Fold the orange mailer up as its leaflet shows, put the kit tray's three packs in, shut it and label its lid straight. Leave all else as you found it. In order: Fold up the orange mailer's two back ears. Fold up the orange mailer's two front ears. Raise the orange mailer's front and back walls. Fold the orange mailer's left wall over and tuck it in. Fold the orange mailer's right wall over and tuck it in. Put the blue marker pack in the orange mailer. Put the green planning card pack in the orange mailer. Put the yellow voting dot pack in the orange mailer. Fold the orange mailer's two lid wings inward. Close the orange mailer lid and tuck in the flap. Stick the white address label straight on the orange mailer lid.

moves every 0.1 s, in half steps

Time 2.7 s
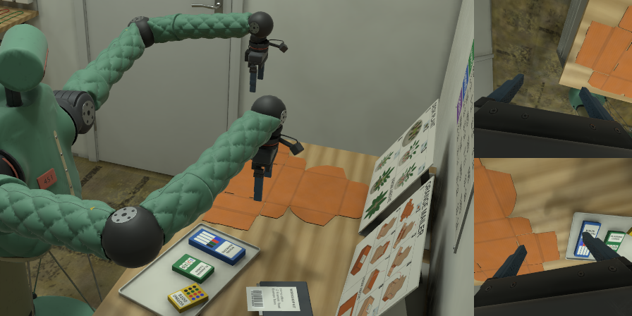C530 R523717585500600500475500403110e452680481 L524712745500600500474500403110e414686801

R497498499 L496496500
B499502500
B498506499
B495512499
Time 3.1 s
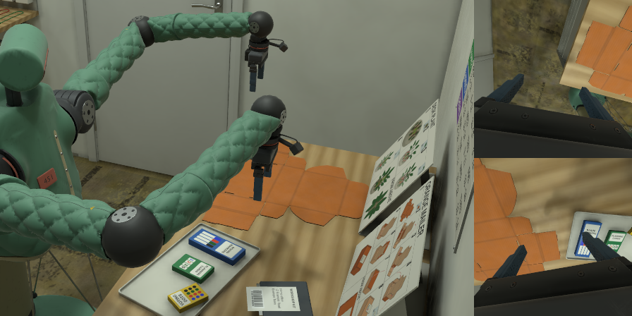C530 R523717586500600500474500403110e452680482 L524712746500600500474500403110e414686802

B492519498
B490526497
R496494501 B488532497
B486538497
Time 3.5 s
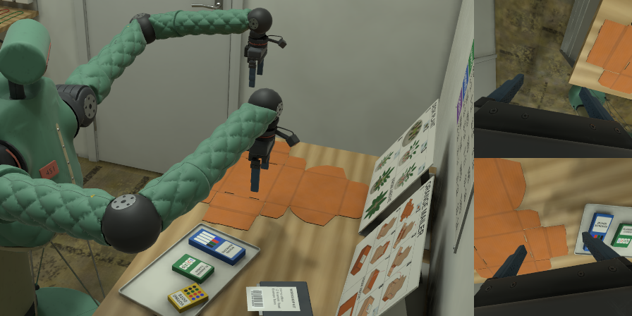C530 R522717597500600500474500403110e450679493 L524712757500600500474500404110e414687812

B484542496
B482546496
B481549495
B480552495
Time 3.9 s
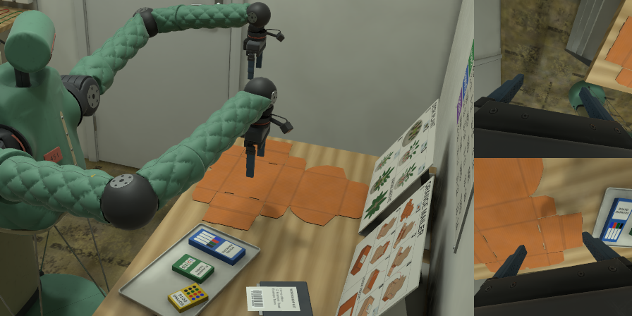C530 R519716613500600500473500404110e446679511 L523712772500600500472500404110e415686831

B479555495
B479556495
B479556495
B479555495
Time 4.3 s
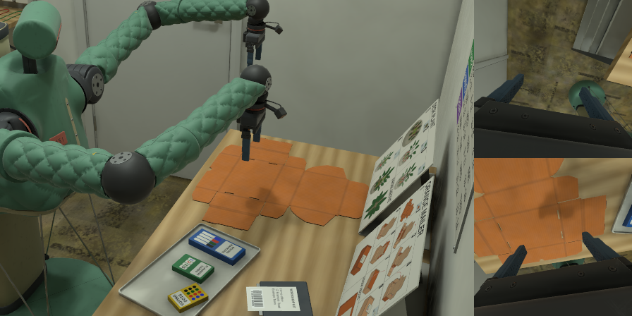C530 R517717637500600500471500404110e442679533 L523712797500600500471500404110e415686854

B479554495
B481550496
B482547496
B483543496
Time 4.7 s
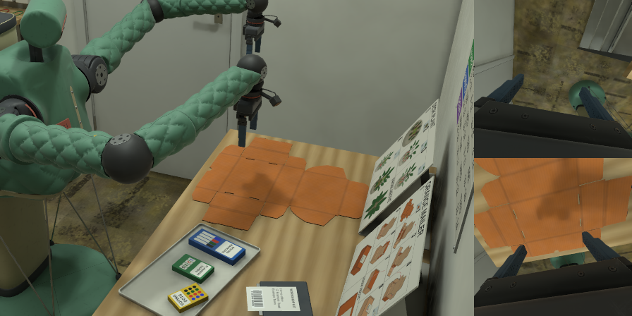C530 R515716654500600500470500405110e439680554 L523712814500600500470500405110e416685875

B485540496
B487535497
B489529497
B491522498
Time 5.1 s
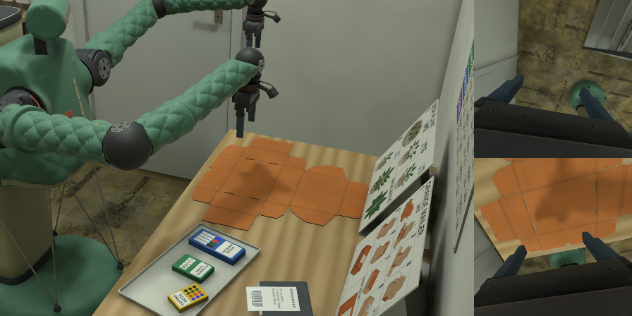C530 R513716669500600500469500405110e436680569 L523712829500600500469500405110e417685890

B494515499
B497508499
hold
hold
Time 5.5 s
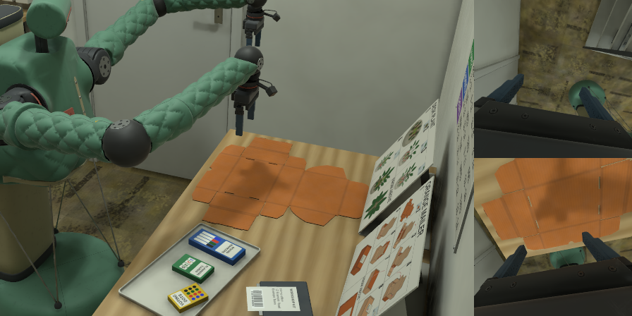C530 R513716672500600500469500405110e435680573 L523712831500600500469500405110e417685894

hold
hold
hold
hold
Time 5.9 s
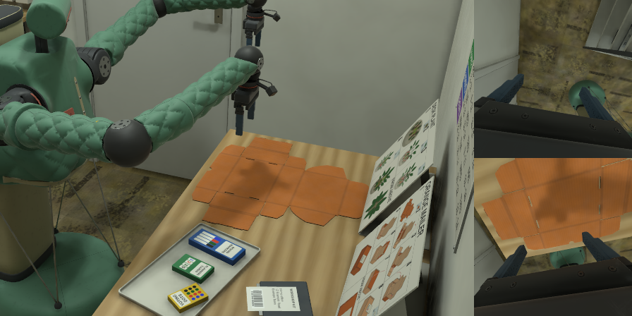C530 R513716672500600500469500405110e436679573 L523712832500600500469500405110e417686894

R498498501503502501500
R497500503507504502500
R495500508511506500500e503506501
R494500513513510501500e503504501
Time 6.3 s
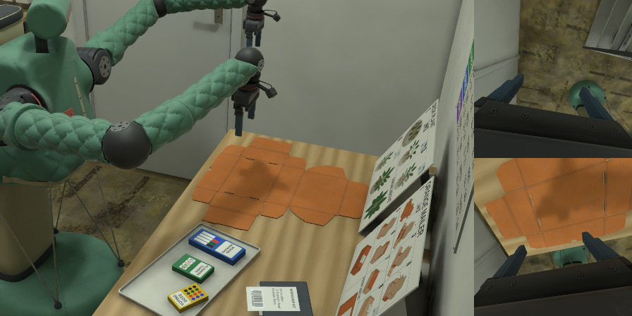C530 R513717673499600505465505406110e435680572 L524712831500600500469500405110e417686894

R494498519517512504500e503506501
R496500523521514505500e502510499
R495498526526518505500e501512497
R494494528528520506500e500514496
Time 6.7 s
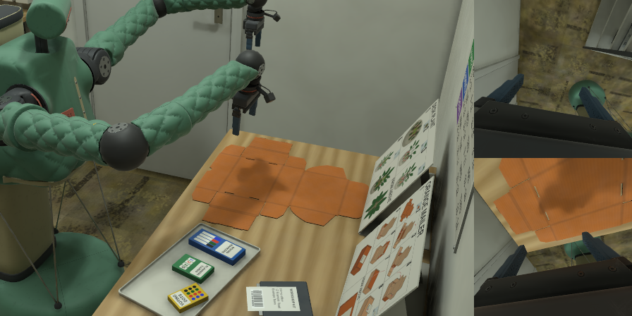C530 R512717678497598521455517413110e434681571 L524712831500600500469500405110e417686894

R495490532531522509500e500514496
R495486536535526513500e497514493
R495480538538530516500e496516491
R498474539539534517500e496516491
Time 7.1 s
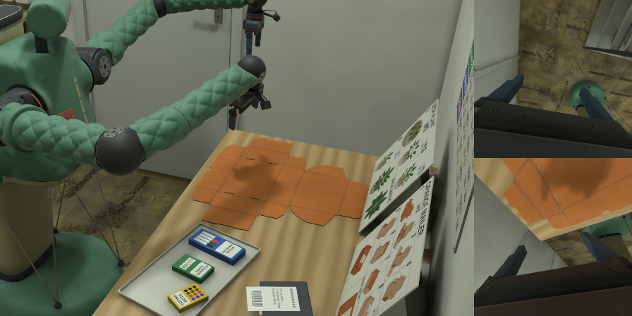C530 R512714686494589545437531429110e432682568 L524712831500600500469500405110e417686894

R499466541543538522500e496516491
R499458543547540527500e493516488
R501450542549542533500e494514489
R504440544549544539500e498512494
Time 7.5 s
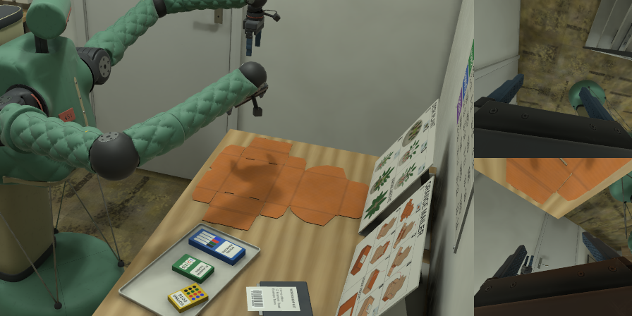C530 R512706695495569572413533463110e429683564 L523712831500600500469500405110e417686894

R505432541549544544500e498510494
R504426539549544550500e499506496
R507422536549544556500e499508496
R510420533549542563500e502510499
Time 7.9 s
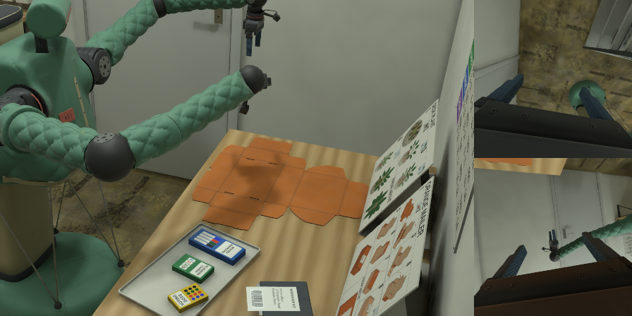C530 R514693703500543590400508496110e427683562 L523712831500600500469500405110e417686894

R516422526549540567500e503506501
R522424519549540573500e503502503
R527430509548538576500e500502500
R532436501549538578500e499504498
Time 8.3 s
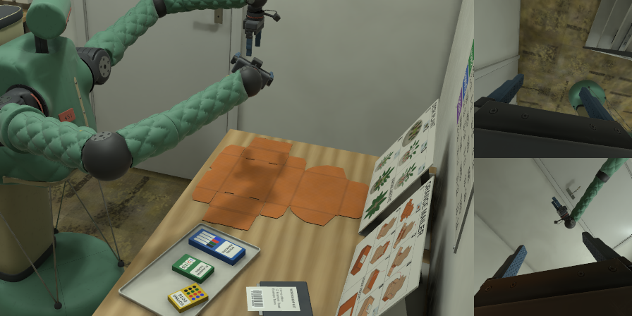C530 R520677707516511598416449519110e425682561 L524712831500600500469500405110e417686894

R540442493551538583500e503504501
R546454485549536584500e503502501
R551468476548534587500e500500500
R553482471549534590500e500500500
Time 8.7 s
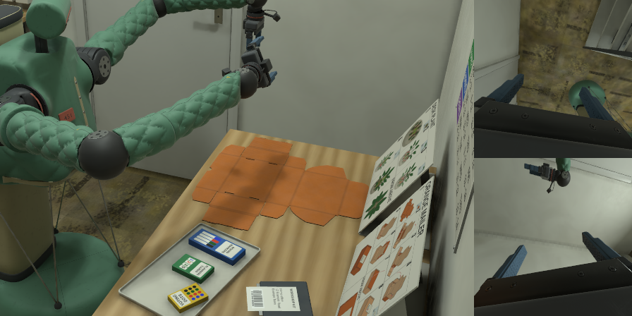C530 R529669704537495593460409511110e424680560 L524712831500600500469500405110e417686894

R554498467550536592500e503502503
R550512462550536592500
R544528458550536592500
R537544456547536591500e501496502
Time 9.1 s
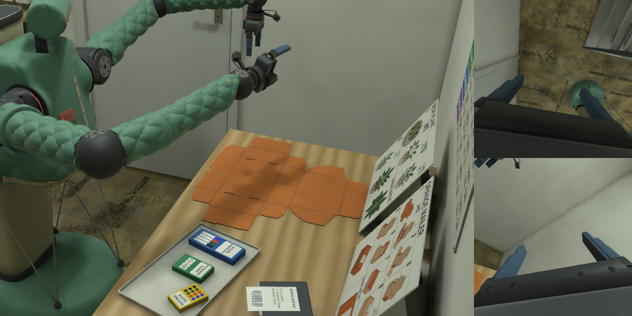C530 R541673696564499576531409473110e422679559 L523712831500600500469500405110e417686894

R528558455545536590500
R517570455546538592500
R505576457543538591500e499490503
R493584458540540590500e496484501
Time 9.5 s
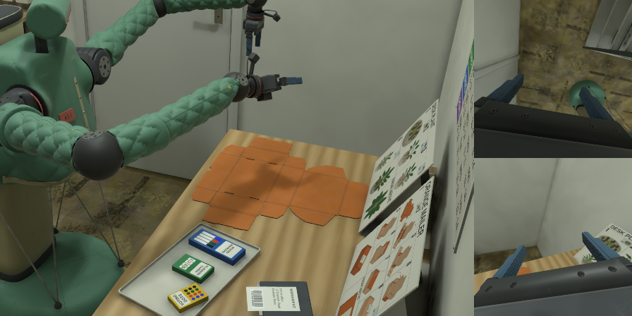C530 R545688687576524561564457437110e421679557 L524712831500600500469500405110e417686894

R482584453535542587500e496484501
R472586442531546587500e495492498
R467578429523548579500e491496493
R462566418516546571500e490502491
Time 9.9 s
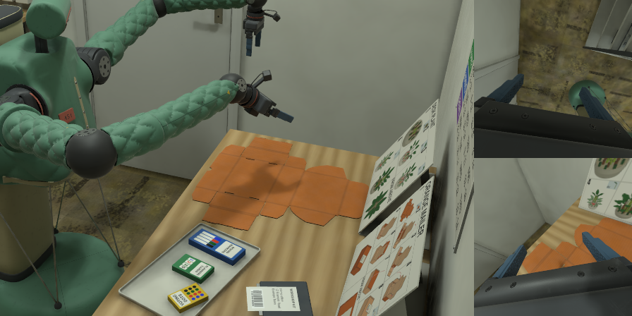C530 R539706674569557544548509413110e418677555 L524712831500600500469500405110e417686894

R462552410509542563500e486506486
R463538403503538554500e486510486
R463528396497536548500e485514484
R461520397495532543500e485518482
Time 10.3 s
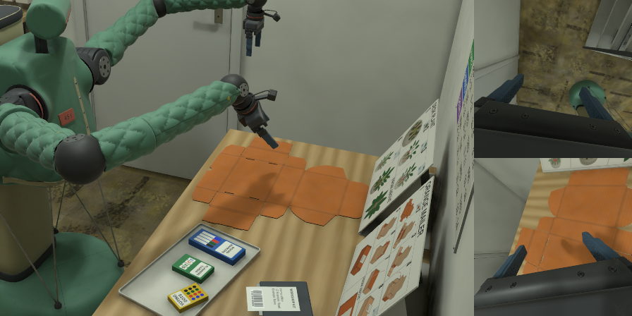C530 R532714654553579529516524404110e412678550 L523712831500600500469500405110e417686894

R459514402495528538500e485514484
R458510405495524536500e484512485
R455504410494522534500e484512485
R456500418494520530500e486516486
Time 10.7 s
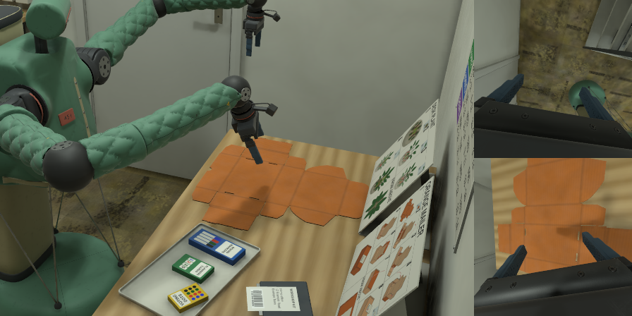C530 R523717636535592518493522403110e407680546 L523712831500600500469500405110e417686894

R455498425495518527500e489514489
R455498432495514527500e490510491
R458496439497512525500e493512492
R460492447496512523500e493508494
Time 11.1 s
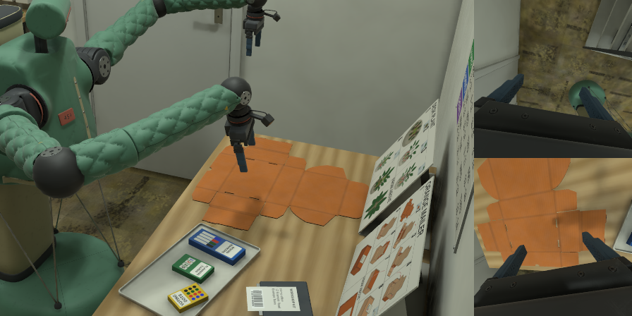C530 R514717623519597513479517404110e402682542 L523712831500600500469500405110e417686894

R463494452497510520500e496510495
R467492457496508519500e496510495
R471494464497506516500
R473494469498506511500
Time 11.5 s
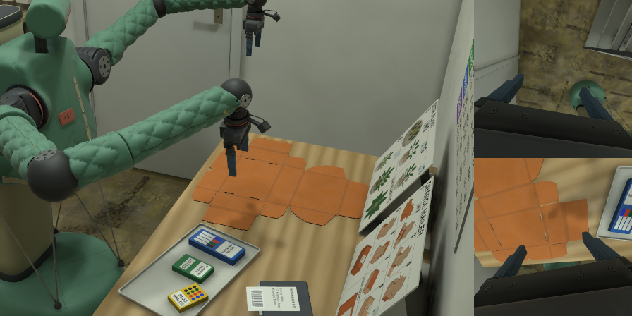C530 R508716615509599511472513405110e399683540 L523712831500600500469500405110e417686894

R478494476499504509500
R483494483498504507500
R489496489500502504500
R493496494
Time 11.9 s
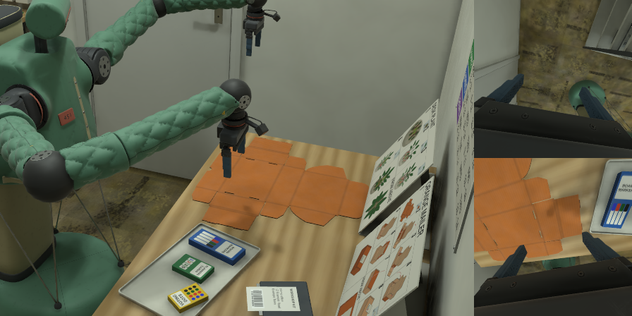C530 R505715611504599510469511406110e397683539 L524712831500600500469500405110e417686894

hold
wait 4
R496496500
hold
R496496500
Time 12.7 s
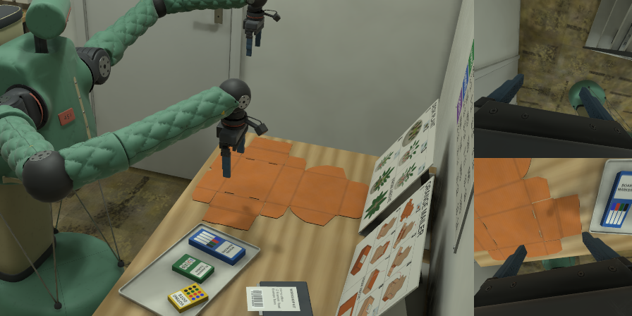C530 R504715611504599510469511406110e397683539 L524712831500600500469500405110e417686894

hold
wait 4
L494498500
hold
L494500502498500501500
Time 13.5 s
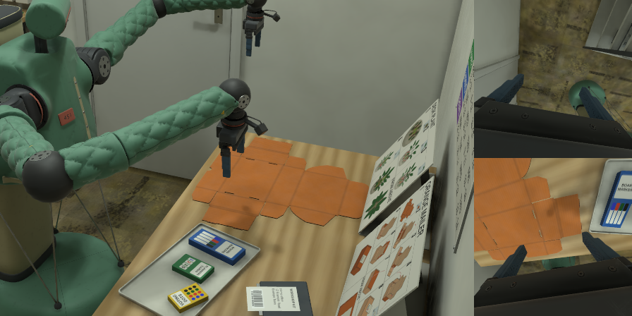C530 R504715611504599510469511406110e397683539 L523712831500600500468500405110e417687894

L494500502e499488498
L493502503497498499500e499490498
L493502503e499490498
L493502503497500499500e498498501
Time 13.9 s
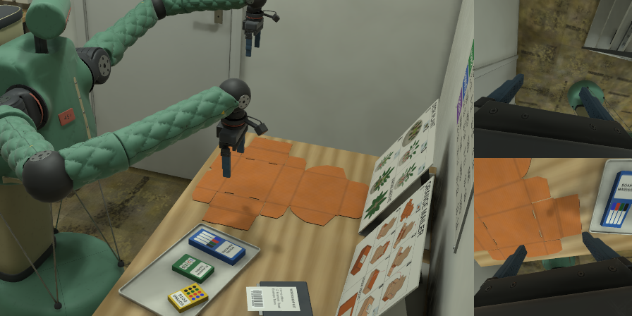C530 R504715612504599510469511406110e397683539 L523713832500600498469498405110e417689895

L493504503496500500500
L493506503e500500500
L493508503496500501500e496496501
L490506502e496496501
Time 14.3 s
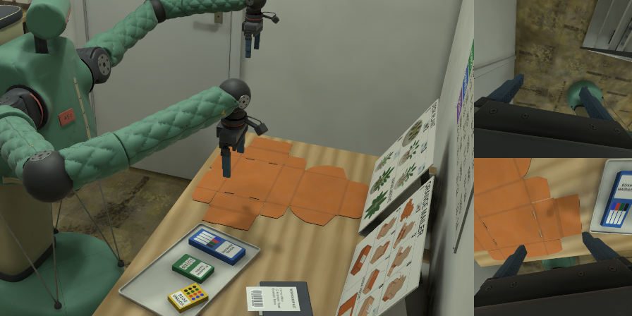C530 R504715612504599510469511406110e397683539 L523715832500600496469496405110e416693896

L489506500496500500500e498500501
L490508497496500500500e498500501
L492508497496500500500e502502499
L492512495496500500500e504518500
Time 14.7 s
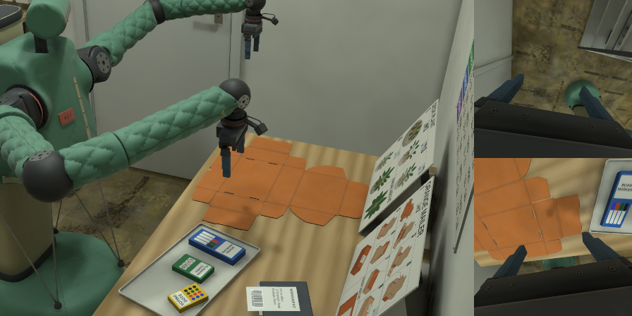C530 R504715611504599510469511406110e397683539 L522717831500600493469493405110e416694896

L493512492496500500500e510526498
L495510491494502500500e513536499
L493512488494502500500e520546497
L495508487495502498500e521548499
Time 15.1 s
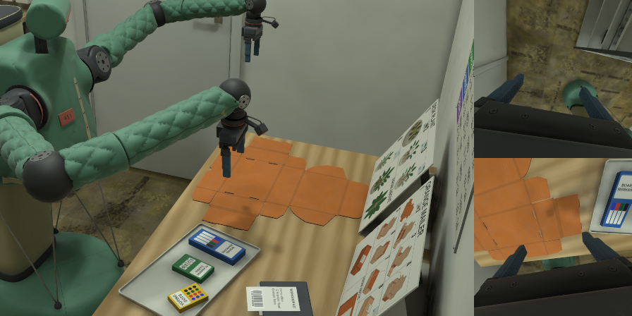C530 R504715612504599510469511406110e397683539 L523720829500599488468489406110e416697896

L495510482495502498500
L500506477493504498500
L500510472494504500500
L502508471496504500500e541570489
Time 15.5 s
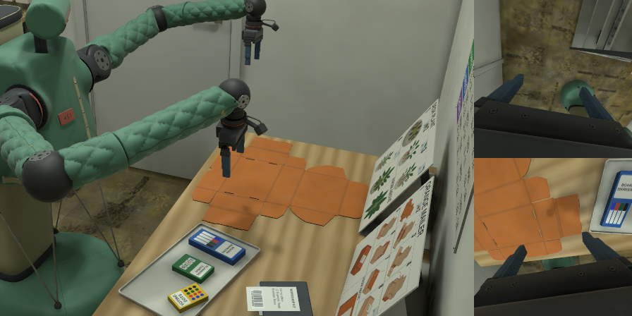C530 R504715611504599510469511406110e397683539 L523722825500599484466485407110e419704896

Re513508506 L501506470496504500500e537558486
L502502467495506498500e539552485
L505500462495508498500e546554480
R497494499500500500500 L505498457495508498500e547548478
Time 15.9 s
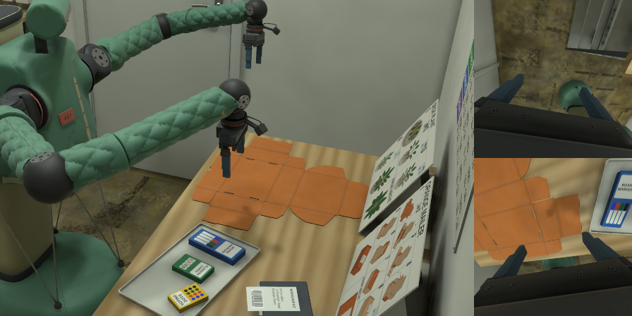C530 R504715611504599510469511406110e397684539 L524724818500598481462482409110e424711894

L505498457496506500500e543538479
R497498499 L505496456496506500500e546534476
L506490453497508497500e545530477
R497498499 L507490450497508497500e545526477
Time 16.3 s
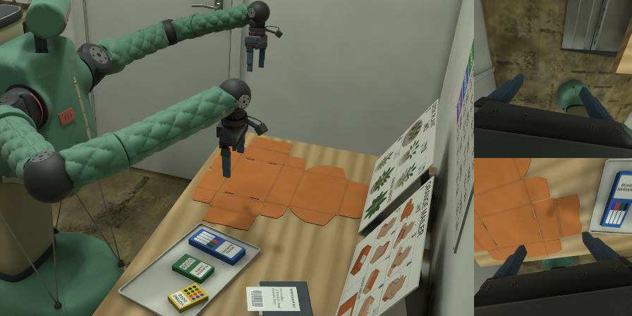C530 R504715611503599510469510406110e397684539 L526724809500598478458480412110e431716890

L506488448499508496500e548520473
L506486448499508496500e551516470
L504484447499510496500e547510472
L505482445499510496500e552508468
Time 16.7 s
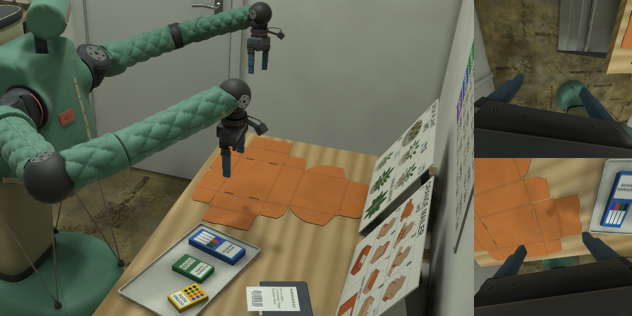C530 R504715611503599510469510406110e397684539 L528721798501597477452480415110e439718886

L505478445499508496500e553506465
L504478443499508498500e553506465
L504480438499508498500e554498462
L507482433501506497500e554496462
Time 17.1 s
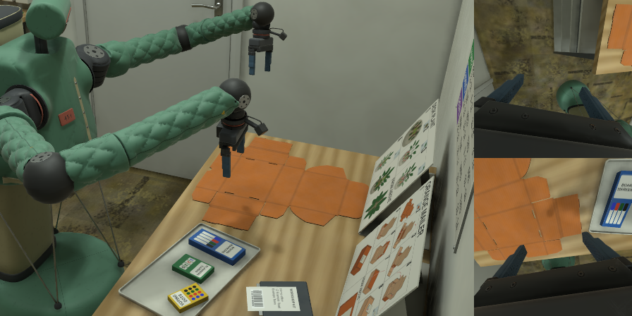C530 R504715611503599510469510406110e397684539 L529718788501597477447481418110e448718880

L509484428499504498500e556492457
L509488422e558494455
L510490413499500503500e565490445
L509494407500498504500e566488443
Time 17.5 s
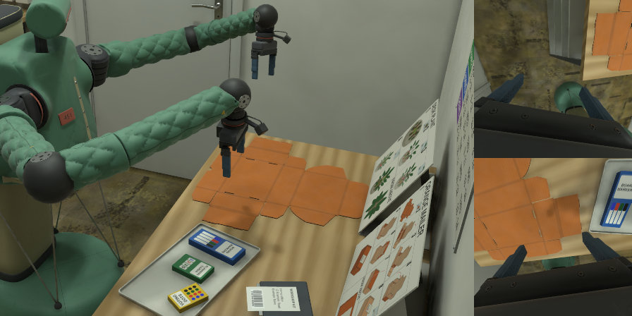C530 R504715611503599510469510406110e397683539 L532716771500597477445481419110e459716871

L511494400500498504500e570484435
L512496395500496504500e570480431
L509496394500492506500e566476430
Re510502505 L505498395502490506500e562474427
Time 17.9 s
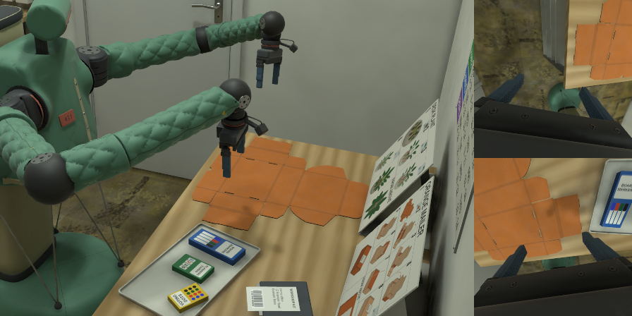C530 R504715611503599510469510406110e397684539 L534716752497597477448479417110e471711859

Re510500505 L502496399502492506500e558470429
L499498408504492505500e551470431
L498496411503492503500e548468430
L498496415505492502500e546466429
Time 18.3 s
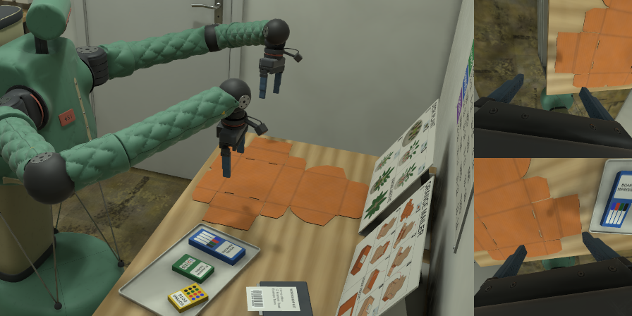C530 R504715611503599510469510406110e397684539 L535716729494598479455479413110e481703846

L495496425505492502500e538466436
L493496430504492500500e533468440
L494494434506492500500e529466442
L494494440506492500500e527468443
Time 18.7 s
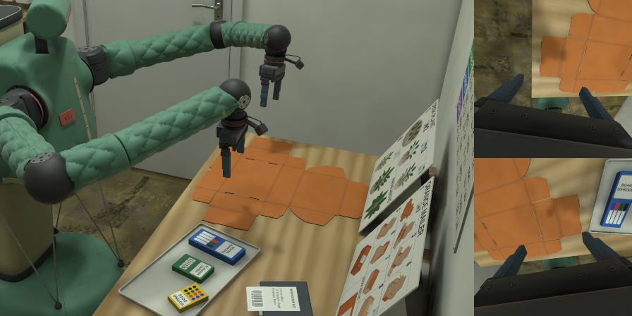C530 R504715611503599510469510406110e397683539 L534716715494598483460482410110e487695835

L492496445506492500500e524472446
L492494452504492499500e520472452
L493494460504494499500e518478457
L495494465504494499500e515478460
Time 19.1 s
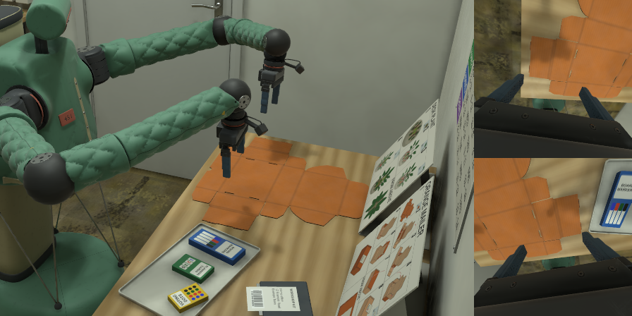C530 R504715611503599510469511406110e397683539 L534715705495599486464486408110e491689827

L495498470504494499500e515484460
L497496475504496499500e511482466
L497496480502496499500e510488470
L496496484502498499500e510494475
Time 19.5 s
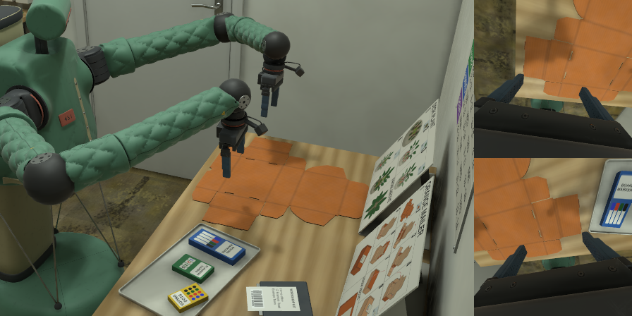C530 R504715611503599510469511406110e397683539 L533715699496599489468489406110e492684821

L496496491502498499500e507496480
L496496495
hold
hold
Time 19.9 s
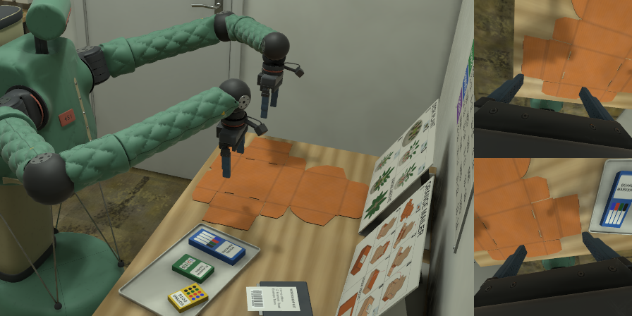C530 R504715611504599510469511406110e397683539 L533715697497599490469490406110e492683820

L498498501
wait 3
L496496501
L496494501
L497494503
hold
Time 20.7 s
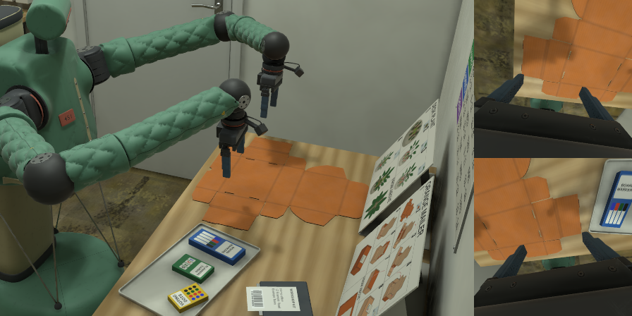C530 R504715611503599510469511406110e397683539 L533715697497599490469490406110e492682820

hold
hold
R528518494500500500460 L525518488500500500460
R559540486500500500460 L555540475498500501460
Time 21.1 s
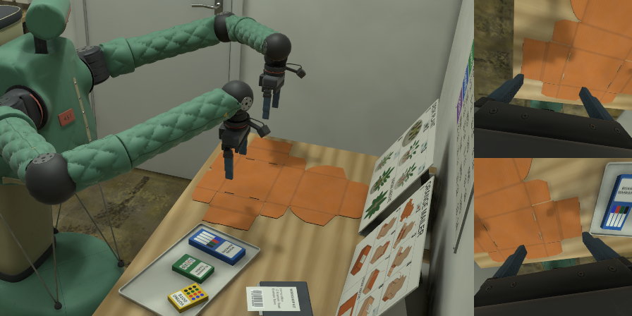C530 R508717610504599510469511406100e399684539 L536717696497599490469489406108e493683819

R579562483501500502460 L575562467498500501460
R585570481502500499460e559534531 L580572468497500499460e527534441
R579578483502500499468e554538531 L573578468499500498462
R568578483e553540531 L565578473
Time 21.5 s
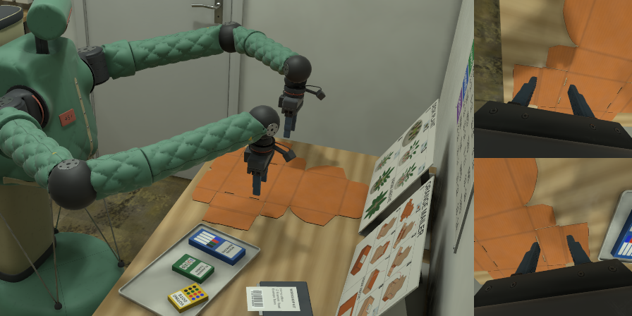C530 R525733607502599512469512406043e408690545 L552733689496599489469489406051e497689809

R553574486 L551572476497500499500
R538558492 L537558484
R518530497 L517530494
R504508500
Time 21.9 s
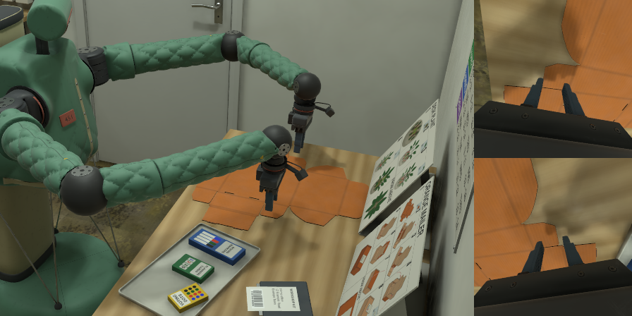C530 R532743605502599512469512406038e414696548 L559744686495599488469488406038e500696804

L498496501
hold
R498502501 L498500501
R497516508501502497500 L496516506
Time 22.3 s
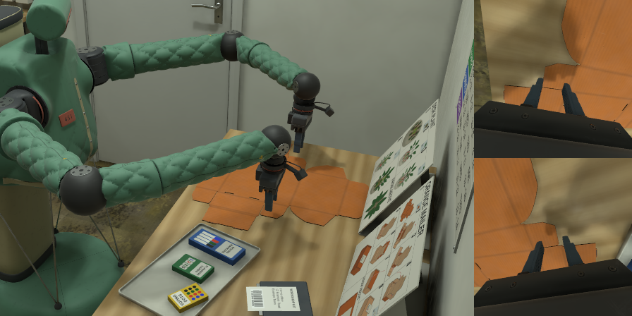C530 R532744605503599511469512406038e414696548 L559744686496599488469488406038e500696804

R493530515 L493530509
R493536515 L492536507
R497534508 L494532502e505518490
R499524503 L497526499
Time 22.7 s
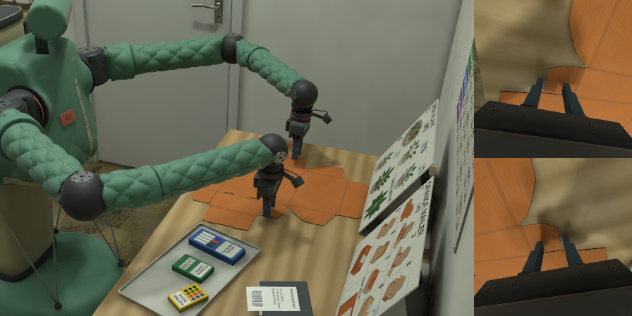C530 R531752607504599512468512406038e414700547 L558751687496599488469488406038e500699806

R498516501 L499516498
R498510501 L498512501
R498508501 L498508501
hold
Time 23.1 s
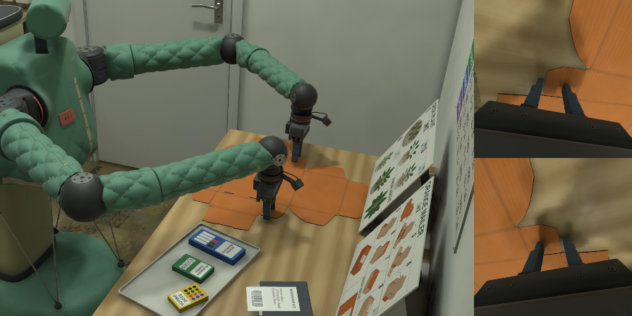C530 R531753607504599511468512406038e414701547 L558753687497599488469488406038e500700805

hold
R500504506 L497504497
R500502511 L495502491
R501502515 L493500488
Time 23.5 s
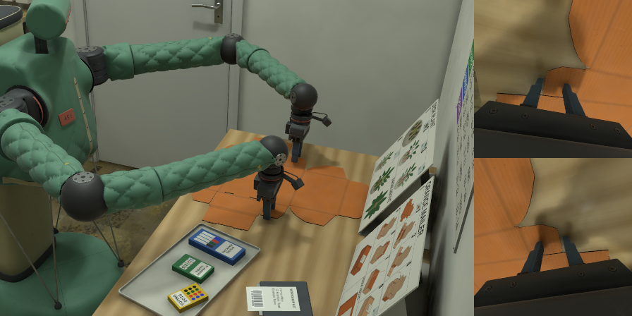C530 R531753608504599511468511406039e414701548 L558753686497599489469489406039e500700805

R503500518 L492500486
L494500489
hold
R500496511e509502507 L496496495
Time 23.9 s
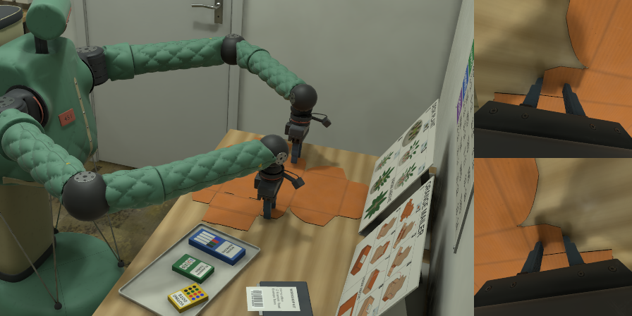C530 R532753609504599510468511406040e415701548 L557753685497599490469489406040e500700804

R500492511 L496492495
R500486511 L496486495
R500478511 L493478492
R501468513 L492468490
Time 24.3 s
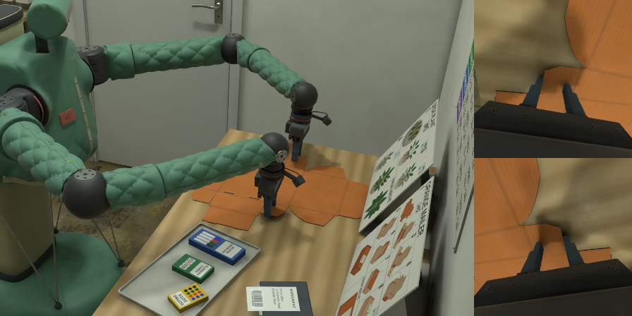C530 R532751609504599510468511406040e415699548 L557750685496599490469489406040e500699804

R502462516 L491462486
R504460522 L490460480
R504466522 L490466480
R500484504506500498500 L496482495494500502500
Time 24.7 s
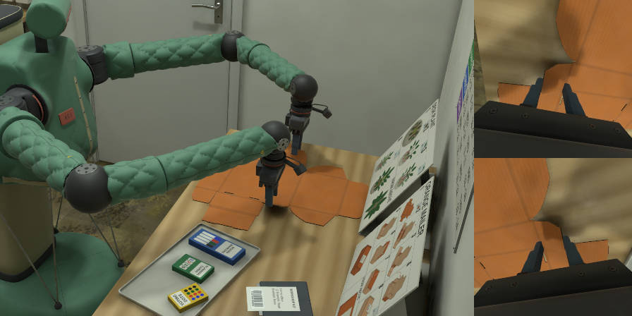C530 R532743611504599511468511406039e416696550 L556743683497599489469489406039e500696802

R492502486511500496500 L503500514488500502500
R490518474515500494500 L507518525484500504500
R488524475518500495500 L505526526483500506500e494534528
R494528489516500496500e489534489 L501528515485500506500e496534517
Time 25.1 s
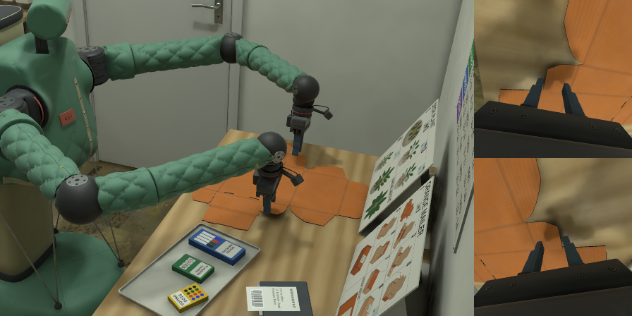C530 R531748607507598521469522407038e411701545 L558748687493598479470478407038e499700808

R497526499511500496500 L499524503488500502500
R503512514 L494514489
R503506520502500499500 L491506482498500501500
R507484523 L491484478
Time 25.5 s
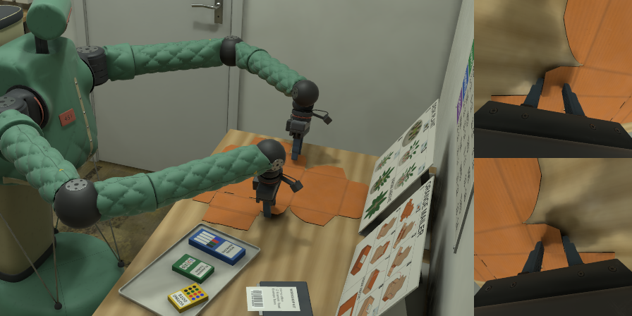C530 R532751609508597524469526408040e411704545 L557751685492597476470475408040e499703809

R507468525 L491466476
R509458540 L484458463
R513462551502500499496 L480462452498500501496
R515464550504500499500e535490530 L483464449496500501500e513492450
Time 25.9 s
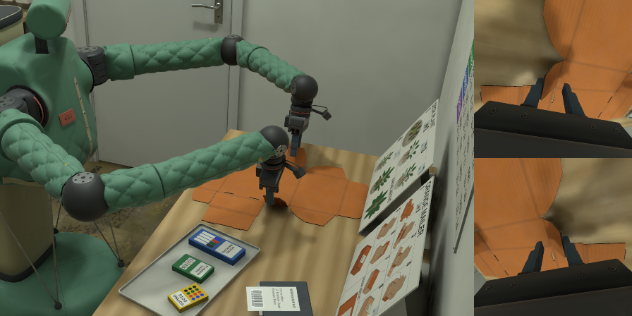C530 R534744617508597524469526408037e415701548 L555743678492597476470474408036e500700804

R515466552506500498500 L483466451494500502500e511494455
R516474554507500497500 L480474448493500503500e511502455
R517486556509500496500 L478488446492500501500e510512458
R515508552509500496500 L480508448490500502500e510520458
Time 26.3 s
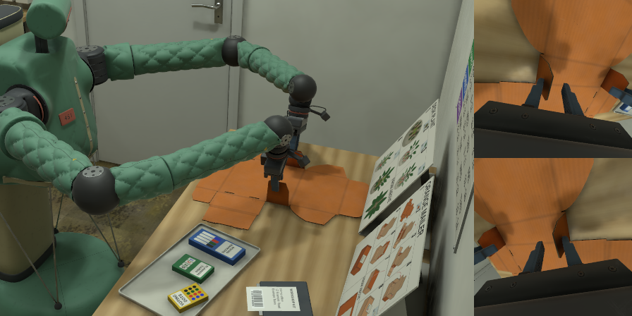C530 R538740627510595530470531410036e420699552 L551740667491595471470469410036e502699798

R515520550509500496500 L481520450491500504500e509532462
R512528543 L484528459e509530462
R508532533 L487532471
R502536523 L491534482
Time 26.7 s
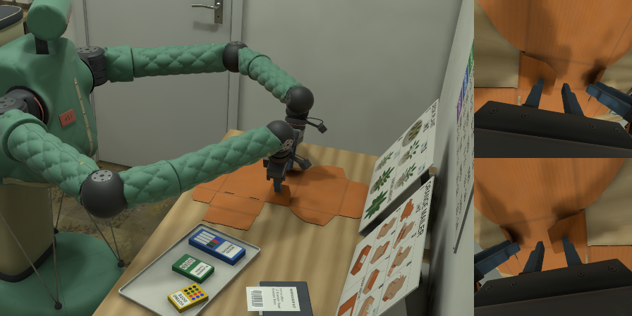C530 R541747635511594533470534411036e424704555 L548747659489594468471466410036e503703793

R502520510 L496522491
R498514505 L496514495
R497508503
L497502499
R499502503
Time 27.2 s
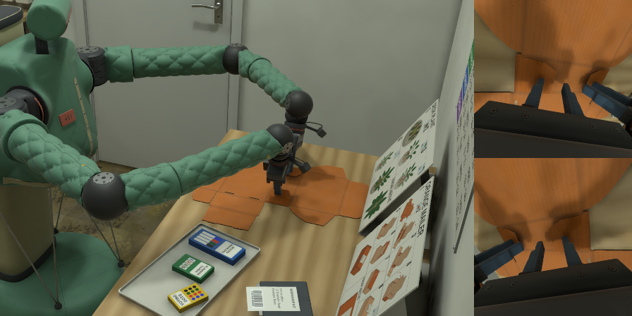C530 R541749636511594532470534411036e424705556 L548749658490594468471466410036e503704792

hold
R498498501 L498498501
R497482497 L500482504
R495462491 L502462510
R490446478e500482500 L505446524
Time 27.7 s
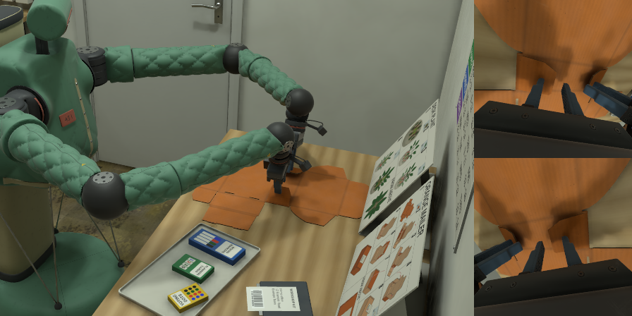C530 R541747635511594532470534411036e424704556 L549746659489594468471466410036e503703792

R485438467e491480493 L507440536
R484440457e488482490 L511442545
R483454455e488490490 L513452544
R491472469 L510470533
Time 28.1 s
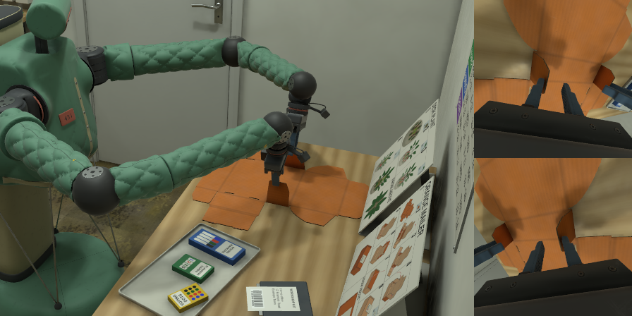C530 R537736627511594533470534411036e419699552 L551735667489594468471466411036e502699798

R495486487
hold
hold
R498498501
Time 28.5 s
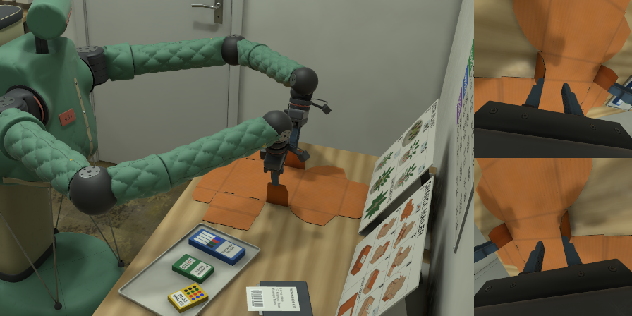C530 R537734626511594533470534411036e418698551 L552734669489594468471466411035e501698799

R482494498498500501503 L487494511501500497503
R453486494494500502500 L465486532506500498500
R424484490490500502500 L443484554507500497500e488492543
R405490491488500502500 L428490564511502496500e484488553
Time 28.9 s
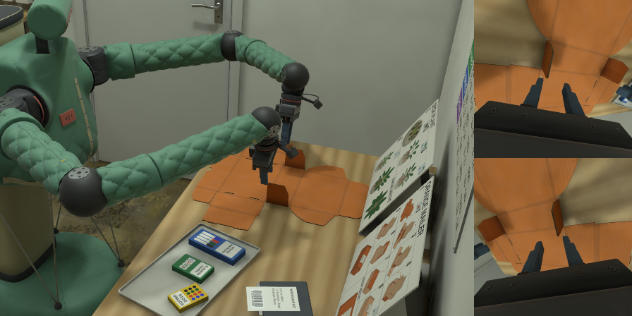C530 R526733624510596528470530409039e413697547 L544732676491595472470470409038e499696806

R397504492489500504500 L423504568511502496500e481498558
R400518495489500506500 L422518566512500498500e482504554
R401530497489500506500 L423532563512500498500e481508552
R403536498489500504500 L423538561512500498500e482512548
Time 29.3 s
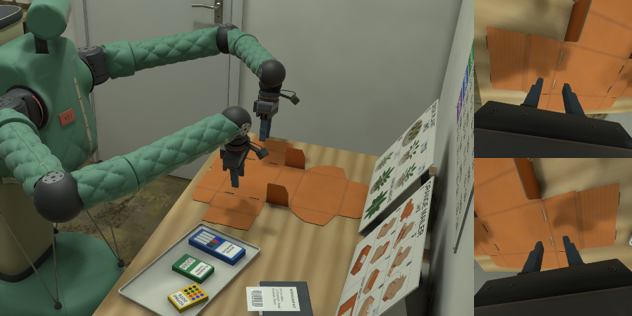C530 R508736623508597521469522408039e401696539 L530736688494597479469478408038e495695820

R402538496489500504500 L422540560512500498500e481516550
R403538498489500504500 L424538559510500498500e481516546
R415534500491500505500 L434532551510500498500e485512534
R434526500493500505500 L447526541508500499500e488512526
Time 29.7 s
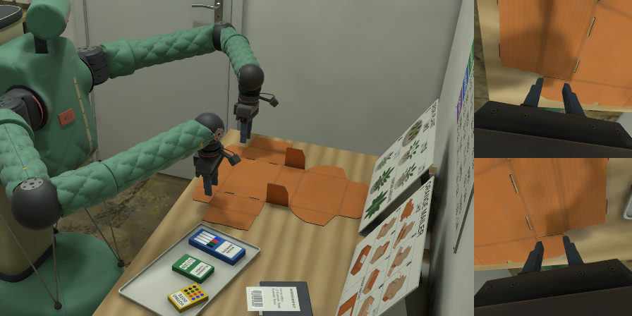C530 R487745623505599513468514406039e390697533 L514745701497599486469486406038e490697831

R457516499 L465518526506500500500e494508513
R480506499 L483508513
hold
hold
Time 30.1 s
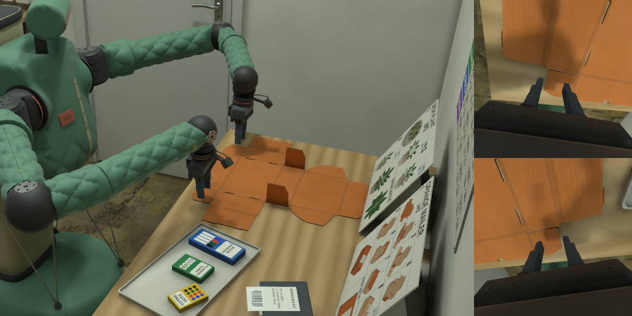C530 R483747623504599512468513406039e387698532 L511747703496599488469488406038e488697834

hold
hold
hold
R499496503
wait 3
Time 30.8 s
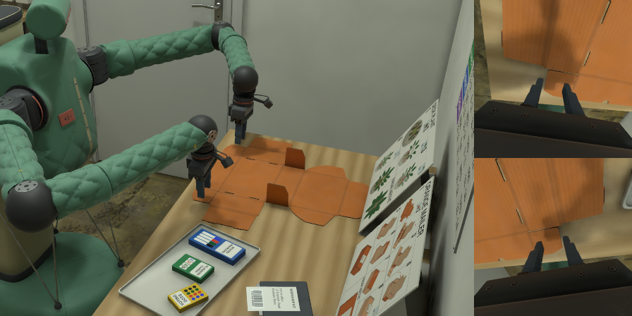C530 R484746623504599512468513406039e388698532 L511747703496599488469488406038e488697834

R495516504 L494514500
R494532507498498501500 L491530499
R495532504 L493532498
R498518501 L497518499
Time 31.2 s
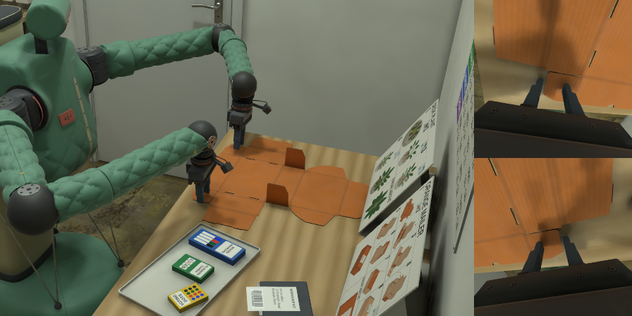C530 R483752623504599511469512406039e388700532 L510752703496599488469488406038e489699834

R498510501 L498508501
L497502499
R500500506e513500506 L496500495
R502500510e513496506 L495502491
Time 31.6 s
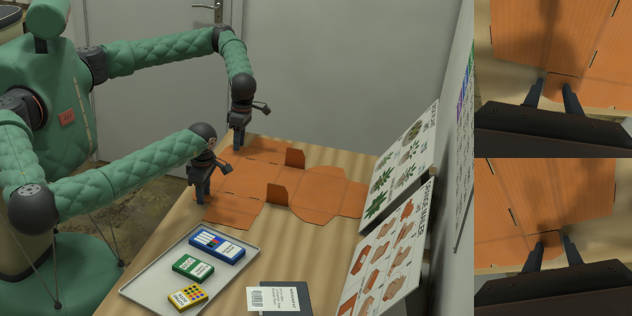C530 R483753624504599511469512406039e388701532 L509753702496599489469488406039e489700833

R503500514e518504508 L495502487
R503500514e518508508 L496500489
L496500491
R501500508502500499497
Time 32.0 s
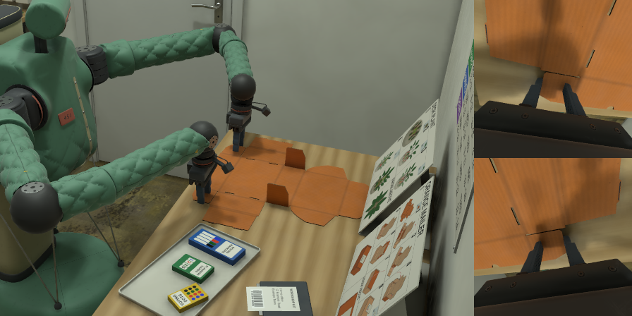C530 R484753625503599510469510406041e390700533 L509753701497599490469489406041e490699831

R501496508 L495496493
R501492508 L495492493
R501484508 L495486493
R500476511 L493478494
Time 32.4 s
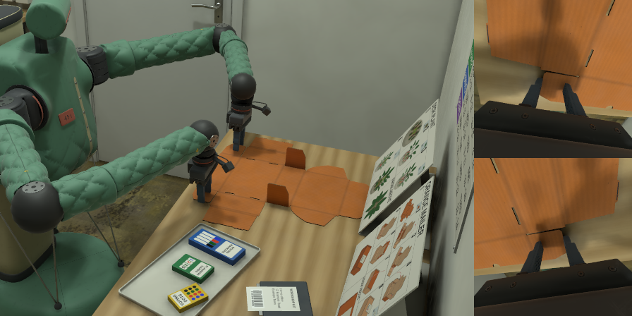C530 R484752625503599510468510406041e390699533 L509752701497599490469489406041e490699831

R501470513 L492470490
R502466516 L492464486
R503462520 L492462479
R504466522506500498500 L492466479
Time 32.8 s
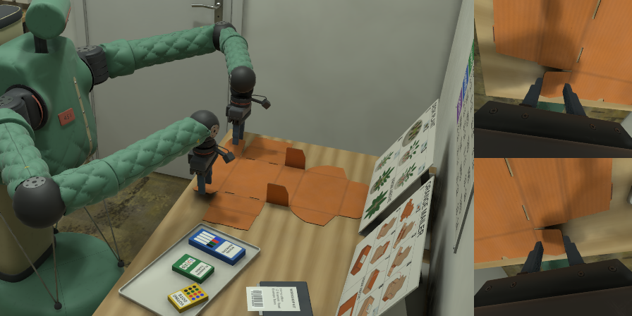C530 R484744627503599510469510406040e392697534 L509744699497599490469489406041e490696830

R500482504507500497500 L496484495493502503500
R494502485511500496500 L504502516489502504500
R491518476515500494500 L506518528484500504500e481528539
R490526478517500494500e457530478 L505524524482500505500e480530542
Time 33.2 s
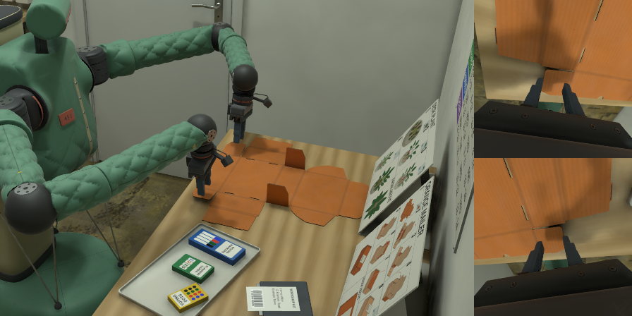C530 R483746624506598518469519407038e387699531 L509746702494598482469481407038e488698834

R493528488515500494500 L501528515484500504500e487532526
R497526499511500496500 L499526503489500504500e495528510
R502518512507500497500 L496518489493500503500e505518492
R505504519 L493504481
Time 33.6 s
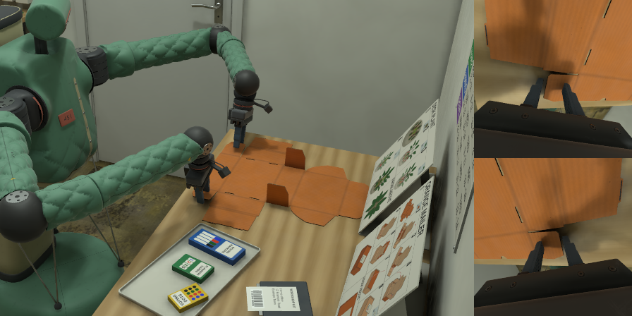C530 R483751625508597525470526408038e382703529 L509751702492597475469474408038e486703839

R507482523 L491482478
R505470526 L489470476
R509460540 L484460463
R512462549502500499496 L482464451498500501495
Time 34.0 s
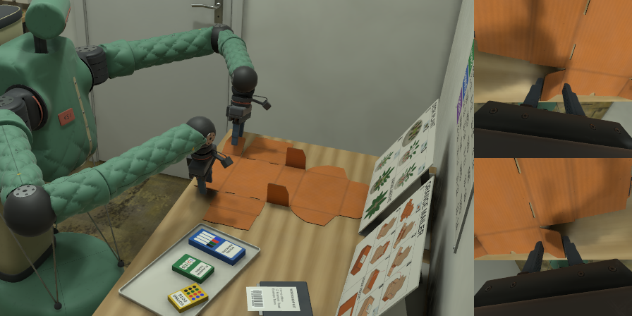C530 R485745630508597524470526408038e387701531 L507745696492597476469474408039e488701835

R515462550502500499500 L483462451498500501500
R515464552504500499500 L481464450496500501500
R516476554507500497500 L478476448492500501500e519492459
R516490554509500496500e540504521 L480490448490500502500e516502464
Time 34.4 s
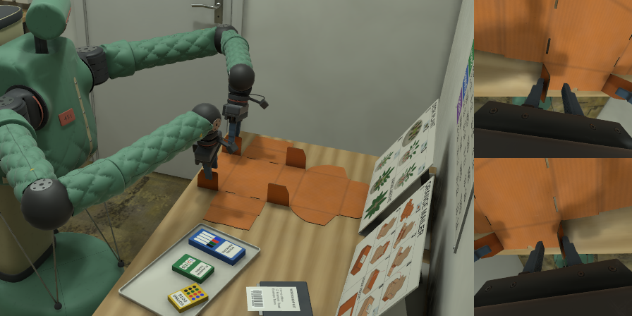C530 R488740640509596527470528409036e395699535 L504740687491596473470472409036e492698826

R514506554509500496500e538512520 L480506448491500504500
R514518553509500496500e535518519 L482518451491500504500
R512532543 L484530459
R509536531 L489534470
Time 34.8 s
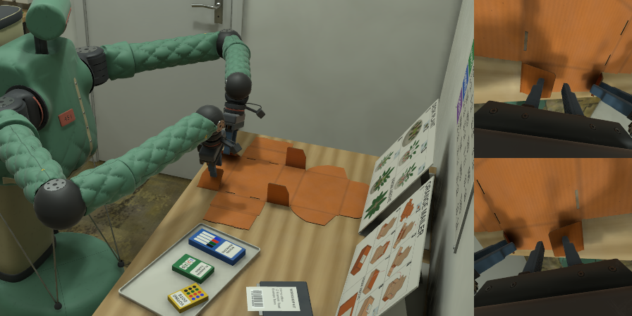C530 R492745650511594532470534411036e401701539 L501745676489594468470466411036e495700820

R505530519 L492530479
R500522511 L494524489
R498514505 L494516496
R499508503 L497508499
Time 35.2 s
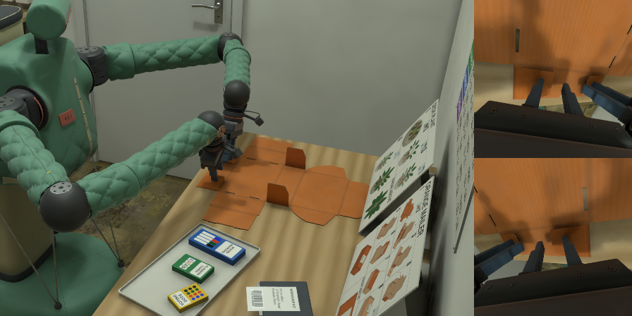C530 R492749652511594532470534411036e404703540 L500749674490594468470466411035e496703817

hold
L498502501
hold
R498496501 L498498501
R497480497 L500482504
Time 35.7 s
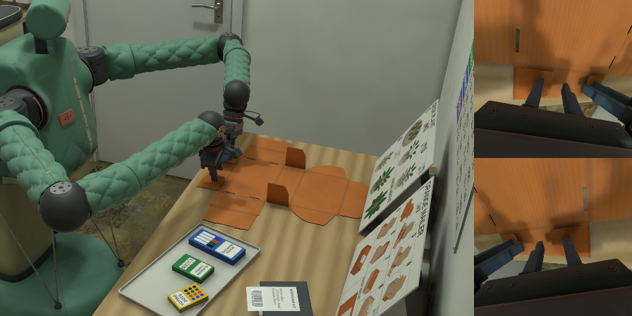C530 R492749652511594532470534411036e404704540 L500749674490594468470466411035e496703817

R496462491 L502462512
R491446478 L505446524
R485442467e478480487 L506442534e488480526
R482444458e470482483 L512446543e486482531
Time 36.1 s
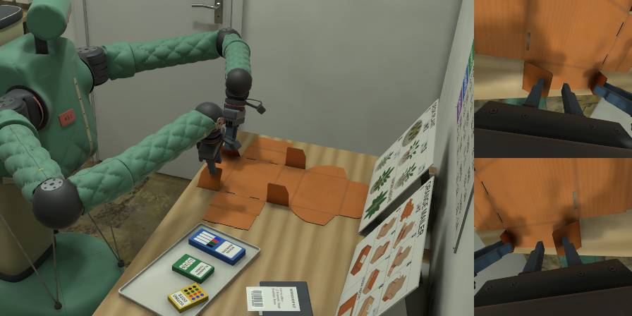C530 R491739647511594532470534411036e400700538 L502739679490594467470466411036e494700821

R483450455e468488482 L514450548e485486534
R488472468 L508470533
R496488489
L500498500
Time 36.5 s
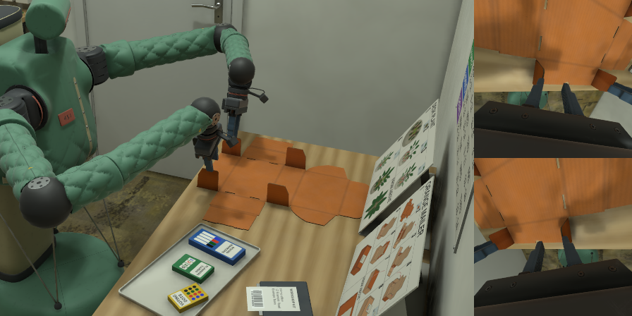C530 R489734642511594532470534411036e395698535 L503734685489594467470466411035e492697827

R500498500
hold
R501494497501500502494 L498498501499500496494
R516478485499498509500 L496490506500498483500
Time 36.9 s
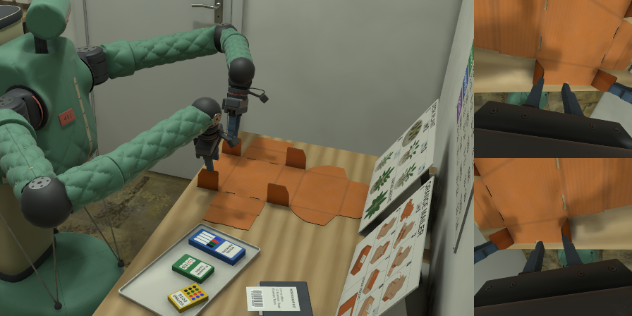C530 R490734641510594532470534411036e395697535 L504734685491594467470466411029e492697827

R535460474496496519500 L492482514501496470500
R557458465495496526500 L489476515500494461500
R575470461494496528500e577480552 L489480515500492460500
R588490460492496531500e591486564 L490484514500492460500
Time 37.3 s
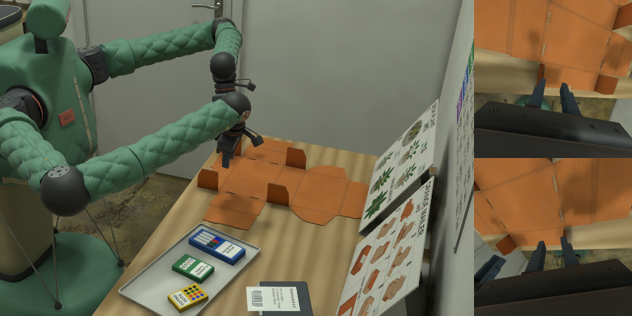C530 R500727635494595530468526409030e405694542 L502731687514594468466474409029e489692830

R593500463492496531500e595494571 L488490513500494460500
R592508467494496528500e595502575 L486494514500494460500
R592508465494496528500e596502583 L482498513500494460500
R590508466492494529500e599494597 L479502512500494461500
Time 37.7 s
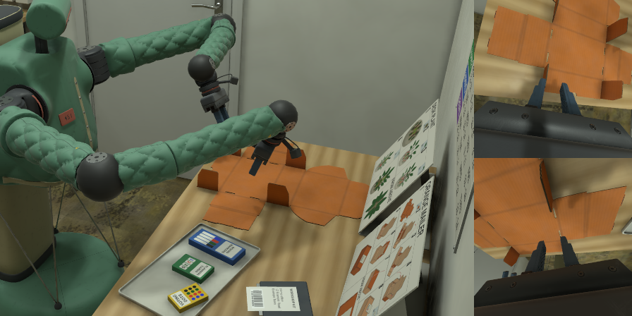C530 R522729626470592525466514407030e422692555 L499730691545584469464485408029e488689832

R592508465492494529500e600476612 L479504512500494460500
R590508468493496526500e597458626 L481508512500492460500
R586506467492496524500e597458643 L478510510500492461500
R568502472493496520500e585470639 L478512509501494463500
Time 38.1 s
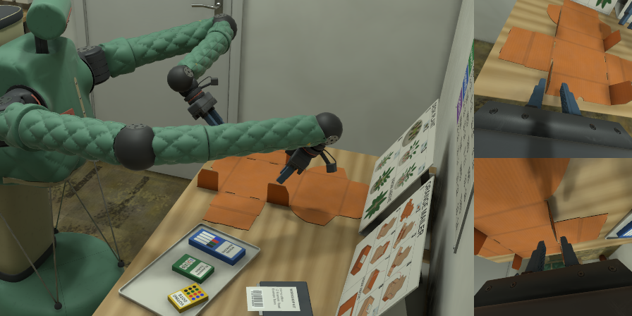C530 R539730620453586521467505406030e441684579 L496732693566570472466494406029e489689830

R546502480495496515500e567472626 L479510508502494465500
R525498486496498506500e546478594 L484506504501496474500
R510494492e529492560 L489500500
hold
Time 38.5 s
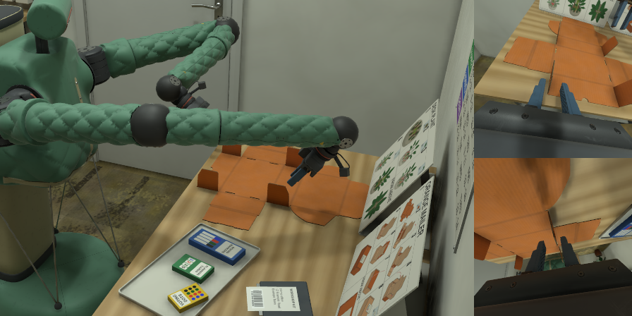C530 R546730617447583518468500405030e448676594 L493734694578557474468500405029e491690826

hold
R497500499
hold
L497498499
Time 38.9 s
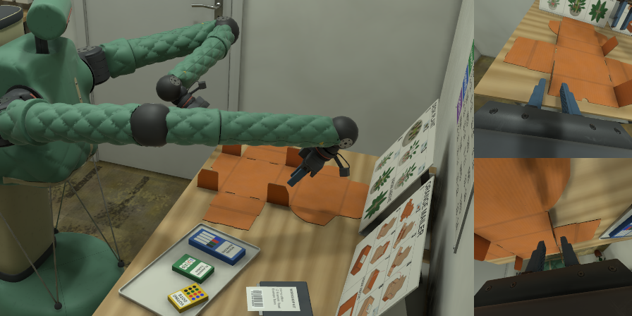C530 R546731617447583517469500405030e448676595 L493734694578557474468500405029e491690826

L499500496
hold
hold
hold
R486516503 L520510497
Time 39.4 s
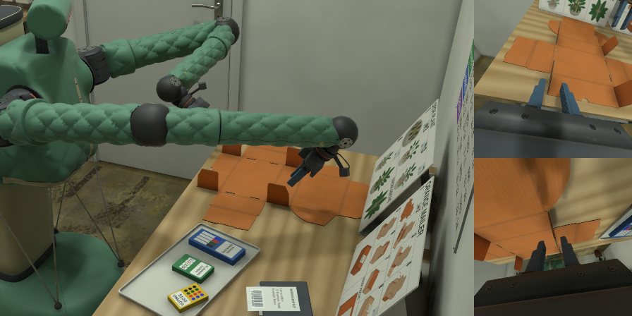C530 R546731617447583517469500405030e448676594 L494734694578557474468500405029e491690826

R475534507500502500500 L540522491e500520506
R472542506 L543528488e503520501
R476534505 L534522487
R481522505 L521514492
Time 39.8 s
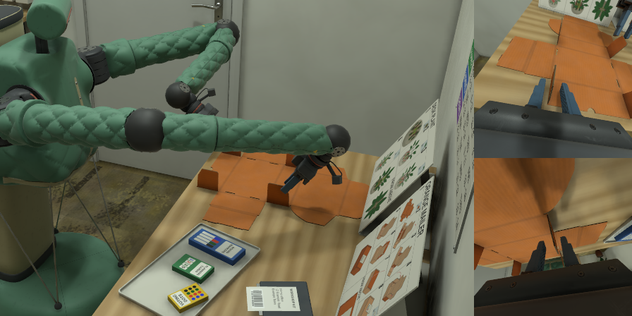C530 R542739619447583518468500405030e445677589 L502739692578557474468500405029e492693826

R486514503 L511508496
R492504501 L505502496
hold
L497498499
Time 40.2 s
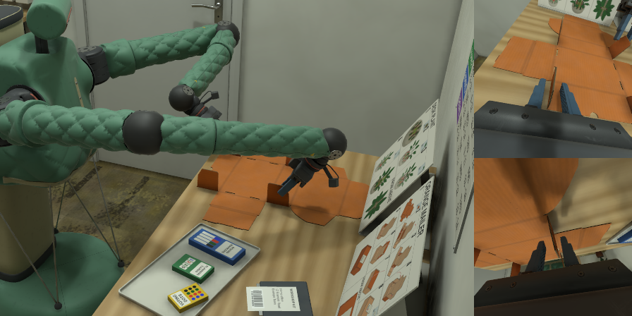C530 R540741619447583518468500405030e445678587 L504741691578557474468500405029e492694826

R496498500500500500495 L496498500500500500495
hold
L497496499
R497496499500500500495 L497496499500500500495
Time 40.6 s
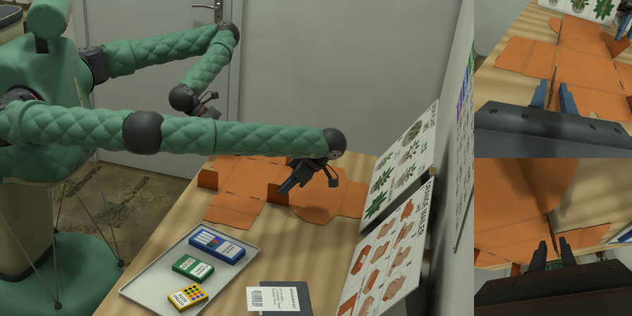C530 R540741619447583518468500405020e444678587 L504741691578557474468500405019e492694826

hold
R497496499500500500495 L497498499502500499495
hold
R497498499500500500495 L497496499500500500495
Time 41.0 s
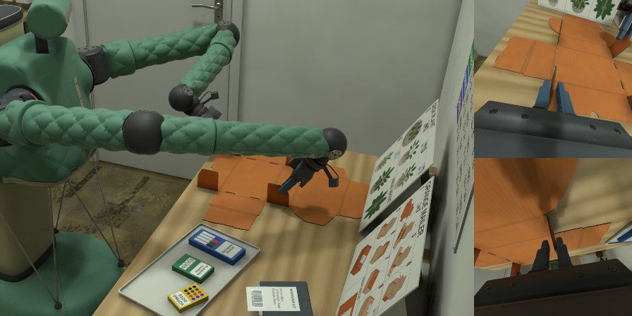C530 R540741619447583518468500405010e445678587 L504741691578557474468500405009e492694826

hold
R496498500500500500497 L497496499500500500497
hold
R497496497502500499497 L497498499500500500497
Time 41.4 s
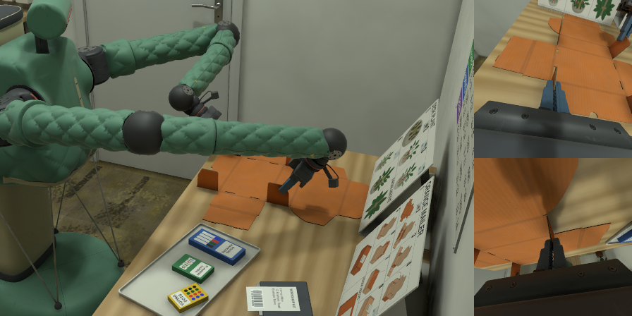C530 R540741620447583518468500405003e445678587 L504741691578557474468500405003e492694826

hold
hold
L497498499500500500505
hold
R497498499500500500505
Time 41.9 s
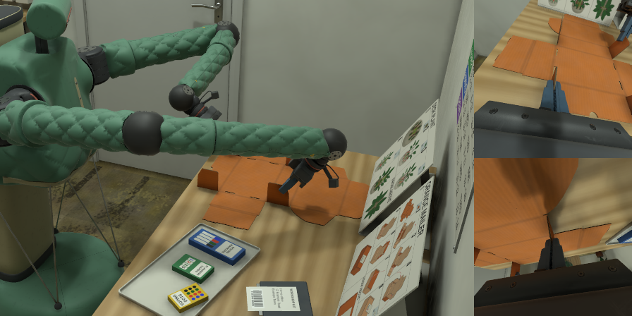C530 R540741619447583518468500405002e445678587 L504741691577557473468500405002e492694826

hold
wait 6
R497498497
hold
hold
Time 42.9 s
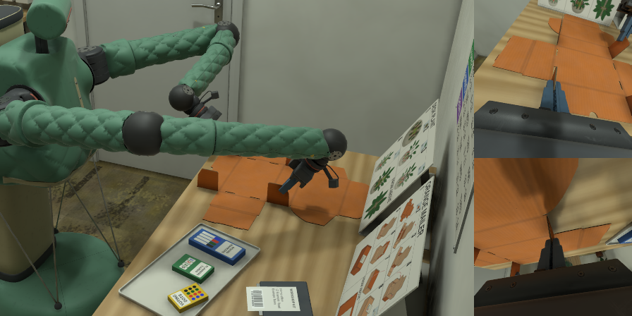C530 R540741619447583519468501405002e445678587 L504741691577557473468500405002e492694826

hold
L505494496507500512500
R498498501497500499500 L511490494511500528500
L516486492512500536500e499474492
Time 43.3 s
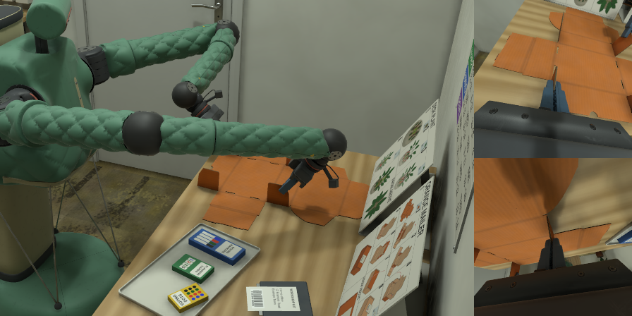C530 R540741619447583518468500405002e445678587 L505741691574563475468501405002e492692826

L516486492512498536500
R496498500 L518488491512498536500
L520490490512500536500
L521492492511500534500
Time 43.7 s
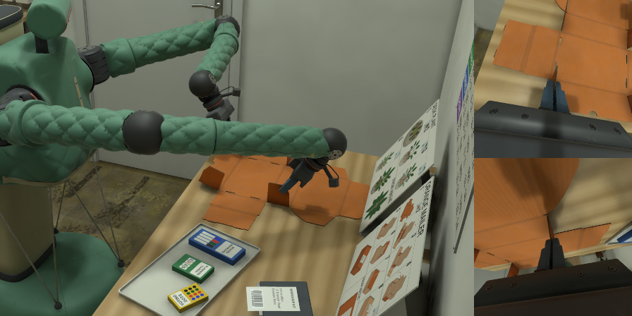C530 R541741619447583517468500405002e445678587 L508739690551584483468501405003e492688824

R494496500501500497500 L520494490512498536500
R488492502497500486500e491488493 L520496490512498536500e514500469
R482486505492500473500 L520496490512500536500e513500467
R477484507489498466500 L520498490511498534500
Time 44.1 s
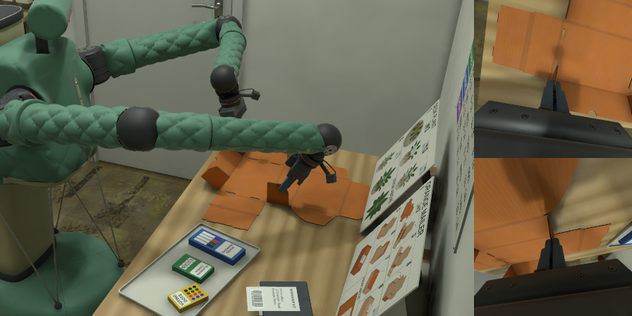C530 R539740619455588515467499405002e440672583 L513738688527596491467501406003e494686819

R475484507490498461500 L520500490511498534500
R476486509490498463500 L520502490508498527500
R476484511490498461500e454464462 L522504490506498521500
R475486512490498463500e456466468 L522506490503498514500
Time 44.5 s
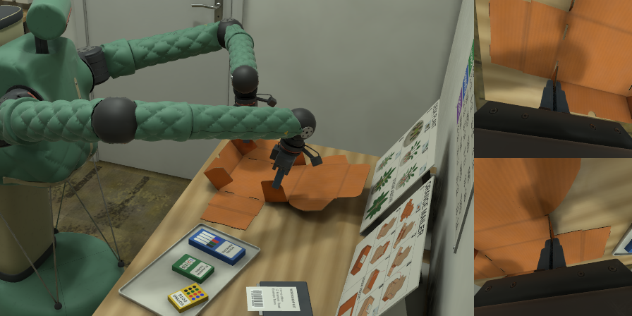C530 R535738621481598505468499405003e428661573 L516738687506600499467501406003e496687813

R475488512492498462500e456470468 L522508490502498512500
R474494510490498463500 L520510490504498509500
R475492512490498463500 L520512490504498509500
R475496512491498465500 L518514491504498509500
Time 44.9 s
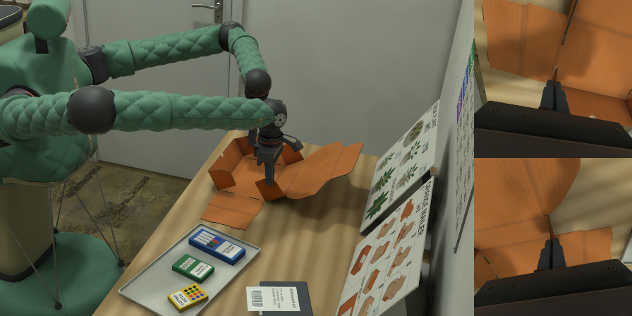C530 R531737622505600497467499406003e417653566 L520739686497600501467500406003e498689808

R475498512491498465500 L519518493504498509500
R475498512490498463500e466478485 L516520492504498509500
R473500513490496463500 L514522492504498509500
R473504513488496464500e477496483 L513522495503498507500
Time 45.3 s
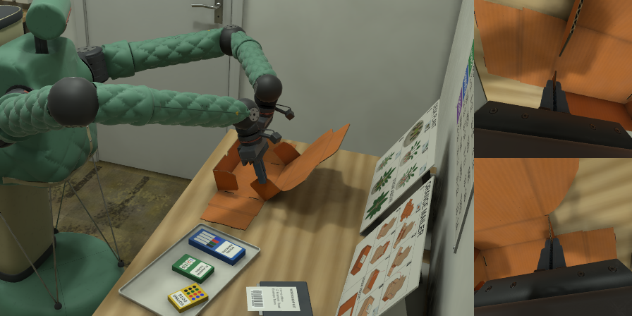C530 R526737623534593488467500406002e407646562 L524742684488599504467500406003e499691804

R475506512488498464500e484526470 L513524495502498506500
R475508512488498464500e489530470 L511522494
R476510509488498464500e492524479 L507520495
R476512509489498466500e497520486 L504516499
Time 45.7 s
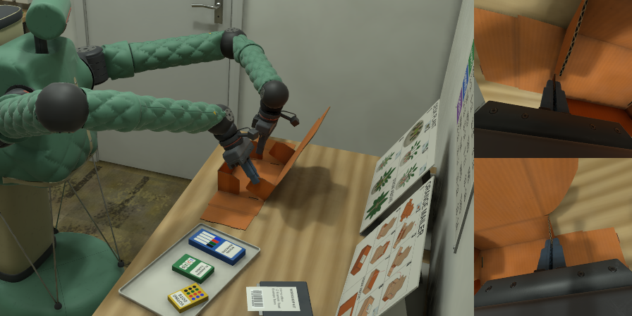C530 R522738625554582481467499406002e403648557 L526746683484599505467500406003e500693802

R478516510489498466500e503526486 L502512499
R480518510489498466500e512546481
R482518509490498467500e514574469
R488518507494498479500e513570472
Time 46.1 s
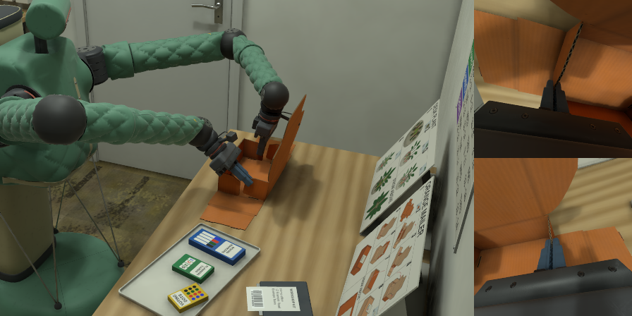C530 R518740626575560474467500406002e402656552 L527747683485599505467500406002e500694802

R495516504
R501514502500498500500
hold
hold
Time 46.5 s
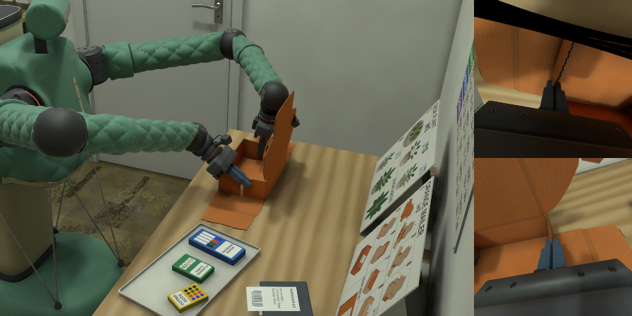C530 R517742627578557473468500405002e403660550 L527747683485599505467500406002e500694802

hold
L498498501
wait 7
R501506502501500502490 L498498501500500500528
hold
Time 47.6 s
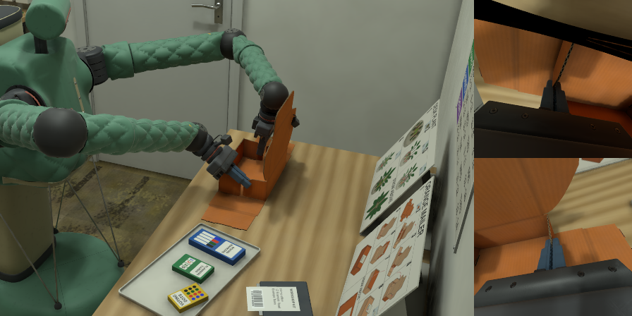C530 R517742627578557473468500405002e403660550 L527747683485599505467500406002e500694802

hold
hold
hold
hold
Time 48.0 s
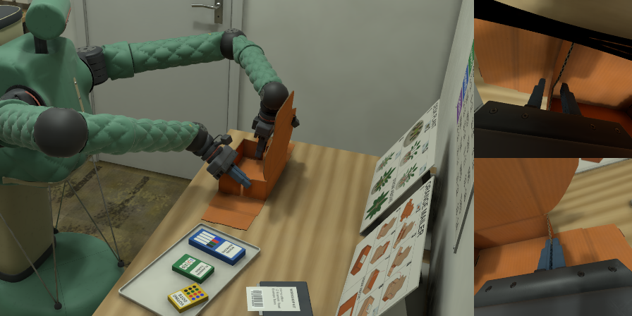C530 R517742627578557473467500406002e403660551 L527747683485599505467500406030e500694802

L501490502
L504464505
L508440514499498498507
L507438547496498495500
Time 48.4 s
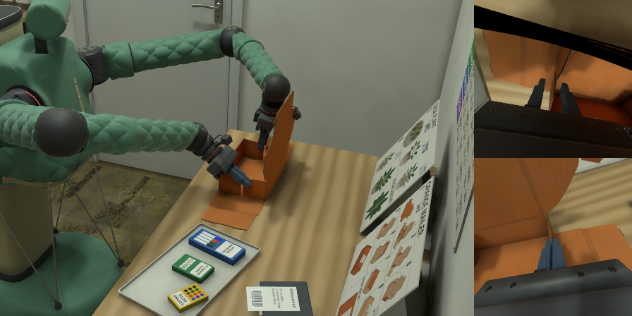C530 R517742627578557473467500405002e403660551 L528739685486599504468500405032e500692803

L507456581491500493500e476494578
L517488601488500492500e469510597
L528516601488500492500e467522594
L542538593488500492500
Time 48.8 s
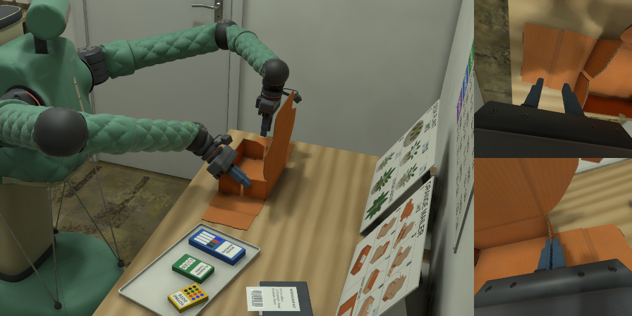C530 R517742627578557473467500406002e403660551 L533739705492600497468494406037e493692822

L548544582488498492500
L544542567491498493500
L532530546493500494500
L517514523
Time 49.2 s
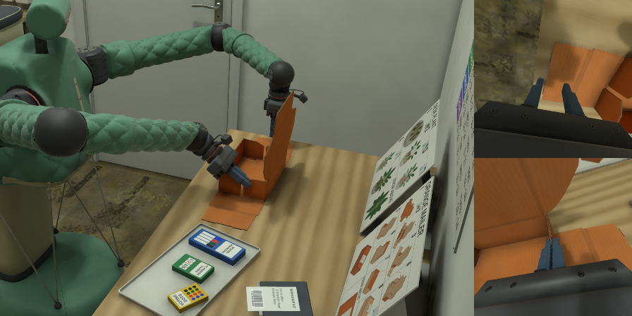C530 R517742627578557473467500406002e403660550 L541746716496599490468490406037e488699835

hold
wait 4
L497496499
hold
hold
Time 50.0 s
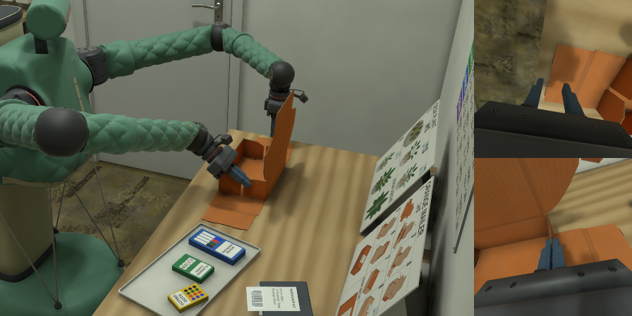C530 R517742627578557473467500406002e403660551 L541747717497599490468490406037e487699836

L499500496
L500514494
L501528491498502501500
L500528494e507510489
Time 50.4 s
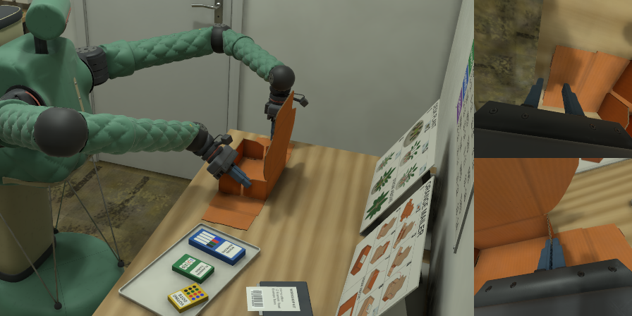C530 R517742627578557473467500406002e403660551 L542750716496599490467489406037e488701835

L499518496e505506492
L497508499
L497504497
L495502493
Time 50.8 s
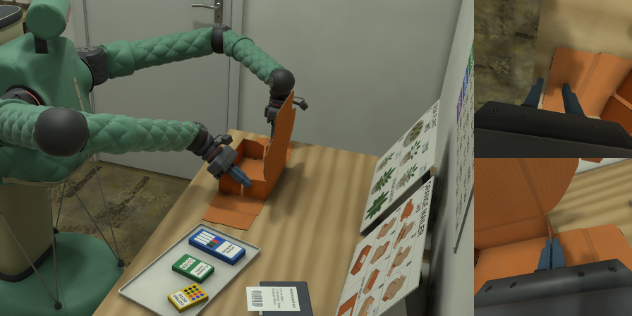C530 R517742627578557473467500406002e403660551 L542753716496599489467489406037e488701835

L492500486
L491500482
L492500479
hold
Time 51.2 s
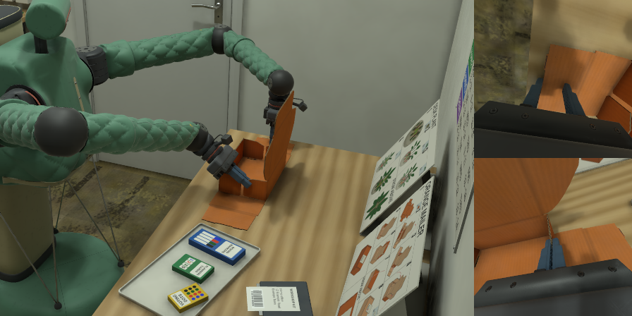C530 R518742627578557473467500406002e403660551 L541753714497599490467490406040e489701833

L496498491
L495494491
L495490491500502500500
L495482493
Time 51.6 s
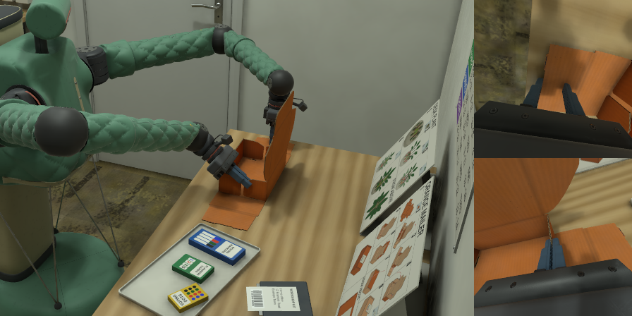C530 R518742627577557472466500406002e403660551 L541752713497600491467491406039e489701833

L495478493
L494472489
L493470488
L494466483
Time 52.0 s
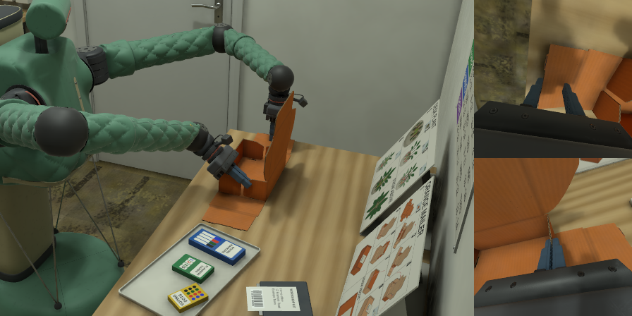C530 R518742626577557472466500406002e403660551 L541748713497600491467491406039e489699832

L492466479
L490466474
L489470472
L489476470e512490474
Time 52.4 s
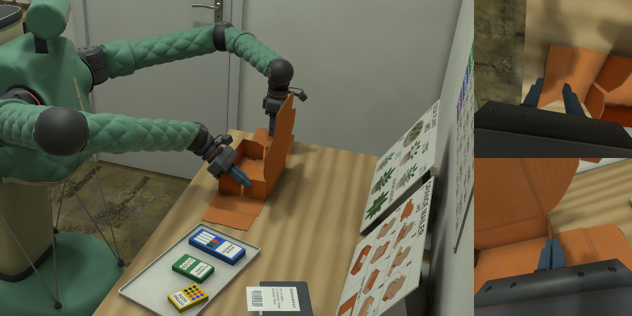C530 R518742626577557472466500406002e403660551 L539741709497600492467491406039e491696829

L489482470
L491490478
hold
hold
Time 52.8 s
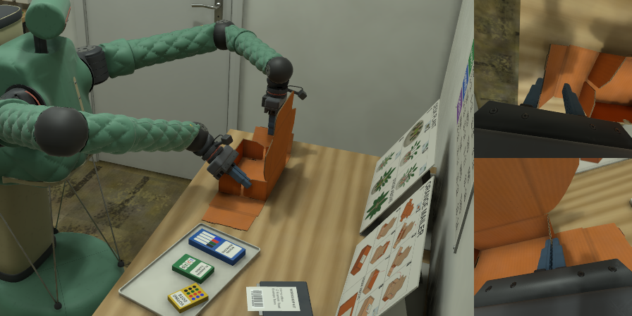C530 R518742626577557472466500406002e403660551 L538738706497600492467491406039e491694827

hold
L495504493
L500504504494500500500
L508506527488500502500
L514514544483500506500
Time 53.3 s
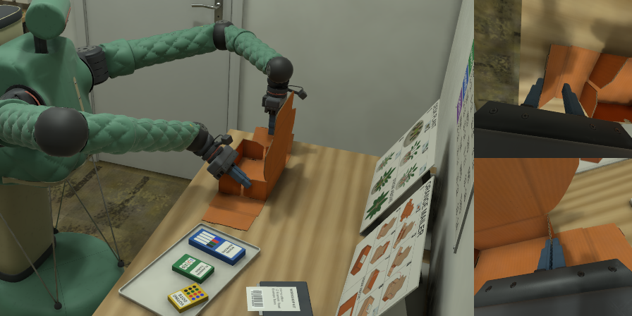C530 R518742626578557472467500406002e403660551 L539739708496599489467488406037e490696830

L515524550481500507500
L510534537483500506500
L505540518486500503500
L497536497e502522499
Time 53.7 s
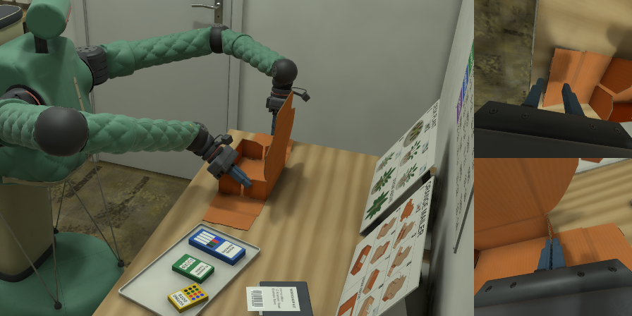C530 R518742627578557473467500406002e403660550 L542746716492597477468476409037e486703839

L491520482496500501500e507508489
L489498476
L490482474
L490468474
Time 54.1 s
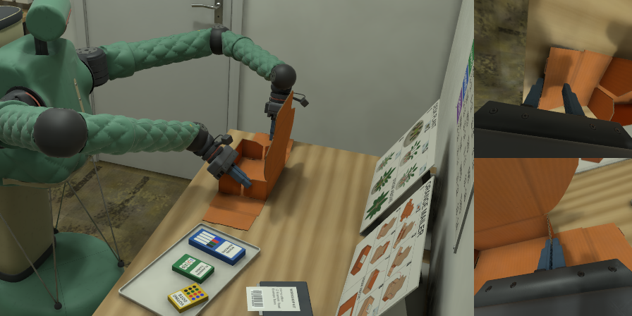C530 R518742627578557473467500406002e403661551 L540748712491597476468474409038e487703837

L488470468
L487474466
L487478464
L486472463498500494500
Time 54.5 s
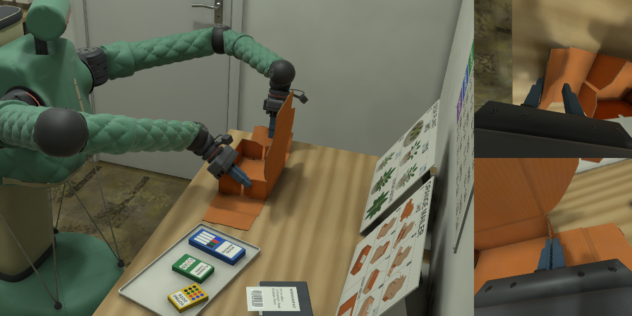C530 R518742627577557473467500406002e403660551 L538743706491597476468474409038e489701833

L486460458495496487500
L489448455494494479500
L490442452495494474500e510468475
L490442444496494472500
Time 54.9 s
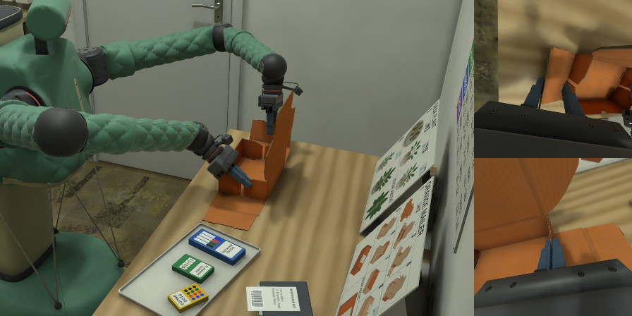C530 R518742627577557473467500406002e403660551 L536733697505596472468475409038e490696830

L486446435498494471500
L484456425501494468500
L482468419505494468500
L481482417507496467500e526466417
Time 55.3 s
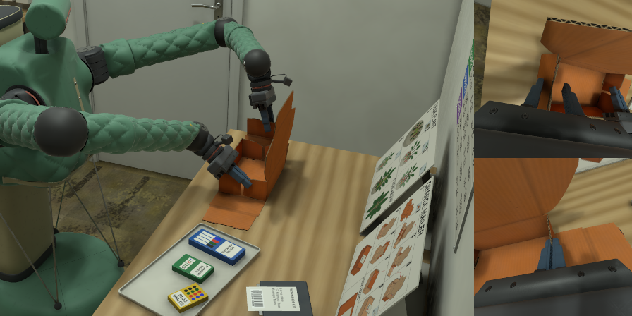C530 R518742627577557473467500406002e403660551 L534724683527593474467483407038e494688820

L481496415509496469500
L484508423508498471500
L485524431510498470500
L489530449506500470500
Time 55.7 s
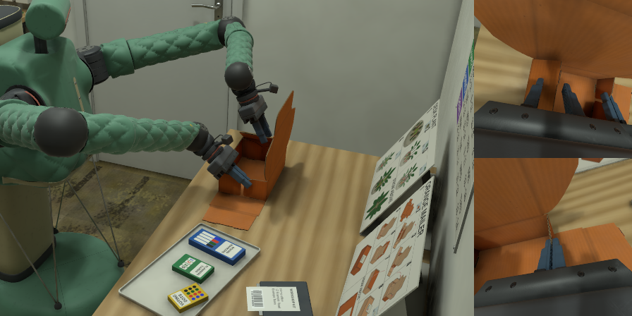C530 R518742627577557473467500406002e403660551 L531726667547586481467497406038e498683803

L494530472498500473500
L498530490495500481500e505518492
L497532493e505516492
L495532493
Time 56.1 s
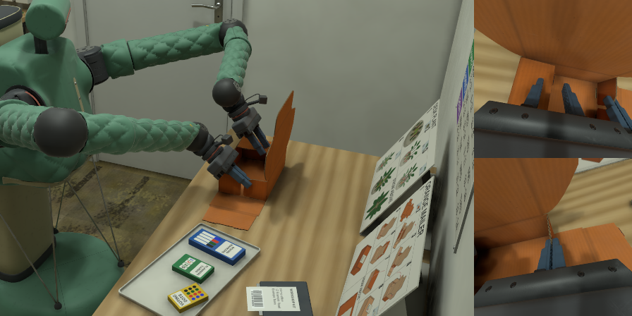C530 R518742627578557473467500405002e403660551 L530733662559579480467501406038e499684799

L497530499
L500530504
L501528508502500499500
L502530510506500498500
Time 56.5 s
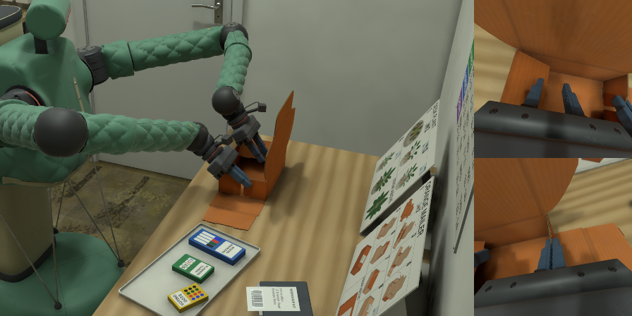C530 R518742627578557473467500405002e403660551 L530739662559579480467501406037e500687799

R497510503 L503532514510500498500
R497514503 L505534518512500498500
R497516503 L505534519515500494500e504506488
R497518503 L506528521519500493500e504498481
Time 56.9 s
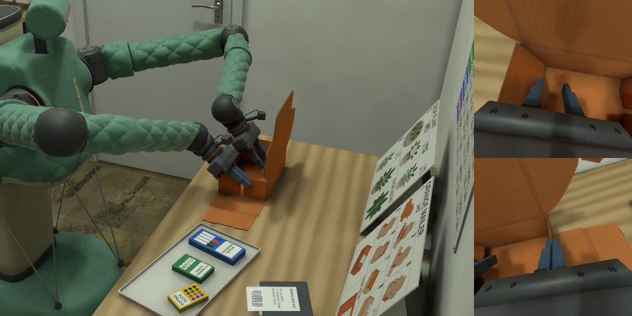C530 R518742627578557473467500405002e403660551 L531745665561578486467509406037e500689797

R499522503 L507518523521500494500e503492480
R499524503 L508510527518500495500
L508500527
L511494528504498499500
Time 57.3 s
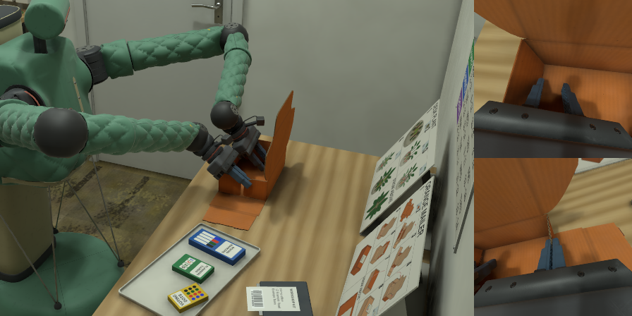C530 R518742627578557473468500405002e403660551 L532749669564577495467522408035e500687796

L511492528
L509492524
L509492522
L508492521
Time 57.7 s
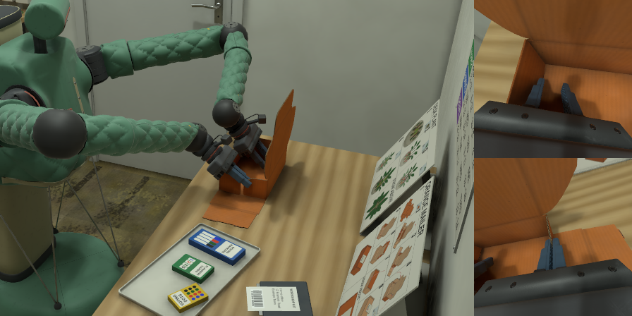C530 R518742628579556476470501405003e403661550 L533749672563577497467523408035e500687799

hold
L502498512496500500500
L502502506489500500500
L501504502485500501500
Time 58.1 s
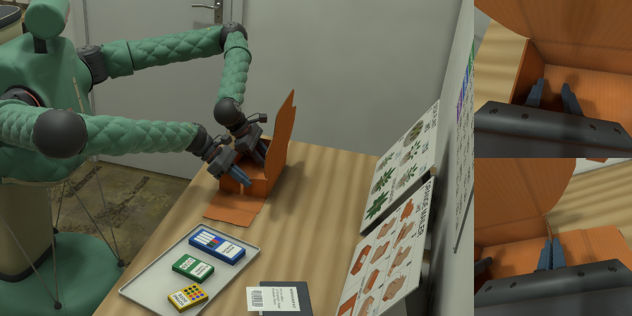C530 R518742628579556476471500404003e403661550 L533749673562578495467520408035e500688801

L500506500482500503500e497518520
L500510500482500503500
L501518502484500504500
L501522502486500503500
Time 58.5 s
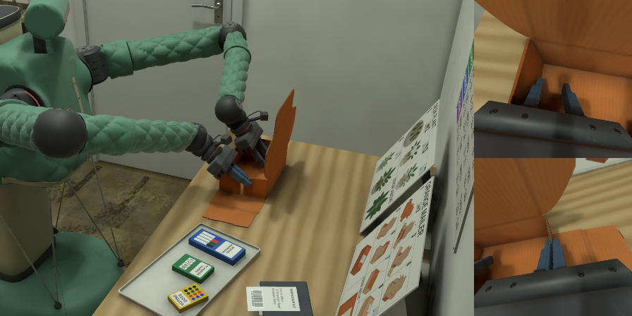C530 R518742628579556476471500404003e403661550 L533749672560579489467512406037e499689803

L501526504
L501526504
hold
hold
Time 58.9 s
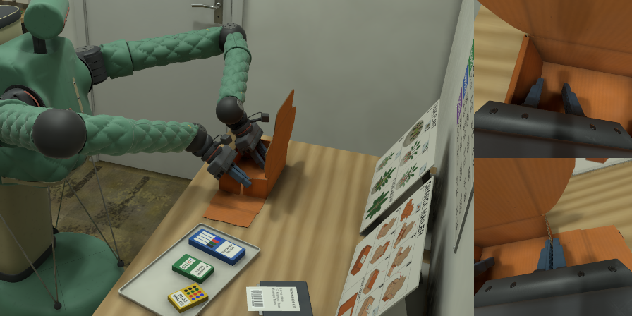C530 R518742628579556476470500404003e403661550 L533750672558581489467511406037e499690803

hold
L500506494
L499494485489502493500
L497490482498502490500
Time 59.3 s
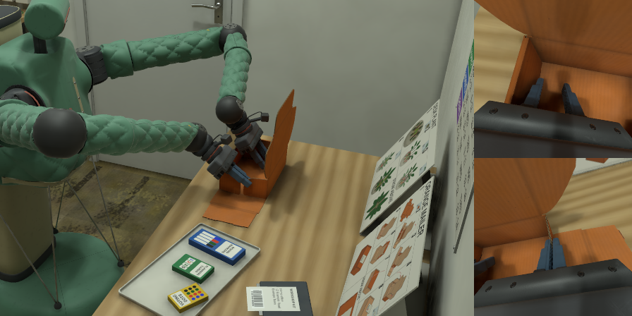C530 R518742628579556476470500405003e403661550 L533749671559580488466511406037e499690802

L497490486510500488500
L499494498515500488500
L502496512512500491500
L506496521507500495500
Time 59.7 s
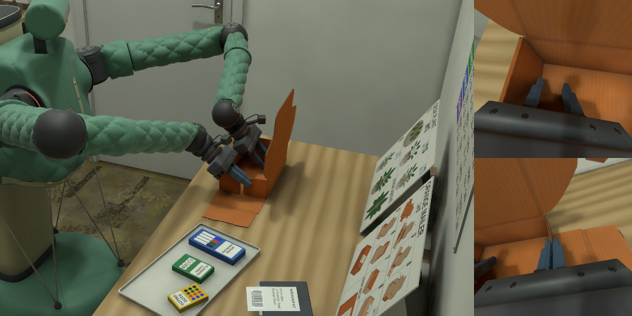C530 R518742628579556476470501405003e403661550 L533749671564577496467522408037e500687798

L507494523
L507494523e496498517
L505496519
hold
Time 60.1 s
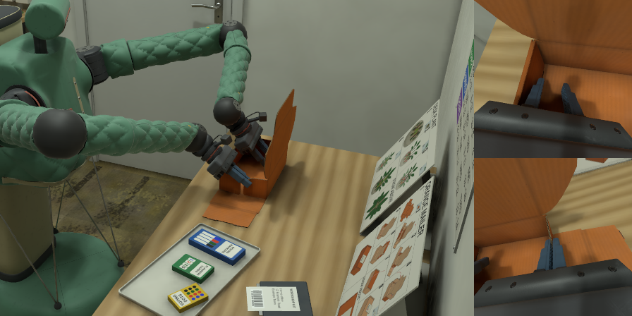C530 R518742628579556476470501405003e403661550 L534748675564577496467523408035e499686801

L502500506498500501500
L499502498494500502500
L496506491489498504500
L496510489485498506500
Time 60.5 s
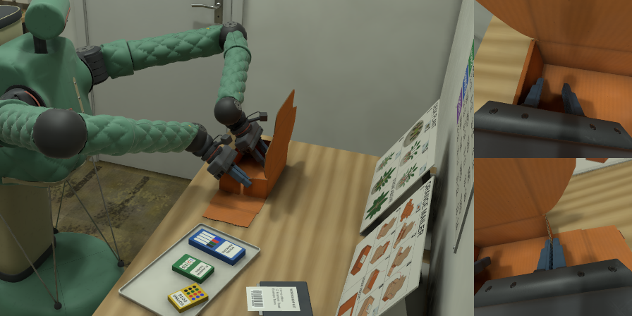C530 R518742628579556476470500405003e403661550 L534749674562578493467517407037e499688802

L496510491482500505500
L495512493484500504500
L495518493486500503500
L498524494
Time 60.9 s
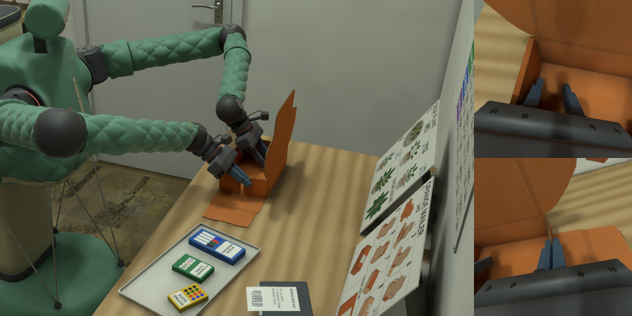C530 R518742628579556476470500404003e403661550 L533749673559580487467509406037e499691805

L499528496
hold
hold
hold
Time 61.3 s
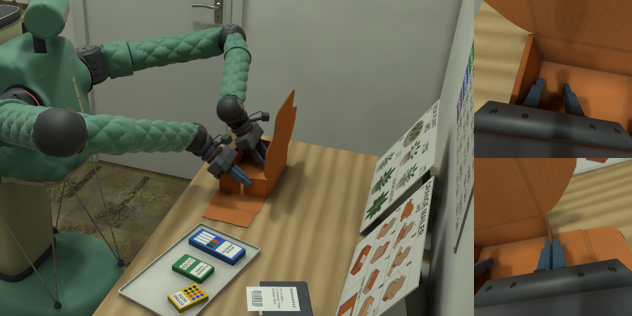C530 R518742628579556476470500404003e403661550 L533750673558581488466510407037e499691804

L499508487
L497496480491498493500e503506492
L495490476500498489500e506492472
L497492482512498487500e508484459
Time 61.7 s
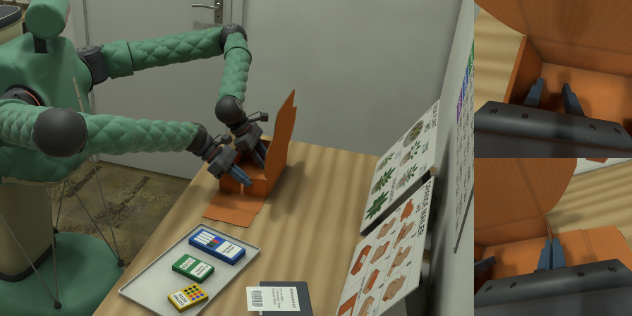C530 R518742628579556475470500405003e403661550 L532749670560580490466514407037e500689801

L500494496515500488500e505486468
L503498514514500491500
R498522494 L507496523
L508496527
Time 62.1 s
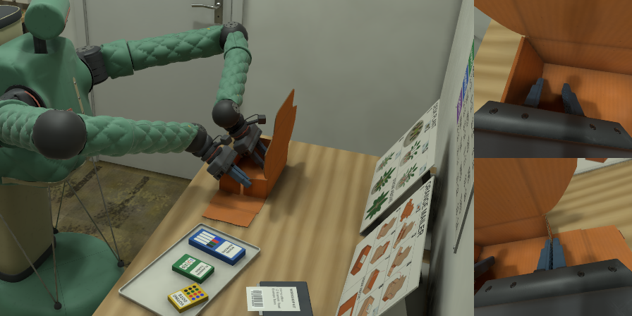C530 R518742628579556476470501405003e403661550 L533749671564577496467523408037e500686798

L509494529
L505496524
L504498516
L502498510
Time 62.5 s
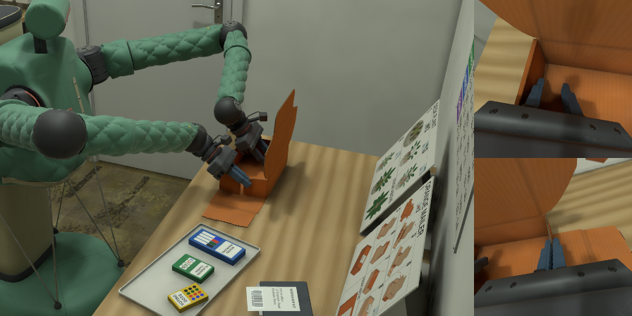C530 R518742628579556476470501404003e403661550 L534748675564577496467522408034e499687802

L497502499496498501500
L496506489491498504500
L493510488484500504500e501518504
L494510489482500505500e500520511
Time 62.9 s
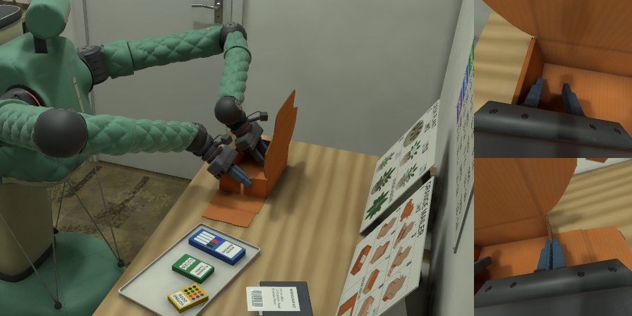C530 R518742628579556475470500405003e403661550 L534749674562578491467516407037e499688803

L495514493485500506500
L496518495486500503500
L499526496
L499530496
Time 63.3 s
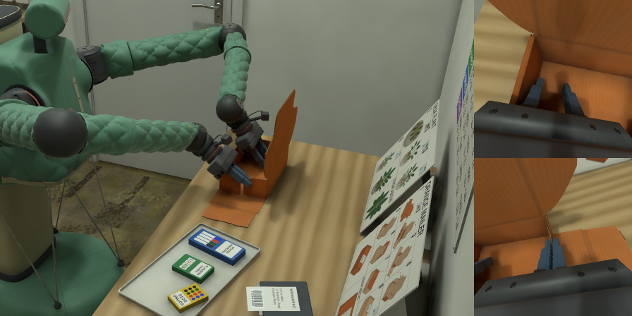C530 R518742628579556476470500405003e403661550 L533750673559580487466510406037e499690805

L500530496
hold
hold
hold
L510508492491500493500
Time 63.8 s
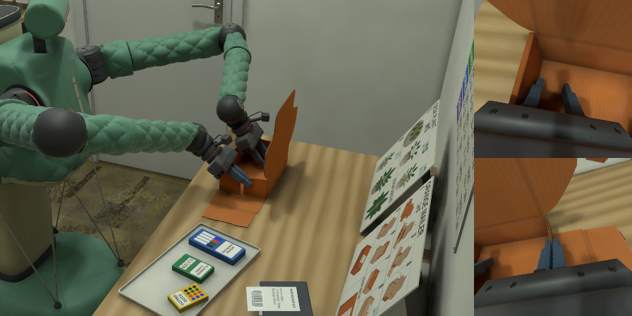C530 R518742628579556476470500405003e403661550 L533750673558581488466511407037e499690804

L515494490493502492500
L516490492502502489500
L507492497512502487500
L504494505513502489500
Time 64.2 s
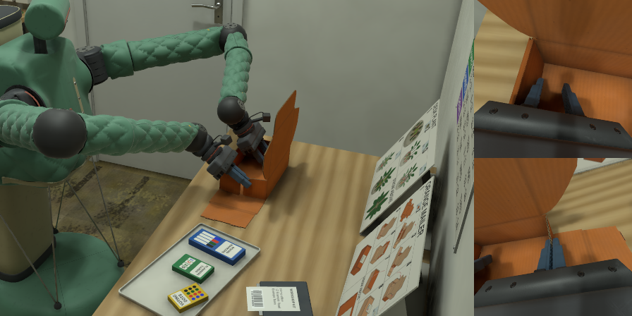C530 R517742627579556475469500405002e403661550 L535749672561578492465518408037e500689801

L503494514510500492500e500486494
L505494518
L504494516
hold
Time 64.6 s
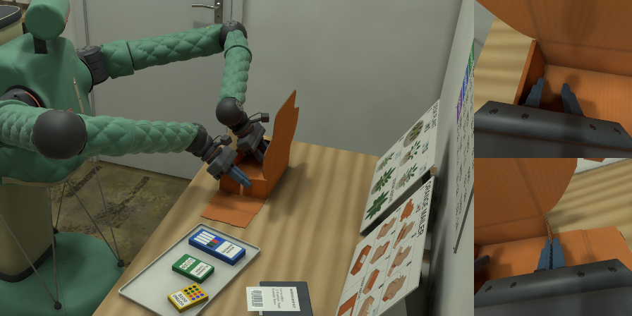C530 R517742627579556475469501405002e403661550 L536748674564577495465523409035e499686801

hold
hold
L502502512496500501500
L502506512491500504500
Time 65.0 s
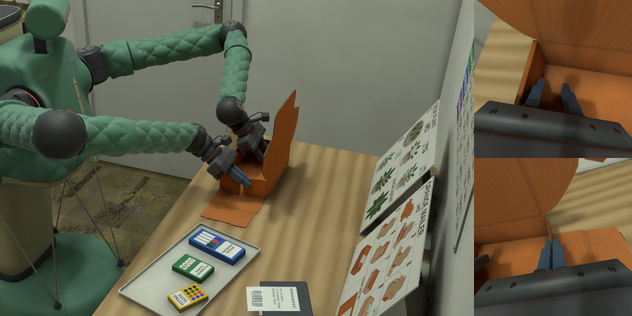C530 R517742627579556476470501405003e403661550 L536748674563577493465521409034e499687802

L504510511485498506500
L503510507483498506500
L503516507485500506500
L503522507487500505500
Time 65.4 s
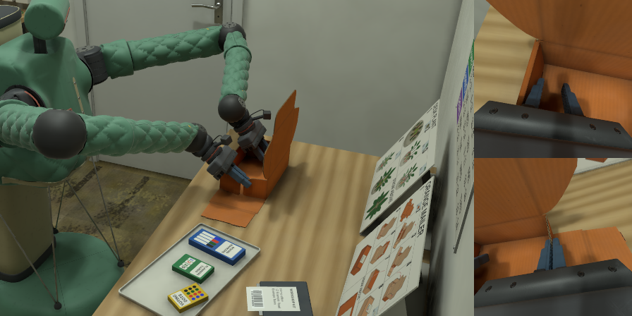C530 R518742628579556476470500405003e403661550 L536749674561578487465512407035e499690806

L503526507
L503528507
hold
hold
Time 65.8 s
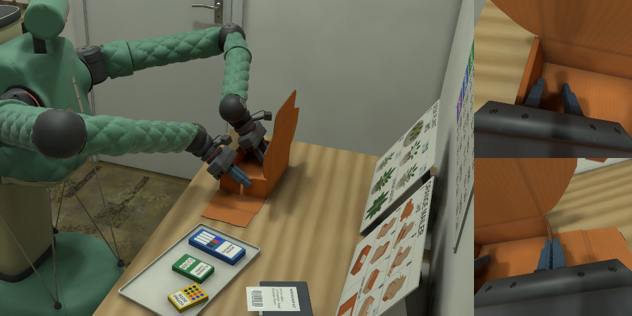C530 R518742628579556476470500405003e403661550 L535750674559580486465510407035e499691806

hold
R503506503501512504500 L503514501492504497500
R506492511501518504523 L500506496
R506490511 L499498492490504495500
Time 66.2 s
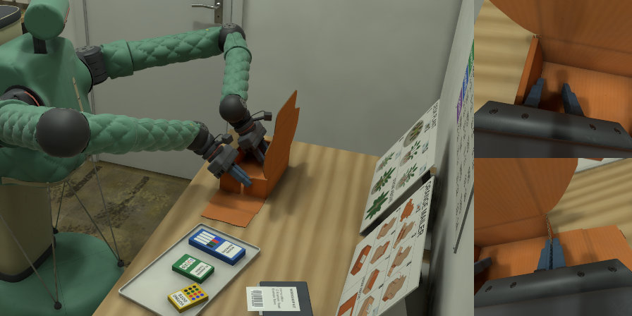C530 R518742628578557473467501406002e406661552 L535750674558580486464511407036e498691806

R502490506 L498486488e501502502
L497456486487502499500e498492501
R488490502 L494424483485500501500e497484508
R466474511e494486502 L493402492487500501500e493474509
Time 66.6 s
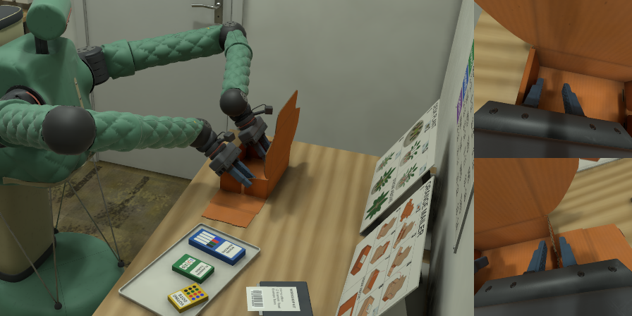C530 R518741629576558470463500407026e406659553 L535742671558579480463504407037e498688808

R446456514500500500512e480474499 L495404504492500501500e492470512
R441458501504500511500 L500432539e484482538
R451470482510500522500 L503470570e479504564
R469486465516498530500 L504508562e485522555
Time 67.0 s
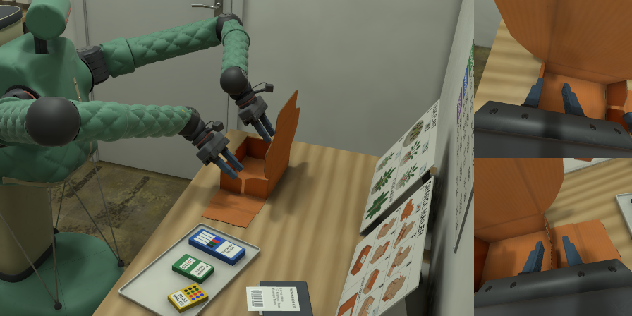C530 R508734629572564472463501407038e397653550 L535728678557579478463500407037e494683816

R480498454517498534500 L506528534e495526527
R486508446520498535500 L503542507e504526505
R485512444520498535500 L500542500e507526495
R483516444520498537500 L496538500e507524495
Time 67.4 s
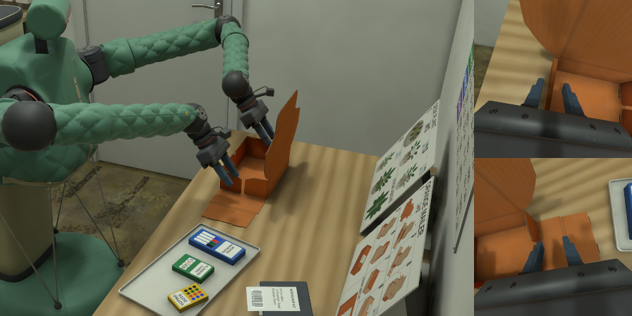C530 R504735619554582483464504407038e387654544 L536736682557579477463500407037e493687820

R483518449518498536500 L496528501
R483524449518498536500 L498516501
R483530451519498538500 L498506501500500500462
R483532451519498538500
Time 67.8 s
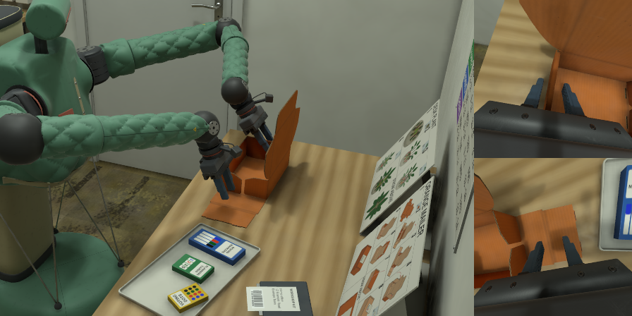C530 R502739610534594494464507407038e383660539 L536740682557579478463500407037e494689820

R484530453518498536500
R483526455517498532500e517534494
R484522459516498530500e518530497
R491512476510498520500e520520501
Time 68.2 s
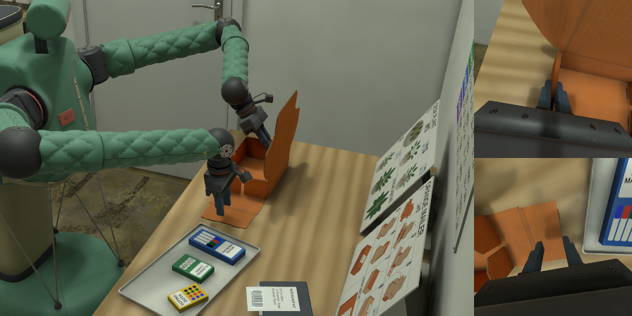C530 R498745599510599507463510407038e383666537 L536740682557579478463500407009e494689820

Re519512504
hold
hold
hold
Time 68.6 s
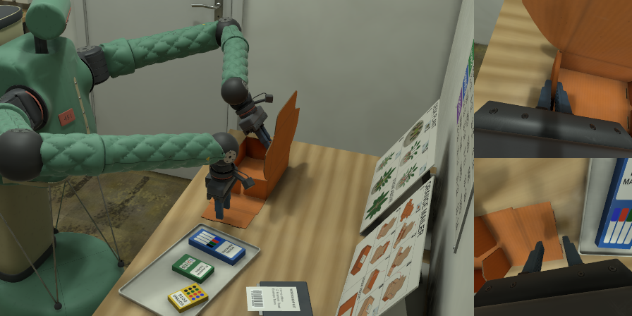C530 R498747597504599510463511408038e384667537 L536740682557579478463500407009e494689820

R498498501
L499498503
R500500500 L500498504
hold
hold
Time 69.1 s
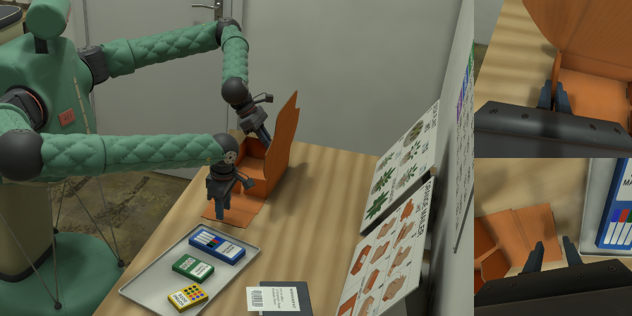C530 R498747597504599510463510408038e384667537 L536740682557579477463500407009e493689820

hold
R499514503502502499500
R499528503
R499530503
R499518503
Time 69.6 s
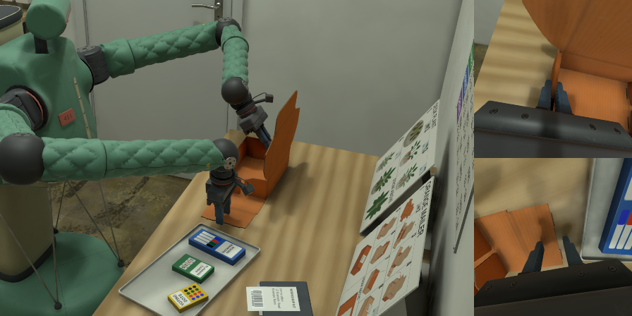C530 R498751597504599511463511408038e385670536 L536740682557579477463500407009e493689820

R499510503
R499504503
R501502508
R503502514
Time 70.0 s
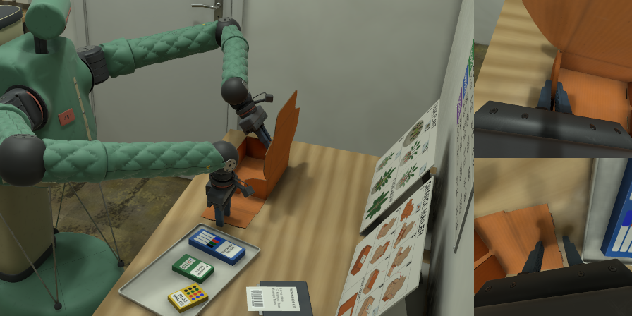C530 R498753597504599510463511408039e385670536 L536740682557579478463500407009e494689820

R505502519e526500513
R506502521
hold
R501500508
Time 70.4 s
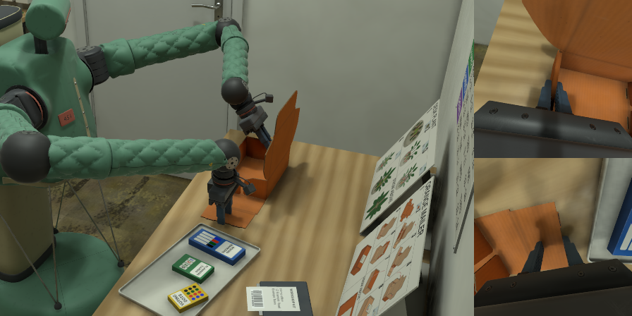C530 R499753600504599510462510408038e387669538 L536740682557579478463501407009e494689820

R500496504
R500492504500500500500
R500484504
R500478506
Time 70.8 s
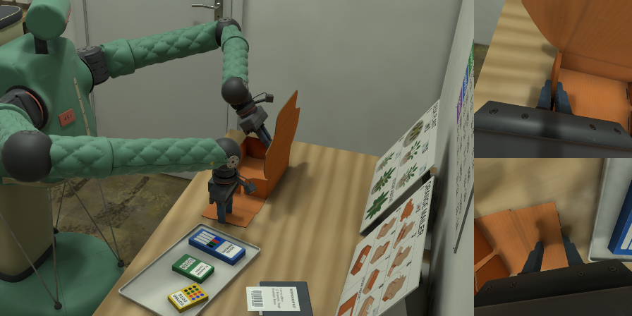C530 R500752600503600509463510408039e388668538 L536740683557579478463501407009e493689820

R501472508
R502470510
R503468514
R505466518e518488513 L497498499
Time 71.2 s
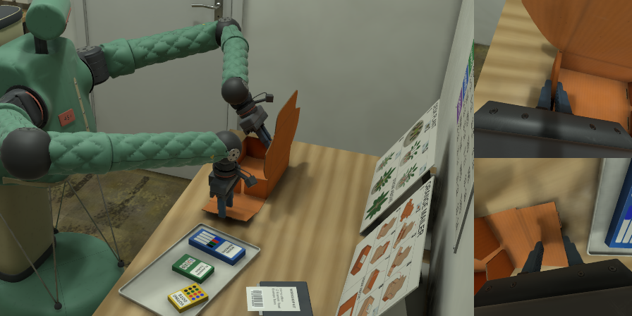C530 R500747601503600509462510408039e388667539 L536740683557579478463501407009e493689820

R509466522
R510468526
R509474529
R509478529
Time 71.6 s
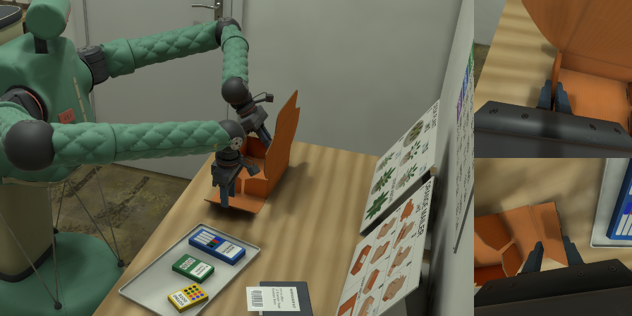C530 R501741605503600509462509408040e390663541 L536740683557579478463501407009e493689820

R506488521
hold
R500502506
hold
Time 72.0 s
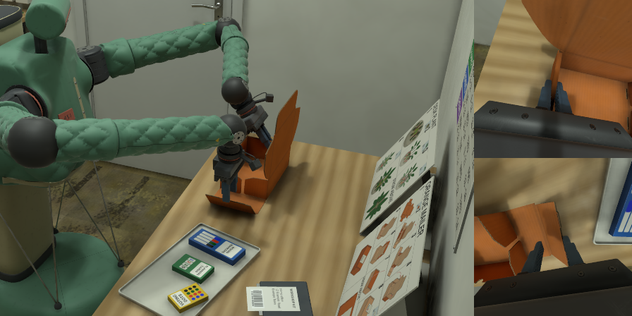C530 R502739607503600509462509408039e391662542 L536740683557579478463501407009e493689820

R499502503
R492504484509500495500
R484506463514500492500e465532470
R477518451517500494500
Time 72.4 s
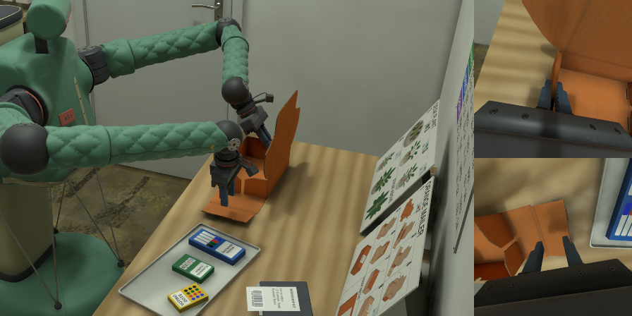C530 R500740602506599514463516408038e386665539 L536740682557579478463500407009e493689820

R478528453517500494500
R488538475515500494500
R496538495511500496500
R503528514
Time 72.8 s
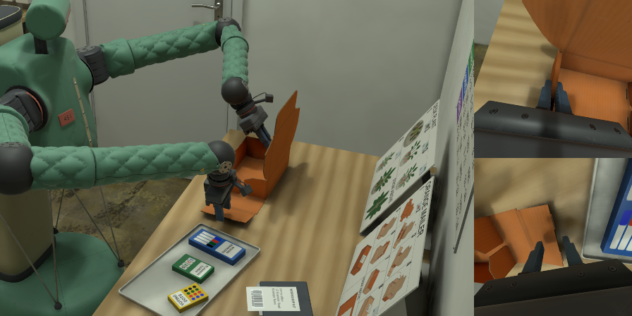C530 R498748598509597523464525410038e379674533 L536740682557579478463500407009e493689820

R506510521501500497500e525502510
R508488527
R507474525
R509470529
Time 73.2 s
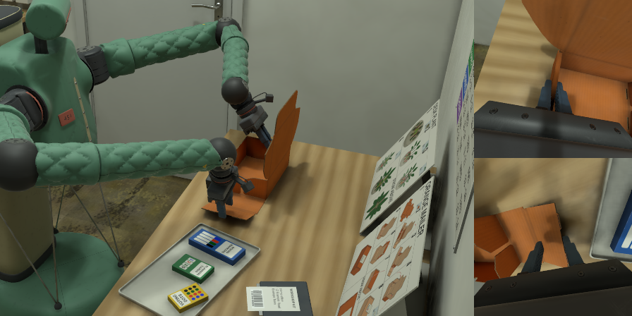C530 R500746602510597524464526410039e382672534 L536740683557579478463501407009e493689820

R511472534
R513476536
R514476537
R517464539498504490500e527482520
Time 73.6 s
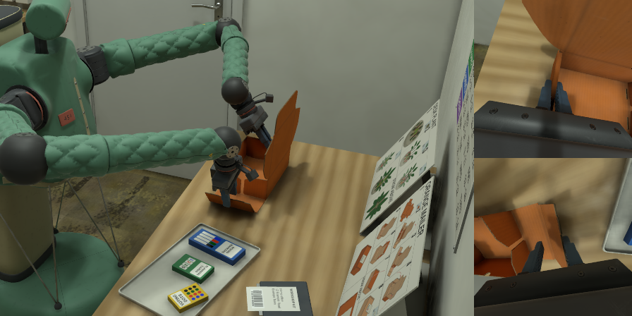C530 R503742608510597524464526410038e386670537 L536740682557579478463501407009e493689820

R519452540494506483500e518470519
R522442541490506478500e517464521
R527440548486506475500e523458528
R531446553484506474500e533456537
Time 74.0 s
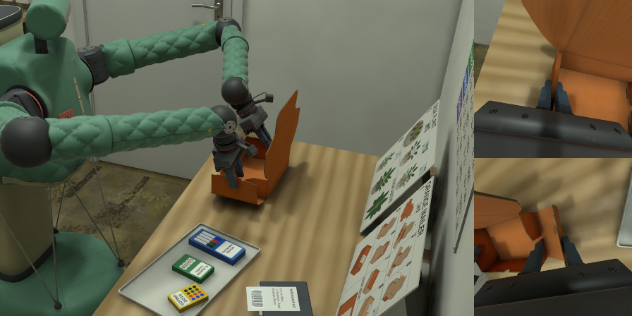C530 R508731617526595515464524410038e387661541 L536740682557579478463501407009e493689820

R534450562480506475500e544450548
R537462569477506479500e559448561
R539474575473506480500e570446572
R542488576473504480500e577450580
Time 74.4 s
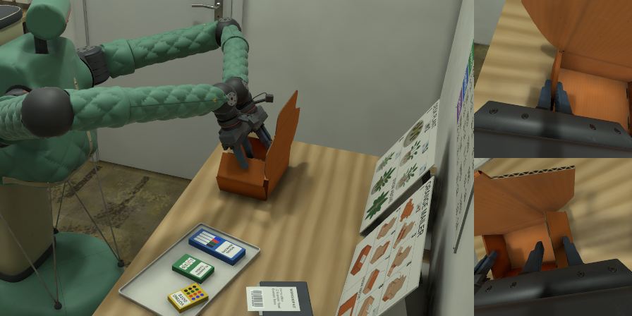C530 R516724631540591497463513408038e397649552 L536740682557579478464501407009e494689820

R540502571474502482500e578462582
R535516564475502484500e576470582
R528528556475502484500
R518530536480500480500
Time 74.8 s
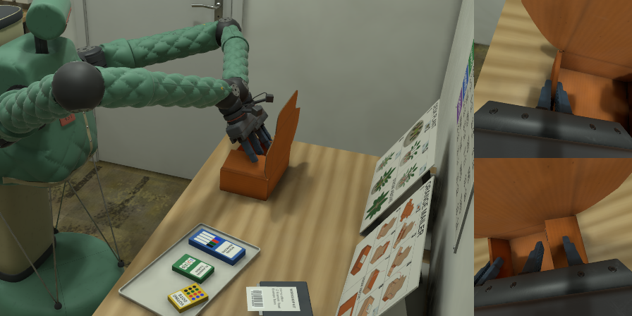C530 R523727643549585482462502407038e410640569 L536740683557579478463500407009e494689820

R508530514488500479500
R501530504495500487500
R502532506
R500532504e524520508
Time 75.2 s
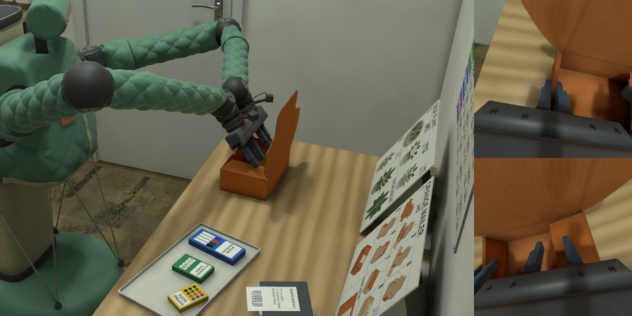C530 R525735646557579477462500407038e415641572 L536740683557579478463501407009e494689820

R497530499
R496526495500500500500
R495528491498500501500
R493532488493500503500
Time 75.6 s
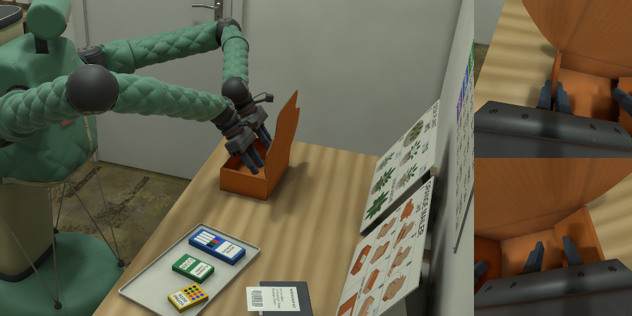C530 R525740645557579476462499407038e417643573 L536740683557579478463500407009e494689820

R492536484489500506500
R491534482486500508500
R490530480483500506500e527524509
R489522476481500507500e526536501
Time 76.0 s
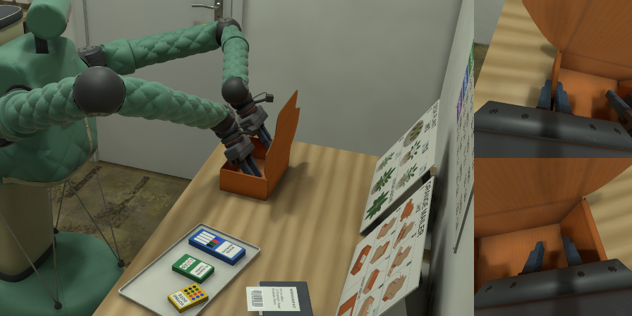C530 R523747642554578468463487408037e420645575 L536740683557579478463500407009e494689820

R488514475481500507500e520526503
R487506473488502507500e507514497
R487502471
R488498468
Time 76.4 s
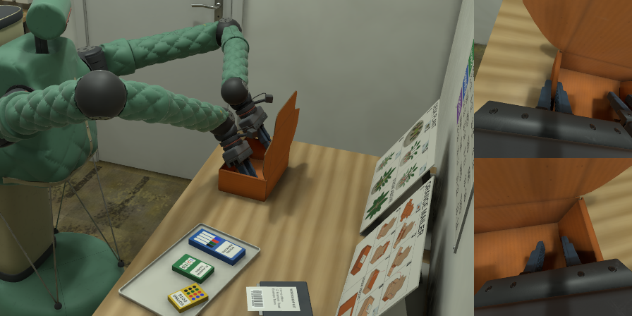C530 R521749639551577461464478409034e421647574 L535740682557579477463500407009e494689819

R487496466
R489498466
R491500469498502501500
hold
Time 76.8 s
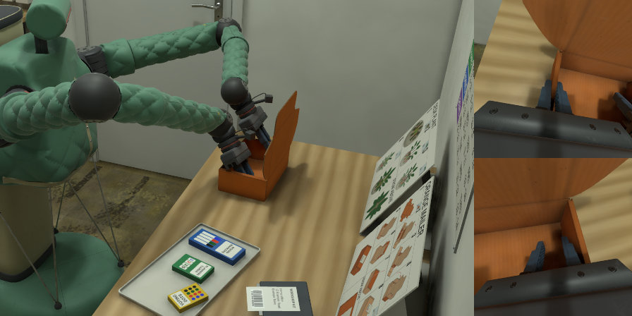C530 R520748635551577461464478409033e418648571 L535740681557579477463499407009e494689820

hold
R495504487504502499500 L504498509502500499500
R496508489509500496500
R498512490515500494500e492528473
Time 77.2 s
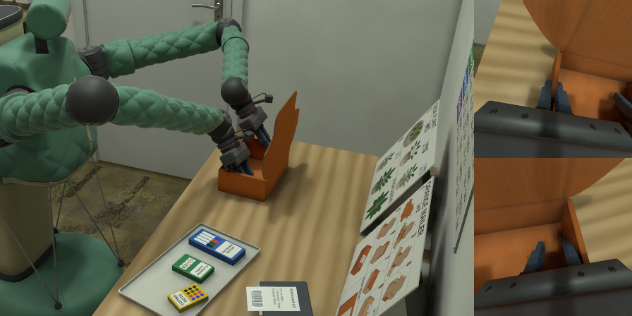C530 R520749635552578465464483408034e417649569 L535740681557579477462500407009e494689819

R498514490517502494500e494530472
R498520490515502494500e496532474
R498522488511500496500
R498526488507500497500
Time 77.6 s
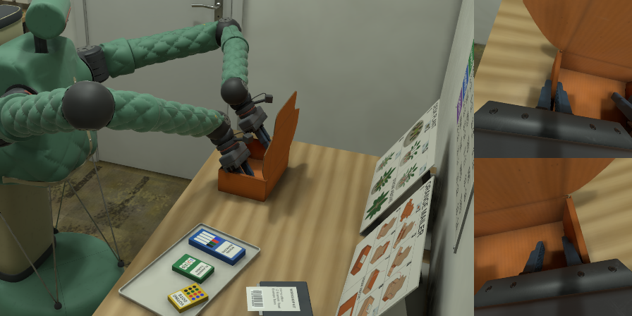C530 R520749636554579470463490408035e416651566 L535740681557579477462499407009e494689819

R498528488
hold
hold
hold
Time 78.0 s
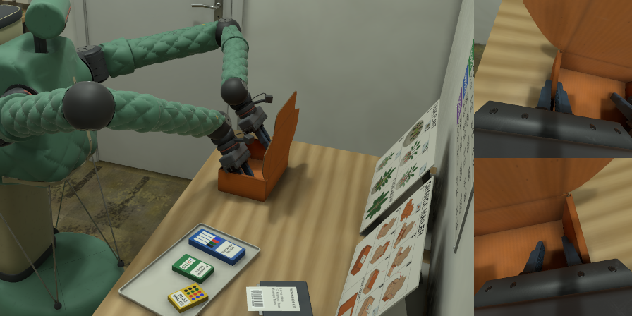C530 R520750636552580470463490408035e416651566 L535740681557579477462500407009e494689819

R504508500
R511490511 L504498509502500499529
R513456517510500488500e493500494
R508422514512500487500e476486488
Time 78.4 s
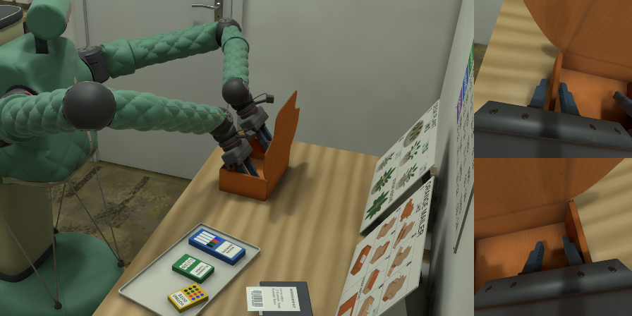C530 R522745638554580473462495408038e416651566 L536741682557579477463500407036e494690820

R499398509511500489500e467476487
R496394501507498495540e469472491
R495412491502494499540e472478489
R494436483498488501540e475488486 L499492498
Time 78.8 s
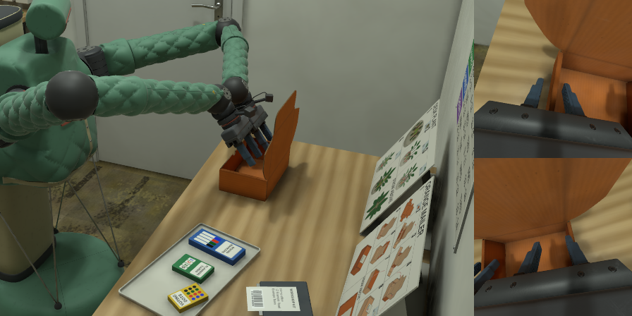C530 R521726638557579478465499406059e407644563 L536740683557579477462500407038e493689821

R494462479494478502532e475500479 L501466502
R493476477491468504500 L500436506500502500494
R488486475489462506500 L501426513502510499500
R487488471489462506500 L500438517503520501500
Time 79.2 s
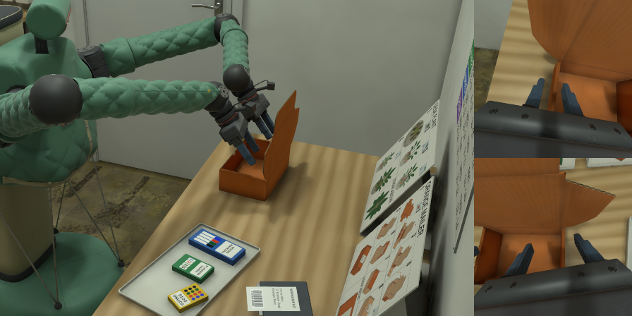C530 R520722633558580486488492401080e400644558 L536728684556579475458501409032e492686823

R487492464488462507500 L502452523503530503500e482490532
R485494461488462507500 L503462525505536502500
R485496461489464506500e471522468 L502466527505538502500
R485498461489464506500e472522470 L502468529505538502500
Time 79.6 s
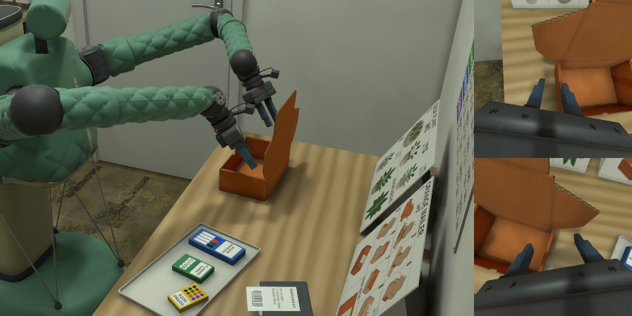C530 R518721626557582494511484402080e391647550 L537722689548581466439503420032e487684831

R486498463489462504500e475522473 L503470531505536502500
R485500465489462506500 L504472533505536502500
R485498467489464506500 L502472529505538502500
R487500464488464507500 L504472528505538502500
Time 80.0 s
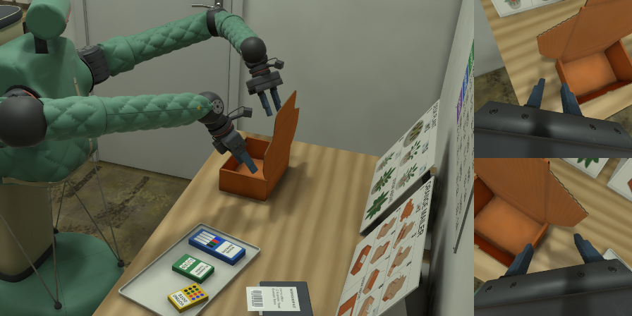C530 R515721619554584503538478410080e384651544 L538716695537583458421504439032e483685839

R486498463487462505500 L507472523505538502500
R484498463489462506500 L509472518505536502500
R484498463489462506500e487524483 L512472510505536502500e507502489
R485500465488462507500 L515474505505538502500e513498478
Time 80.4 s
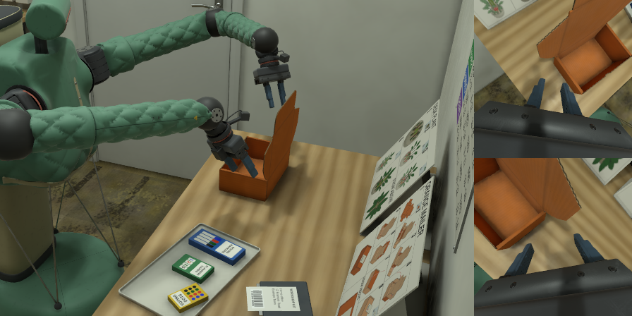C530 R512722610548587510564473428080e379656539 L541710699521585452406505466032e482686841

R485498465488462507500 L516474498507538502500
R483500466489462506500 L521476492507538502500
R485500465489464506500 L522478485505536502500
R483498461488464507500 L525480482505538502500
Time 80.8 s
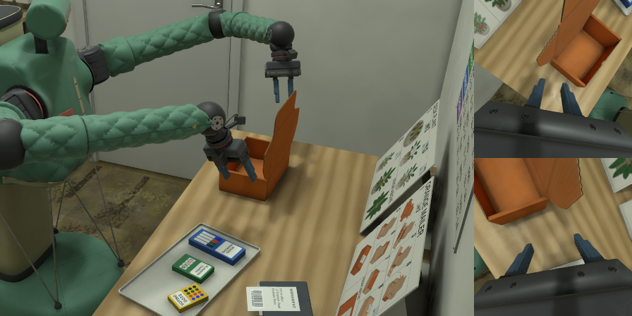C530 R509722603541590515582471450080e375661536 L546706698507588452400504492032e486685835

R484498463488462507500 L526480479505538502500
R484498463489462504500e502516495 L528480479505536502500
R485500465489464504500 L528476479505536502500
R483500466488464507500 L526476479505536502500e530492427
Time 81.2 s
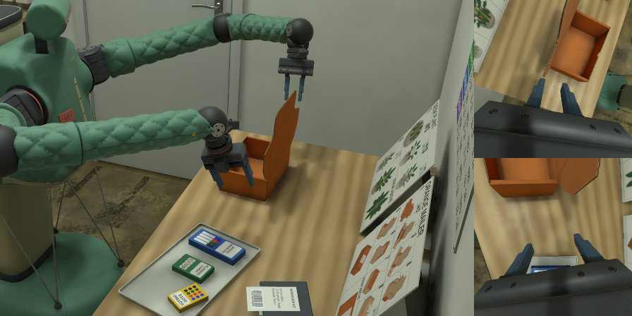C530 R506722595533593517593472477080e373664534 L552702693492589456402502520032e491685824

R485502465488464507500 L525480482505536502500
R485502465489462506500 L524482484504532500500
R485504465489462506500 L515488490504520500500
R483506468489464506500e513510501 L505492496502508499500
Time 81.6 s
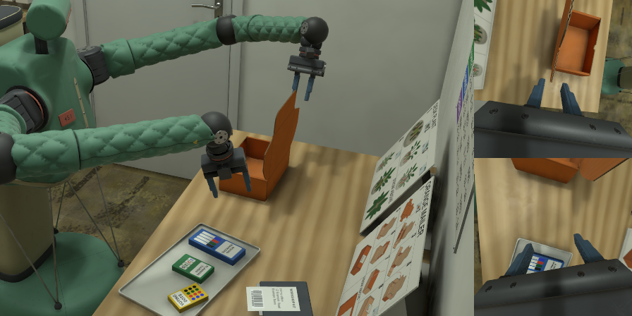C530 R503724588523596518597476505080e372667532 L556699690484591461407499538032e495683812

R483506468487464505500e514504503
R483506468487462505500
R485508467488462507500 L497498503
R485512467488464507500
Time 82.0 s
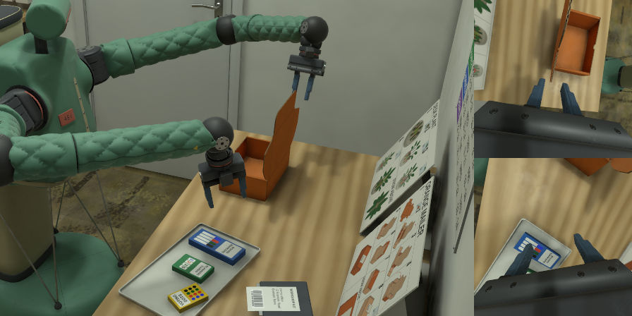C530 R500726580515598514593481532080e371669532 L556699690484591461408500538032e495683812

R487514466488464507500
R485514467488462507500e519506504
R486514469489464506500e519504506
R486516469488462507500e519508504
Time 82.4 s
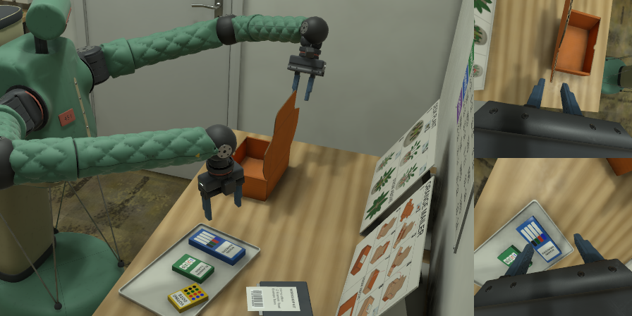C530 R498730573507599510581489557080e372670531 L556699690484591461408500538032e495683812

R486518469488462507500e519510504
R488516468488464507500
R488518468489464504500
R489516470489466504500
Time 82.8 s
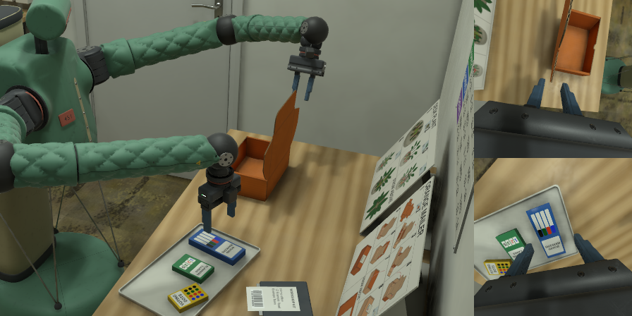C530 R495734566502600503563497577080e372672531 L556699690484591461408500538032e495683812

R491510482493478503500
hold
hold
hold
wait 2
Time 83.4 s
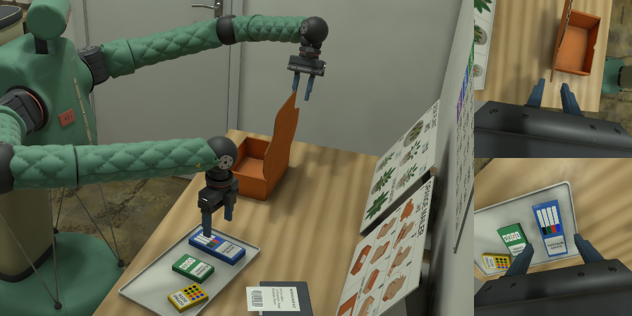C530 R495735565500600500558500581080e372672531 L556699690484591461408500538032e495683812

R499494503
hold
hold
hold
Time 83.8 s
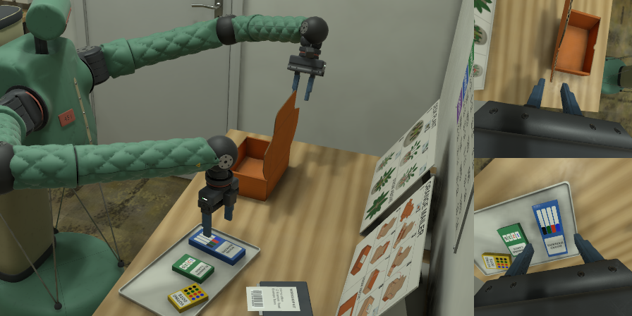C530 R495735565500600500558500581080e372672531 L556699690484591461408500538032e495683812

R499520503e521506505
R498544501500498500500e520512503
R500562500
R500564500
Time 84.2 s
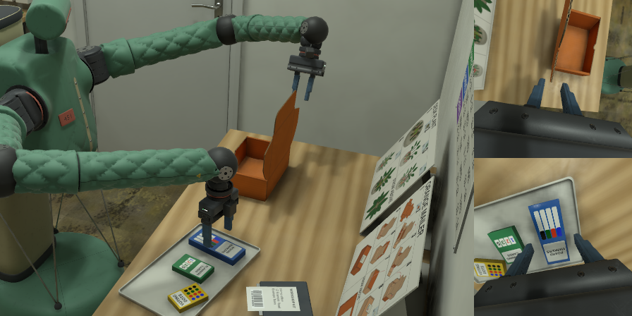C530 R495745564500600500557500582080e373674530 L556699690484591461408500538032e495683812

R498556501
R496538501
R497516503
R499502503
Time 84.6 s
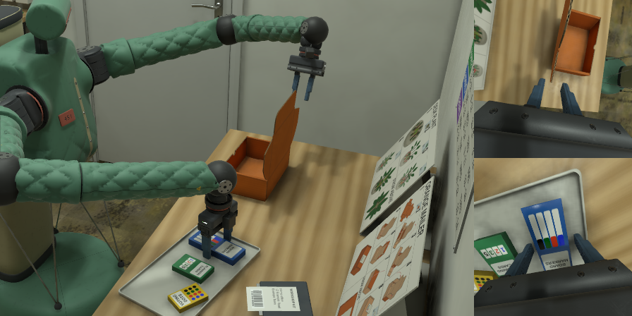C530 R495752564500600500557500582080e373678529 L556699690484591461408500538032e495683812

hold
R498496501498500501460
R498496501498500501460
R499496503500500500460
R499496503500500500460
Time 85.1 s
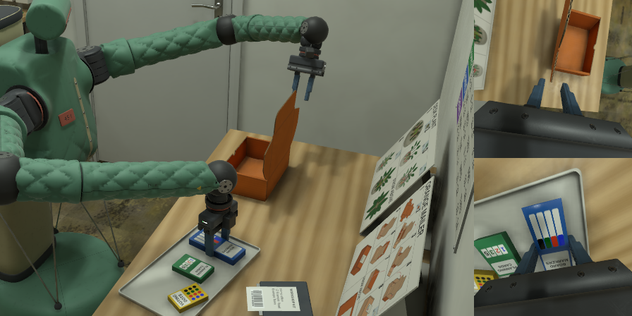C530 R495752564500600500557500582056e374678530 L556699690484591461408500538032e495683812

R499496503500500500490
R499496503500500500490
R499496503500500500490
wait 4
R500458504e514484510
R502422510500502500500e516472513
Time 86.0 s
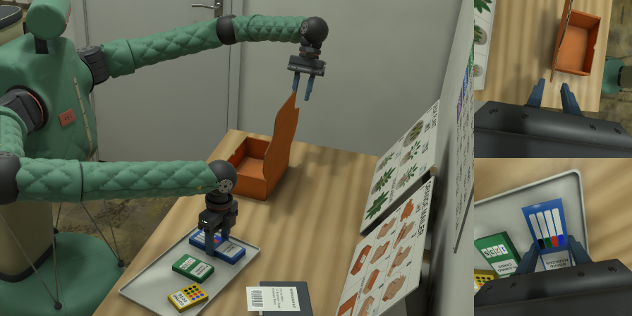C530 R495750564500600500557500582056e374677530 L556699690484591461408500538032e495683812

R504410522500512500500e519466516
R505430530500522500500e526472518
R508444538500532500500
R509452541500538500500
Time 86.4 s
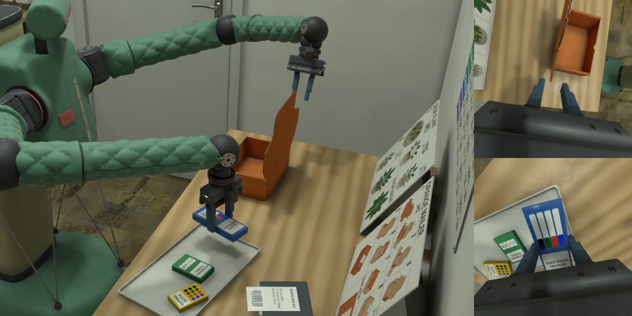C530 R496735570500600500568500573056e375670532 L556699690484591461408500538032e495683812

R511462545500540500500
R511468545500538500500e538478522
R510470550500538500500e539476524
R512472553500540500500e542476527
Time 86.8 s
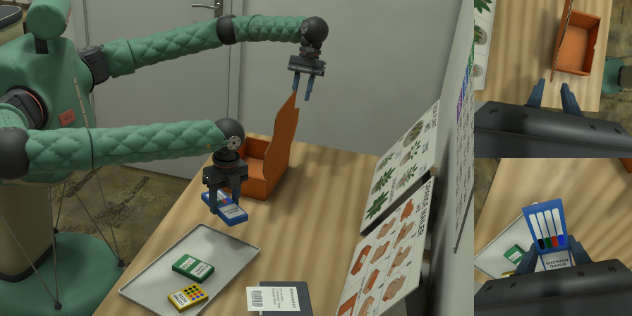C530 R499728579500600500586500551056e379665536 L556699690484591461408500538032e495683812

R512478555500540500500e545480528
R513480557500538500500e545482528
R514482561500538500500e547482529
R515486563500540500500e549480533
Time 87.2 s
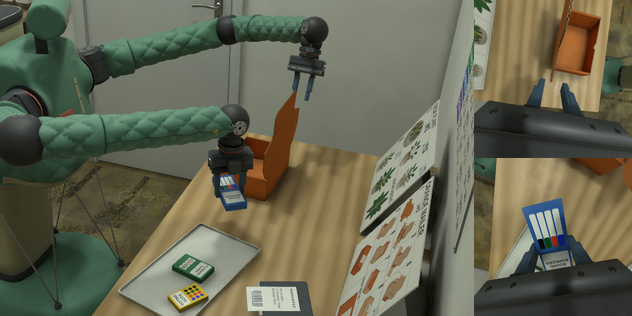C530 R502725590500600500597500525056e385659541 L556699690484591461408500538032e495683812

R515488563502540499500e549482533
R513490562502538499500e547484534
R513488557500538500500 L498496501
R514490559500538500500
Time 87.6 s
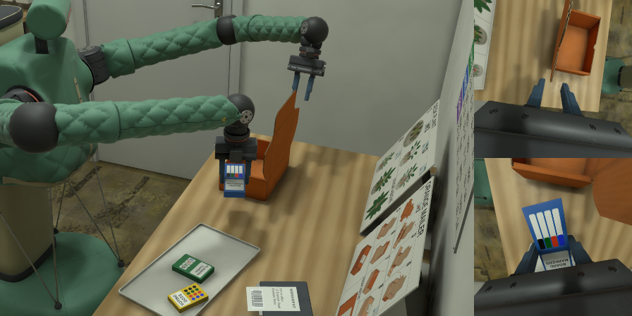C530 R505723603500600500600500497056e392654547 L556699690484591461408500538032e495683812

R514490559500540500500
R514492559500538500500e546482538
R515490567500534500500e551480545
R518490575502526499500e554484548
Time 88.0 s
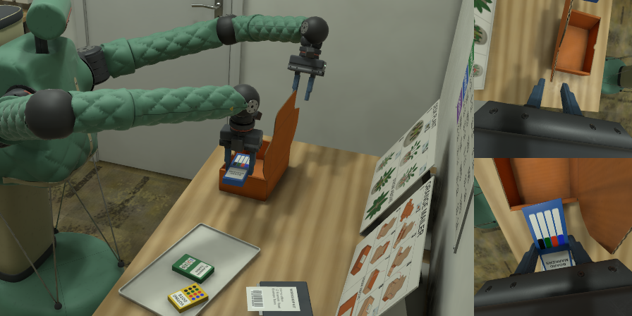C530 R509722616500600500595500470056e399649554 L556699690484591461408500538032e495683812

R521494590500516500500e564490555
R526494603e573492562
R527496610e577496567
R527498612e576500570
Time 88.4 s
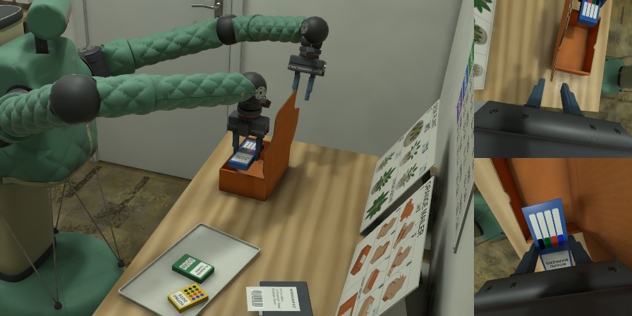C530 R514721633499600500593501463056e411645566 L556699690484591461408500538032e495683812

R527510605e573506569
R525526600e572514567
R517558573e563530549
R509586546e554548529
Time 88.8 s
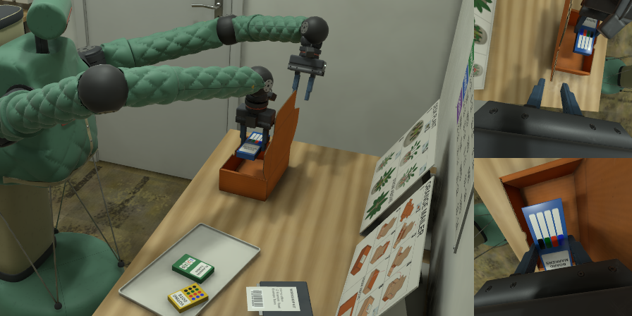C530 R520728656499600499593500463056e423646578 L556699690484590461408500538032e495683812

R503602518e545556513
R499598503e538556505
R497580499e531548503
R496558500501500497516e525540503
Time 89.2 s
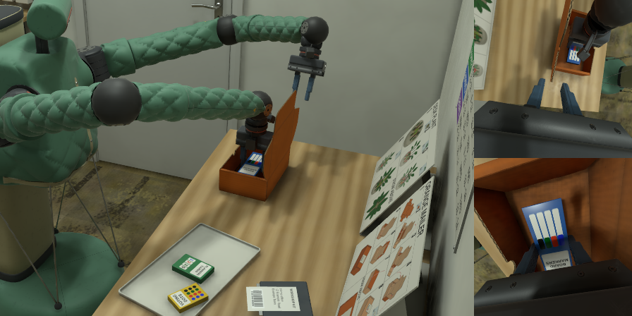C530 R521746658499600500593501463056e429654579 L556699690484591461408500538032e495683812

R498526501
R497508499500500500500
hold
hold
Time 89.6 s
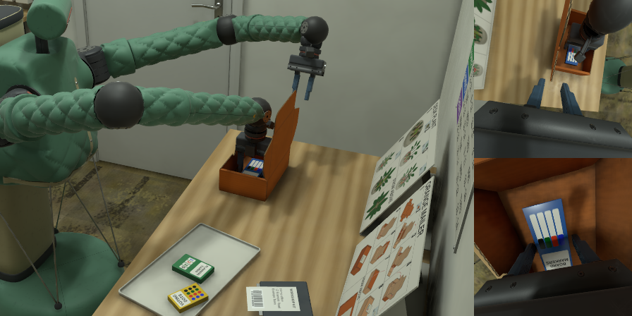C530 R521752659500600500593500463072e430656579 L556699690484590461408500538032e495683812

hold
hold
R497496497
R496496495
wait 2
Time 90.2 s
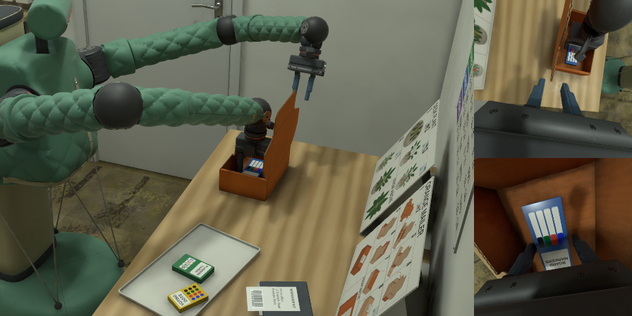C530 R520752658500600500593500463072e430656578 L556699690484590461408500538032e495683812

hold
R497458499
R497416497e491478505
R495388493e482464505
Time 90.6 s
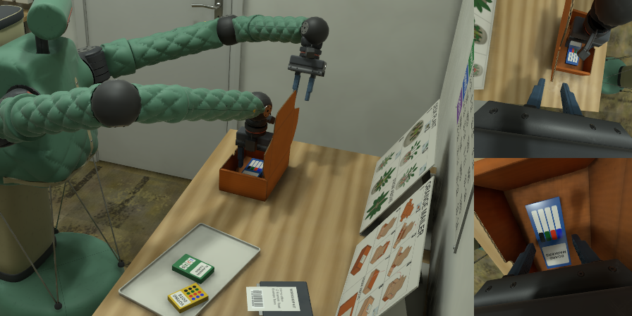C530 R521744658500600500593500463072e428653578 L557700690484590461408500538032e495683812

R493386488500498500508e481468501
R487406464500490500500e475482484
R477426440500480500500e465496464
R469456413500472500500e457512444
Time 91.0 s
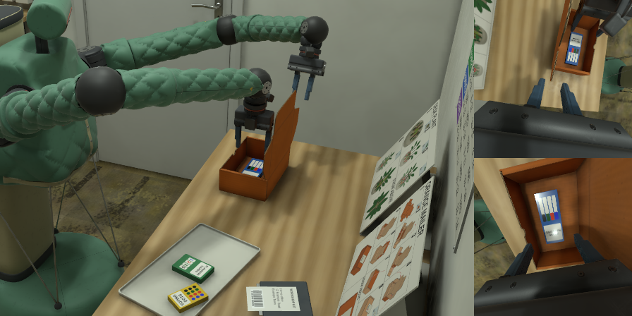C530 R518725651500600500595500470080e419646574 L556699690484590461408500538032e495683812

R464478398500466500500e454526434
R461494391500464500500e450532431
R459496392500462500500e448536432
R461496391500462500500e448536436
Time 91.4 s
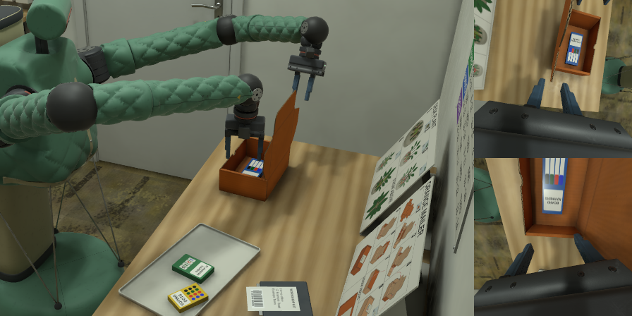C530 R511722630500600500600500495080e406650558 L556699690484590461408500538032e495683812

R461498393498464501500e448536443
R461498391498464501500e447538445
R461498391500464500500e446538448
R460498389500464500500e444538448
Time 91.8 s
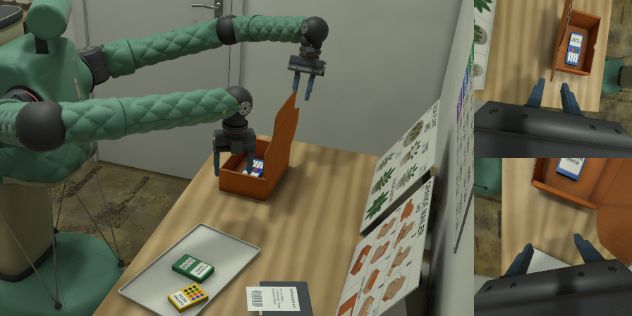C530 R503722607500600500598500521080e392656546 L556699690484590461408500538032e495683812

R461498391500464500500e447536456
R460498393498464501500e448536460
R461500393498464501500e447538462
R462502395500464500500e451536467
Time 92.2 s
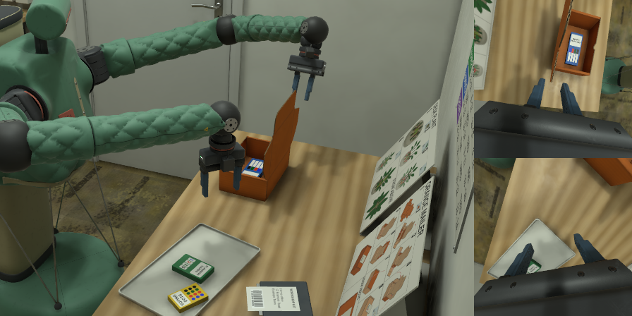C530 R495723585500600500589500546080e377663536 L556699690484591461408500538032e495683812

R461510393500464500500e452538469
R460518393498464501500e454540470
R460526395498462501500e458542473
R464534400500462500500e461542476
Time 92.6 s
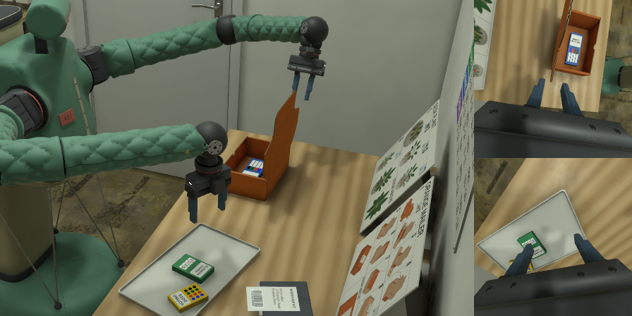C530 R487727562500600500573500568080e364670529 L556699690484591461408500538032e495683812

R466538404500464500500e467540480
R471532417498470501500e475532486
R475524435497476499500e486526490
R485512465499486498500
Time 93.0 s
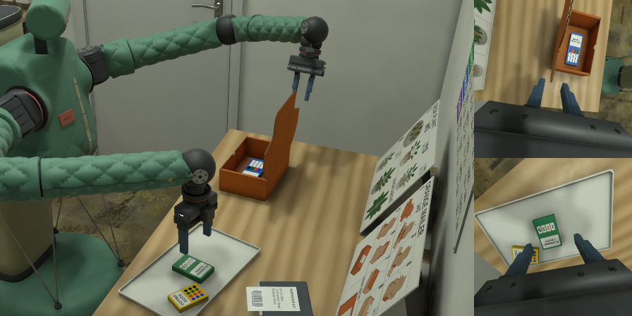C530 R481734544500600500556500583080e355677525 L556699690484591461408500538032e495683812

R494502489
hold
R499496503498500501500
R498500501
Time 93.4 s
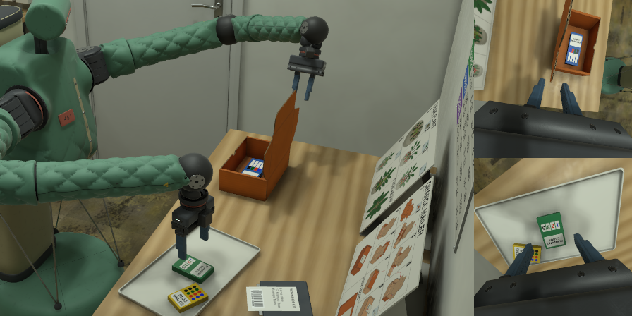C530 R480735543500600500554500584080e354678525 L556699690484591461408500538032e495683812

R500520500
R500542500
R500560500
R500564500e522518500
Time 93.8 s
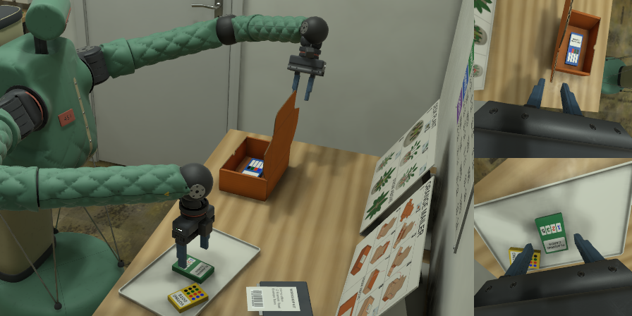C530 R480743542500600500554500584080e355681524 L556699690484591461408500538032e495683812

R500552500e520512501
R499534503e522508502
R497516503
hold
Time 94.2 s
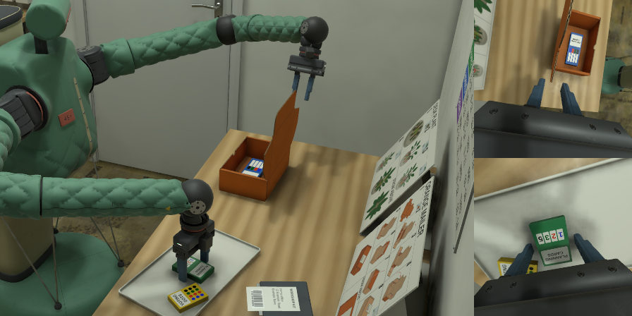C530 R481752542500600500554500584080e355683524 L556699690484591461408500538032e495683812

hold
R499496503500500500460
R499496503500500500460
R499496503500500500460
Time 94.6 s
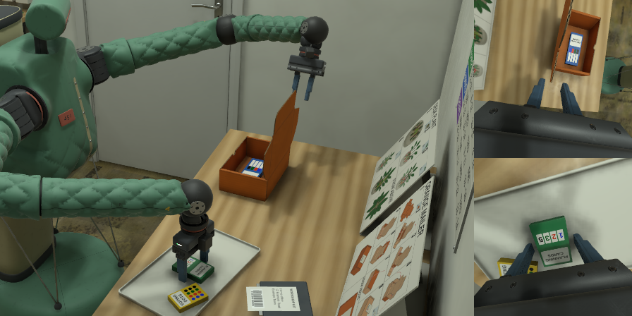C530 R481752542500600500554500584068e355683524 L556699690484591461408500538032e495683812

R499496503500500500460
R499496503500500500490
R499496503500500500490
R499496503500500500490
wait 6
R500496504
hold
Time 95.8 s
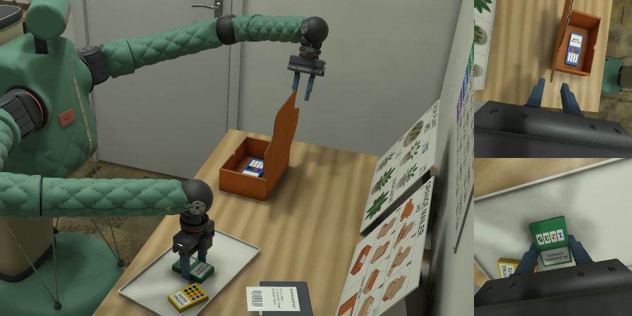C530 R481752542500600500554500584057e355683524 L556699690484591461408500538032e495683812

R500494504
hold
hold
R501460508
R504424516500502500500
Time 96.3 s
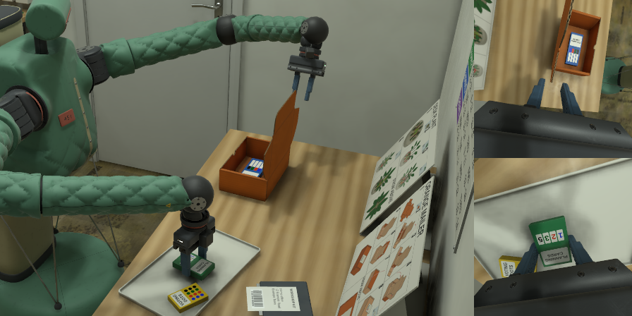C530 R481747543500600500554500584057e355683524 L556699690484591461408500538032e495683812

R507412529500512500500e528468513
R510428543500524500500e534466515
R517440556500534500500e543466518
R520452563498538501500e548470518
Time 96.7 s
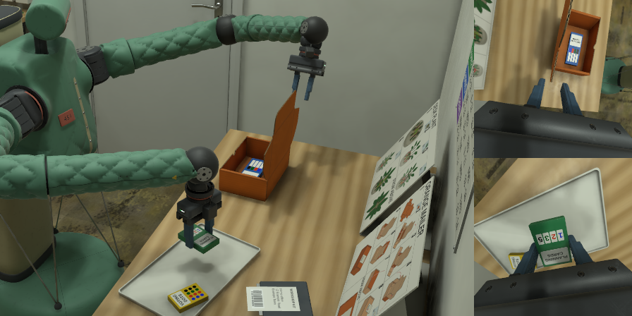C530 R483735550500600500566500575057e358676526 L556699690484591461408500538032e495683812

R522456569500538500500e553470521
R523462572500538500500e553472523
R524468574500540500500e556474524
R522474575500538500500e557474526
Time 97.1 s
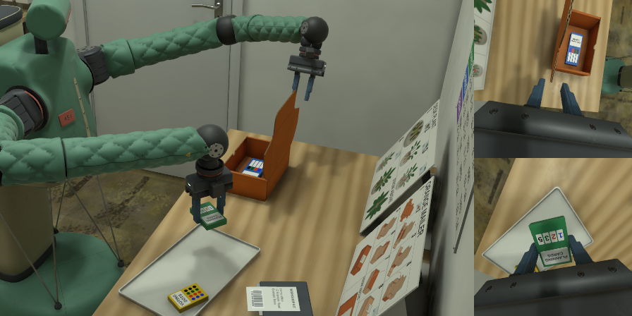C530 R489727567500600500587500550057e366670530 L556699690484591461408500538032e495683812

R523478577500538500500e557472527
R523484579500538500500e560476529
R526486580500538500500e563478530
R525490578500538500500e561480532
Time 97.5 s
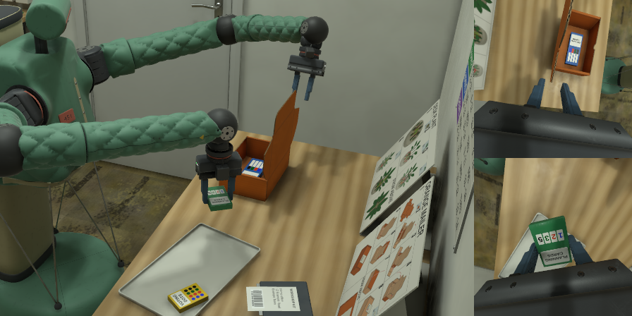C530 R495725582500600500597501525057e375663535 L556699690484591461408500538032e495683812

R523490579502538499500e560478535
R524490581502538499500e561478537
R523488579500538500500e564478538
R523490577500538500500e562480539
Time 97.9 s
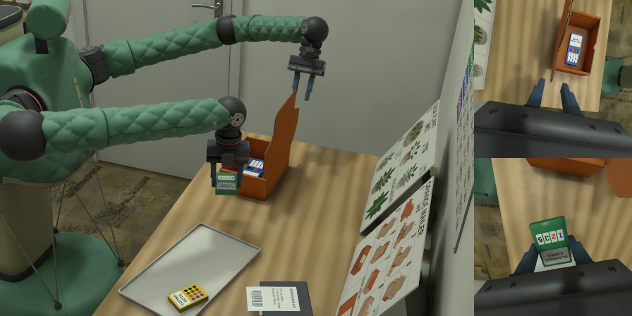C530 R500723598499600500600501497057e385658541 L556699690484591461408500538032e495683812

R525490578500540500500e564478544
R525490578500540500500e562480545
R525490578500538500500e563482547
R524490581499534498500e562482549
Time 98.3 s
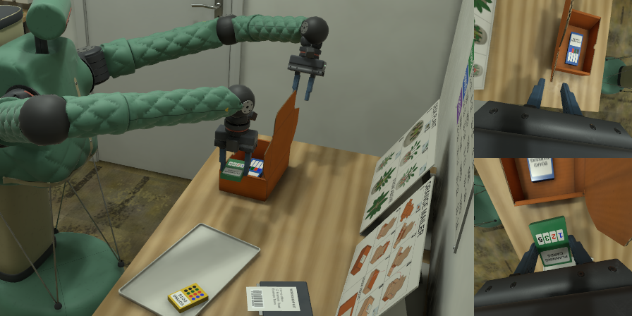C530 R505722613499600500596501472057e395652550 L556699690484591461408500538032e495683812

R528492590499522498500e568484555
R531494598e575490562
R533496605e581496566
R533498605502500499500e579498568
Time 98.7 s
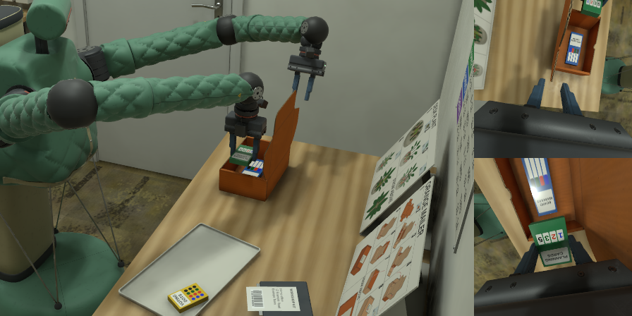C530 R513721636500600500593500463057e408648561 L556699690484591461408500538032e495683812

R534500607e579500573
R532508601e576508572
R528536590e575524563
R522566569e568536549
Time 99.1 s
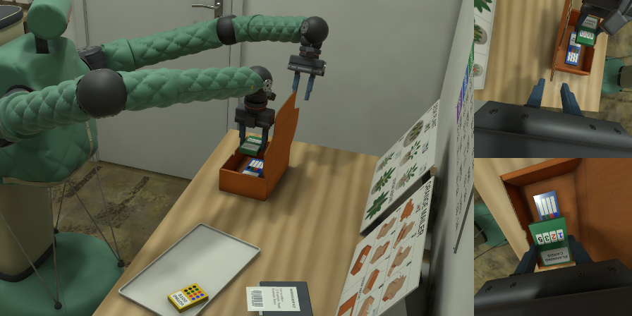C530 R520727656499600500593500463057e422647575 L556699690484590461408500538032e495683812

R512588536e553548527
R501596515e543554512
R497580499e531548503
R496554500500500500515
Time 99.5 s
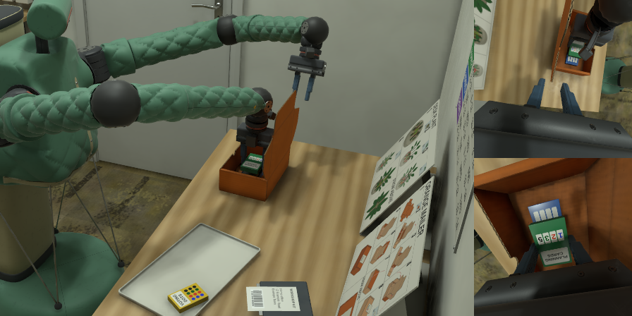C530 R521745659500600500593500463057e428654578 L556700690484591461408500538032e495683812

R496524500
hold
hold
R497498499
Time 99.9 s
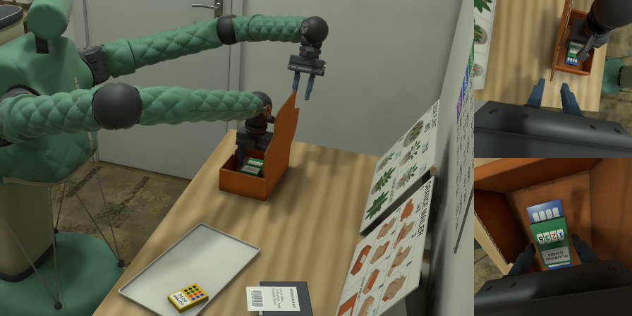C530 R521747659500600500593500463072e429656578 L556699690484590461408500538032e495683812

hold
hold
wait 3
R497496497
hold
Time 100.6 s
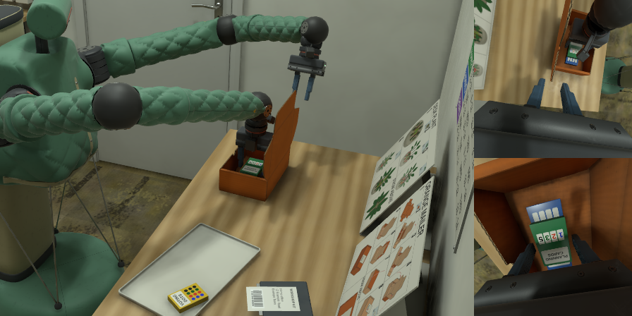C530 R521747659499600500593500463072e429656578 L556699690484590461408500538032e495683812

hold
hold
R497458499
R496418495e491478505
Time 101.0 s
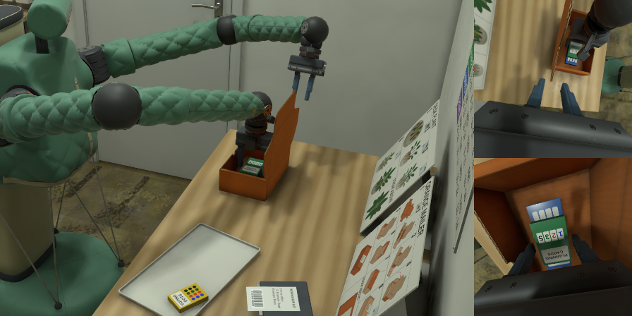C530 R521745659499600500593501463072e429655577 L557700690484590461408500538032e495683812

R494392483e478466500
R488400468500502500493e475474490
R479422439500506500500e465486470
R472448414500510500500e454496453
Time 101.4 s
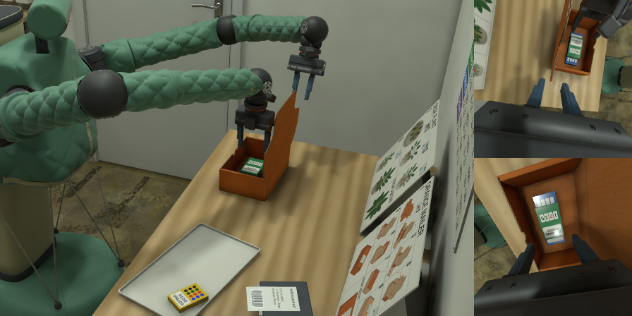C530 R519725652500600500592500461072e421647574 L556699690484590461408500538032e495683812

R467474395500514500500e448506443
R465490391500514500500e450514442
R465498391500512500500e451518444
R464498394500512500500e450520446
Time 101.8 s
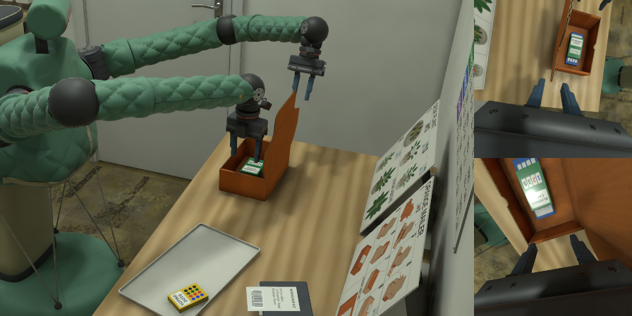C530 R512723631500600500588500453065e407647561 L556699690484591461408500538032e495683812

R465496391500512500500e449522449
R465498391498512501500e452524452
R466498393498512501500e453524456
R464498389500514500500e450524457
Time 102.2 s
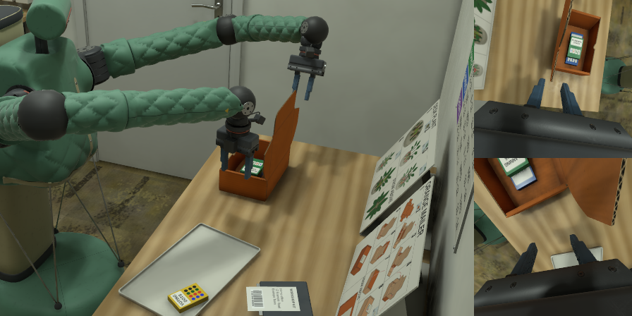C530 R506722611500600500584500446065e393650549 L556699690484590461408500538032e495683812

R465496391500512500500e450526459
R465496391500512500500e452526463
R465498396498512501500e456524468
R463498392498512501500e456526468
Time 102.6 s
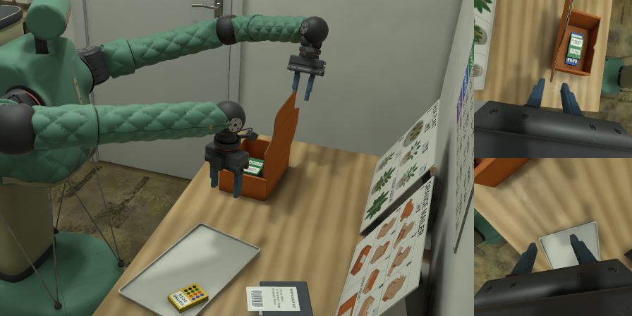C530 R498723585500600500579500438065e379654540 L556699690484591461408500538032e495683812

R466496393500512500500e457524471
R466498393500512500500e460526474
R466500393498514501500e465544470
R467502395498512501500e468558467
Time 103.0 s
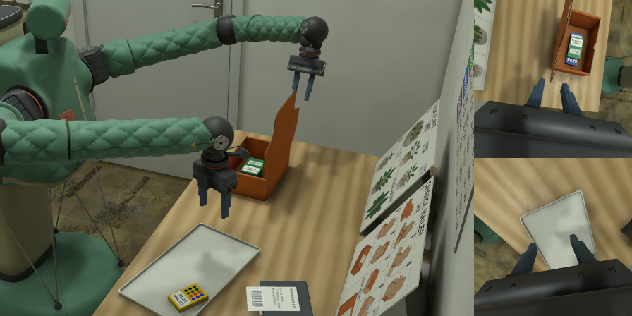C530 R491723563500600500573500431065e367660533 L556699690484591461408500538032e495683812

R467510395500512500500e470550473
R466516393500512500500e469536480
R465522398498514501500e475530484
R466526399498514501500e480530486
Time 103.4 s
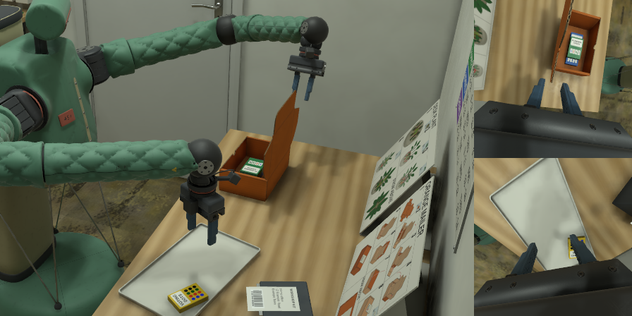C530 R484726541500600501566500425065e357669528 L556699690484591461408500538032e495683812

R466530399498512501500e482530487
R468530403500512500500e483528489
R473526418499510498500e492530490
R480520435497508499500e498538490
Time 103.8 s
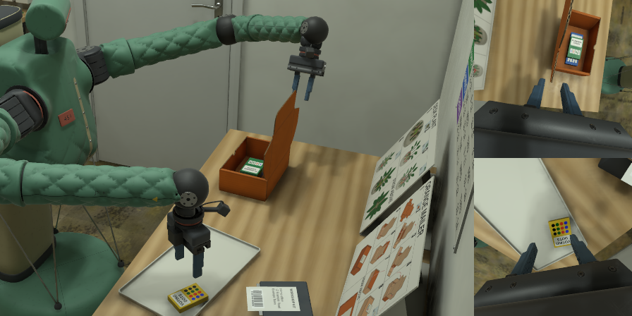C530 R478733521500600501560501420065e350675525 L556699690484591461408500538032e495683812

R488510462e511530494
R493502488
hold
hold
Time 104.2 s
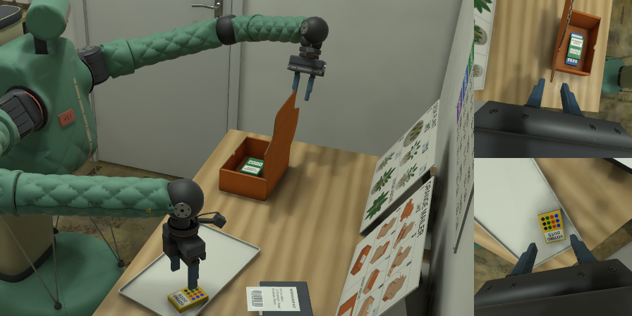C530 R476735515500600500558500419065e349679524 L556699690484591461408500538032e495683812

hold
hold
R500496504
R500496506
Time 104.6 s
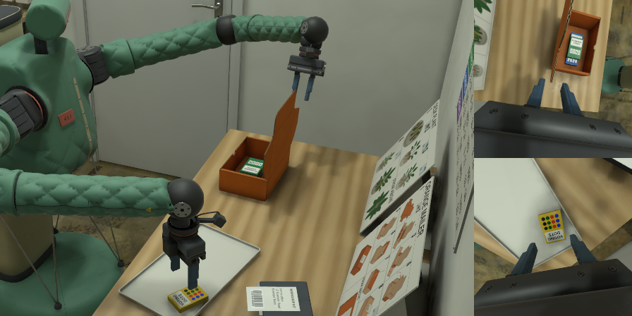C530 R477735516500600500558500419065e349679524 L556699690484591461408500538032e495683812

hold
hold
hold
R503516503500500500512
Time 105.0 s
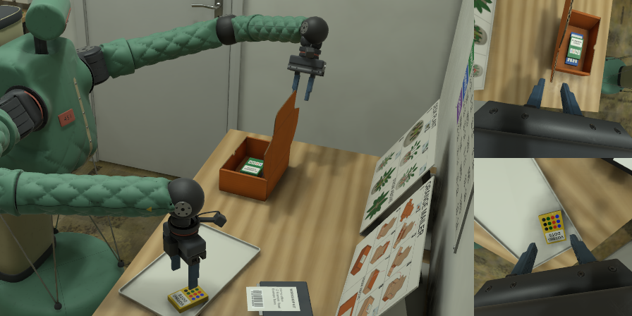C530 R477735516500600500558500419065e349679524 L556699690484591461408500538032e495683812

R510538505500498500500
R511556507
R508558505500498500500
R503546503e524510502
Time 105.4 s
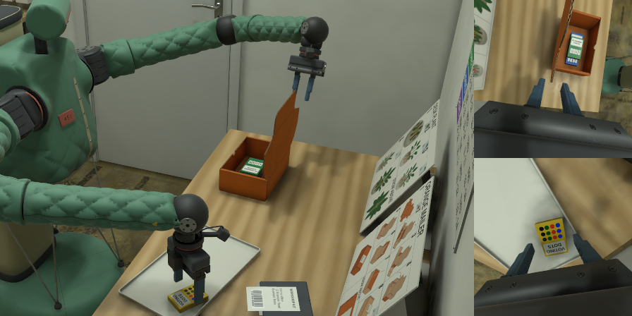C530 R479747516500600500559500419077e352682523 L556699690484591461408500538032e495683812

R499532503
R499512503
hold
hold
R498496501500500500460
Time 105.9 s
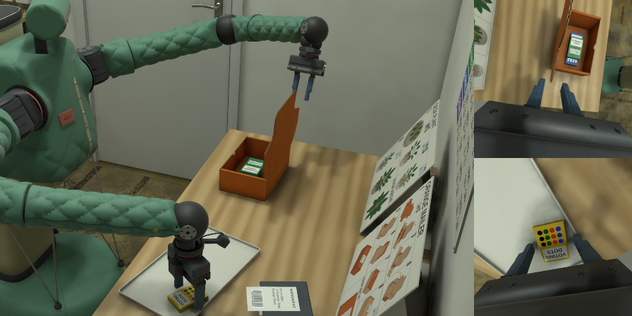C530 R479750517500600500559500419077e352683523 L556699690484591461408500538032e495683812

R498496501500500500460
R497496503500500500460
R497496503500500500460
R499496503500500500490
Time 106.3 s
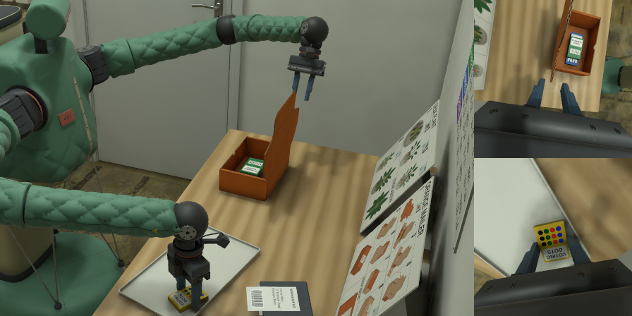C530 R479750517500600500559500420053e352683523 L556699690484591461408500538032e495683812

R499496503500500500490
R499496503500500500490
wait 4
R502460510
R504426522500498500500
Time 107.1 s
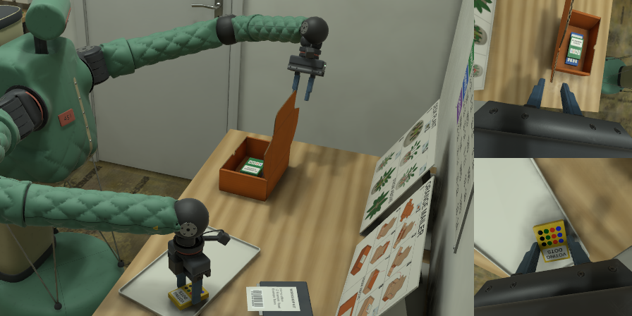C530 R479749517500600500559500419053e352683523 L556699690484591461408500538032e495683812

R512412549500492500500e528468513
R518424575500486500500e538464516
R524440591500484500500e547468516
R528450596500484500500e551472517
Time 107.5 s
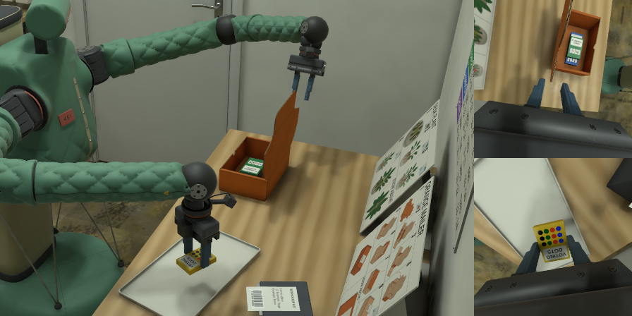C530 R483733530500600500566500425053e355676525 L556699690484591461408500538032e495683812

R528460603500484500500e556474519
R530464606500484500500e557474521
R527470605500484500500e560478522
R528474607500484500500e562478523
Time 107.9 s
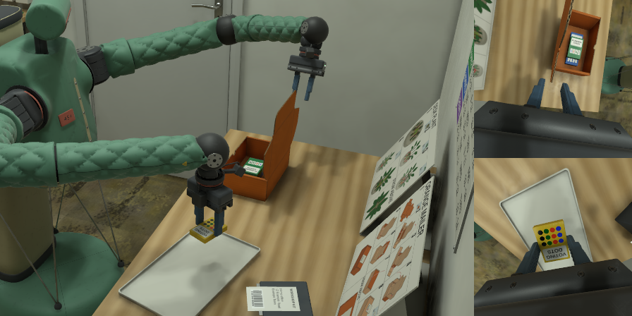C530 R489726551500600500574500433053e364670529 L556699690484591461408500538032e495683812

R528482607500482500500e566480526
R530486606502482499500e568482528
R531488610502484499500e572484531
R529486611500484500500e575484534
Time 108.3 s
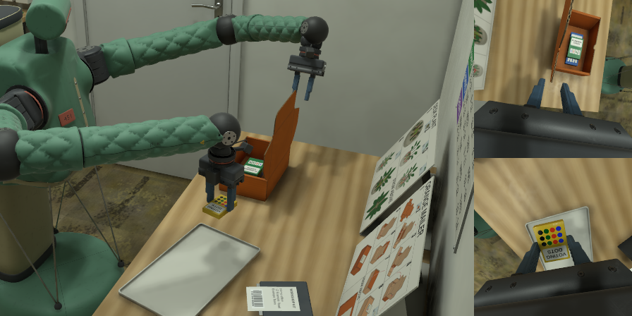C530 R497724576500600500582500443053e375665534 L556699690484591461408500538032e495683812

R528488609500484500500e574482538
R528486609500484500500e575482540
R530486608502484499500e576482544
R530488606502484499500e577486546
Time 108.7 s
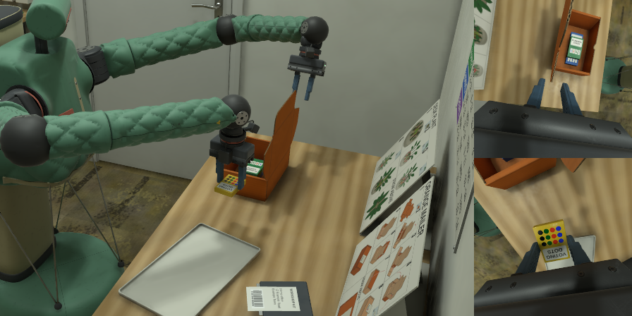C530 R503721598500600500588500453053e387660541 L556699690484591461408500538032e495683812

R528488609500484500500e579488549
R527488605500484500500e577492550
R528490607500488500500e578492554
R529494605502494499500e577494556
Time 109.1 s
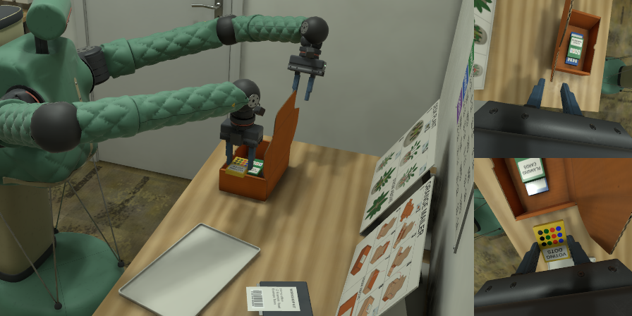C530 R509720620499600500593501462053e401657551 L556699690484591461408500538032e495683812

R530494606e577492563
R528496607e576494565
R528496607e577496569
R528502603e576502570
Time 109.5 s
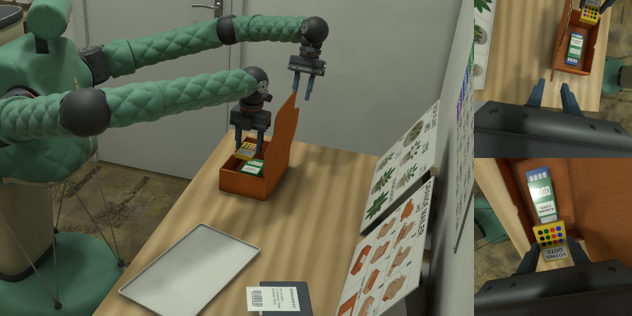C530 R516720643500600500593501463053e414653563 L556699690484590461408500538032e495683812

R527520599e575512568
R522544586e569526557
R513570557e557538538
R505584526e541548519
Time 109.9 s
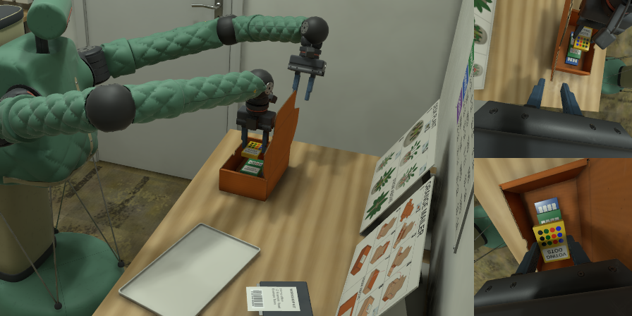C530 R521731658499600500593501462053e426655574 L557699690484590461408500538032e495683812

R500576506e531546508
R498556501499498498516
R496526500
R496508501500500500500
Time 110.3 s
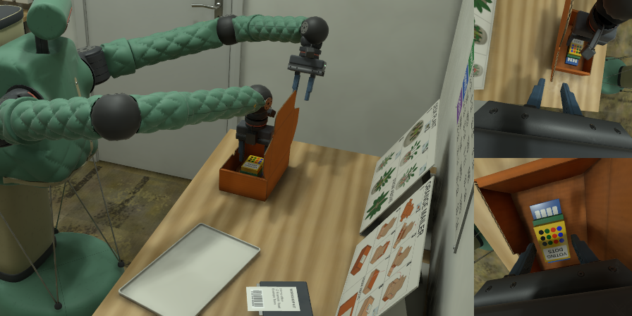C530 R521742659500600500593500463069e429661574 L556699690484591461408500538032e495683812

R497496499
hold
hold
hold
hold
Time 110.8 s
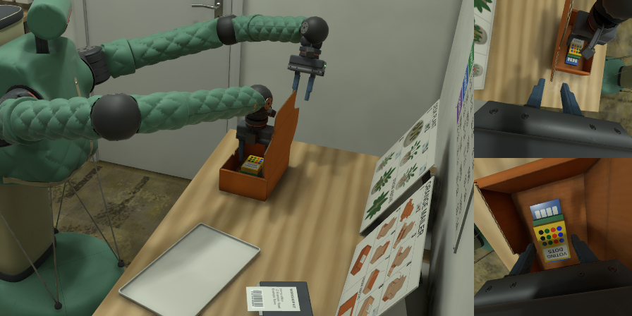C530 R521741659500600500593500463069e429661574 L556699690484590461408500538032e495683812

hold
hold
R497498497
hold
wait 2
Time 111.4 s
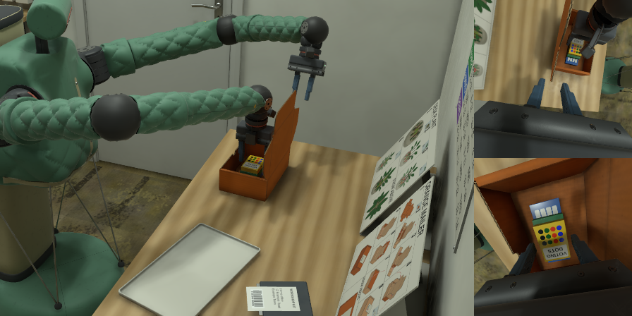C530 R521742658500600500593500463069e429661574 L556699690484590461408500538032e495683812

R497460497
R496422495500500500463e494478507
R489396483504500499500e479470495
R480396465507500497500e465478475
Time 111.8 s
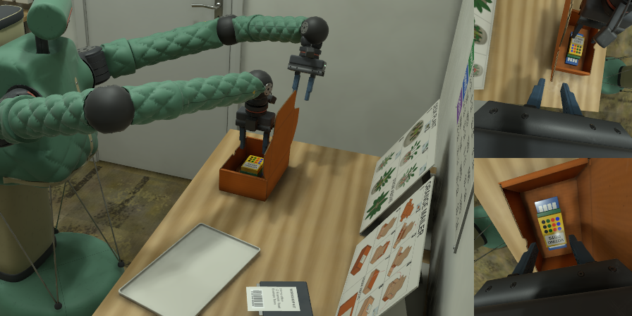C530 R519726656500600502593500463050e425656573 L556699690484590461408500538032e495683812

R472414438519500493500e444506436
R466438421530500489500e427532408
R460456406536500487500e410552393
R458466405533500485500e409560400
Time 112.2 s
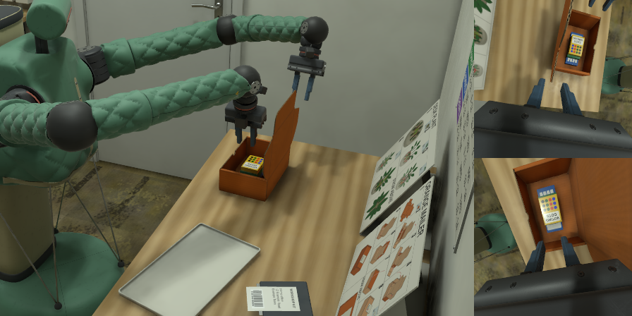C530 R513714640509597521593500463032e408658555 L556699690484591461408500538032e495683812

R456468406534500487500e408564409
R459466402534500487500e406568416
R475470407536500487500e423570433
R499472408537500486500e442572447
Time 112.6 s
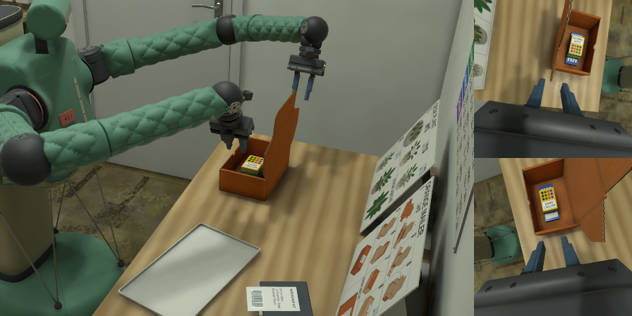C530 R506708620518588545593500463032e387671537 L556699690484591461408500538032e495683812

R537480422537500486500e483568472
R566486437536500487500e516560492
R574492457528500489500
R564494471522500491500
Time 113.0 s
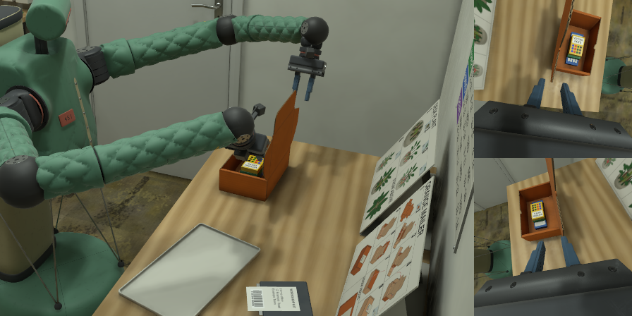C530 R517706608524575562593500463032e385682533 L556700690484591461408500538032e495683812

R536496488
hold
hold
hold
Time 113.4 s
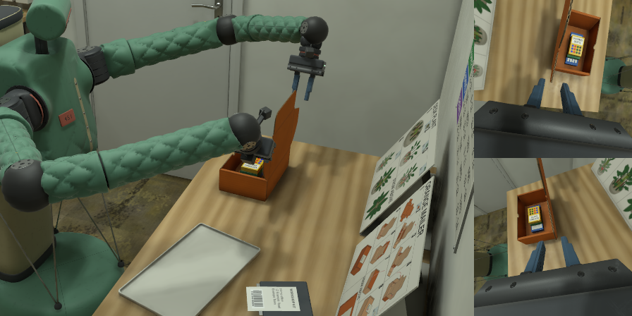C530 R522706606526571566593500463032e387685533 L556699690484591461408500538032e495683812

hold
hold
R500498504
R500496506
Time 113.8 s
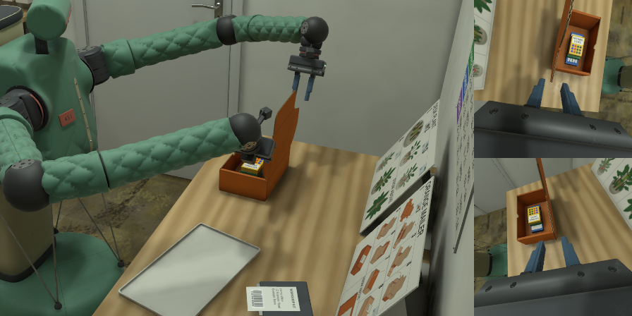C530 R522706606526571566593501463032e387685534 L556699690484591461408500538032e495683812

hold
R499496503
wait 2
R508516514503500501500 L495520493501498502500
R515534529503500503500e538514516 L494544483502498506500
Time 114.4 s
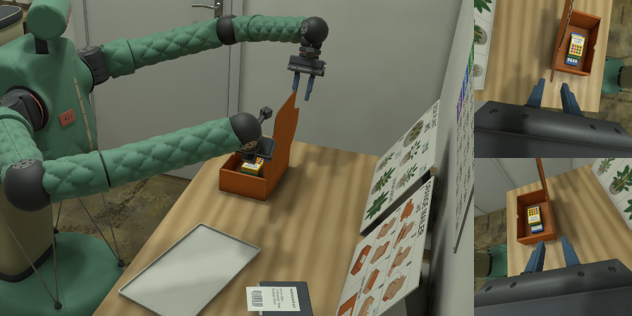C530 R522706607526571566593500463032e388685534 L556699690484591461407500538032e496684812

R519542538 L492554479
R513532536 L491546482e510520481
R506522528 L489528489
R500510517 L491516493
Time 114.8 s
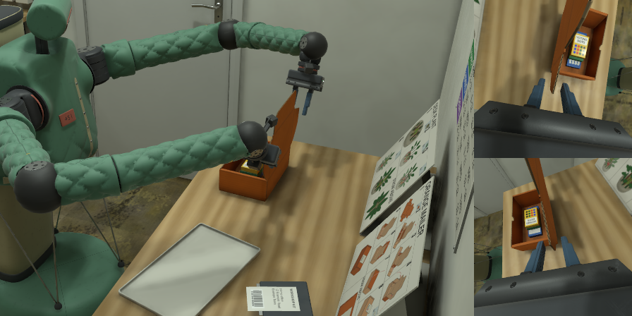C530 R526715614525570567593503463032e393687536 L555711685482591462407497537032e497687811

R499504509 L495506498
hold
hold
R498496501500500500468 L498498501500500500468
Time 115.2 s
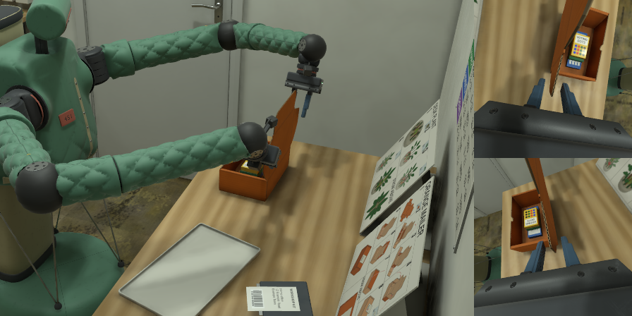C530 R526716615525570567593502463032e393687536 L554712685482591462407497537032e497688811

L498496501
hold
hold
hold
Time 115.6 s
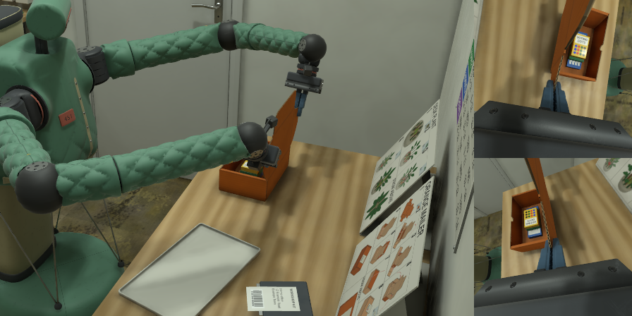C530 R526716615525570567593502463002e393687536 L554712685482591462407497537002e497688811

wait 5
R496496501
hold
hold
hold
R491496504500516500500 L493498505500484500500
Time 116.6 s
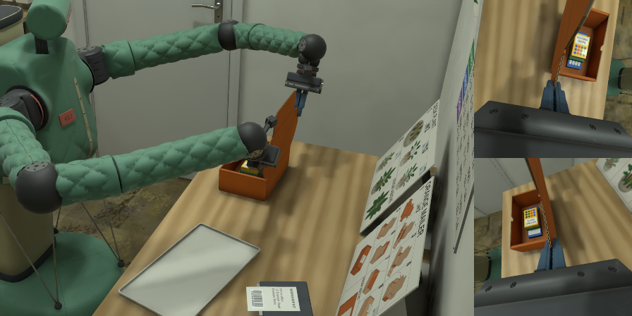C530 R526716615525570567593503462002e393687536 L554712685482591461407497536002e497688811

R486494508498530501500 L485498506500470500500
R482496509497536499500e473478491 L481498507499462498500
R485496510497538499500e476474494 L481498507501462497500
R486498509497538499500e478466498 L482498505502462499500
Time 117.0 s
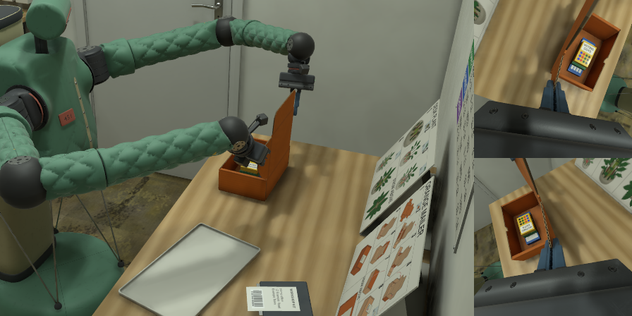C530 R523715616542571557579501439002e385683533 L551712686495591458401499510002e494686817

R487498511497538499500 L484498502502464499500
R485498512497538499500 L484498502499464498500e493490511
R486498514497538499500 L481498501499462496500e492484512
R487498516497536497500 L479498501499462496500
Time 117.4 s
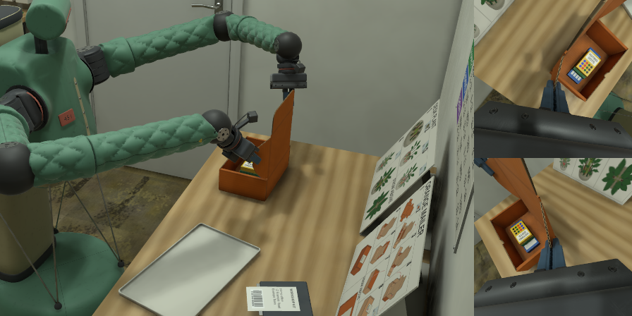C530 R521716619557570543560500420002e379674533 L548712686507590458401501484002e492683822

R487498516497538497500 L480498499499462496500
R487498516497538497500 L480498499499462496500
R487498518499536496500e513450523 L480500497499462496500
R489500517499536496500 L480500497497462497500
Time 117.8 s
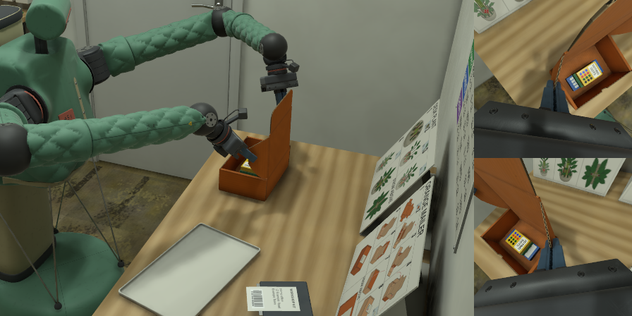C530 R519716621567568528540498408002e377663535 L544712685520589460408503461002e489680825

R489500517498538494500 L480500497496464495500
R490502519498538494500 L481500494496464495500
R492502518500538494500e539484524 L481502494496464495500e501484487
R492502518500536494500e544486526 L480502493493464494500e499484487
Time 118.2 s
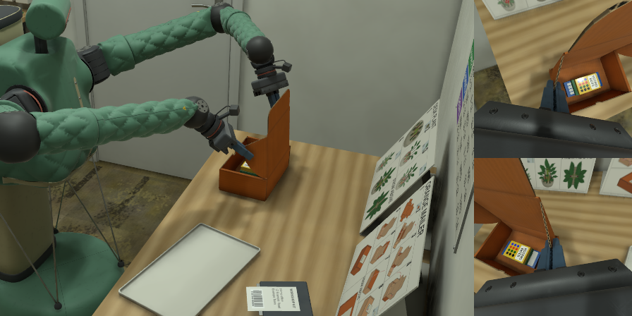C530 R517716625576564505510496401002e381658539 L540713684535587465424504435002e489676825

R492502518500536494500e549492527 L480502493493464494500
R494504519501538491500e554494529 L482502492493462494500
R496504519501538491500 L484502491493462494500
R496502519500538489500 L484504491491464493500
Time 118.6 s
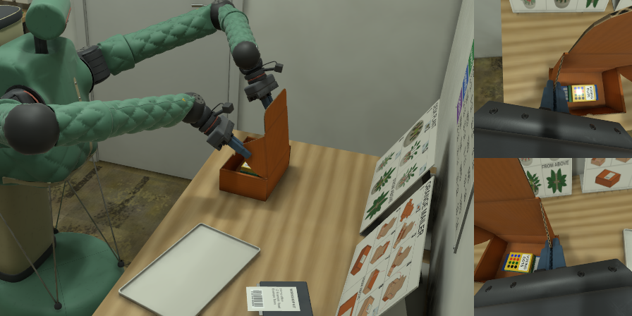C530 R516717629579559485483497401002e389655545 L537714682547583472445503417002e489672822

R496502519502536489500 L484504491491464493500
R496504519502536489500e562496541 L483504489489464493500
R494506517501534487500e563496542 L481506490488466492500
R489510515497522480500e549508528 L480512499487480482500
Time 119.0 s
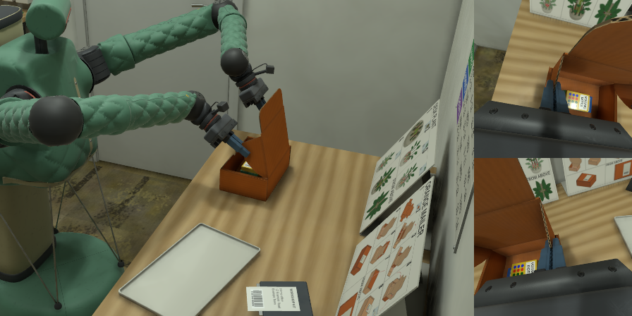C530 R515719632579551466459501409002e400654552 L534715680559578478467499406002e490671818

R483518511491508469500e537524514 L476518505487492471500
R481522507485500467500e529534504 L476524509487500464500
R481522505485500465500e534536506 L476526509487500464500
R482524505485498465500e532534505 L479528508487504464500
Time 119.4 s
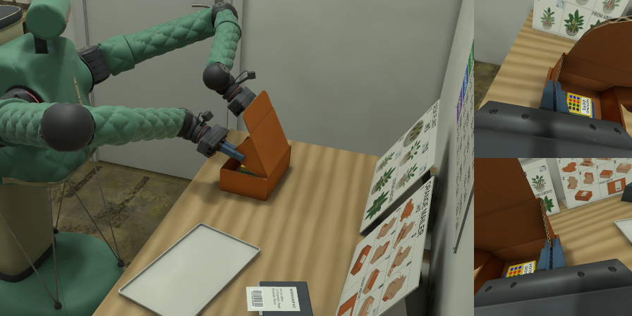C530 R512723634588527461459502409002e406658554 L530720682576558472467498406002e490675822

R484524502483496468500 L482528509489506466500
R490514502488496481500 L488516507493504477500e504530509
L493506503e504510499
R497498499500500500500
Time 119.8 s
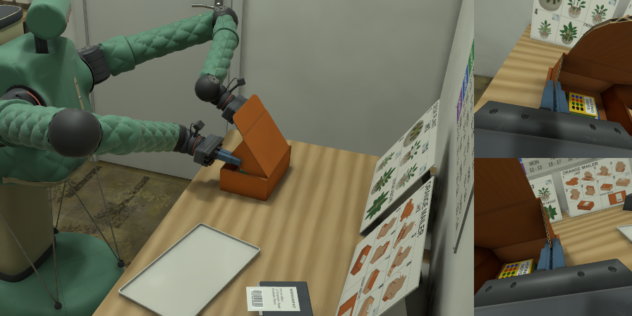C530 R510726634592514462462501408002e409662554 L528723683582547468465499406002e490680825

hold
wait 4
R499498496
hold
hold
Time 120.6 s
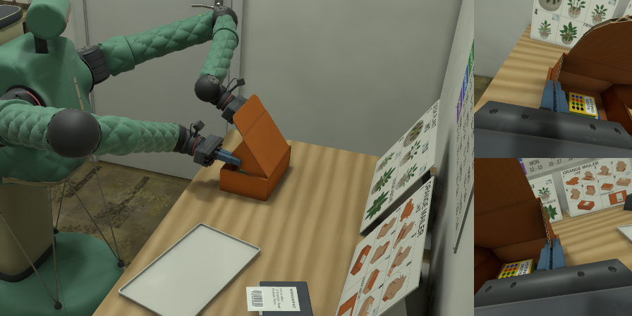C530 R510727634592514463462501407002e409662554 L528723683583547468465499407002e490680825

hold
L497498499500500500524
hold
hold
hold
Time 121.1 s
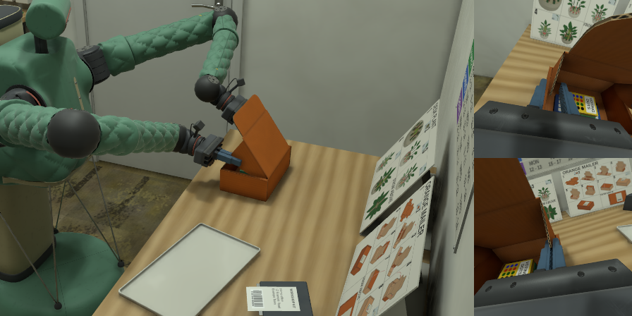C530 R511727634592514463462501407002e409662554 L528724683583547468464499407026e490680825

hold
hold
L485486506
L461470515
L446458521505506502538
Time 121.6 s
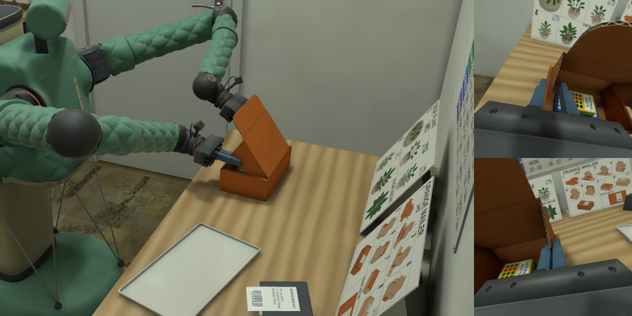C530 R511727634592514463462501407002e409662554 L525721684582547468464499407026e489679826

L450456521510514505500e476472528
L463460516518522508500
L470462511521528509500
L476464509523530510500
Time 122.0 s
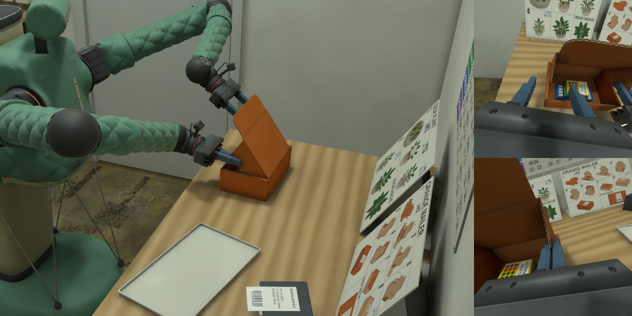C530 R510727634592514462462501408002e409662554 L517714688577553463454506411064e483672834

L476462511523530510500
L478460510523530510500
L479462508523530510500
L483464506523530510500e484472508
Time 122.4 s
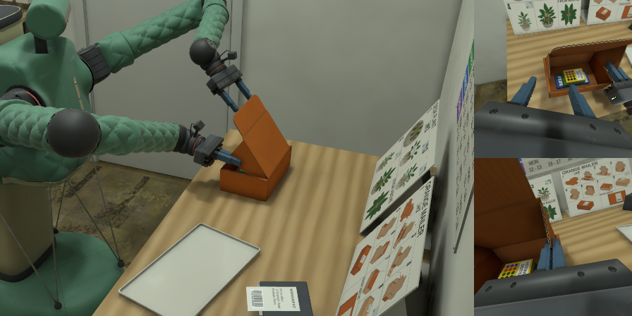C530 R510727634592514462462501408002e409663554 L513707690564564458435515425064e478667839

L484466504523530510500
L489468498523530510500
L493470492523530510500
L500470489523530510500
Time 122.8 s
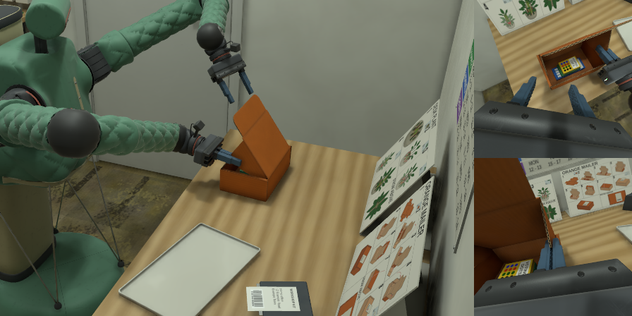C530 R510727634592514462462501408002e409662554 L510700690547577457418521447064e476662839

L503474486523530510500
L505476479523530510500
L510478475524528508500
L513478472524530508500
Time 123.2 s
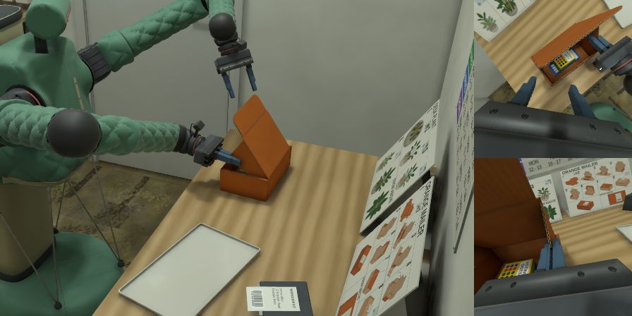C530 R510727634592514462462501408002e409662554 L512696687534586462408522467064e478658832

L515478471523530510500e525484437
L515478471523530510500e525484435
L515478471523530509500e525486431
L515480473523528509500
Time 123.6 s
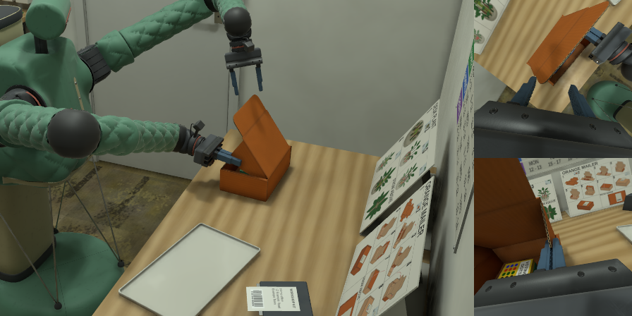C530 R510727634592514462462501408002e409662554 L516691681519594472402518494064e483654819

L515478473523528509500
L515478473523530510500
L515480473523530510500
L514486475523528509500
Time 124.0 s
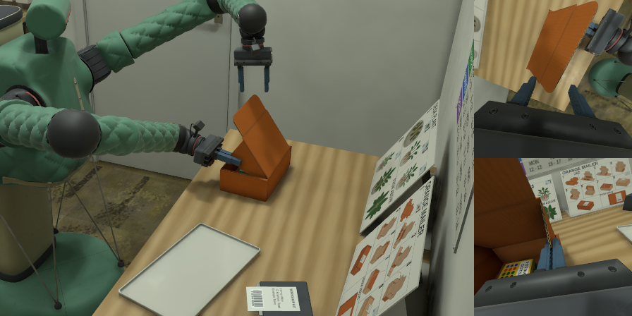C530 R510727634592514462462501408002e409662554 L519688676508598484402511515064e487651805

L510490475523528509500e516492419
L510500464520526507500e517496414
L513514444515518505500e520506407
L512534431509510501500e523516408
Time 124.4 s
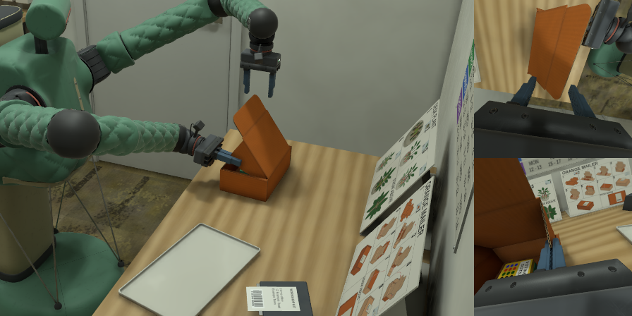C530 R510727634592514462462500408002e409662554 L522688667500600499407501536064e489650789

L507544433e521522421
L492546456500500500500e518526452
L474542488e512524487
L467534510e508520510
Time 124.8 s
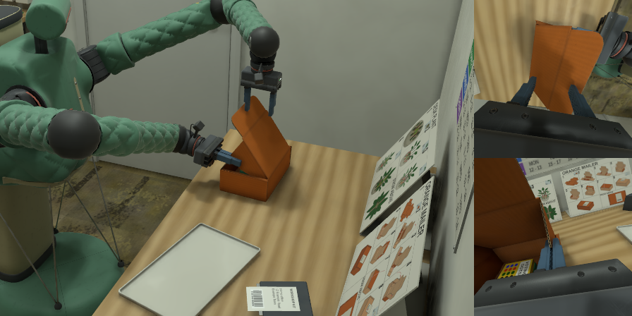C530 R510727633592513463462501407002e409662554 L521697657500600501407499537064e492652780

L469536514e509522512
L478540510e510524505
L488544507
L495544504
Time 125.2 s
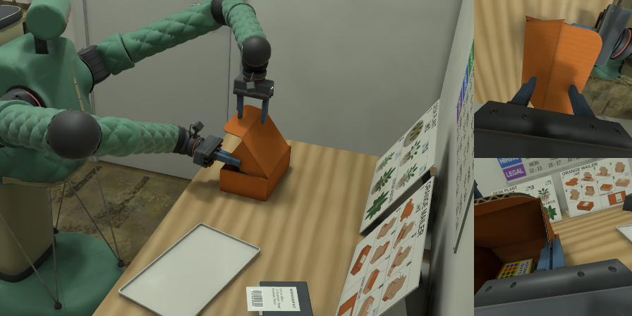C530 R510727633592513462462501407002e409663554 L517705659500600500407500537064e493655783

L501542502
L504542500
L510540498
L514532497e510522488
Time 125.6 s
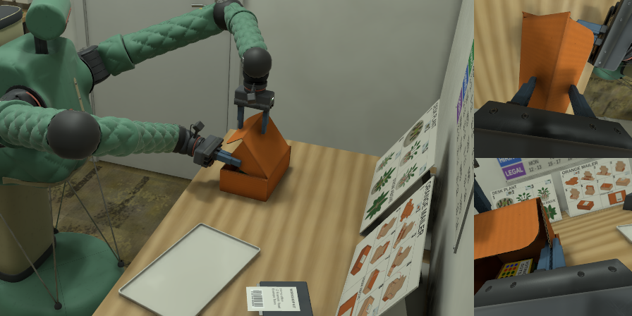C530 R510727633592514463462501407002e409663554 L519713658499600500407499537064e495659783

L514524497e508516486
L510518498
L506510500
L497506503499500498527
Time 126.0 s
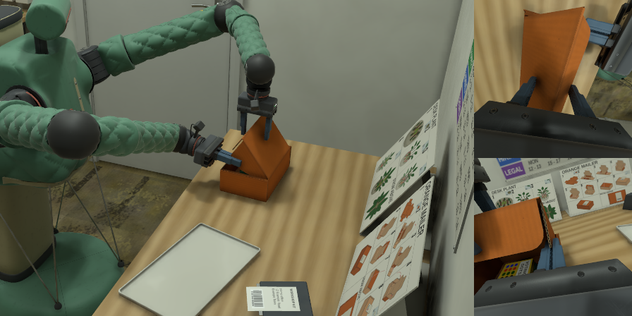C530 R511727633592514462462501408002e409662554 L521717658499600500407499537065e495661782

L484506508
L478508510
L486504508
L495500504
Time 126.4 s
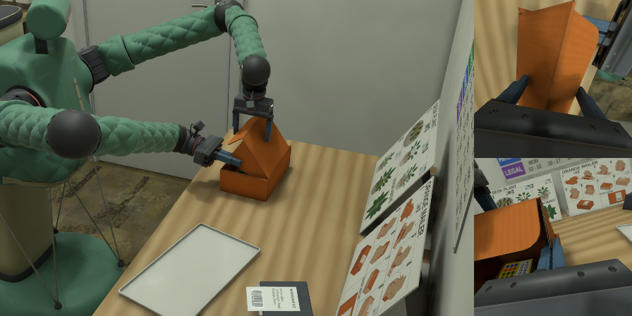C530 R510727633592514462462501408002e409662554 L518718659500600500407500537092e495661783

hold
hold
L497498503
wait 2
R498496501499502498516
hold
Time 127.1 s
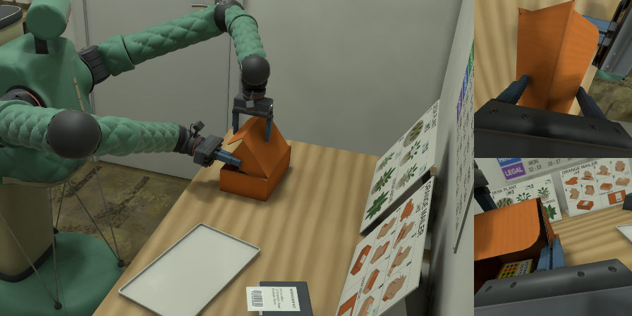C530 R510727633592514462462501408002e409662554 L518718659500600500407500537093e495661783

hold
R501496502500500500500
hold
hold
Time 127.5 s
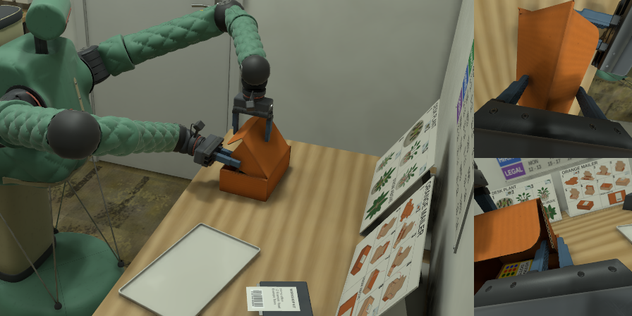C530 R511727633592514462462501408018e409662554 L518718659500600500407500537092e495661783

R479494508
R447488518e497498499
R428484512497494503500e473488485
R431482488495484510500e429484459
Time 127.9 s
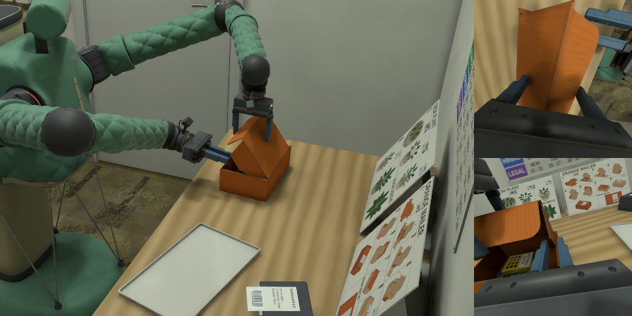C530 R500725635592515465465499407018e406661552 L518718659500600500407500537092e495661783

R448482460494476517500e387488434
R460480440491470521500e358494423
R478484436490468523540e358516425
R500486442490468523540e378544431
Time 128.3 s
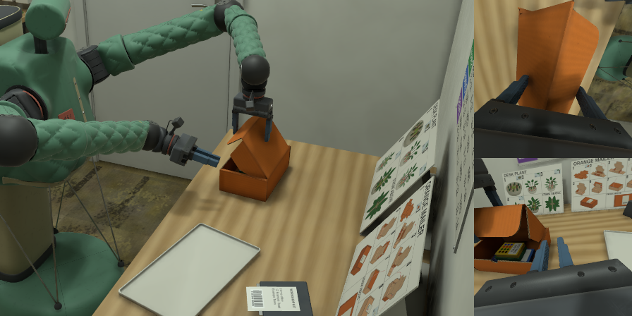C530 R494722623595528483486489402019e379659538 L518718659500600500407500537092e495661784

R525488452491468523540e412556448
R552492461491468523540e454532475
R567492468490468523530e486512492
R573492472490468523500e507490506
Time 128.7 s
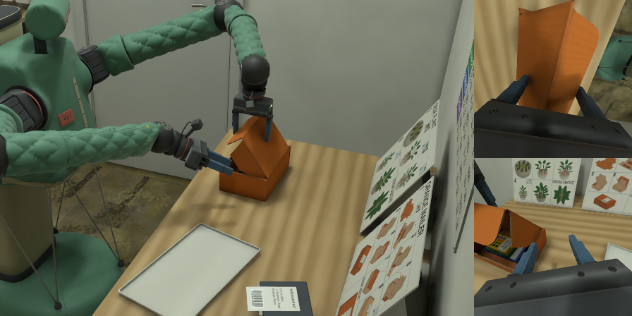C530 R505721615590543502511482402073e365665531 L518718659500600500407500537092e495661784

R573492472491468523500e517482511
R570490471491468521500e530474518
R567492473491470521500e540462527
R561492475492472518500e545454534
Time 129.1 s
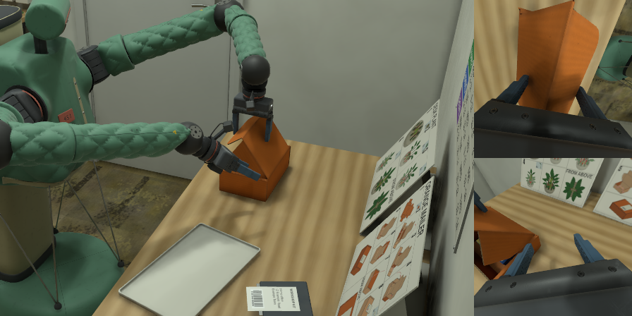C530 R519720608580557518535480409080e369660534 L518718659500600500407500537092e495661784

R555492477491476516500e549476527
R554492478491476516500e556518513
R557496481492474518500e568552504
R557502491491470521500
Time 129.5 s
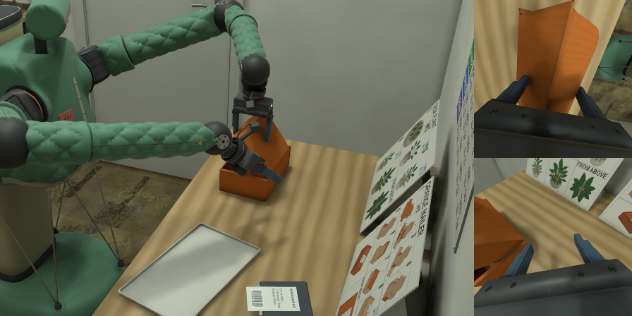C530 R531719603568567528553480418080e377660537 L518718659500600500407500537092e495661784

R552508514491468521500
R548514542491468523500
R544524560490468523500
R541526568489468521500e609524555
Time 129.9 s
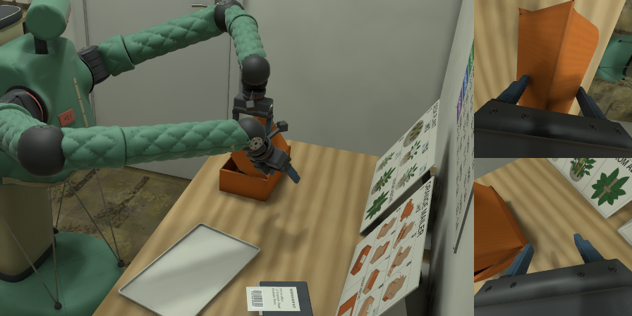C530 R542723612549579537574486434080e395667543 L518718659500600500407500537092e495661784

R540530571489468521500e610522563
R540528572491468523500e613524573
R540528572491468523500e613530579
R537532574491470521500e606532582
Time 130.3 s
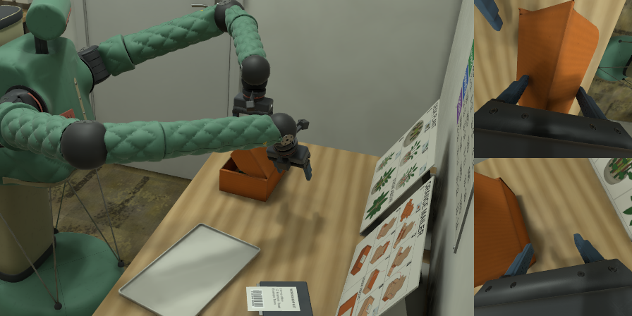C530 R550730626526588541589495454080e415670556 L518718659500600500407500537092e495661784

R527540577491476516500e594532578
R510540571493484511500e568526560
R485530557
R473514536498498501500
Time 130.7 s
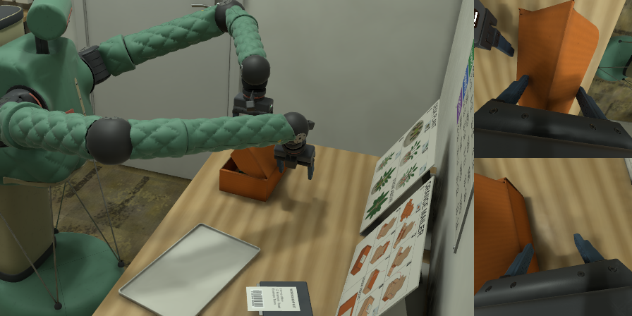C530 R551738639516591539593500463080e427672566 L518718659500600500407500537092e495661783

R479502517
hold
hold
R500498500
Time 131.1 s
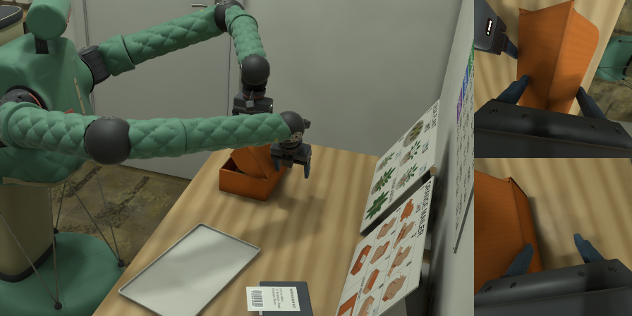C530 R550738641516591539593500463080e426672565 L518718659500600500407500537092e495661784

L503498501501500504490
L508498499505500513490
L510502498504500509490
L503516501497500493500
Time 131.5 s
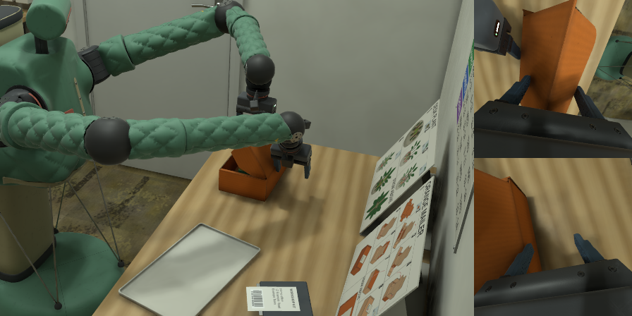C530 R550738640516591539593500463080e426672565 L520718658499600500407499537085e496661782

L491528505493500481490e501506513
L486530508491500476490e499502520
L482532509491500476490e500506517
L484532508491500478490e502510516
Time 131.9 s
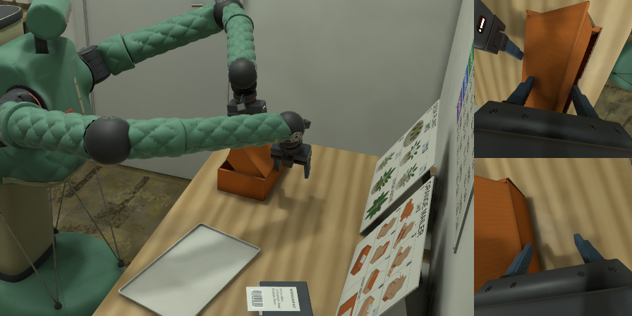C530 R550738640516591539593500463080e426672565 L517723659518598493409520536069e494660788

L488530507494500483490
L489524504495500487500
L489522504497500493500
L493518503
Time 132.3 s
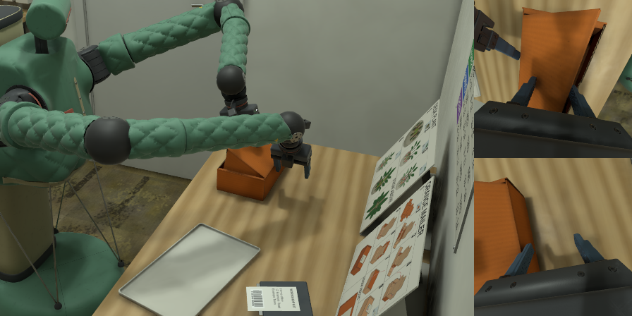C530 R550738640516591539593500463080e427672565 L515728660527596489411529535064e494660791

L494514502
L496510501
L496506501504500509506
L493504503509500524500
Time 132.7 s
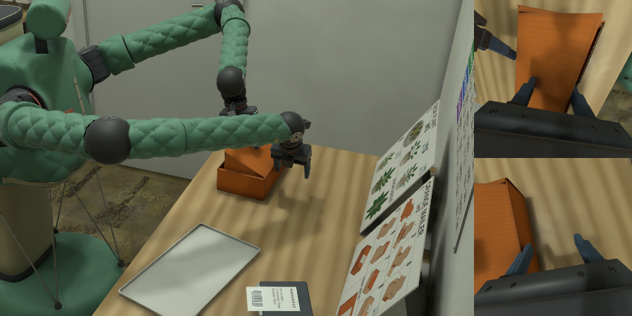C530 R550738640516591539593500463080e427672565 L515729660524597490410526536065e494661791

L487502505513500536514e514526469
L485502506514500537500e513524467
L485502506513500536504
L487506505512500532500
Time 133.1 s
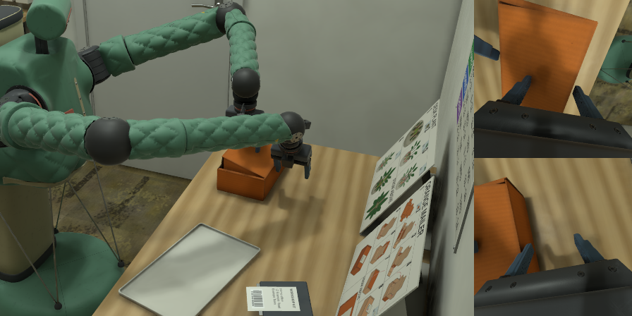C530 R550738640516591539593500463080e426672565 L512730661499600500407499537082e496664787

L489512504511500528500
L493516503510500520500
L494516502504500511500
L496510501502500506500
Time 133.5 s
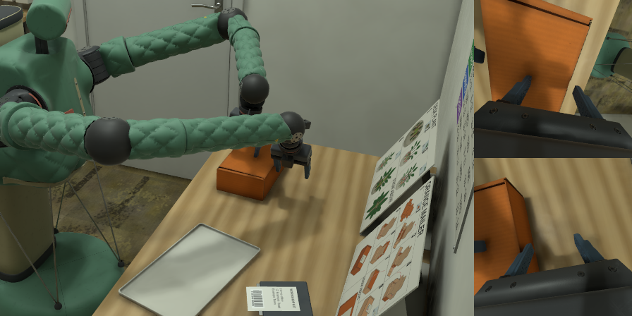C530 R550738640516591539593500463080e426672565 L511733661488599504408487537082e498668784

L497508503
hold
hold
hold
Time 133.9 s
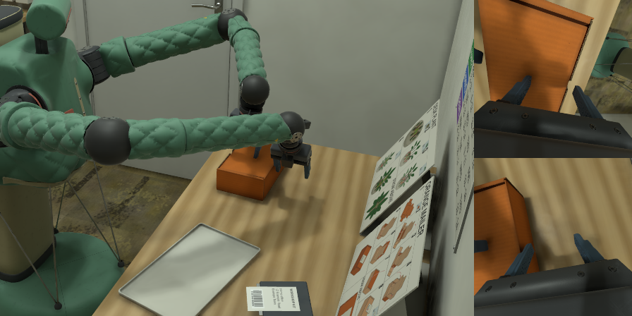C530 R550738640516591539593500463080e426672565 L511734661488599505408487537082e498669784

R500464489 L501466504e498492490
R503430473500500500464 L508430510500500500460e492476497
R499406451499500498500 L526406524498500494460e488470513
R489412436499500496500 L546412542496500491460e489478528
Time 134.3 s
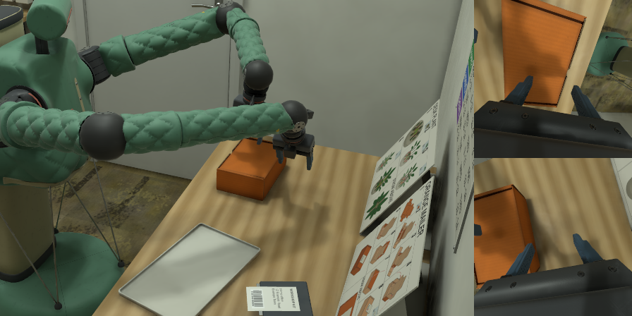C530 R550725633516591539593499463065e424668564 L515721665490599504408489537065e496663786

R483430415493498488500 L564426557495500487460e489486538
R475456400488496481500e450492459 L573440564495500487460e491494544
R470480392485496478500e442500449 L566460556496500489463e494502534
R464490389485496478500e436508445 L552470542496500491500
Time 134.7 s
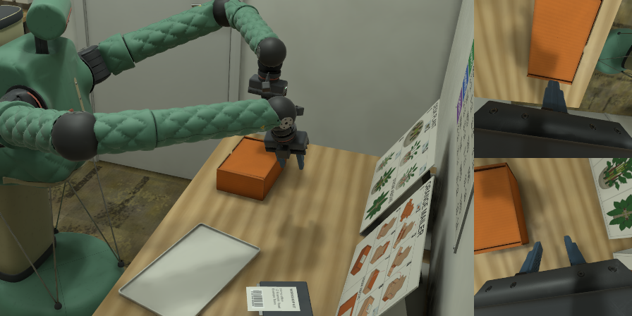C530 R545717612528591532593484466044e411664555 L529710676498600500407498537000e493660796

R463496390485496478500e437516447 L526484524
R462498388485498478500e433518448
R461496391485498478500e434522450
R461496391485496478500e433524453 L498496501499500498500
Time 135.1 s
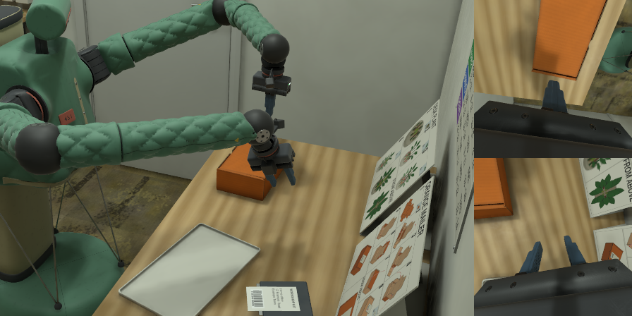C530 R537717589541588524589466470044e394666542 L532709678499600500407500537000e492659799

R461496393488496479500e437528458
R461496393488496479500e436530460
R461494393485498478500e436532462
R463494396485498478500e440534465
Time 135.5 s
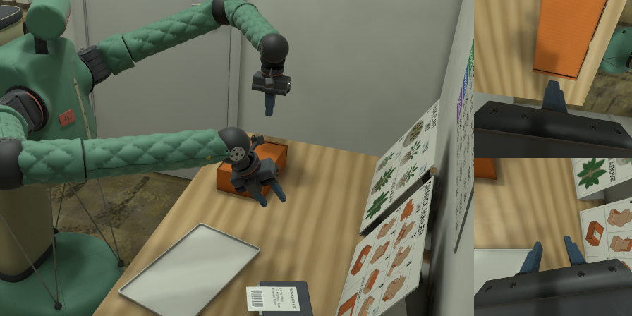C530 R530717569553583518584452476044e377671533 L532708678500600500407500537000e492659799

R461494393485496478500e439536468
R461494393486496480500e440538471
R462494395488498479500e441538475
R462494395487498477500e442538477
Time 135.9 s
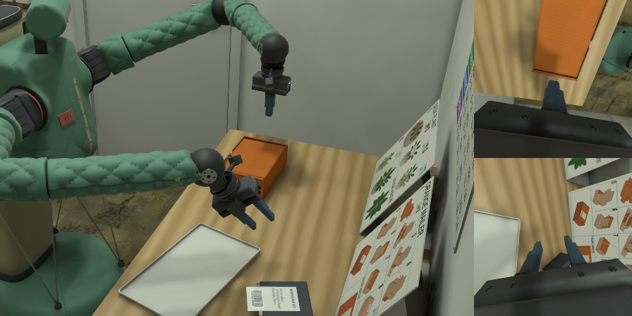C530 R522716544566574511575436484044e361678526 L532709678500600500407500537000e492660799

R462494395485496478500e445540480
R461492393485496478500e451540482 L499498503
R461492393487498477500e449540485
R462494395488498479500e453538488
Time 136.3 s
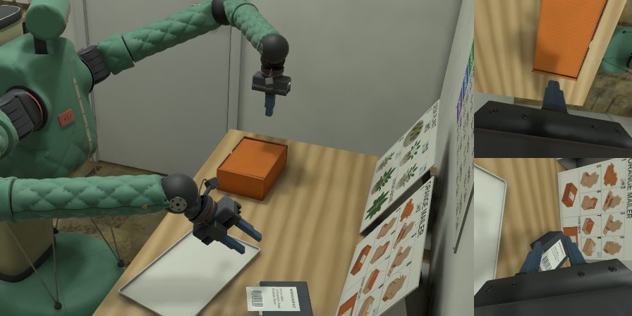C530 R514716521577564506564423493044e346685522 L532709678500600500407500537000e492660799

R462494399486498480500e464536490
R464492405486498480500e465534492
R472492427490498485500e479526495
R481496450494498489500
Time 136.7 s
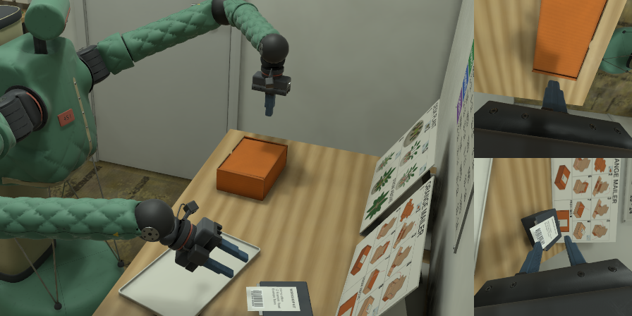C530 R508715503584554503554416500044e336692520 L532709678500600500407500537000e492660799

R492494479
hold
hold
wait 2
R497496503
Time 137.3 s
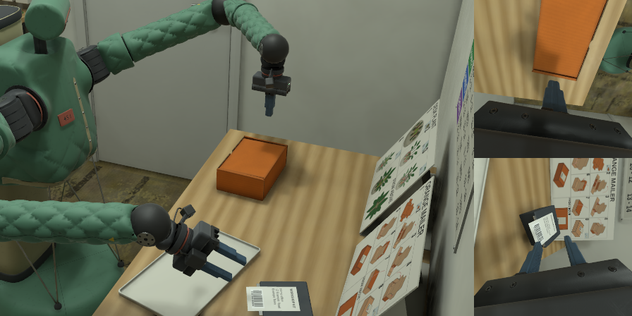C530 R507715501585553502553415501044e335693520 L532709678500600500407500537000e492660799

R498494505
R498494507
hold
hold
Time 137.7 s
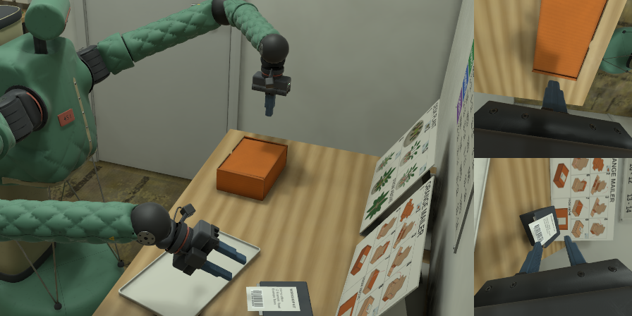C530 R507715501585553502553415501044e335693520 L532709678500600500407500537000e492660799

hold
hold
hold
B500500501
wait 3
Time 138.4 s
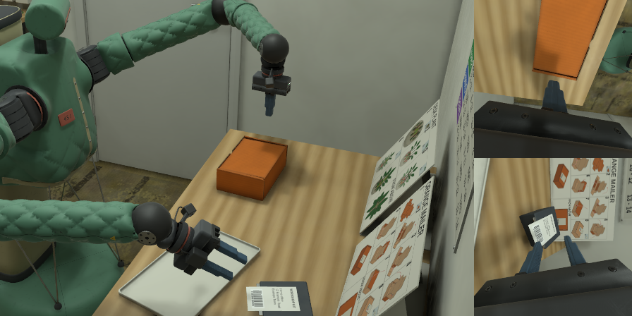C530 R507715502585553503553415501044e335693520 L532709678500600500407500537000e492660799

R502524499499500487500
R507554497500500477500
R517576494500498472500
R528570496500498472500
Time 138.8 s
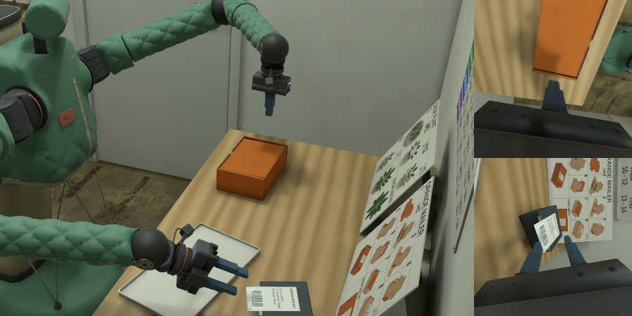C530 R510727500592540503540408501044e334699519 L532709678500600500407500537000e492660799

R538554498501500480500
R540526504e550514502
R526506507e544500503
hold
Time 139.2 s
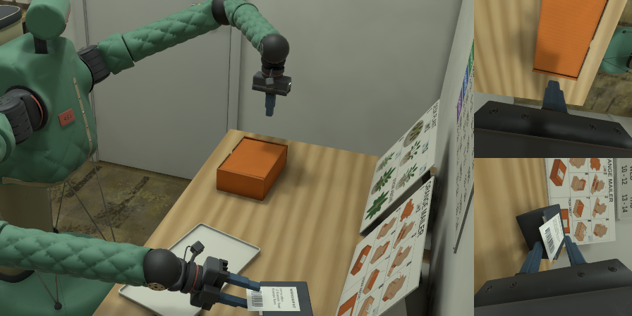C530 R517733500594534504534406501044e340702519 L532709678500600500407500537000e492659800

hold
R499496503500500500460
R500496504500500500460
R500496504498500501460
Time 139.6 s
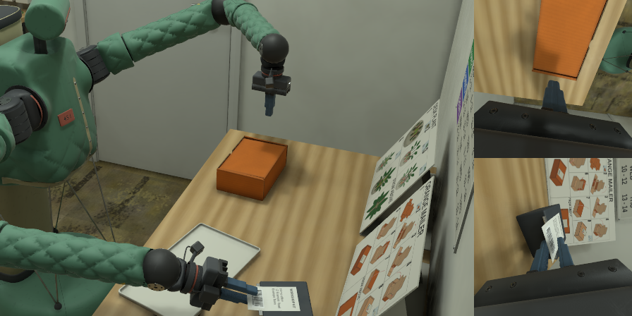C530 R517733500594534504534406501019e340702519 L532709678500600500407500537000e492660799

hold
hold
hold
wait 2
R491466504
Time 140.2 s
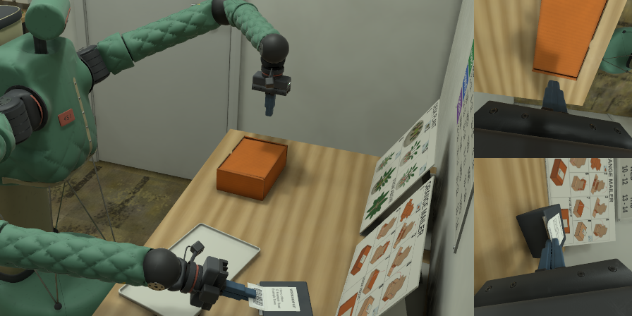C530 R517733500594535503535406501000e340702519 L532709678500600500407500537000e492660799

R482438509
R469420531499502498500
R468432561500504500500
R477450586500506500500e486464503
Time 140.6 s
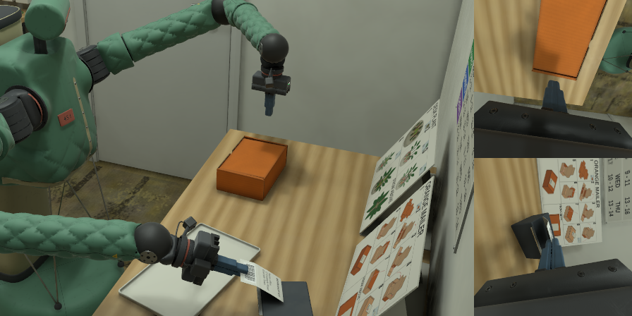C530 R511719508594534501534406501000e334698519 L532708679500600500407500537000e492660800

R491470600500506500500e503470503
R498482608500508500500e511482502
R499488611500508500500e520494501
R497484617500508500500
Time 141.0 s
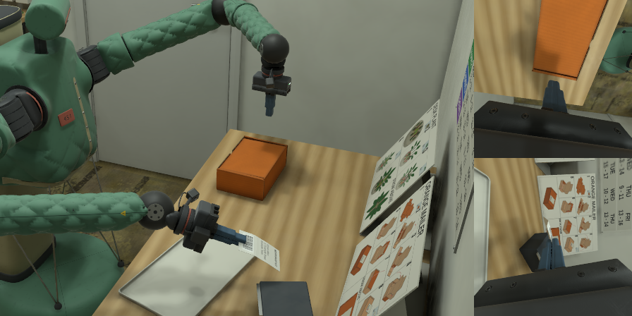C530 R511716530594534496534406499000e332694520 L532709678500600500407500537000e492660799

R497484617500508500500
R499482616500508500500
R499484616500508500500
R498482618500508500500e553492504
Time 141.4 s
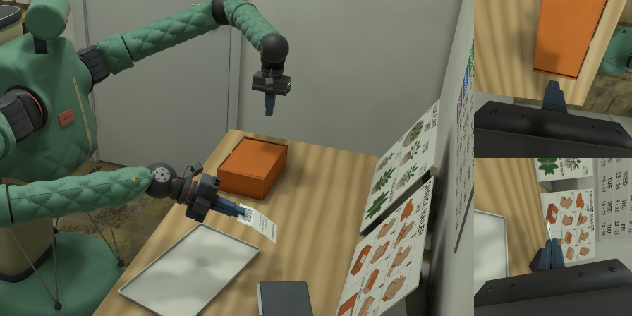C530 R510713553593534490534406497000e338695520 L532709678500600500407500537000e492660799

R498482618500508500500e560482507
R500484618500508500500e567480509
R498488618500508500500e575482512
R498492618500508500500
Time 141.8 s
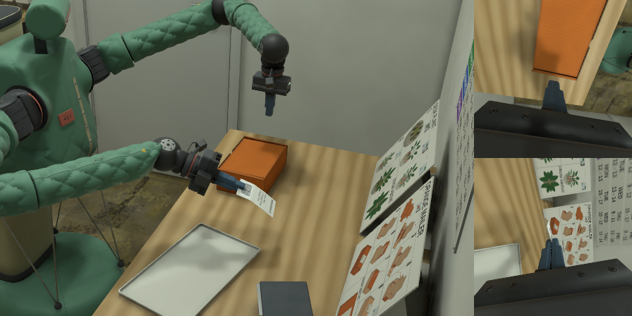C530 R510711577593534485534406495000e349691521 L532709678500600500407500537000e492660799

R497498617500510500500
R500500618500510500500
R498502618500508500500e601480528
R498504618500508500500e605478533
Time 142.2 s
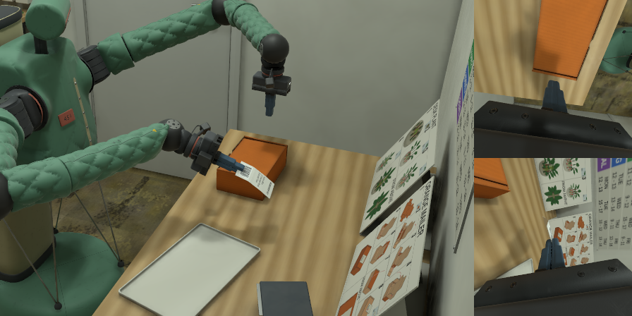C530 R510712598592534479534406492000e366687525 L532709678500600500407500537000e492660799

R498504618500508500500e613478543
R499506620500508500500e617484548
R497506617500508500500e615482555
R496506619500510500500
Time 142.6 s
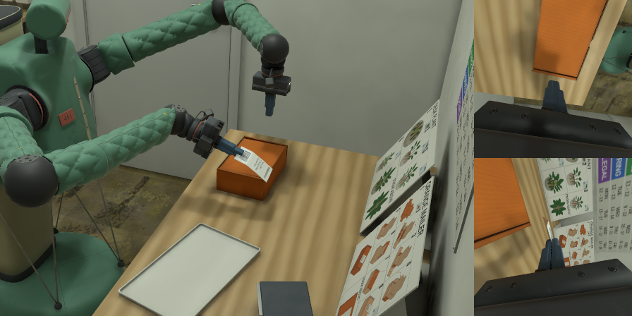C530 R510714625590534473533406490000e388682534 L532709678500600500407500537000e492659799

R497506617500510500500
R498510618500508500500e620490579
R497514617500508500500e615490585 L498498501
R497534604498508501500 L499514485
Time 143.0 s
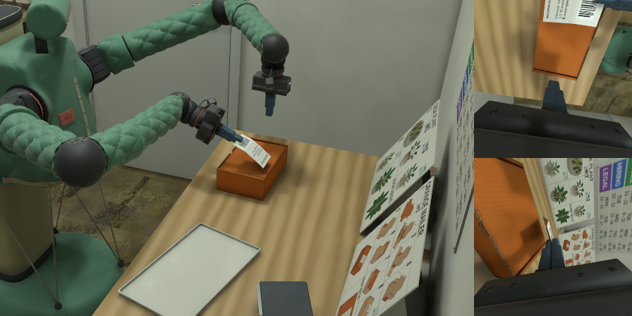C530 R510716647588534468532406488000e412679550 L532709678500600500407500537000e492659799

R498560580498506501500 L499540464
R499570548500504500500 L500552449
R499566520e534542521 L500550449e520526445
R496540501e512528504 L498530467
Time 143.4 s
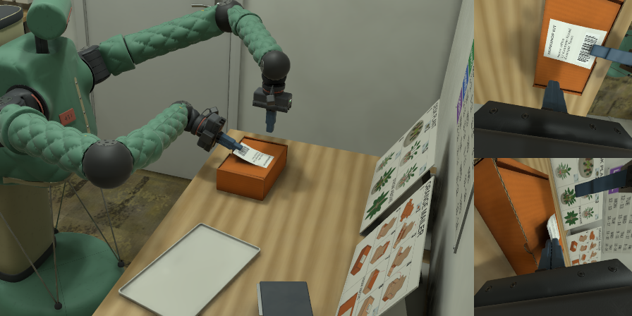C530 R510731658587535465532406487000e425685560 L533720669500600500407500537000e495663791

Re504516499 L495508487
R494500502
hold
hold
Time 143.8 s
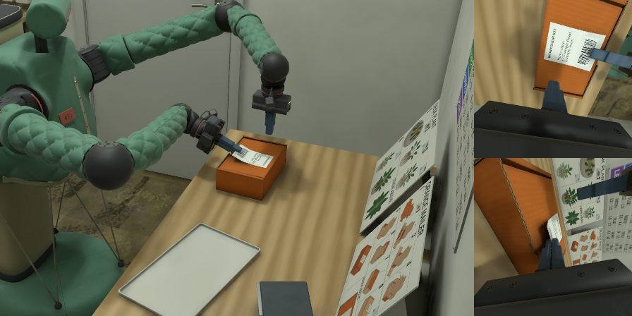C530 R510732658587534465532406488000e426686560 L532720669500600500407500537000e495663790

hold
R499496498 L499498498
R500498496
L497496499
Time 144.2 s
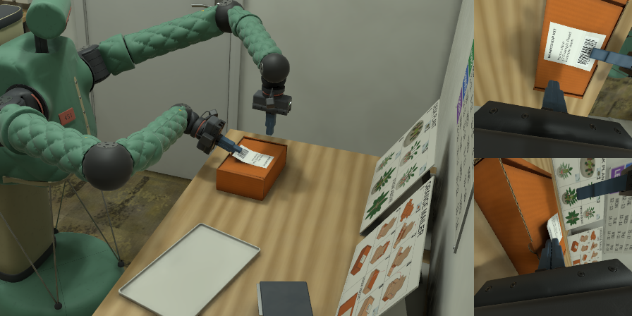C530 R510732658587534466532406488000e426686560 L533720668500600500407500537000e495663790

L497496499
hold
hold
L489512472
L482526441
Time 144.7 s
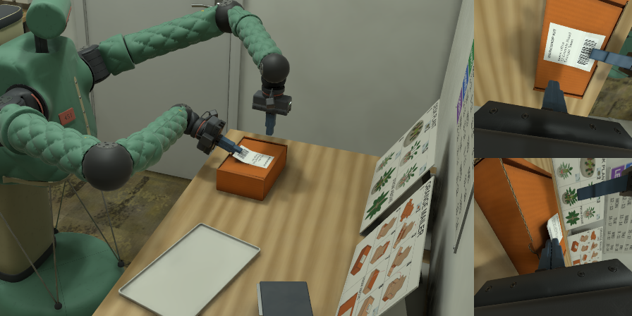C530 R510732658587534465532406488000e425687559 L532721666500600499407500537000e496664788

L475540417502498499500e515522415
L475544417e512522414
R497496499 L480546441e512528436
L489546470e512532463
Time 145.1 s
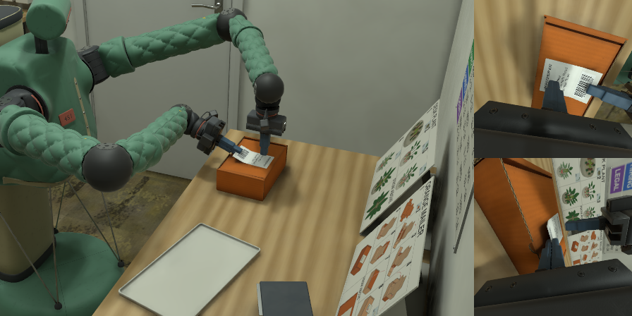C530 R510732657587535466532406487000e426687559 L528730651500600501407500536000e498667774

L495534493e510528481
L498522501e508526488
Le505518492
hold
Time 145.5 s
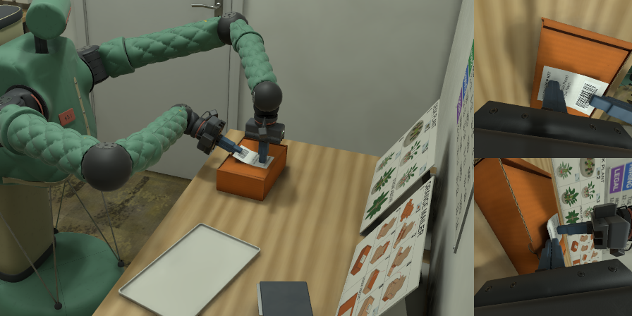C530 R510732657587534465532406487000e425687559 L527735650500600500407500536000e499669773

hold
R497498503500500500510
R497498503500500500509
hold
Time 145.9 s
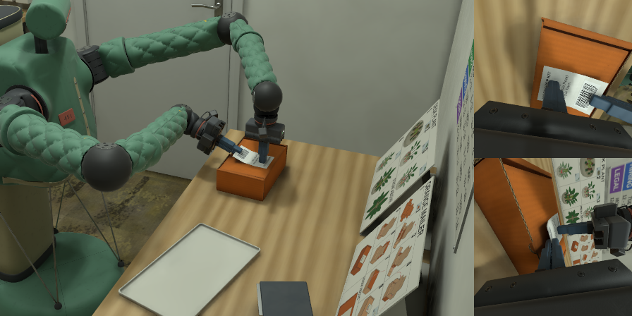C530 R510732657587534465532406487009e425687559 L527735650500600500407500536000e499669773

hold
R496494501
R479488508
R461482515e501492504 L498506501
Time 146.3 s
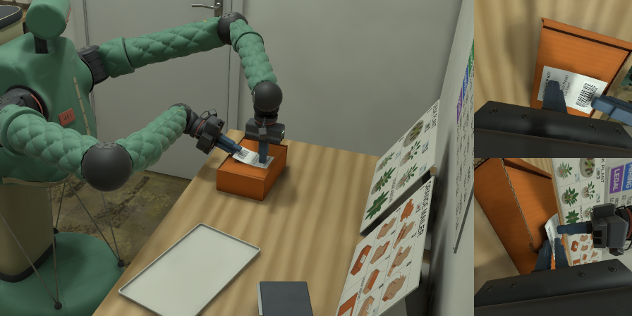C530 R509731658587534466532406487008e425687559 L527735650500600500407500536000e499669773

R452480520e502486506
R456480519
R472486511
R489492504
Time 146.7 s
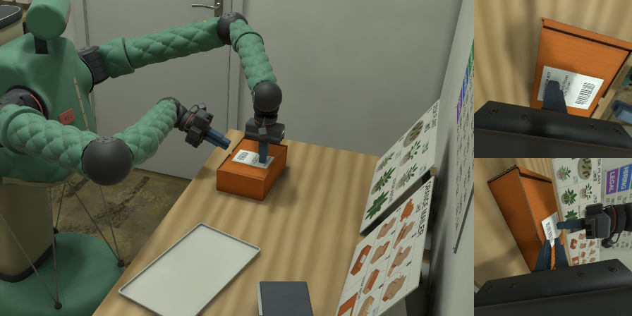C530 R500728661587534466532406488008e426684560 L527735650500600500407500536000e499669773

hold
R498498501
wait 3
R499498503
hold
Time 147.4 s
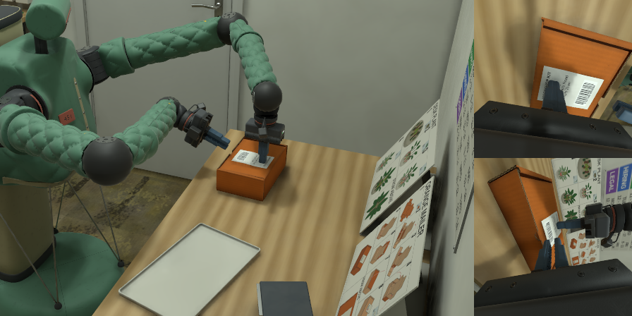C530 R500728661587534466532406487008e426684561 L527735650500600500407500536000e499669773

hold
hold
R493480475500500500540 L496494501
R488462447500500500540 L491484504
R484448423500500500540e421484434 L468480512
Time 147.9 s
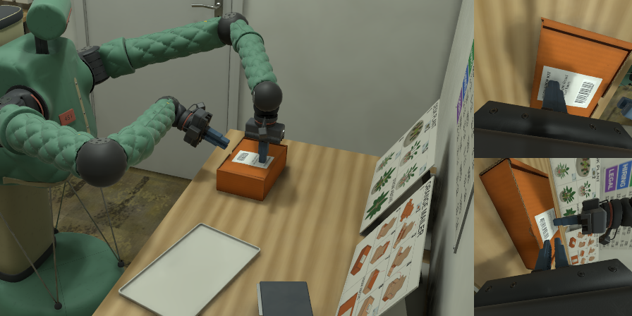C530 R500725656587535465532406487016e420682556 L527734650500600500407500536000e499669773

R481444417500500500540e412482433 L448484520
R481442417499500498540e409486434 L452498520
R483442416499500498540e406494437 L471510513
R486446418500500500521e409498445 L491516505
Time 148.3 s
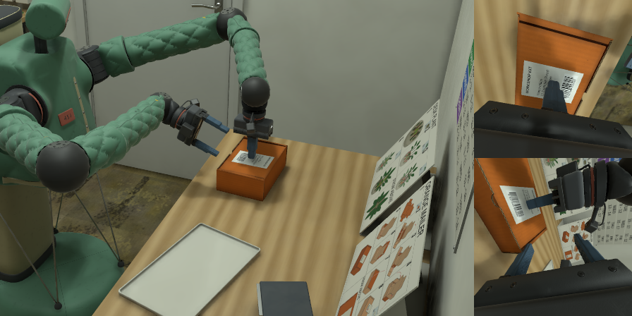C530 R496713639588534466531406488088e401678543 L518733653501600500407501536000e498667777

R487448420e411500450 L499514503
R488454434 L501508502
R490468457 L499506503
R496482478 L499506503
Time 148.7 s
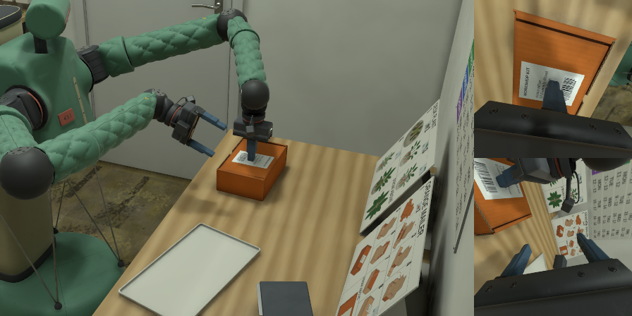C530 R494705625587534466532406487090e385677534 L518735653501600500407501536000e498668778

hold
hold
R499496503
hold
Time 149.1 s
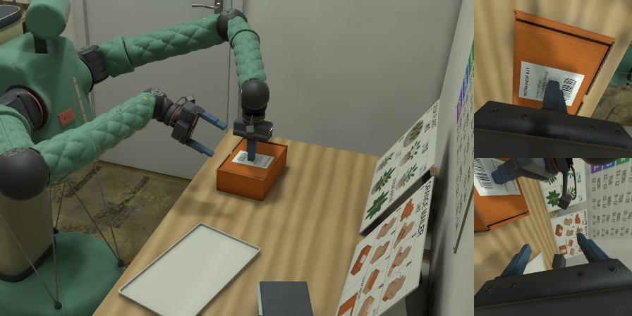C530 R494704624587534466532406487090e384678534 L518735653500600500407500536000e498668777

hold
hold
R500496504
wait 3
L496494501
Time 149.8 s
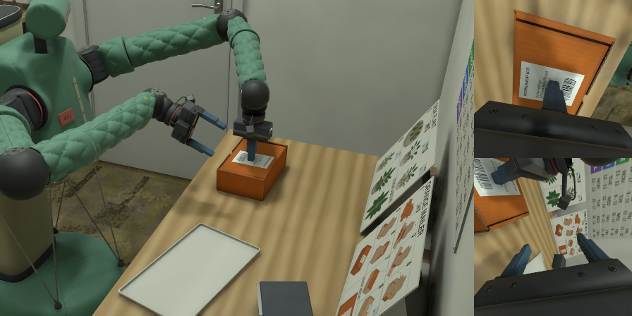C530 R494704624587534466532406487090e384678534 L518735653500600500407500536000e498668777

L491484505
L469480514e497494508
L448486522e496492517
L452498520e500500511
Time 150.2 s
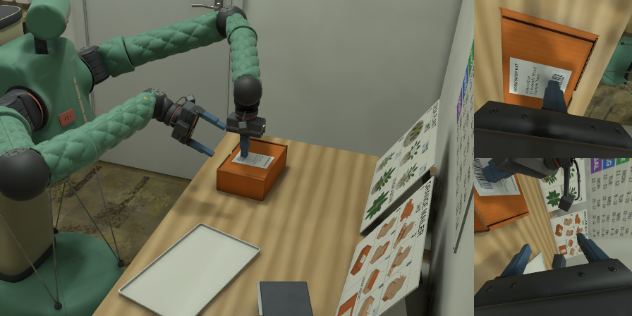C530 R494704624587534466532406487090e384678534 L512733655501600500407500536000e497666780

L471508513e503510503
L489514506e506516493
L499514503e505516492
L500508500
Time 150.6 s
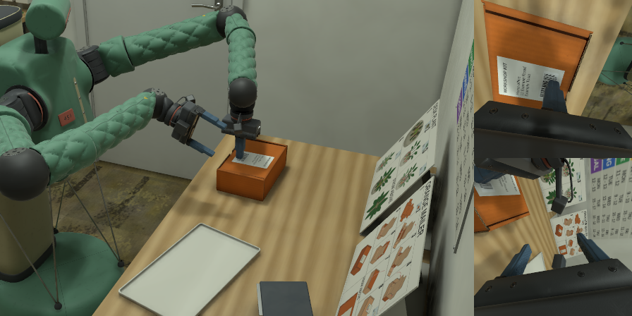C530 R494704624587534466532406487090e384678534 L510735656500600500407500536000e497666781

L499506503
hold
hold
L503474507501500502540
L508442516501500502540
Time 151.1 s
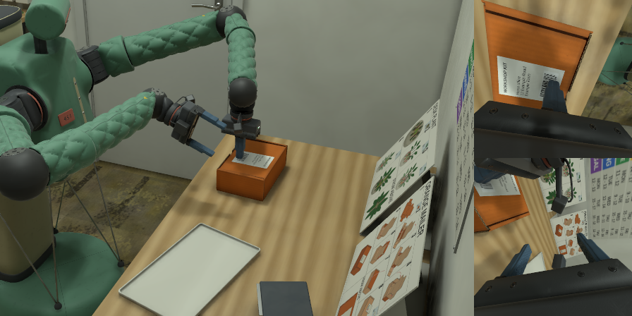C530 R494704624587534466532406487090e384678534 L510734657500600500407500536000e497666782

L524416534500500500540e490476523
L535416553500500500540e487476539
L544422567500500500540e487484545
L551432573500500500530e490494547
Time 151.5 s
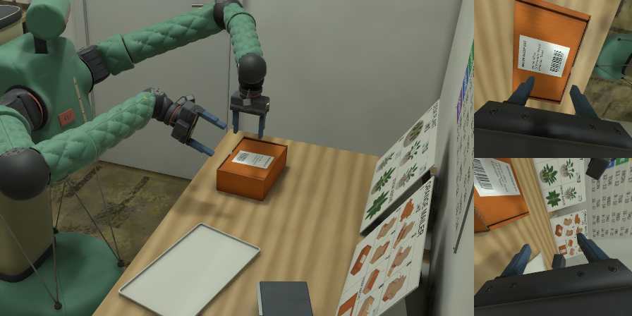C530 R493704624587534466532406487090e384677534 L517718666500600500407500536080e494660791

L556436573e489496545
L552440570e490496540
L544452558e492500531
L533460547e496500519
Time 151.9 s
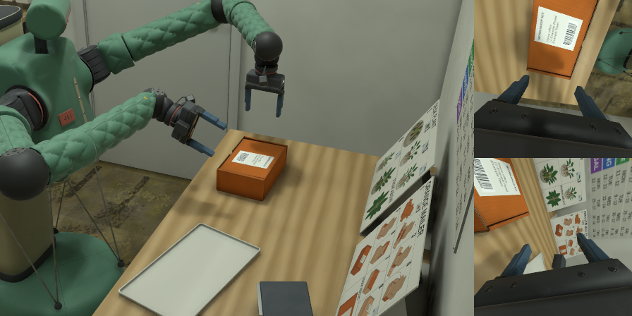C530 R494704624587534466532406487090e384678534 L528706680500600500407500536090e491658801

L516480526
hold
L498498501
hold
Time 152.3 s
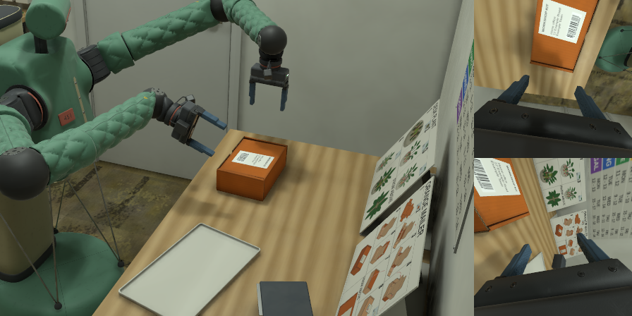C530 R494704624587534466532406487090e384678534 L530704683500600500407500536090e490658803

hold
hold
L497498503
L498498505
hold
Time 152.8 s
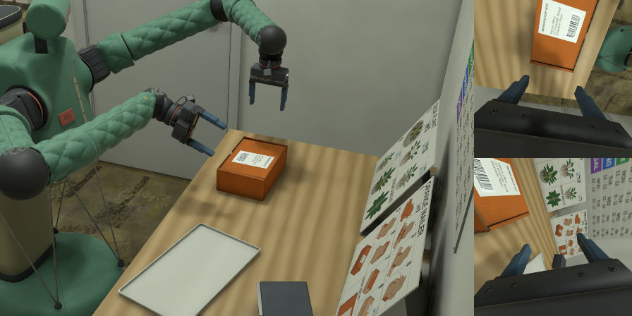C530 R494704624587534466532406487090e384677534 L530704683500600500407500536090e490658803

hold
hold
hold
hold
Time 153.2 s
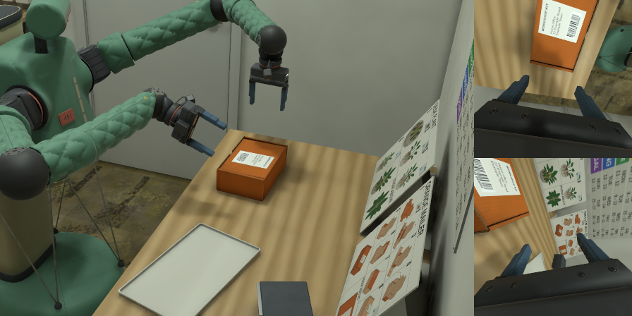C530 R494704624587534466532406487090e384678534 L530704683500600500407500536090e490658803

hold
hold
hold
hold
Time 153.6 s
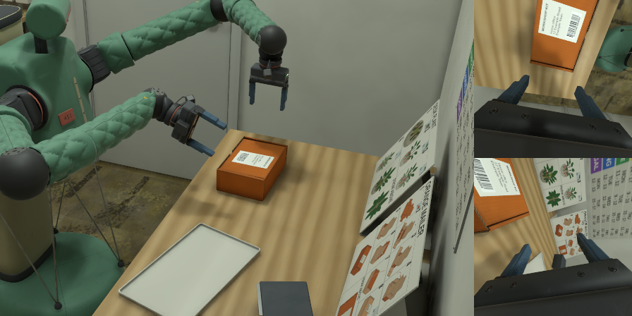C530 R494704624587534466532406487090e384678534 L530704683500600500407500536090e490658803

done
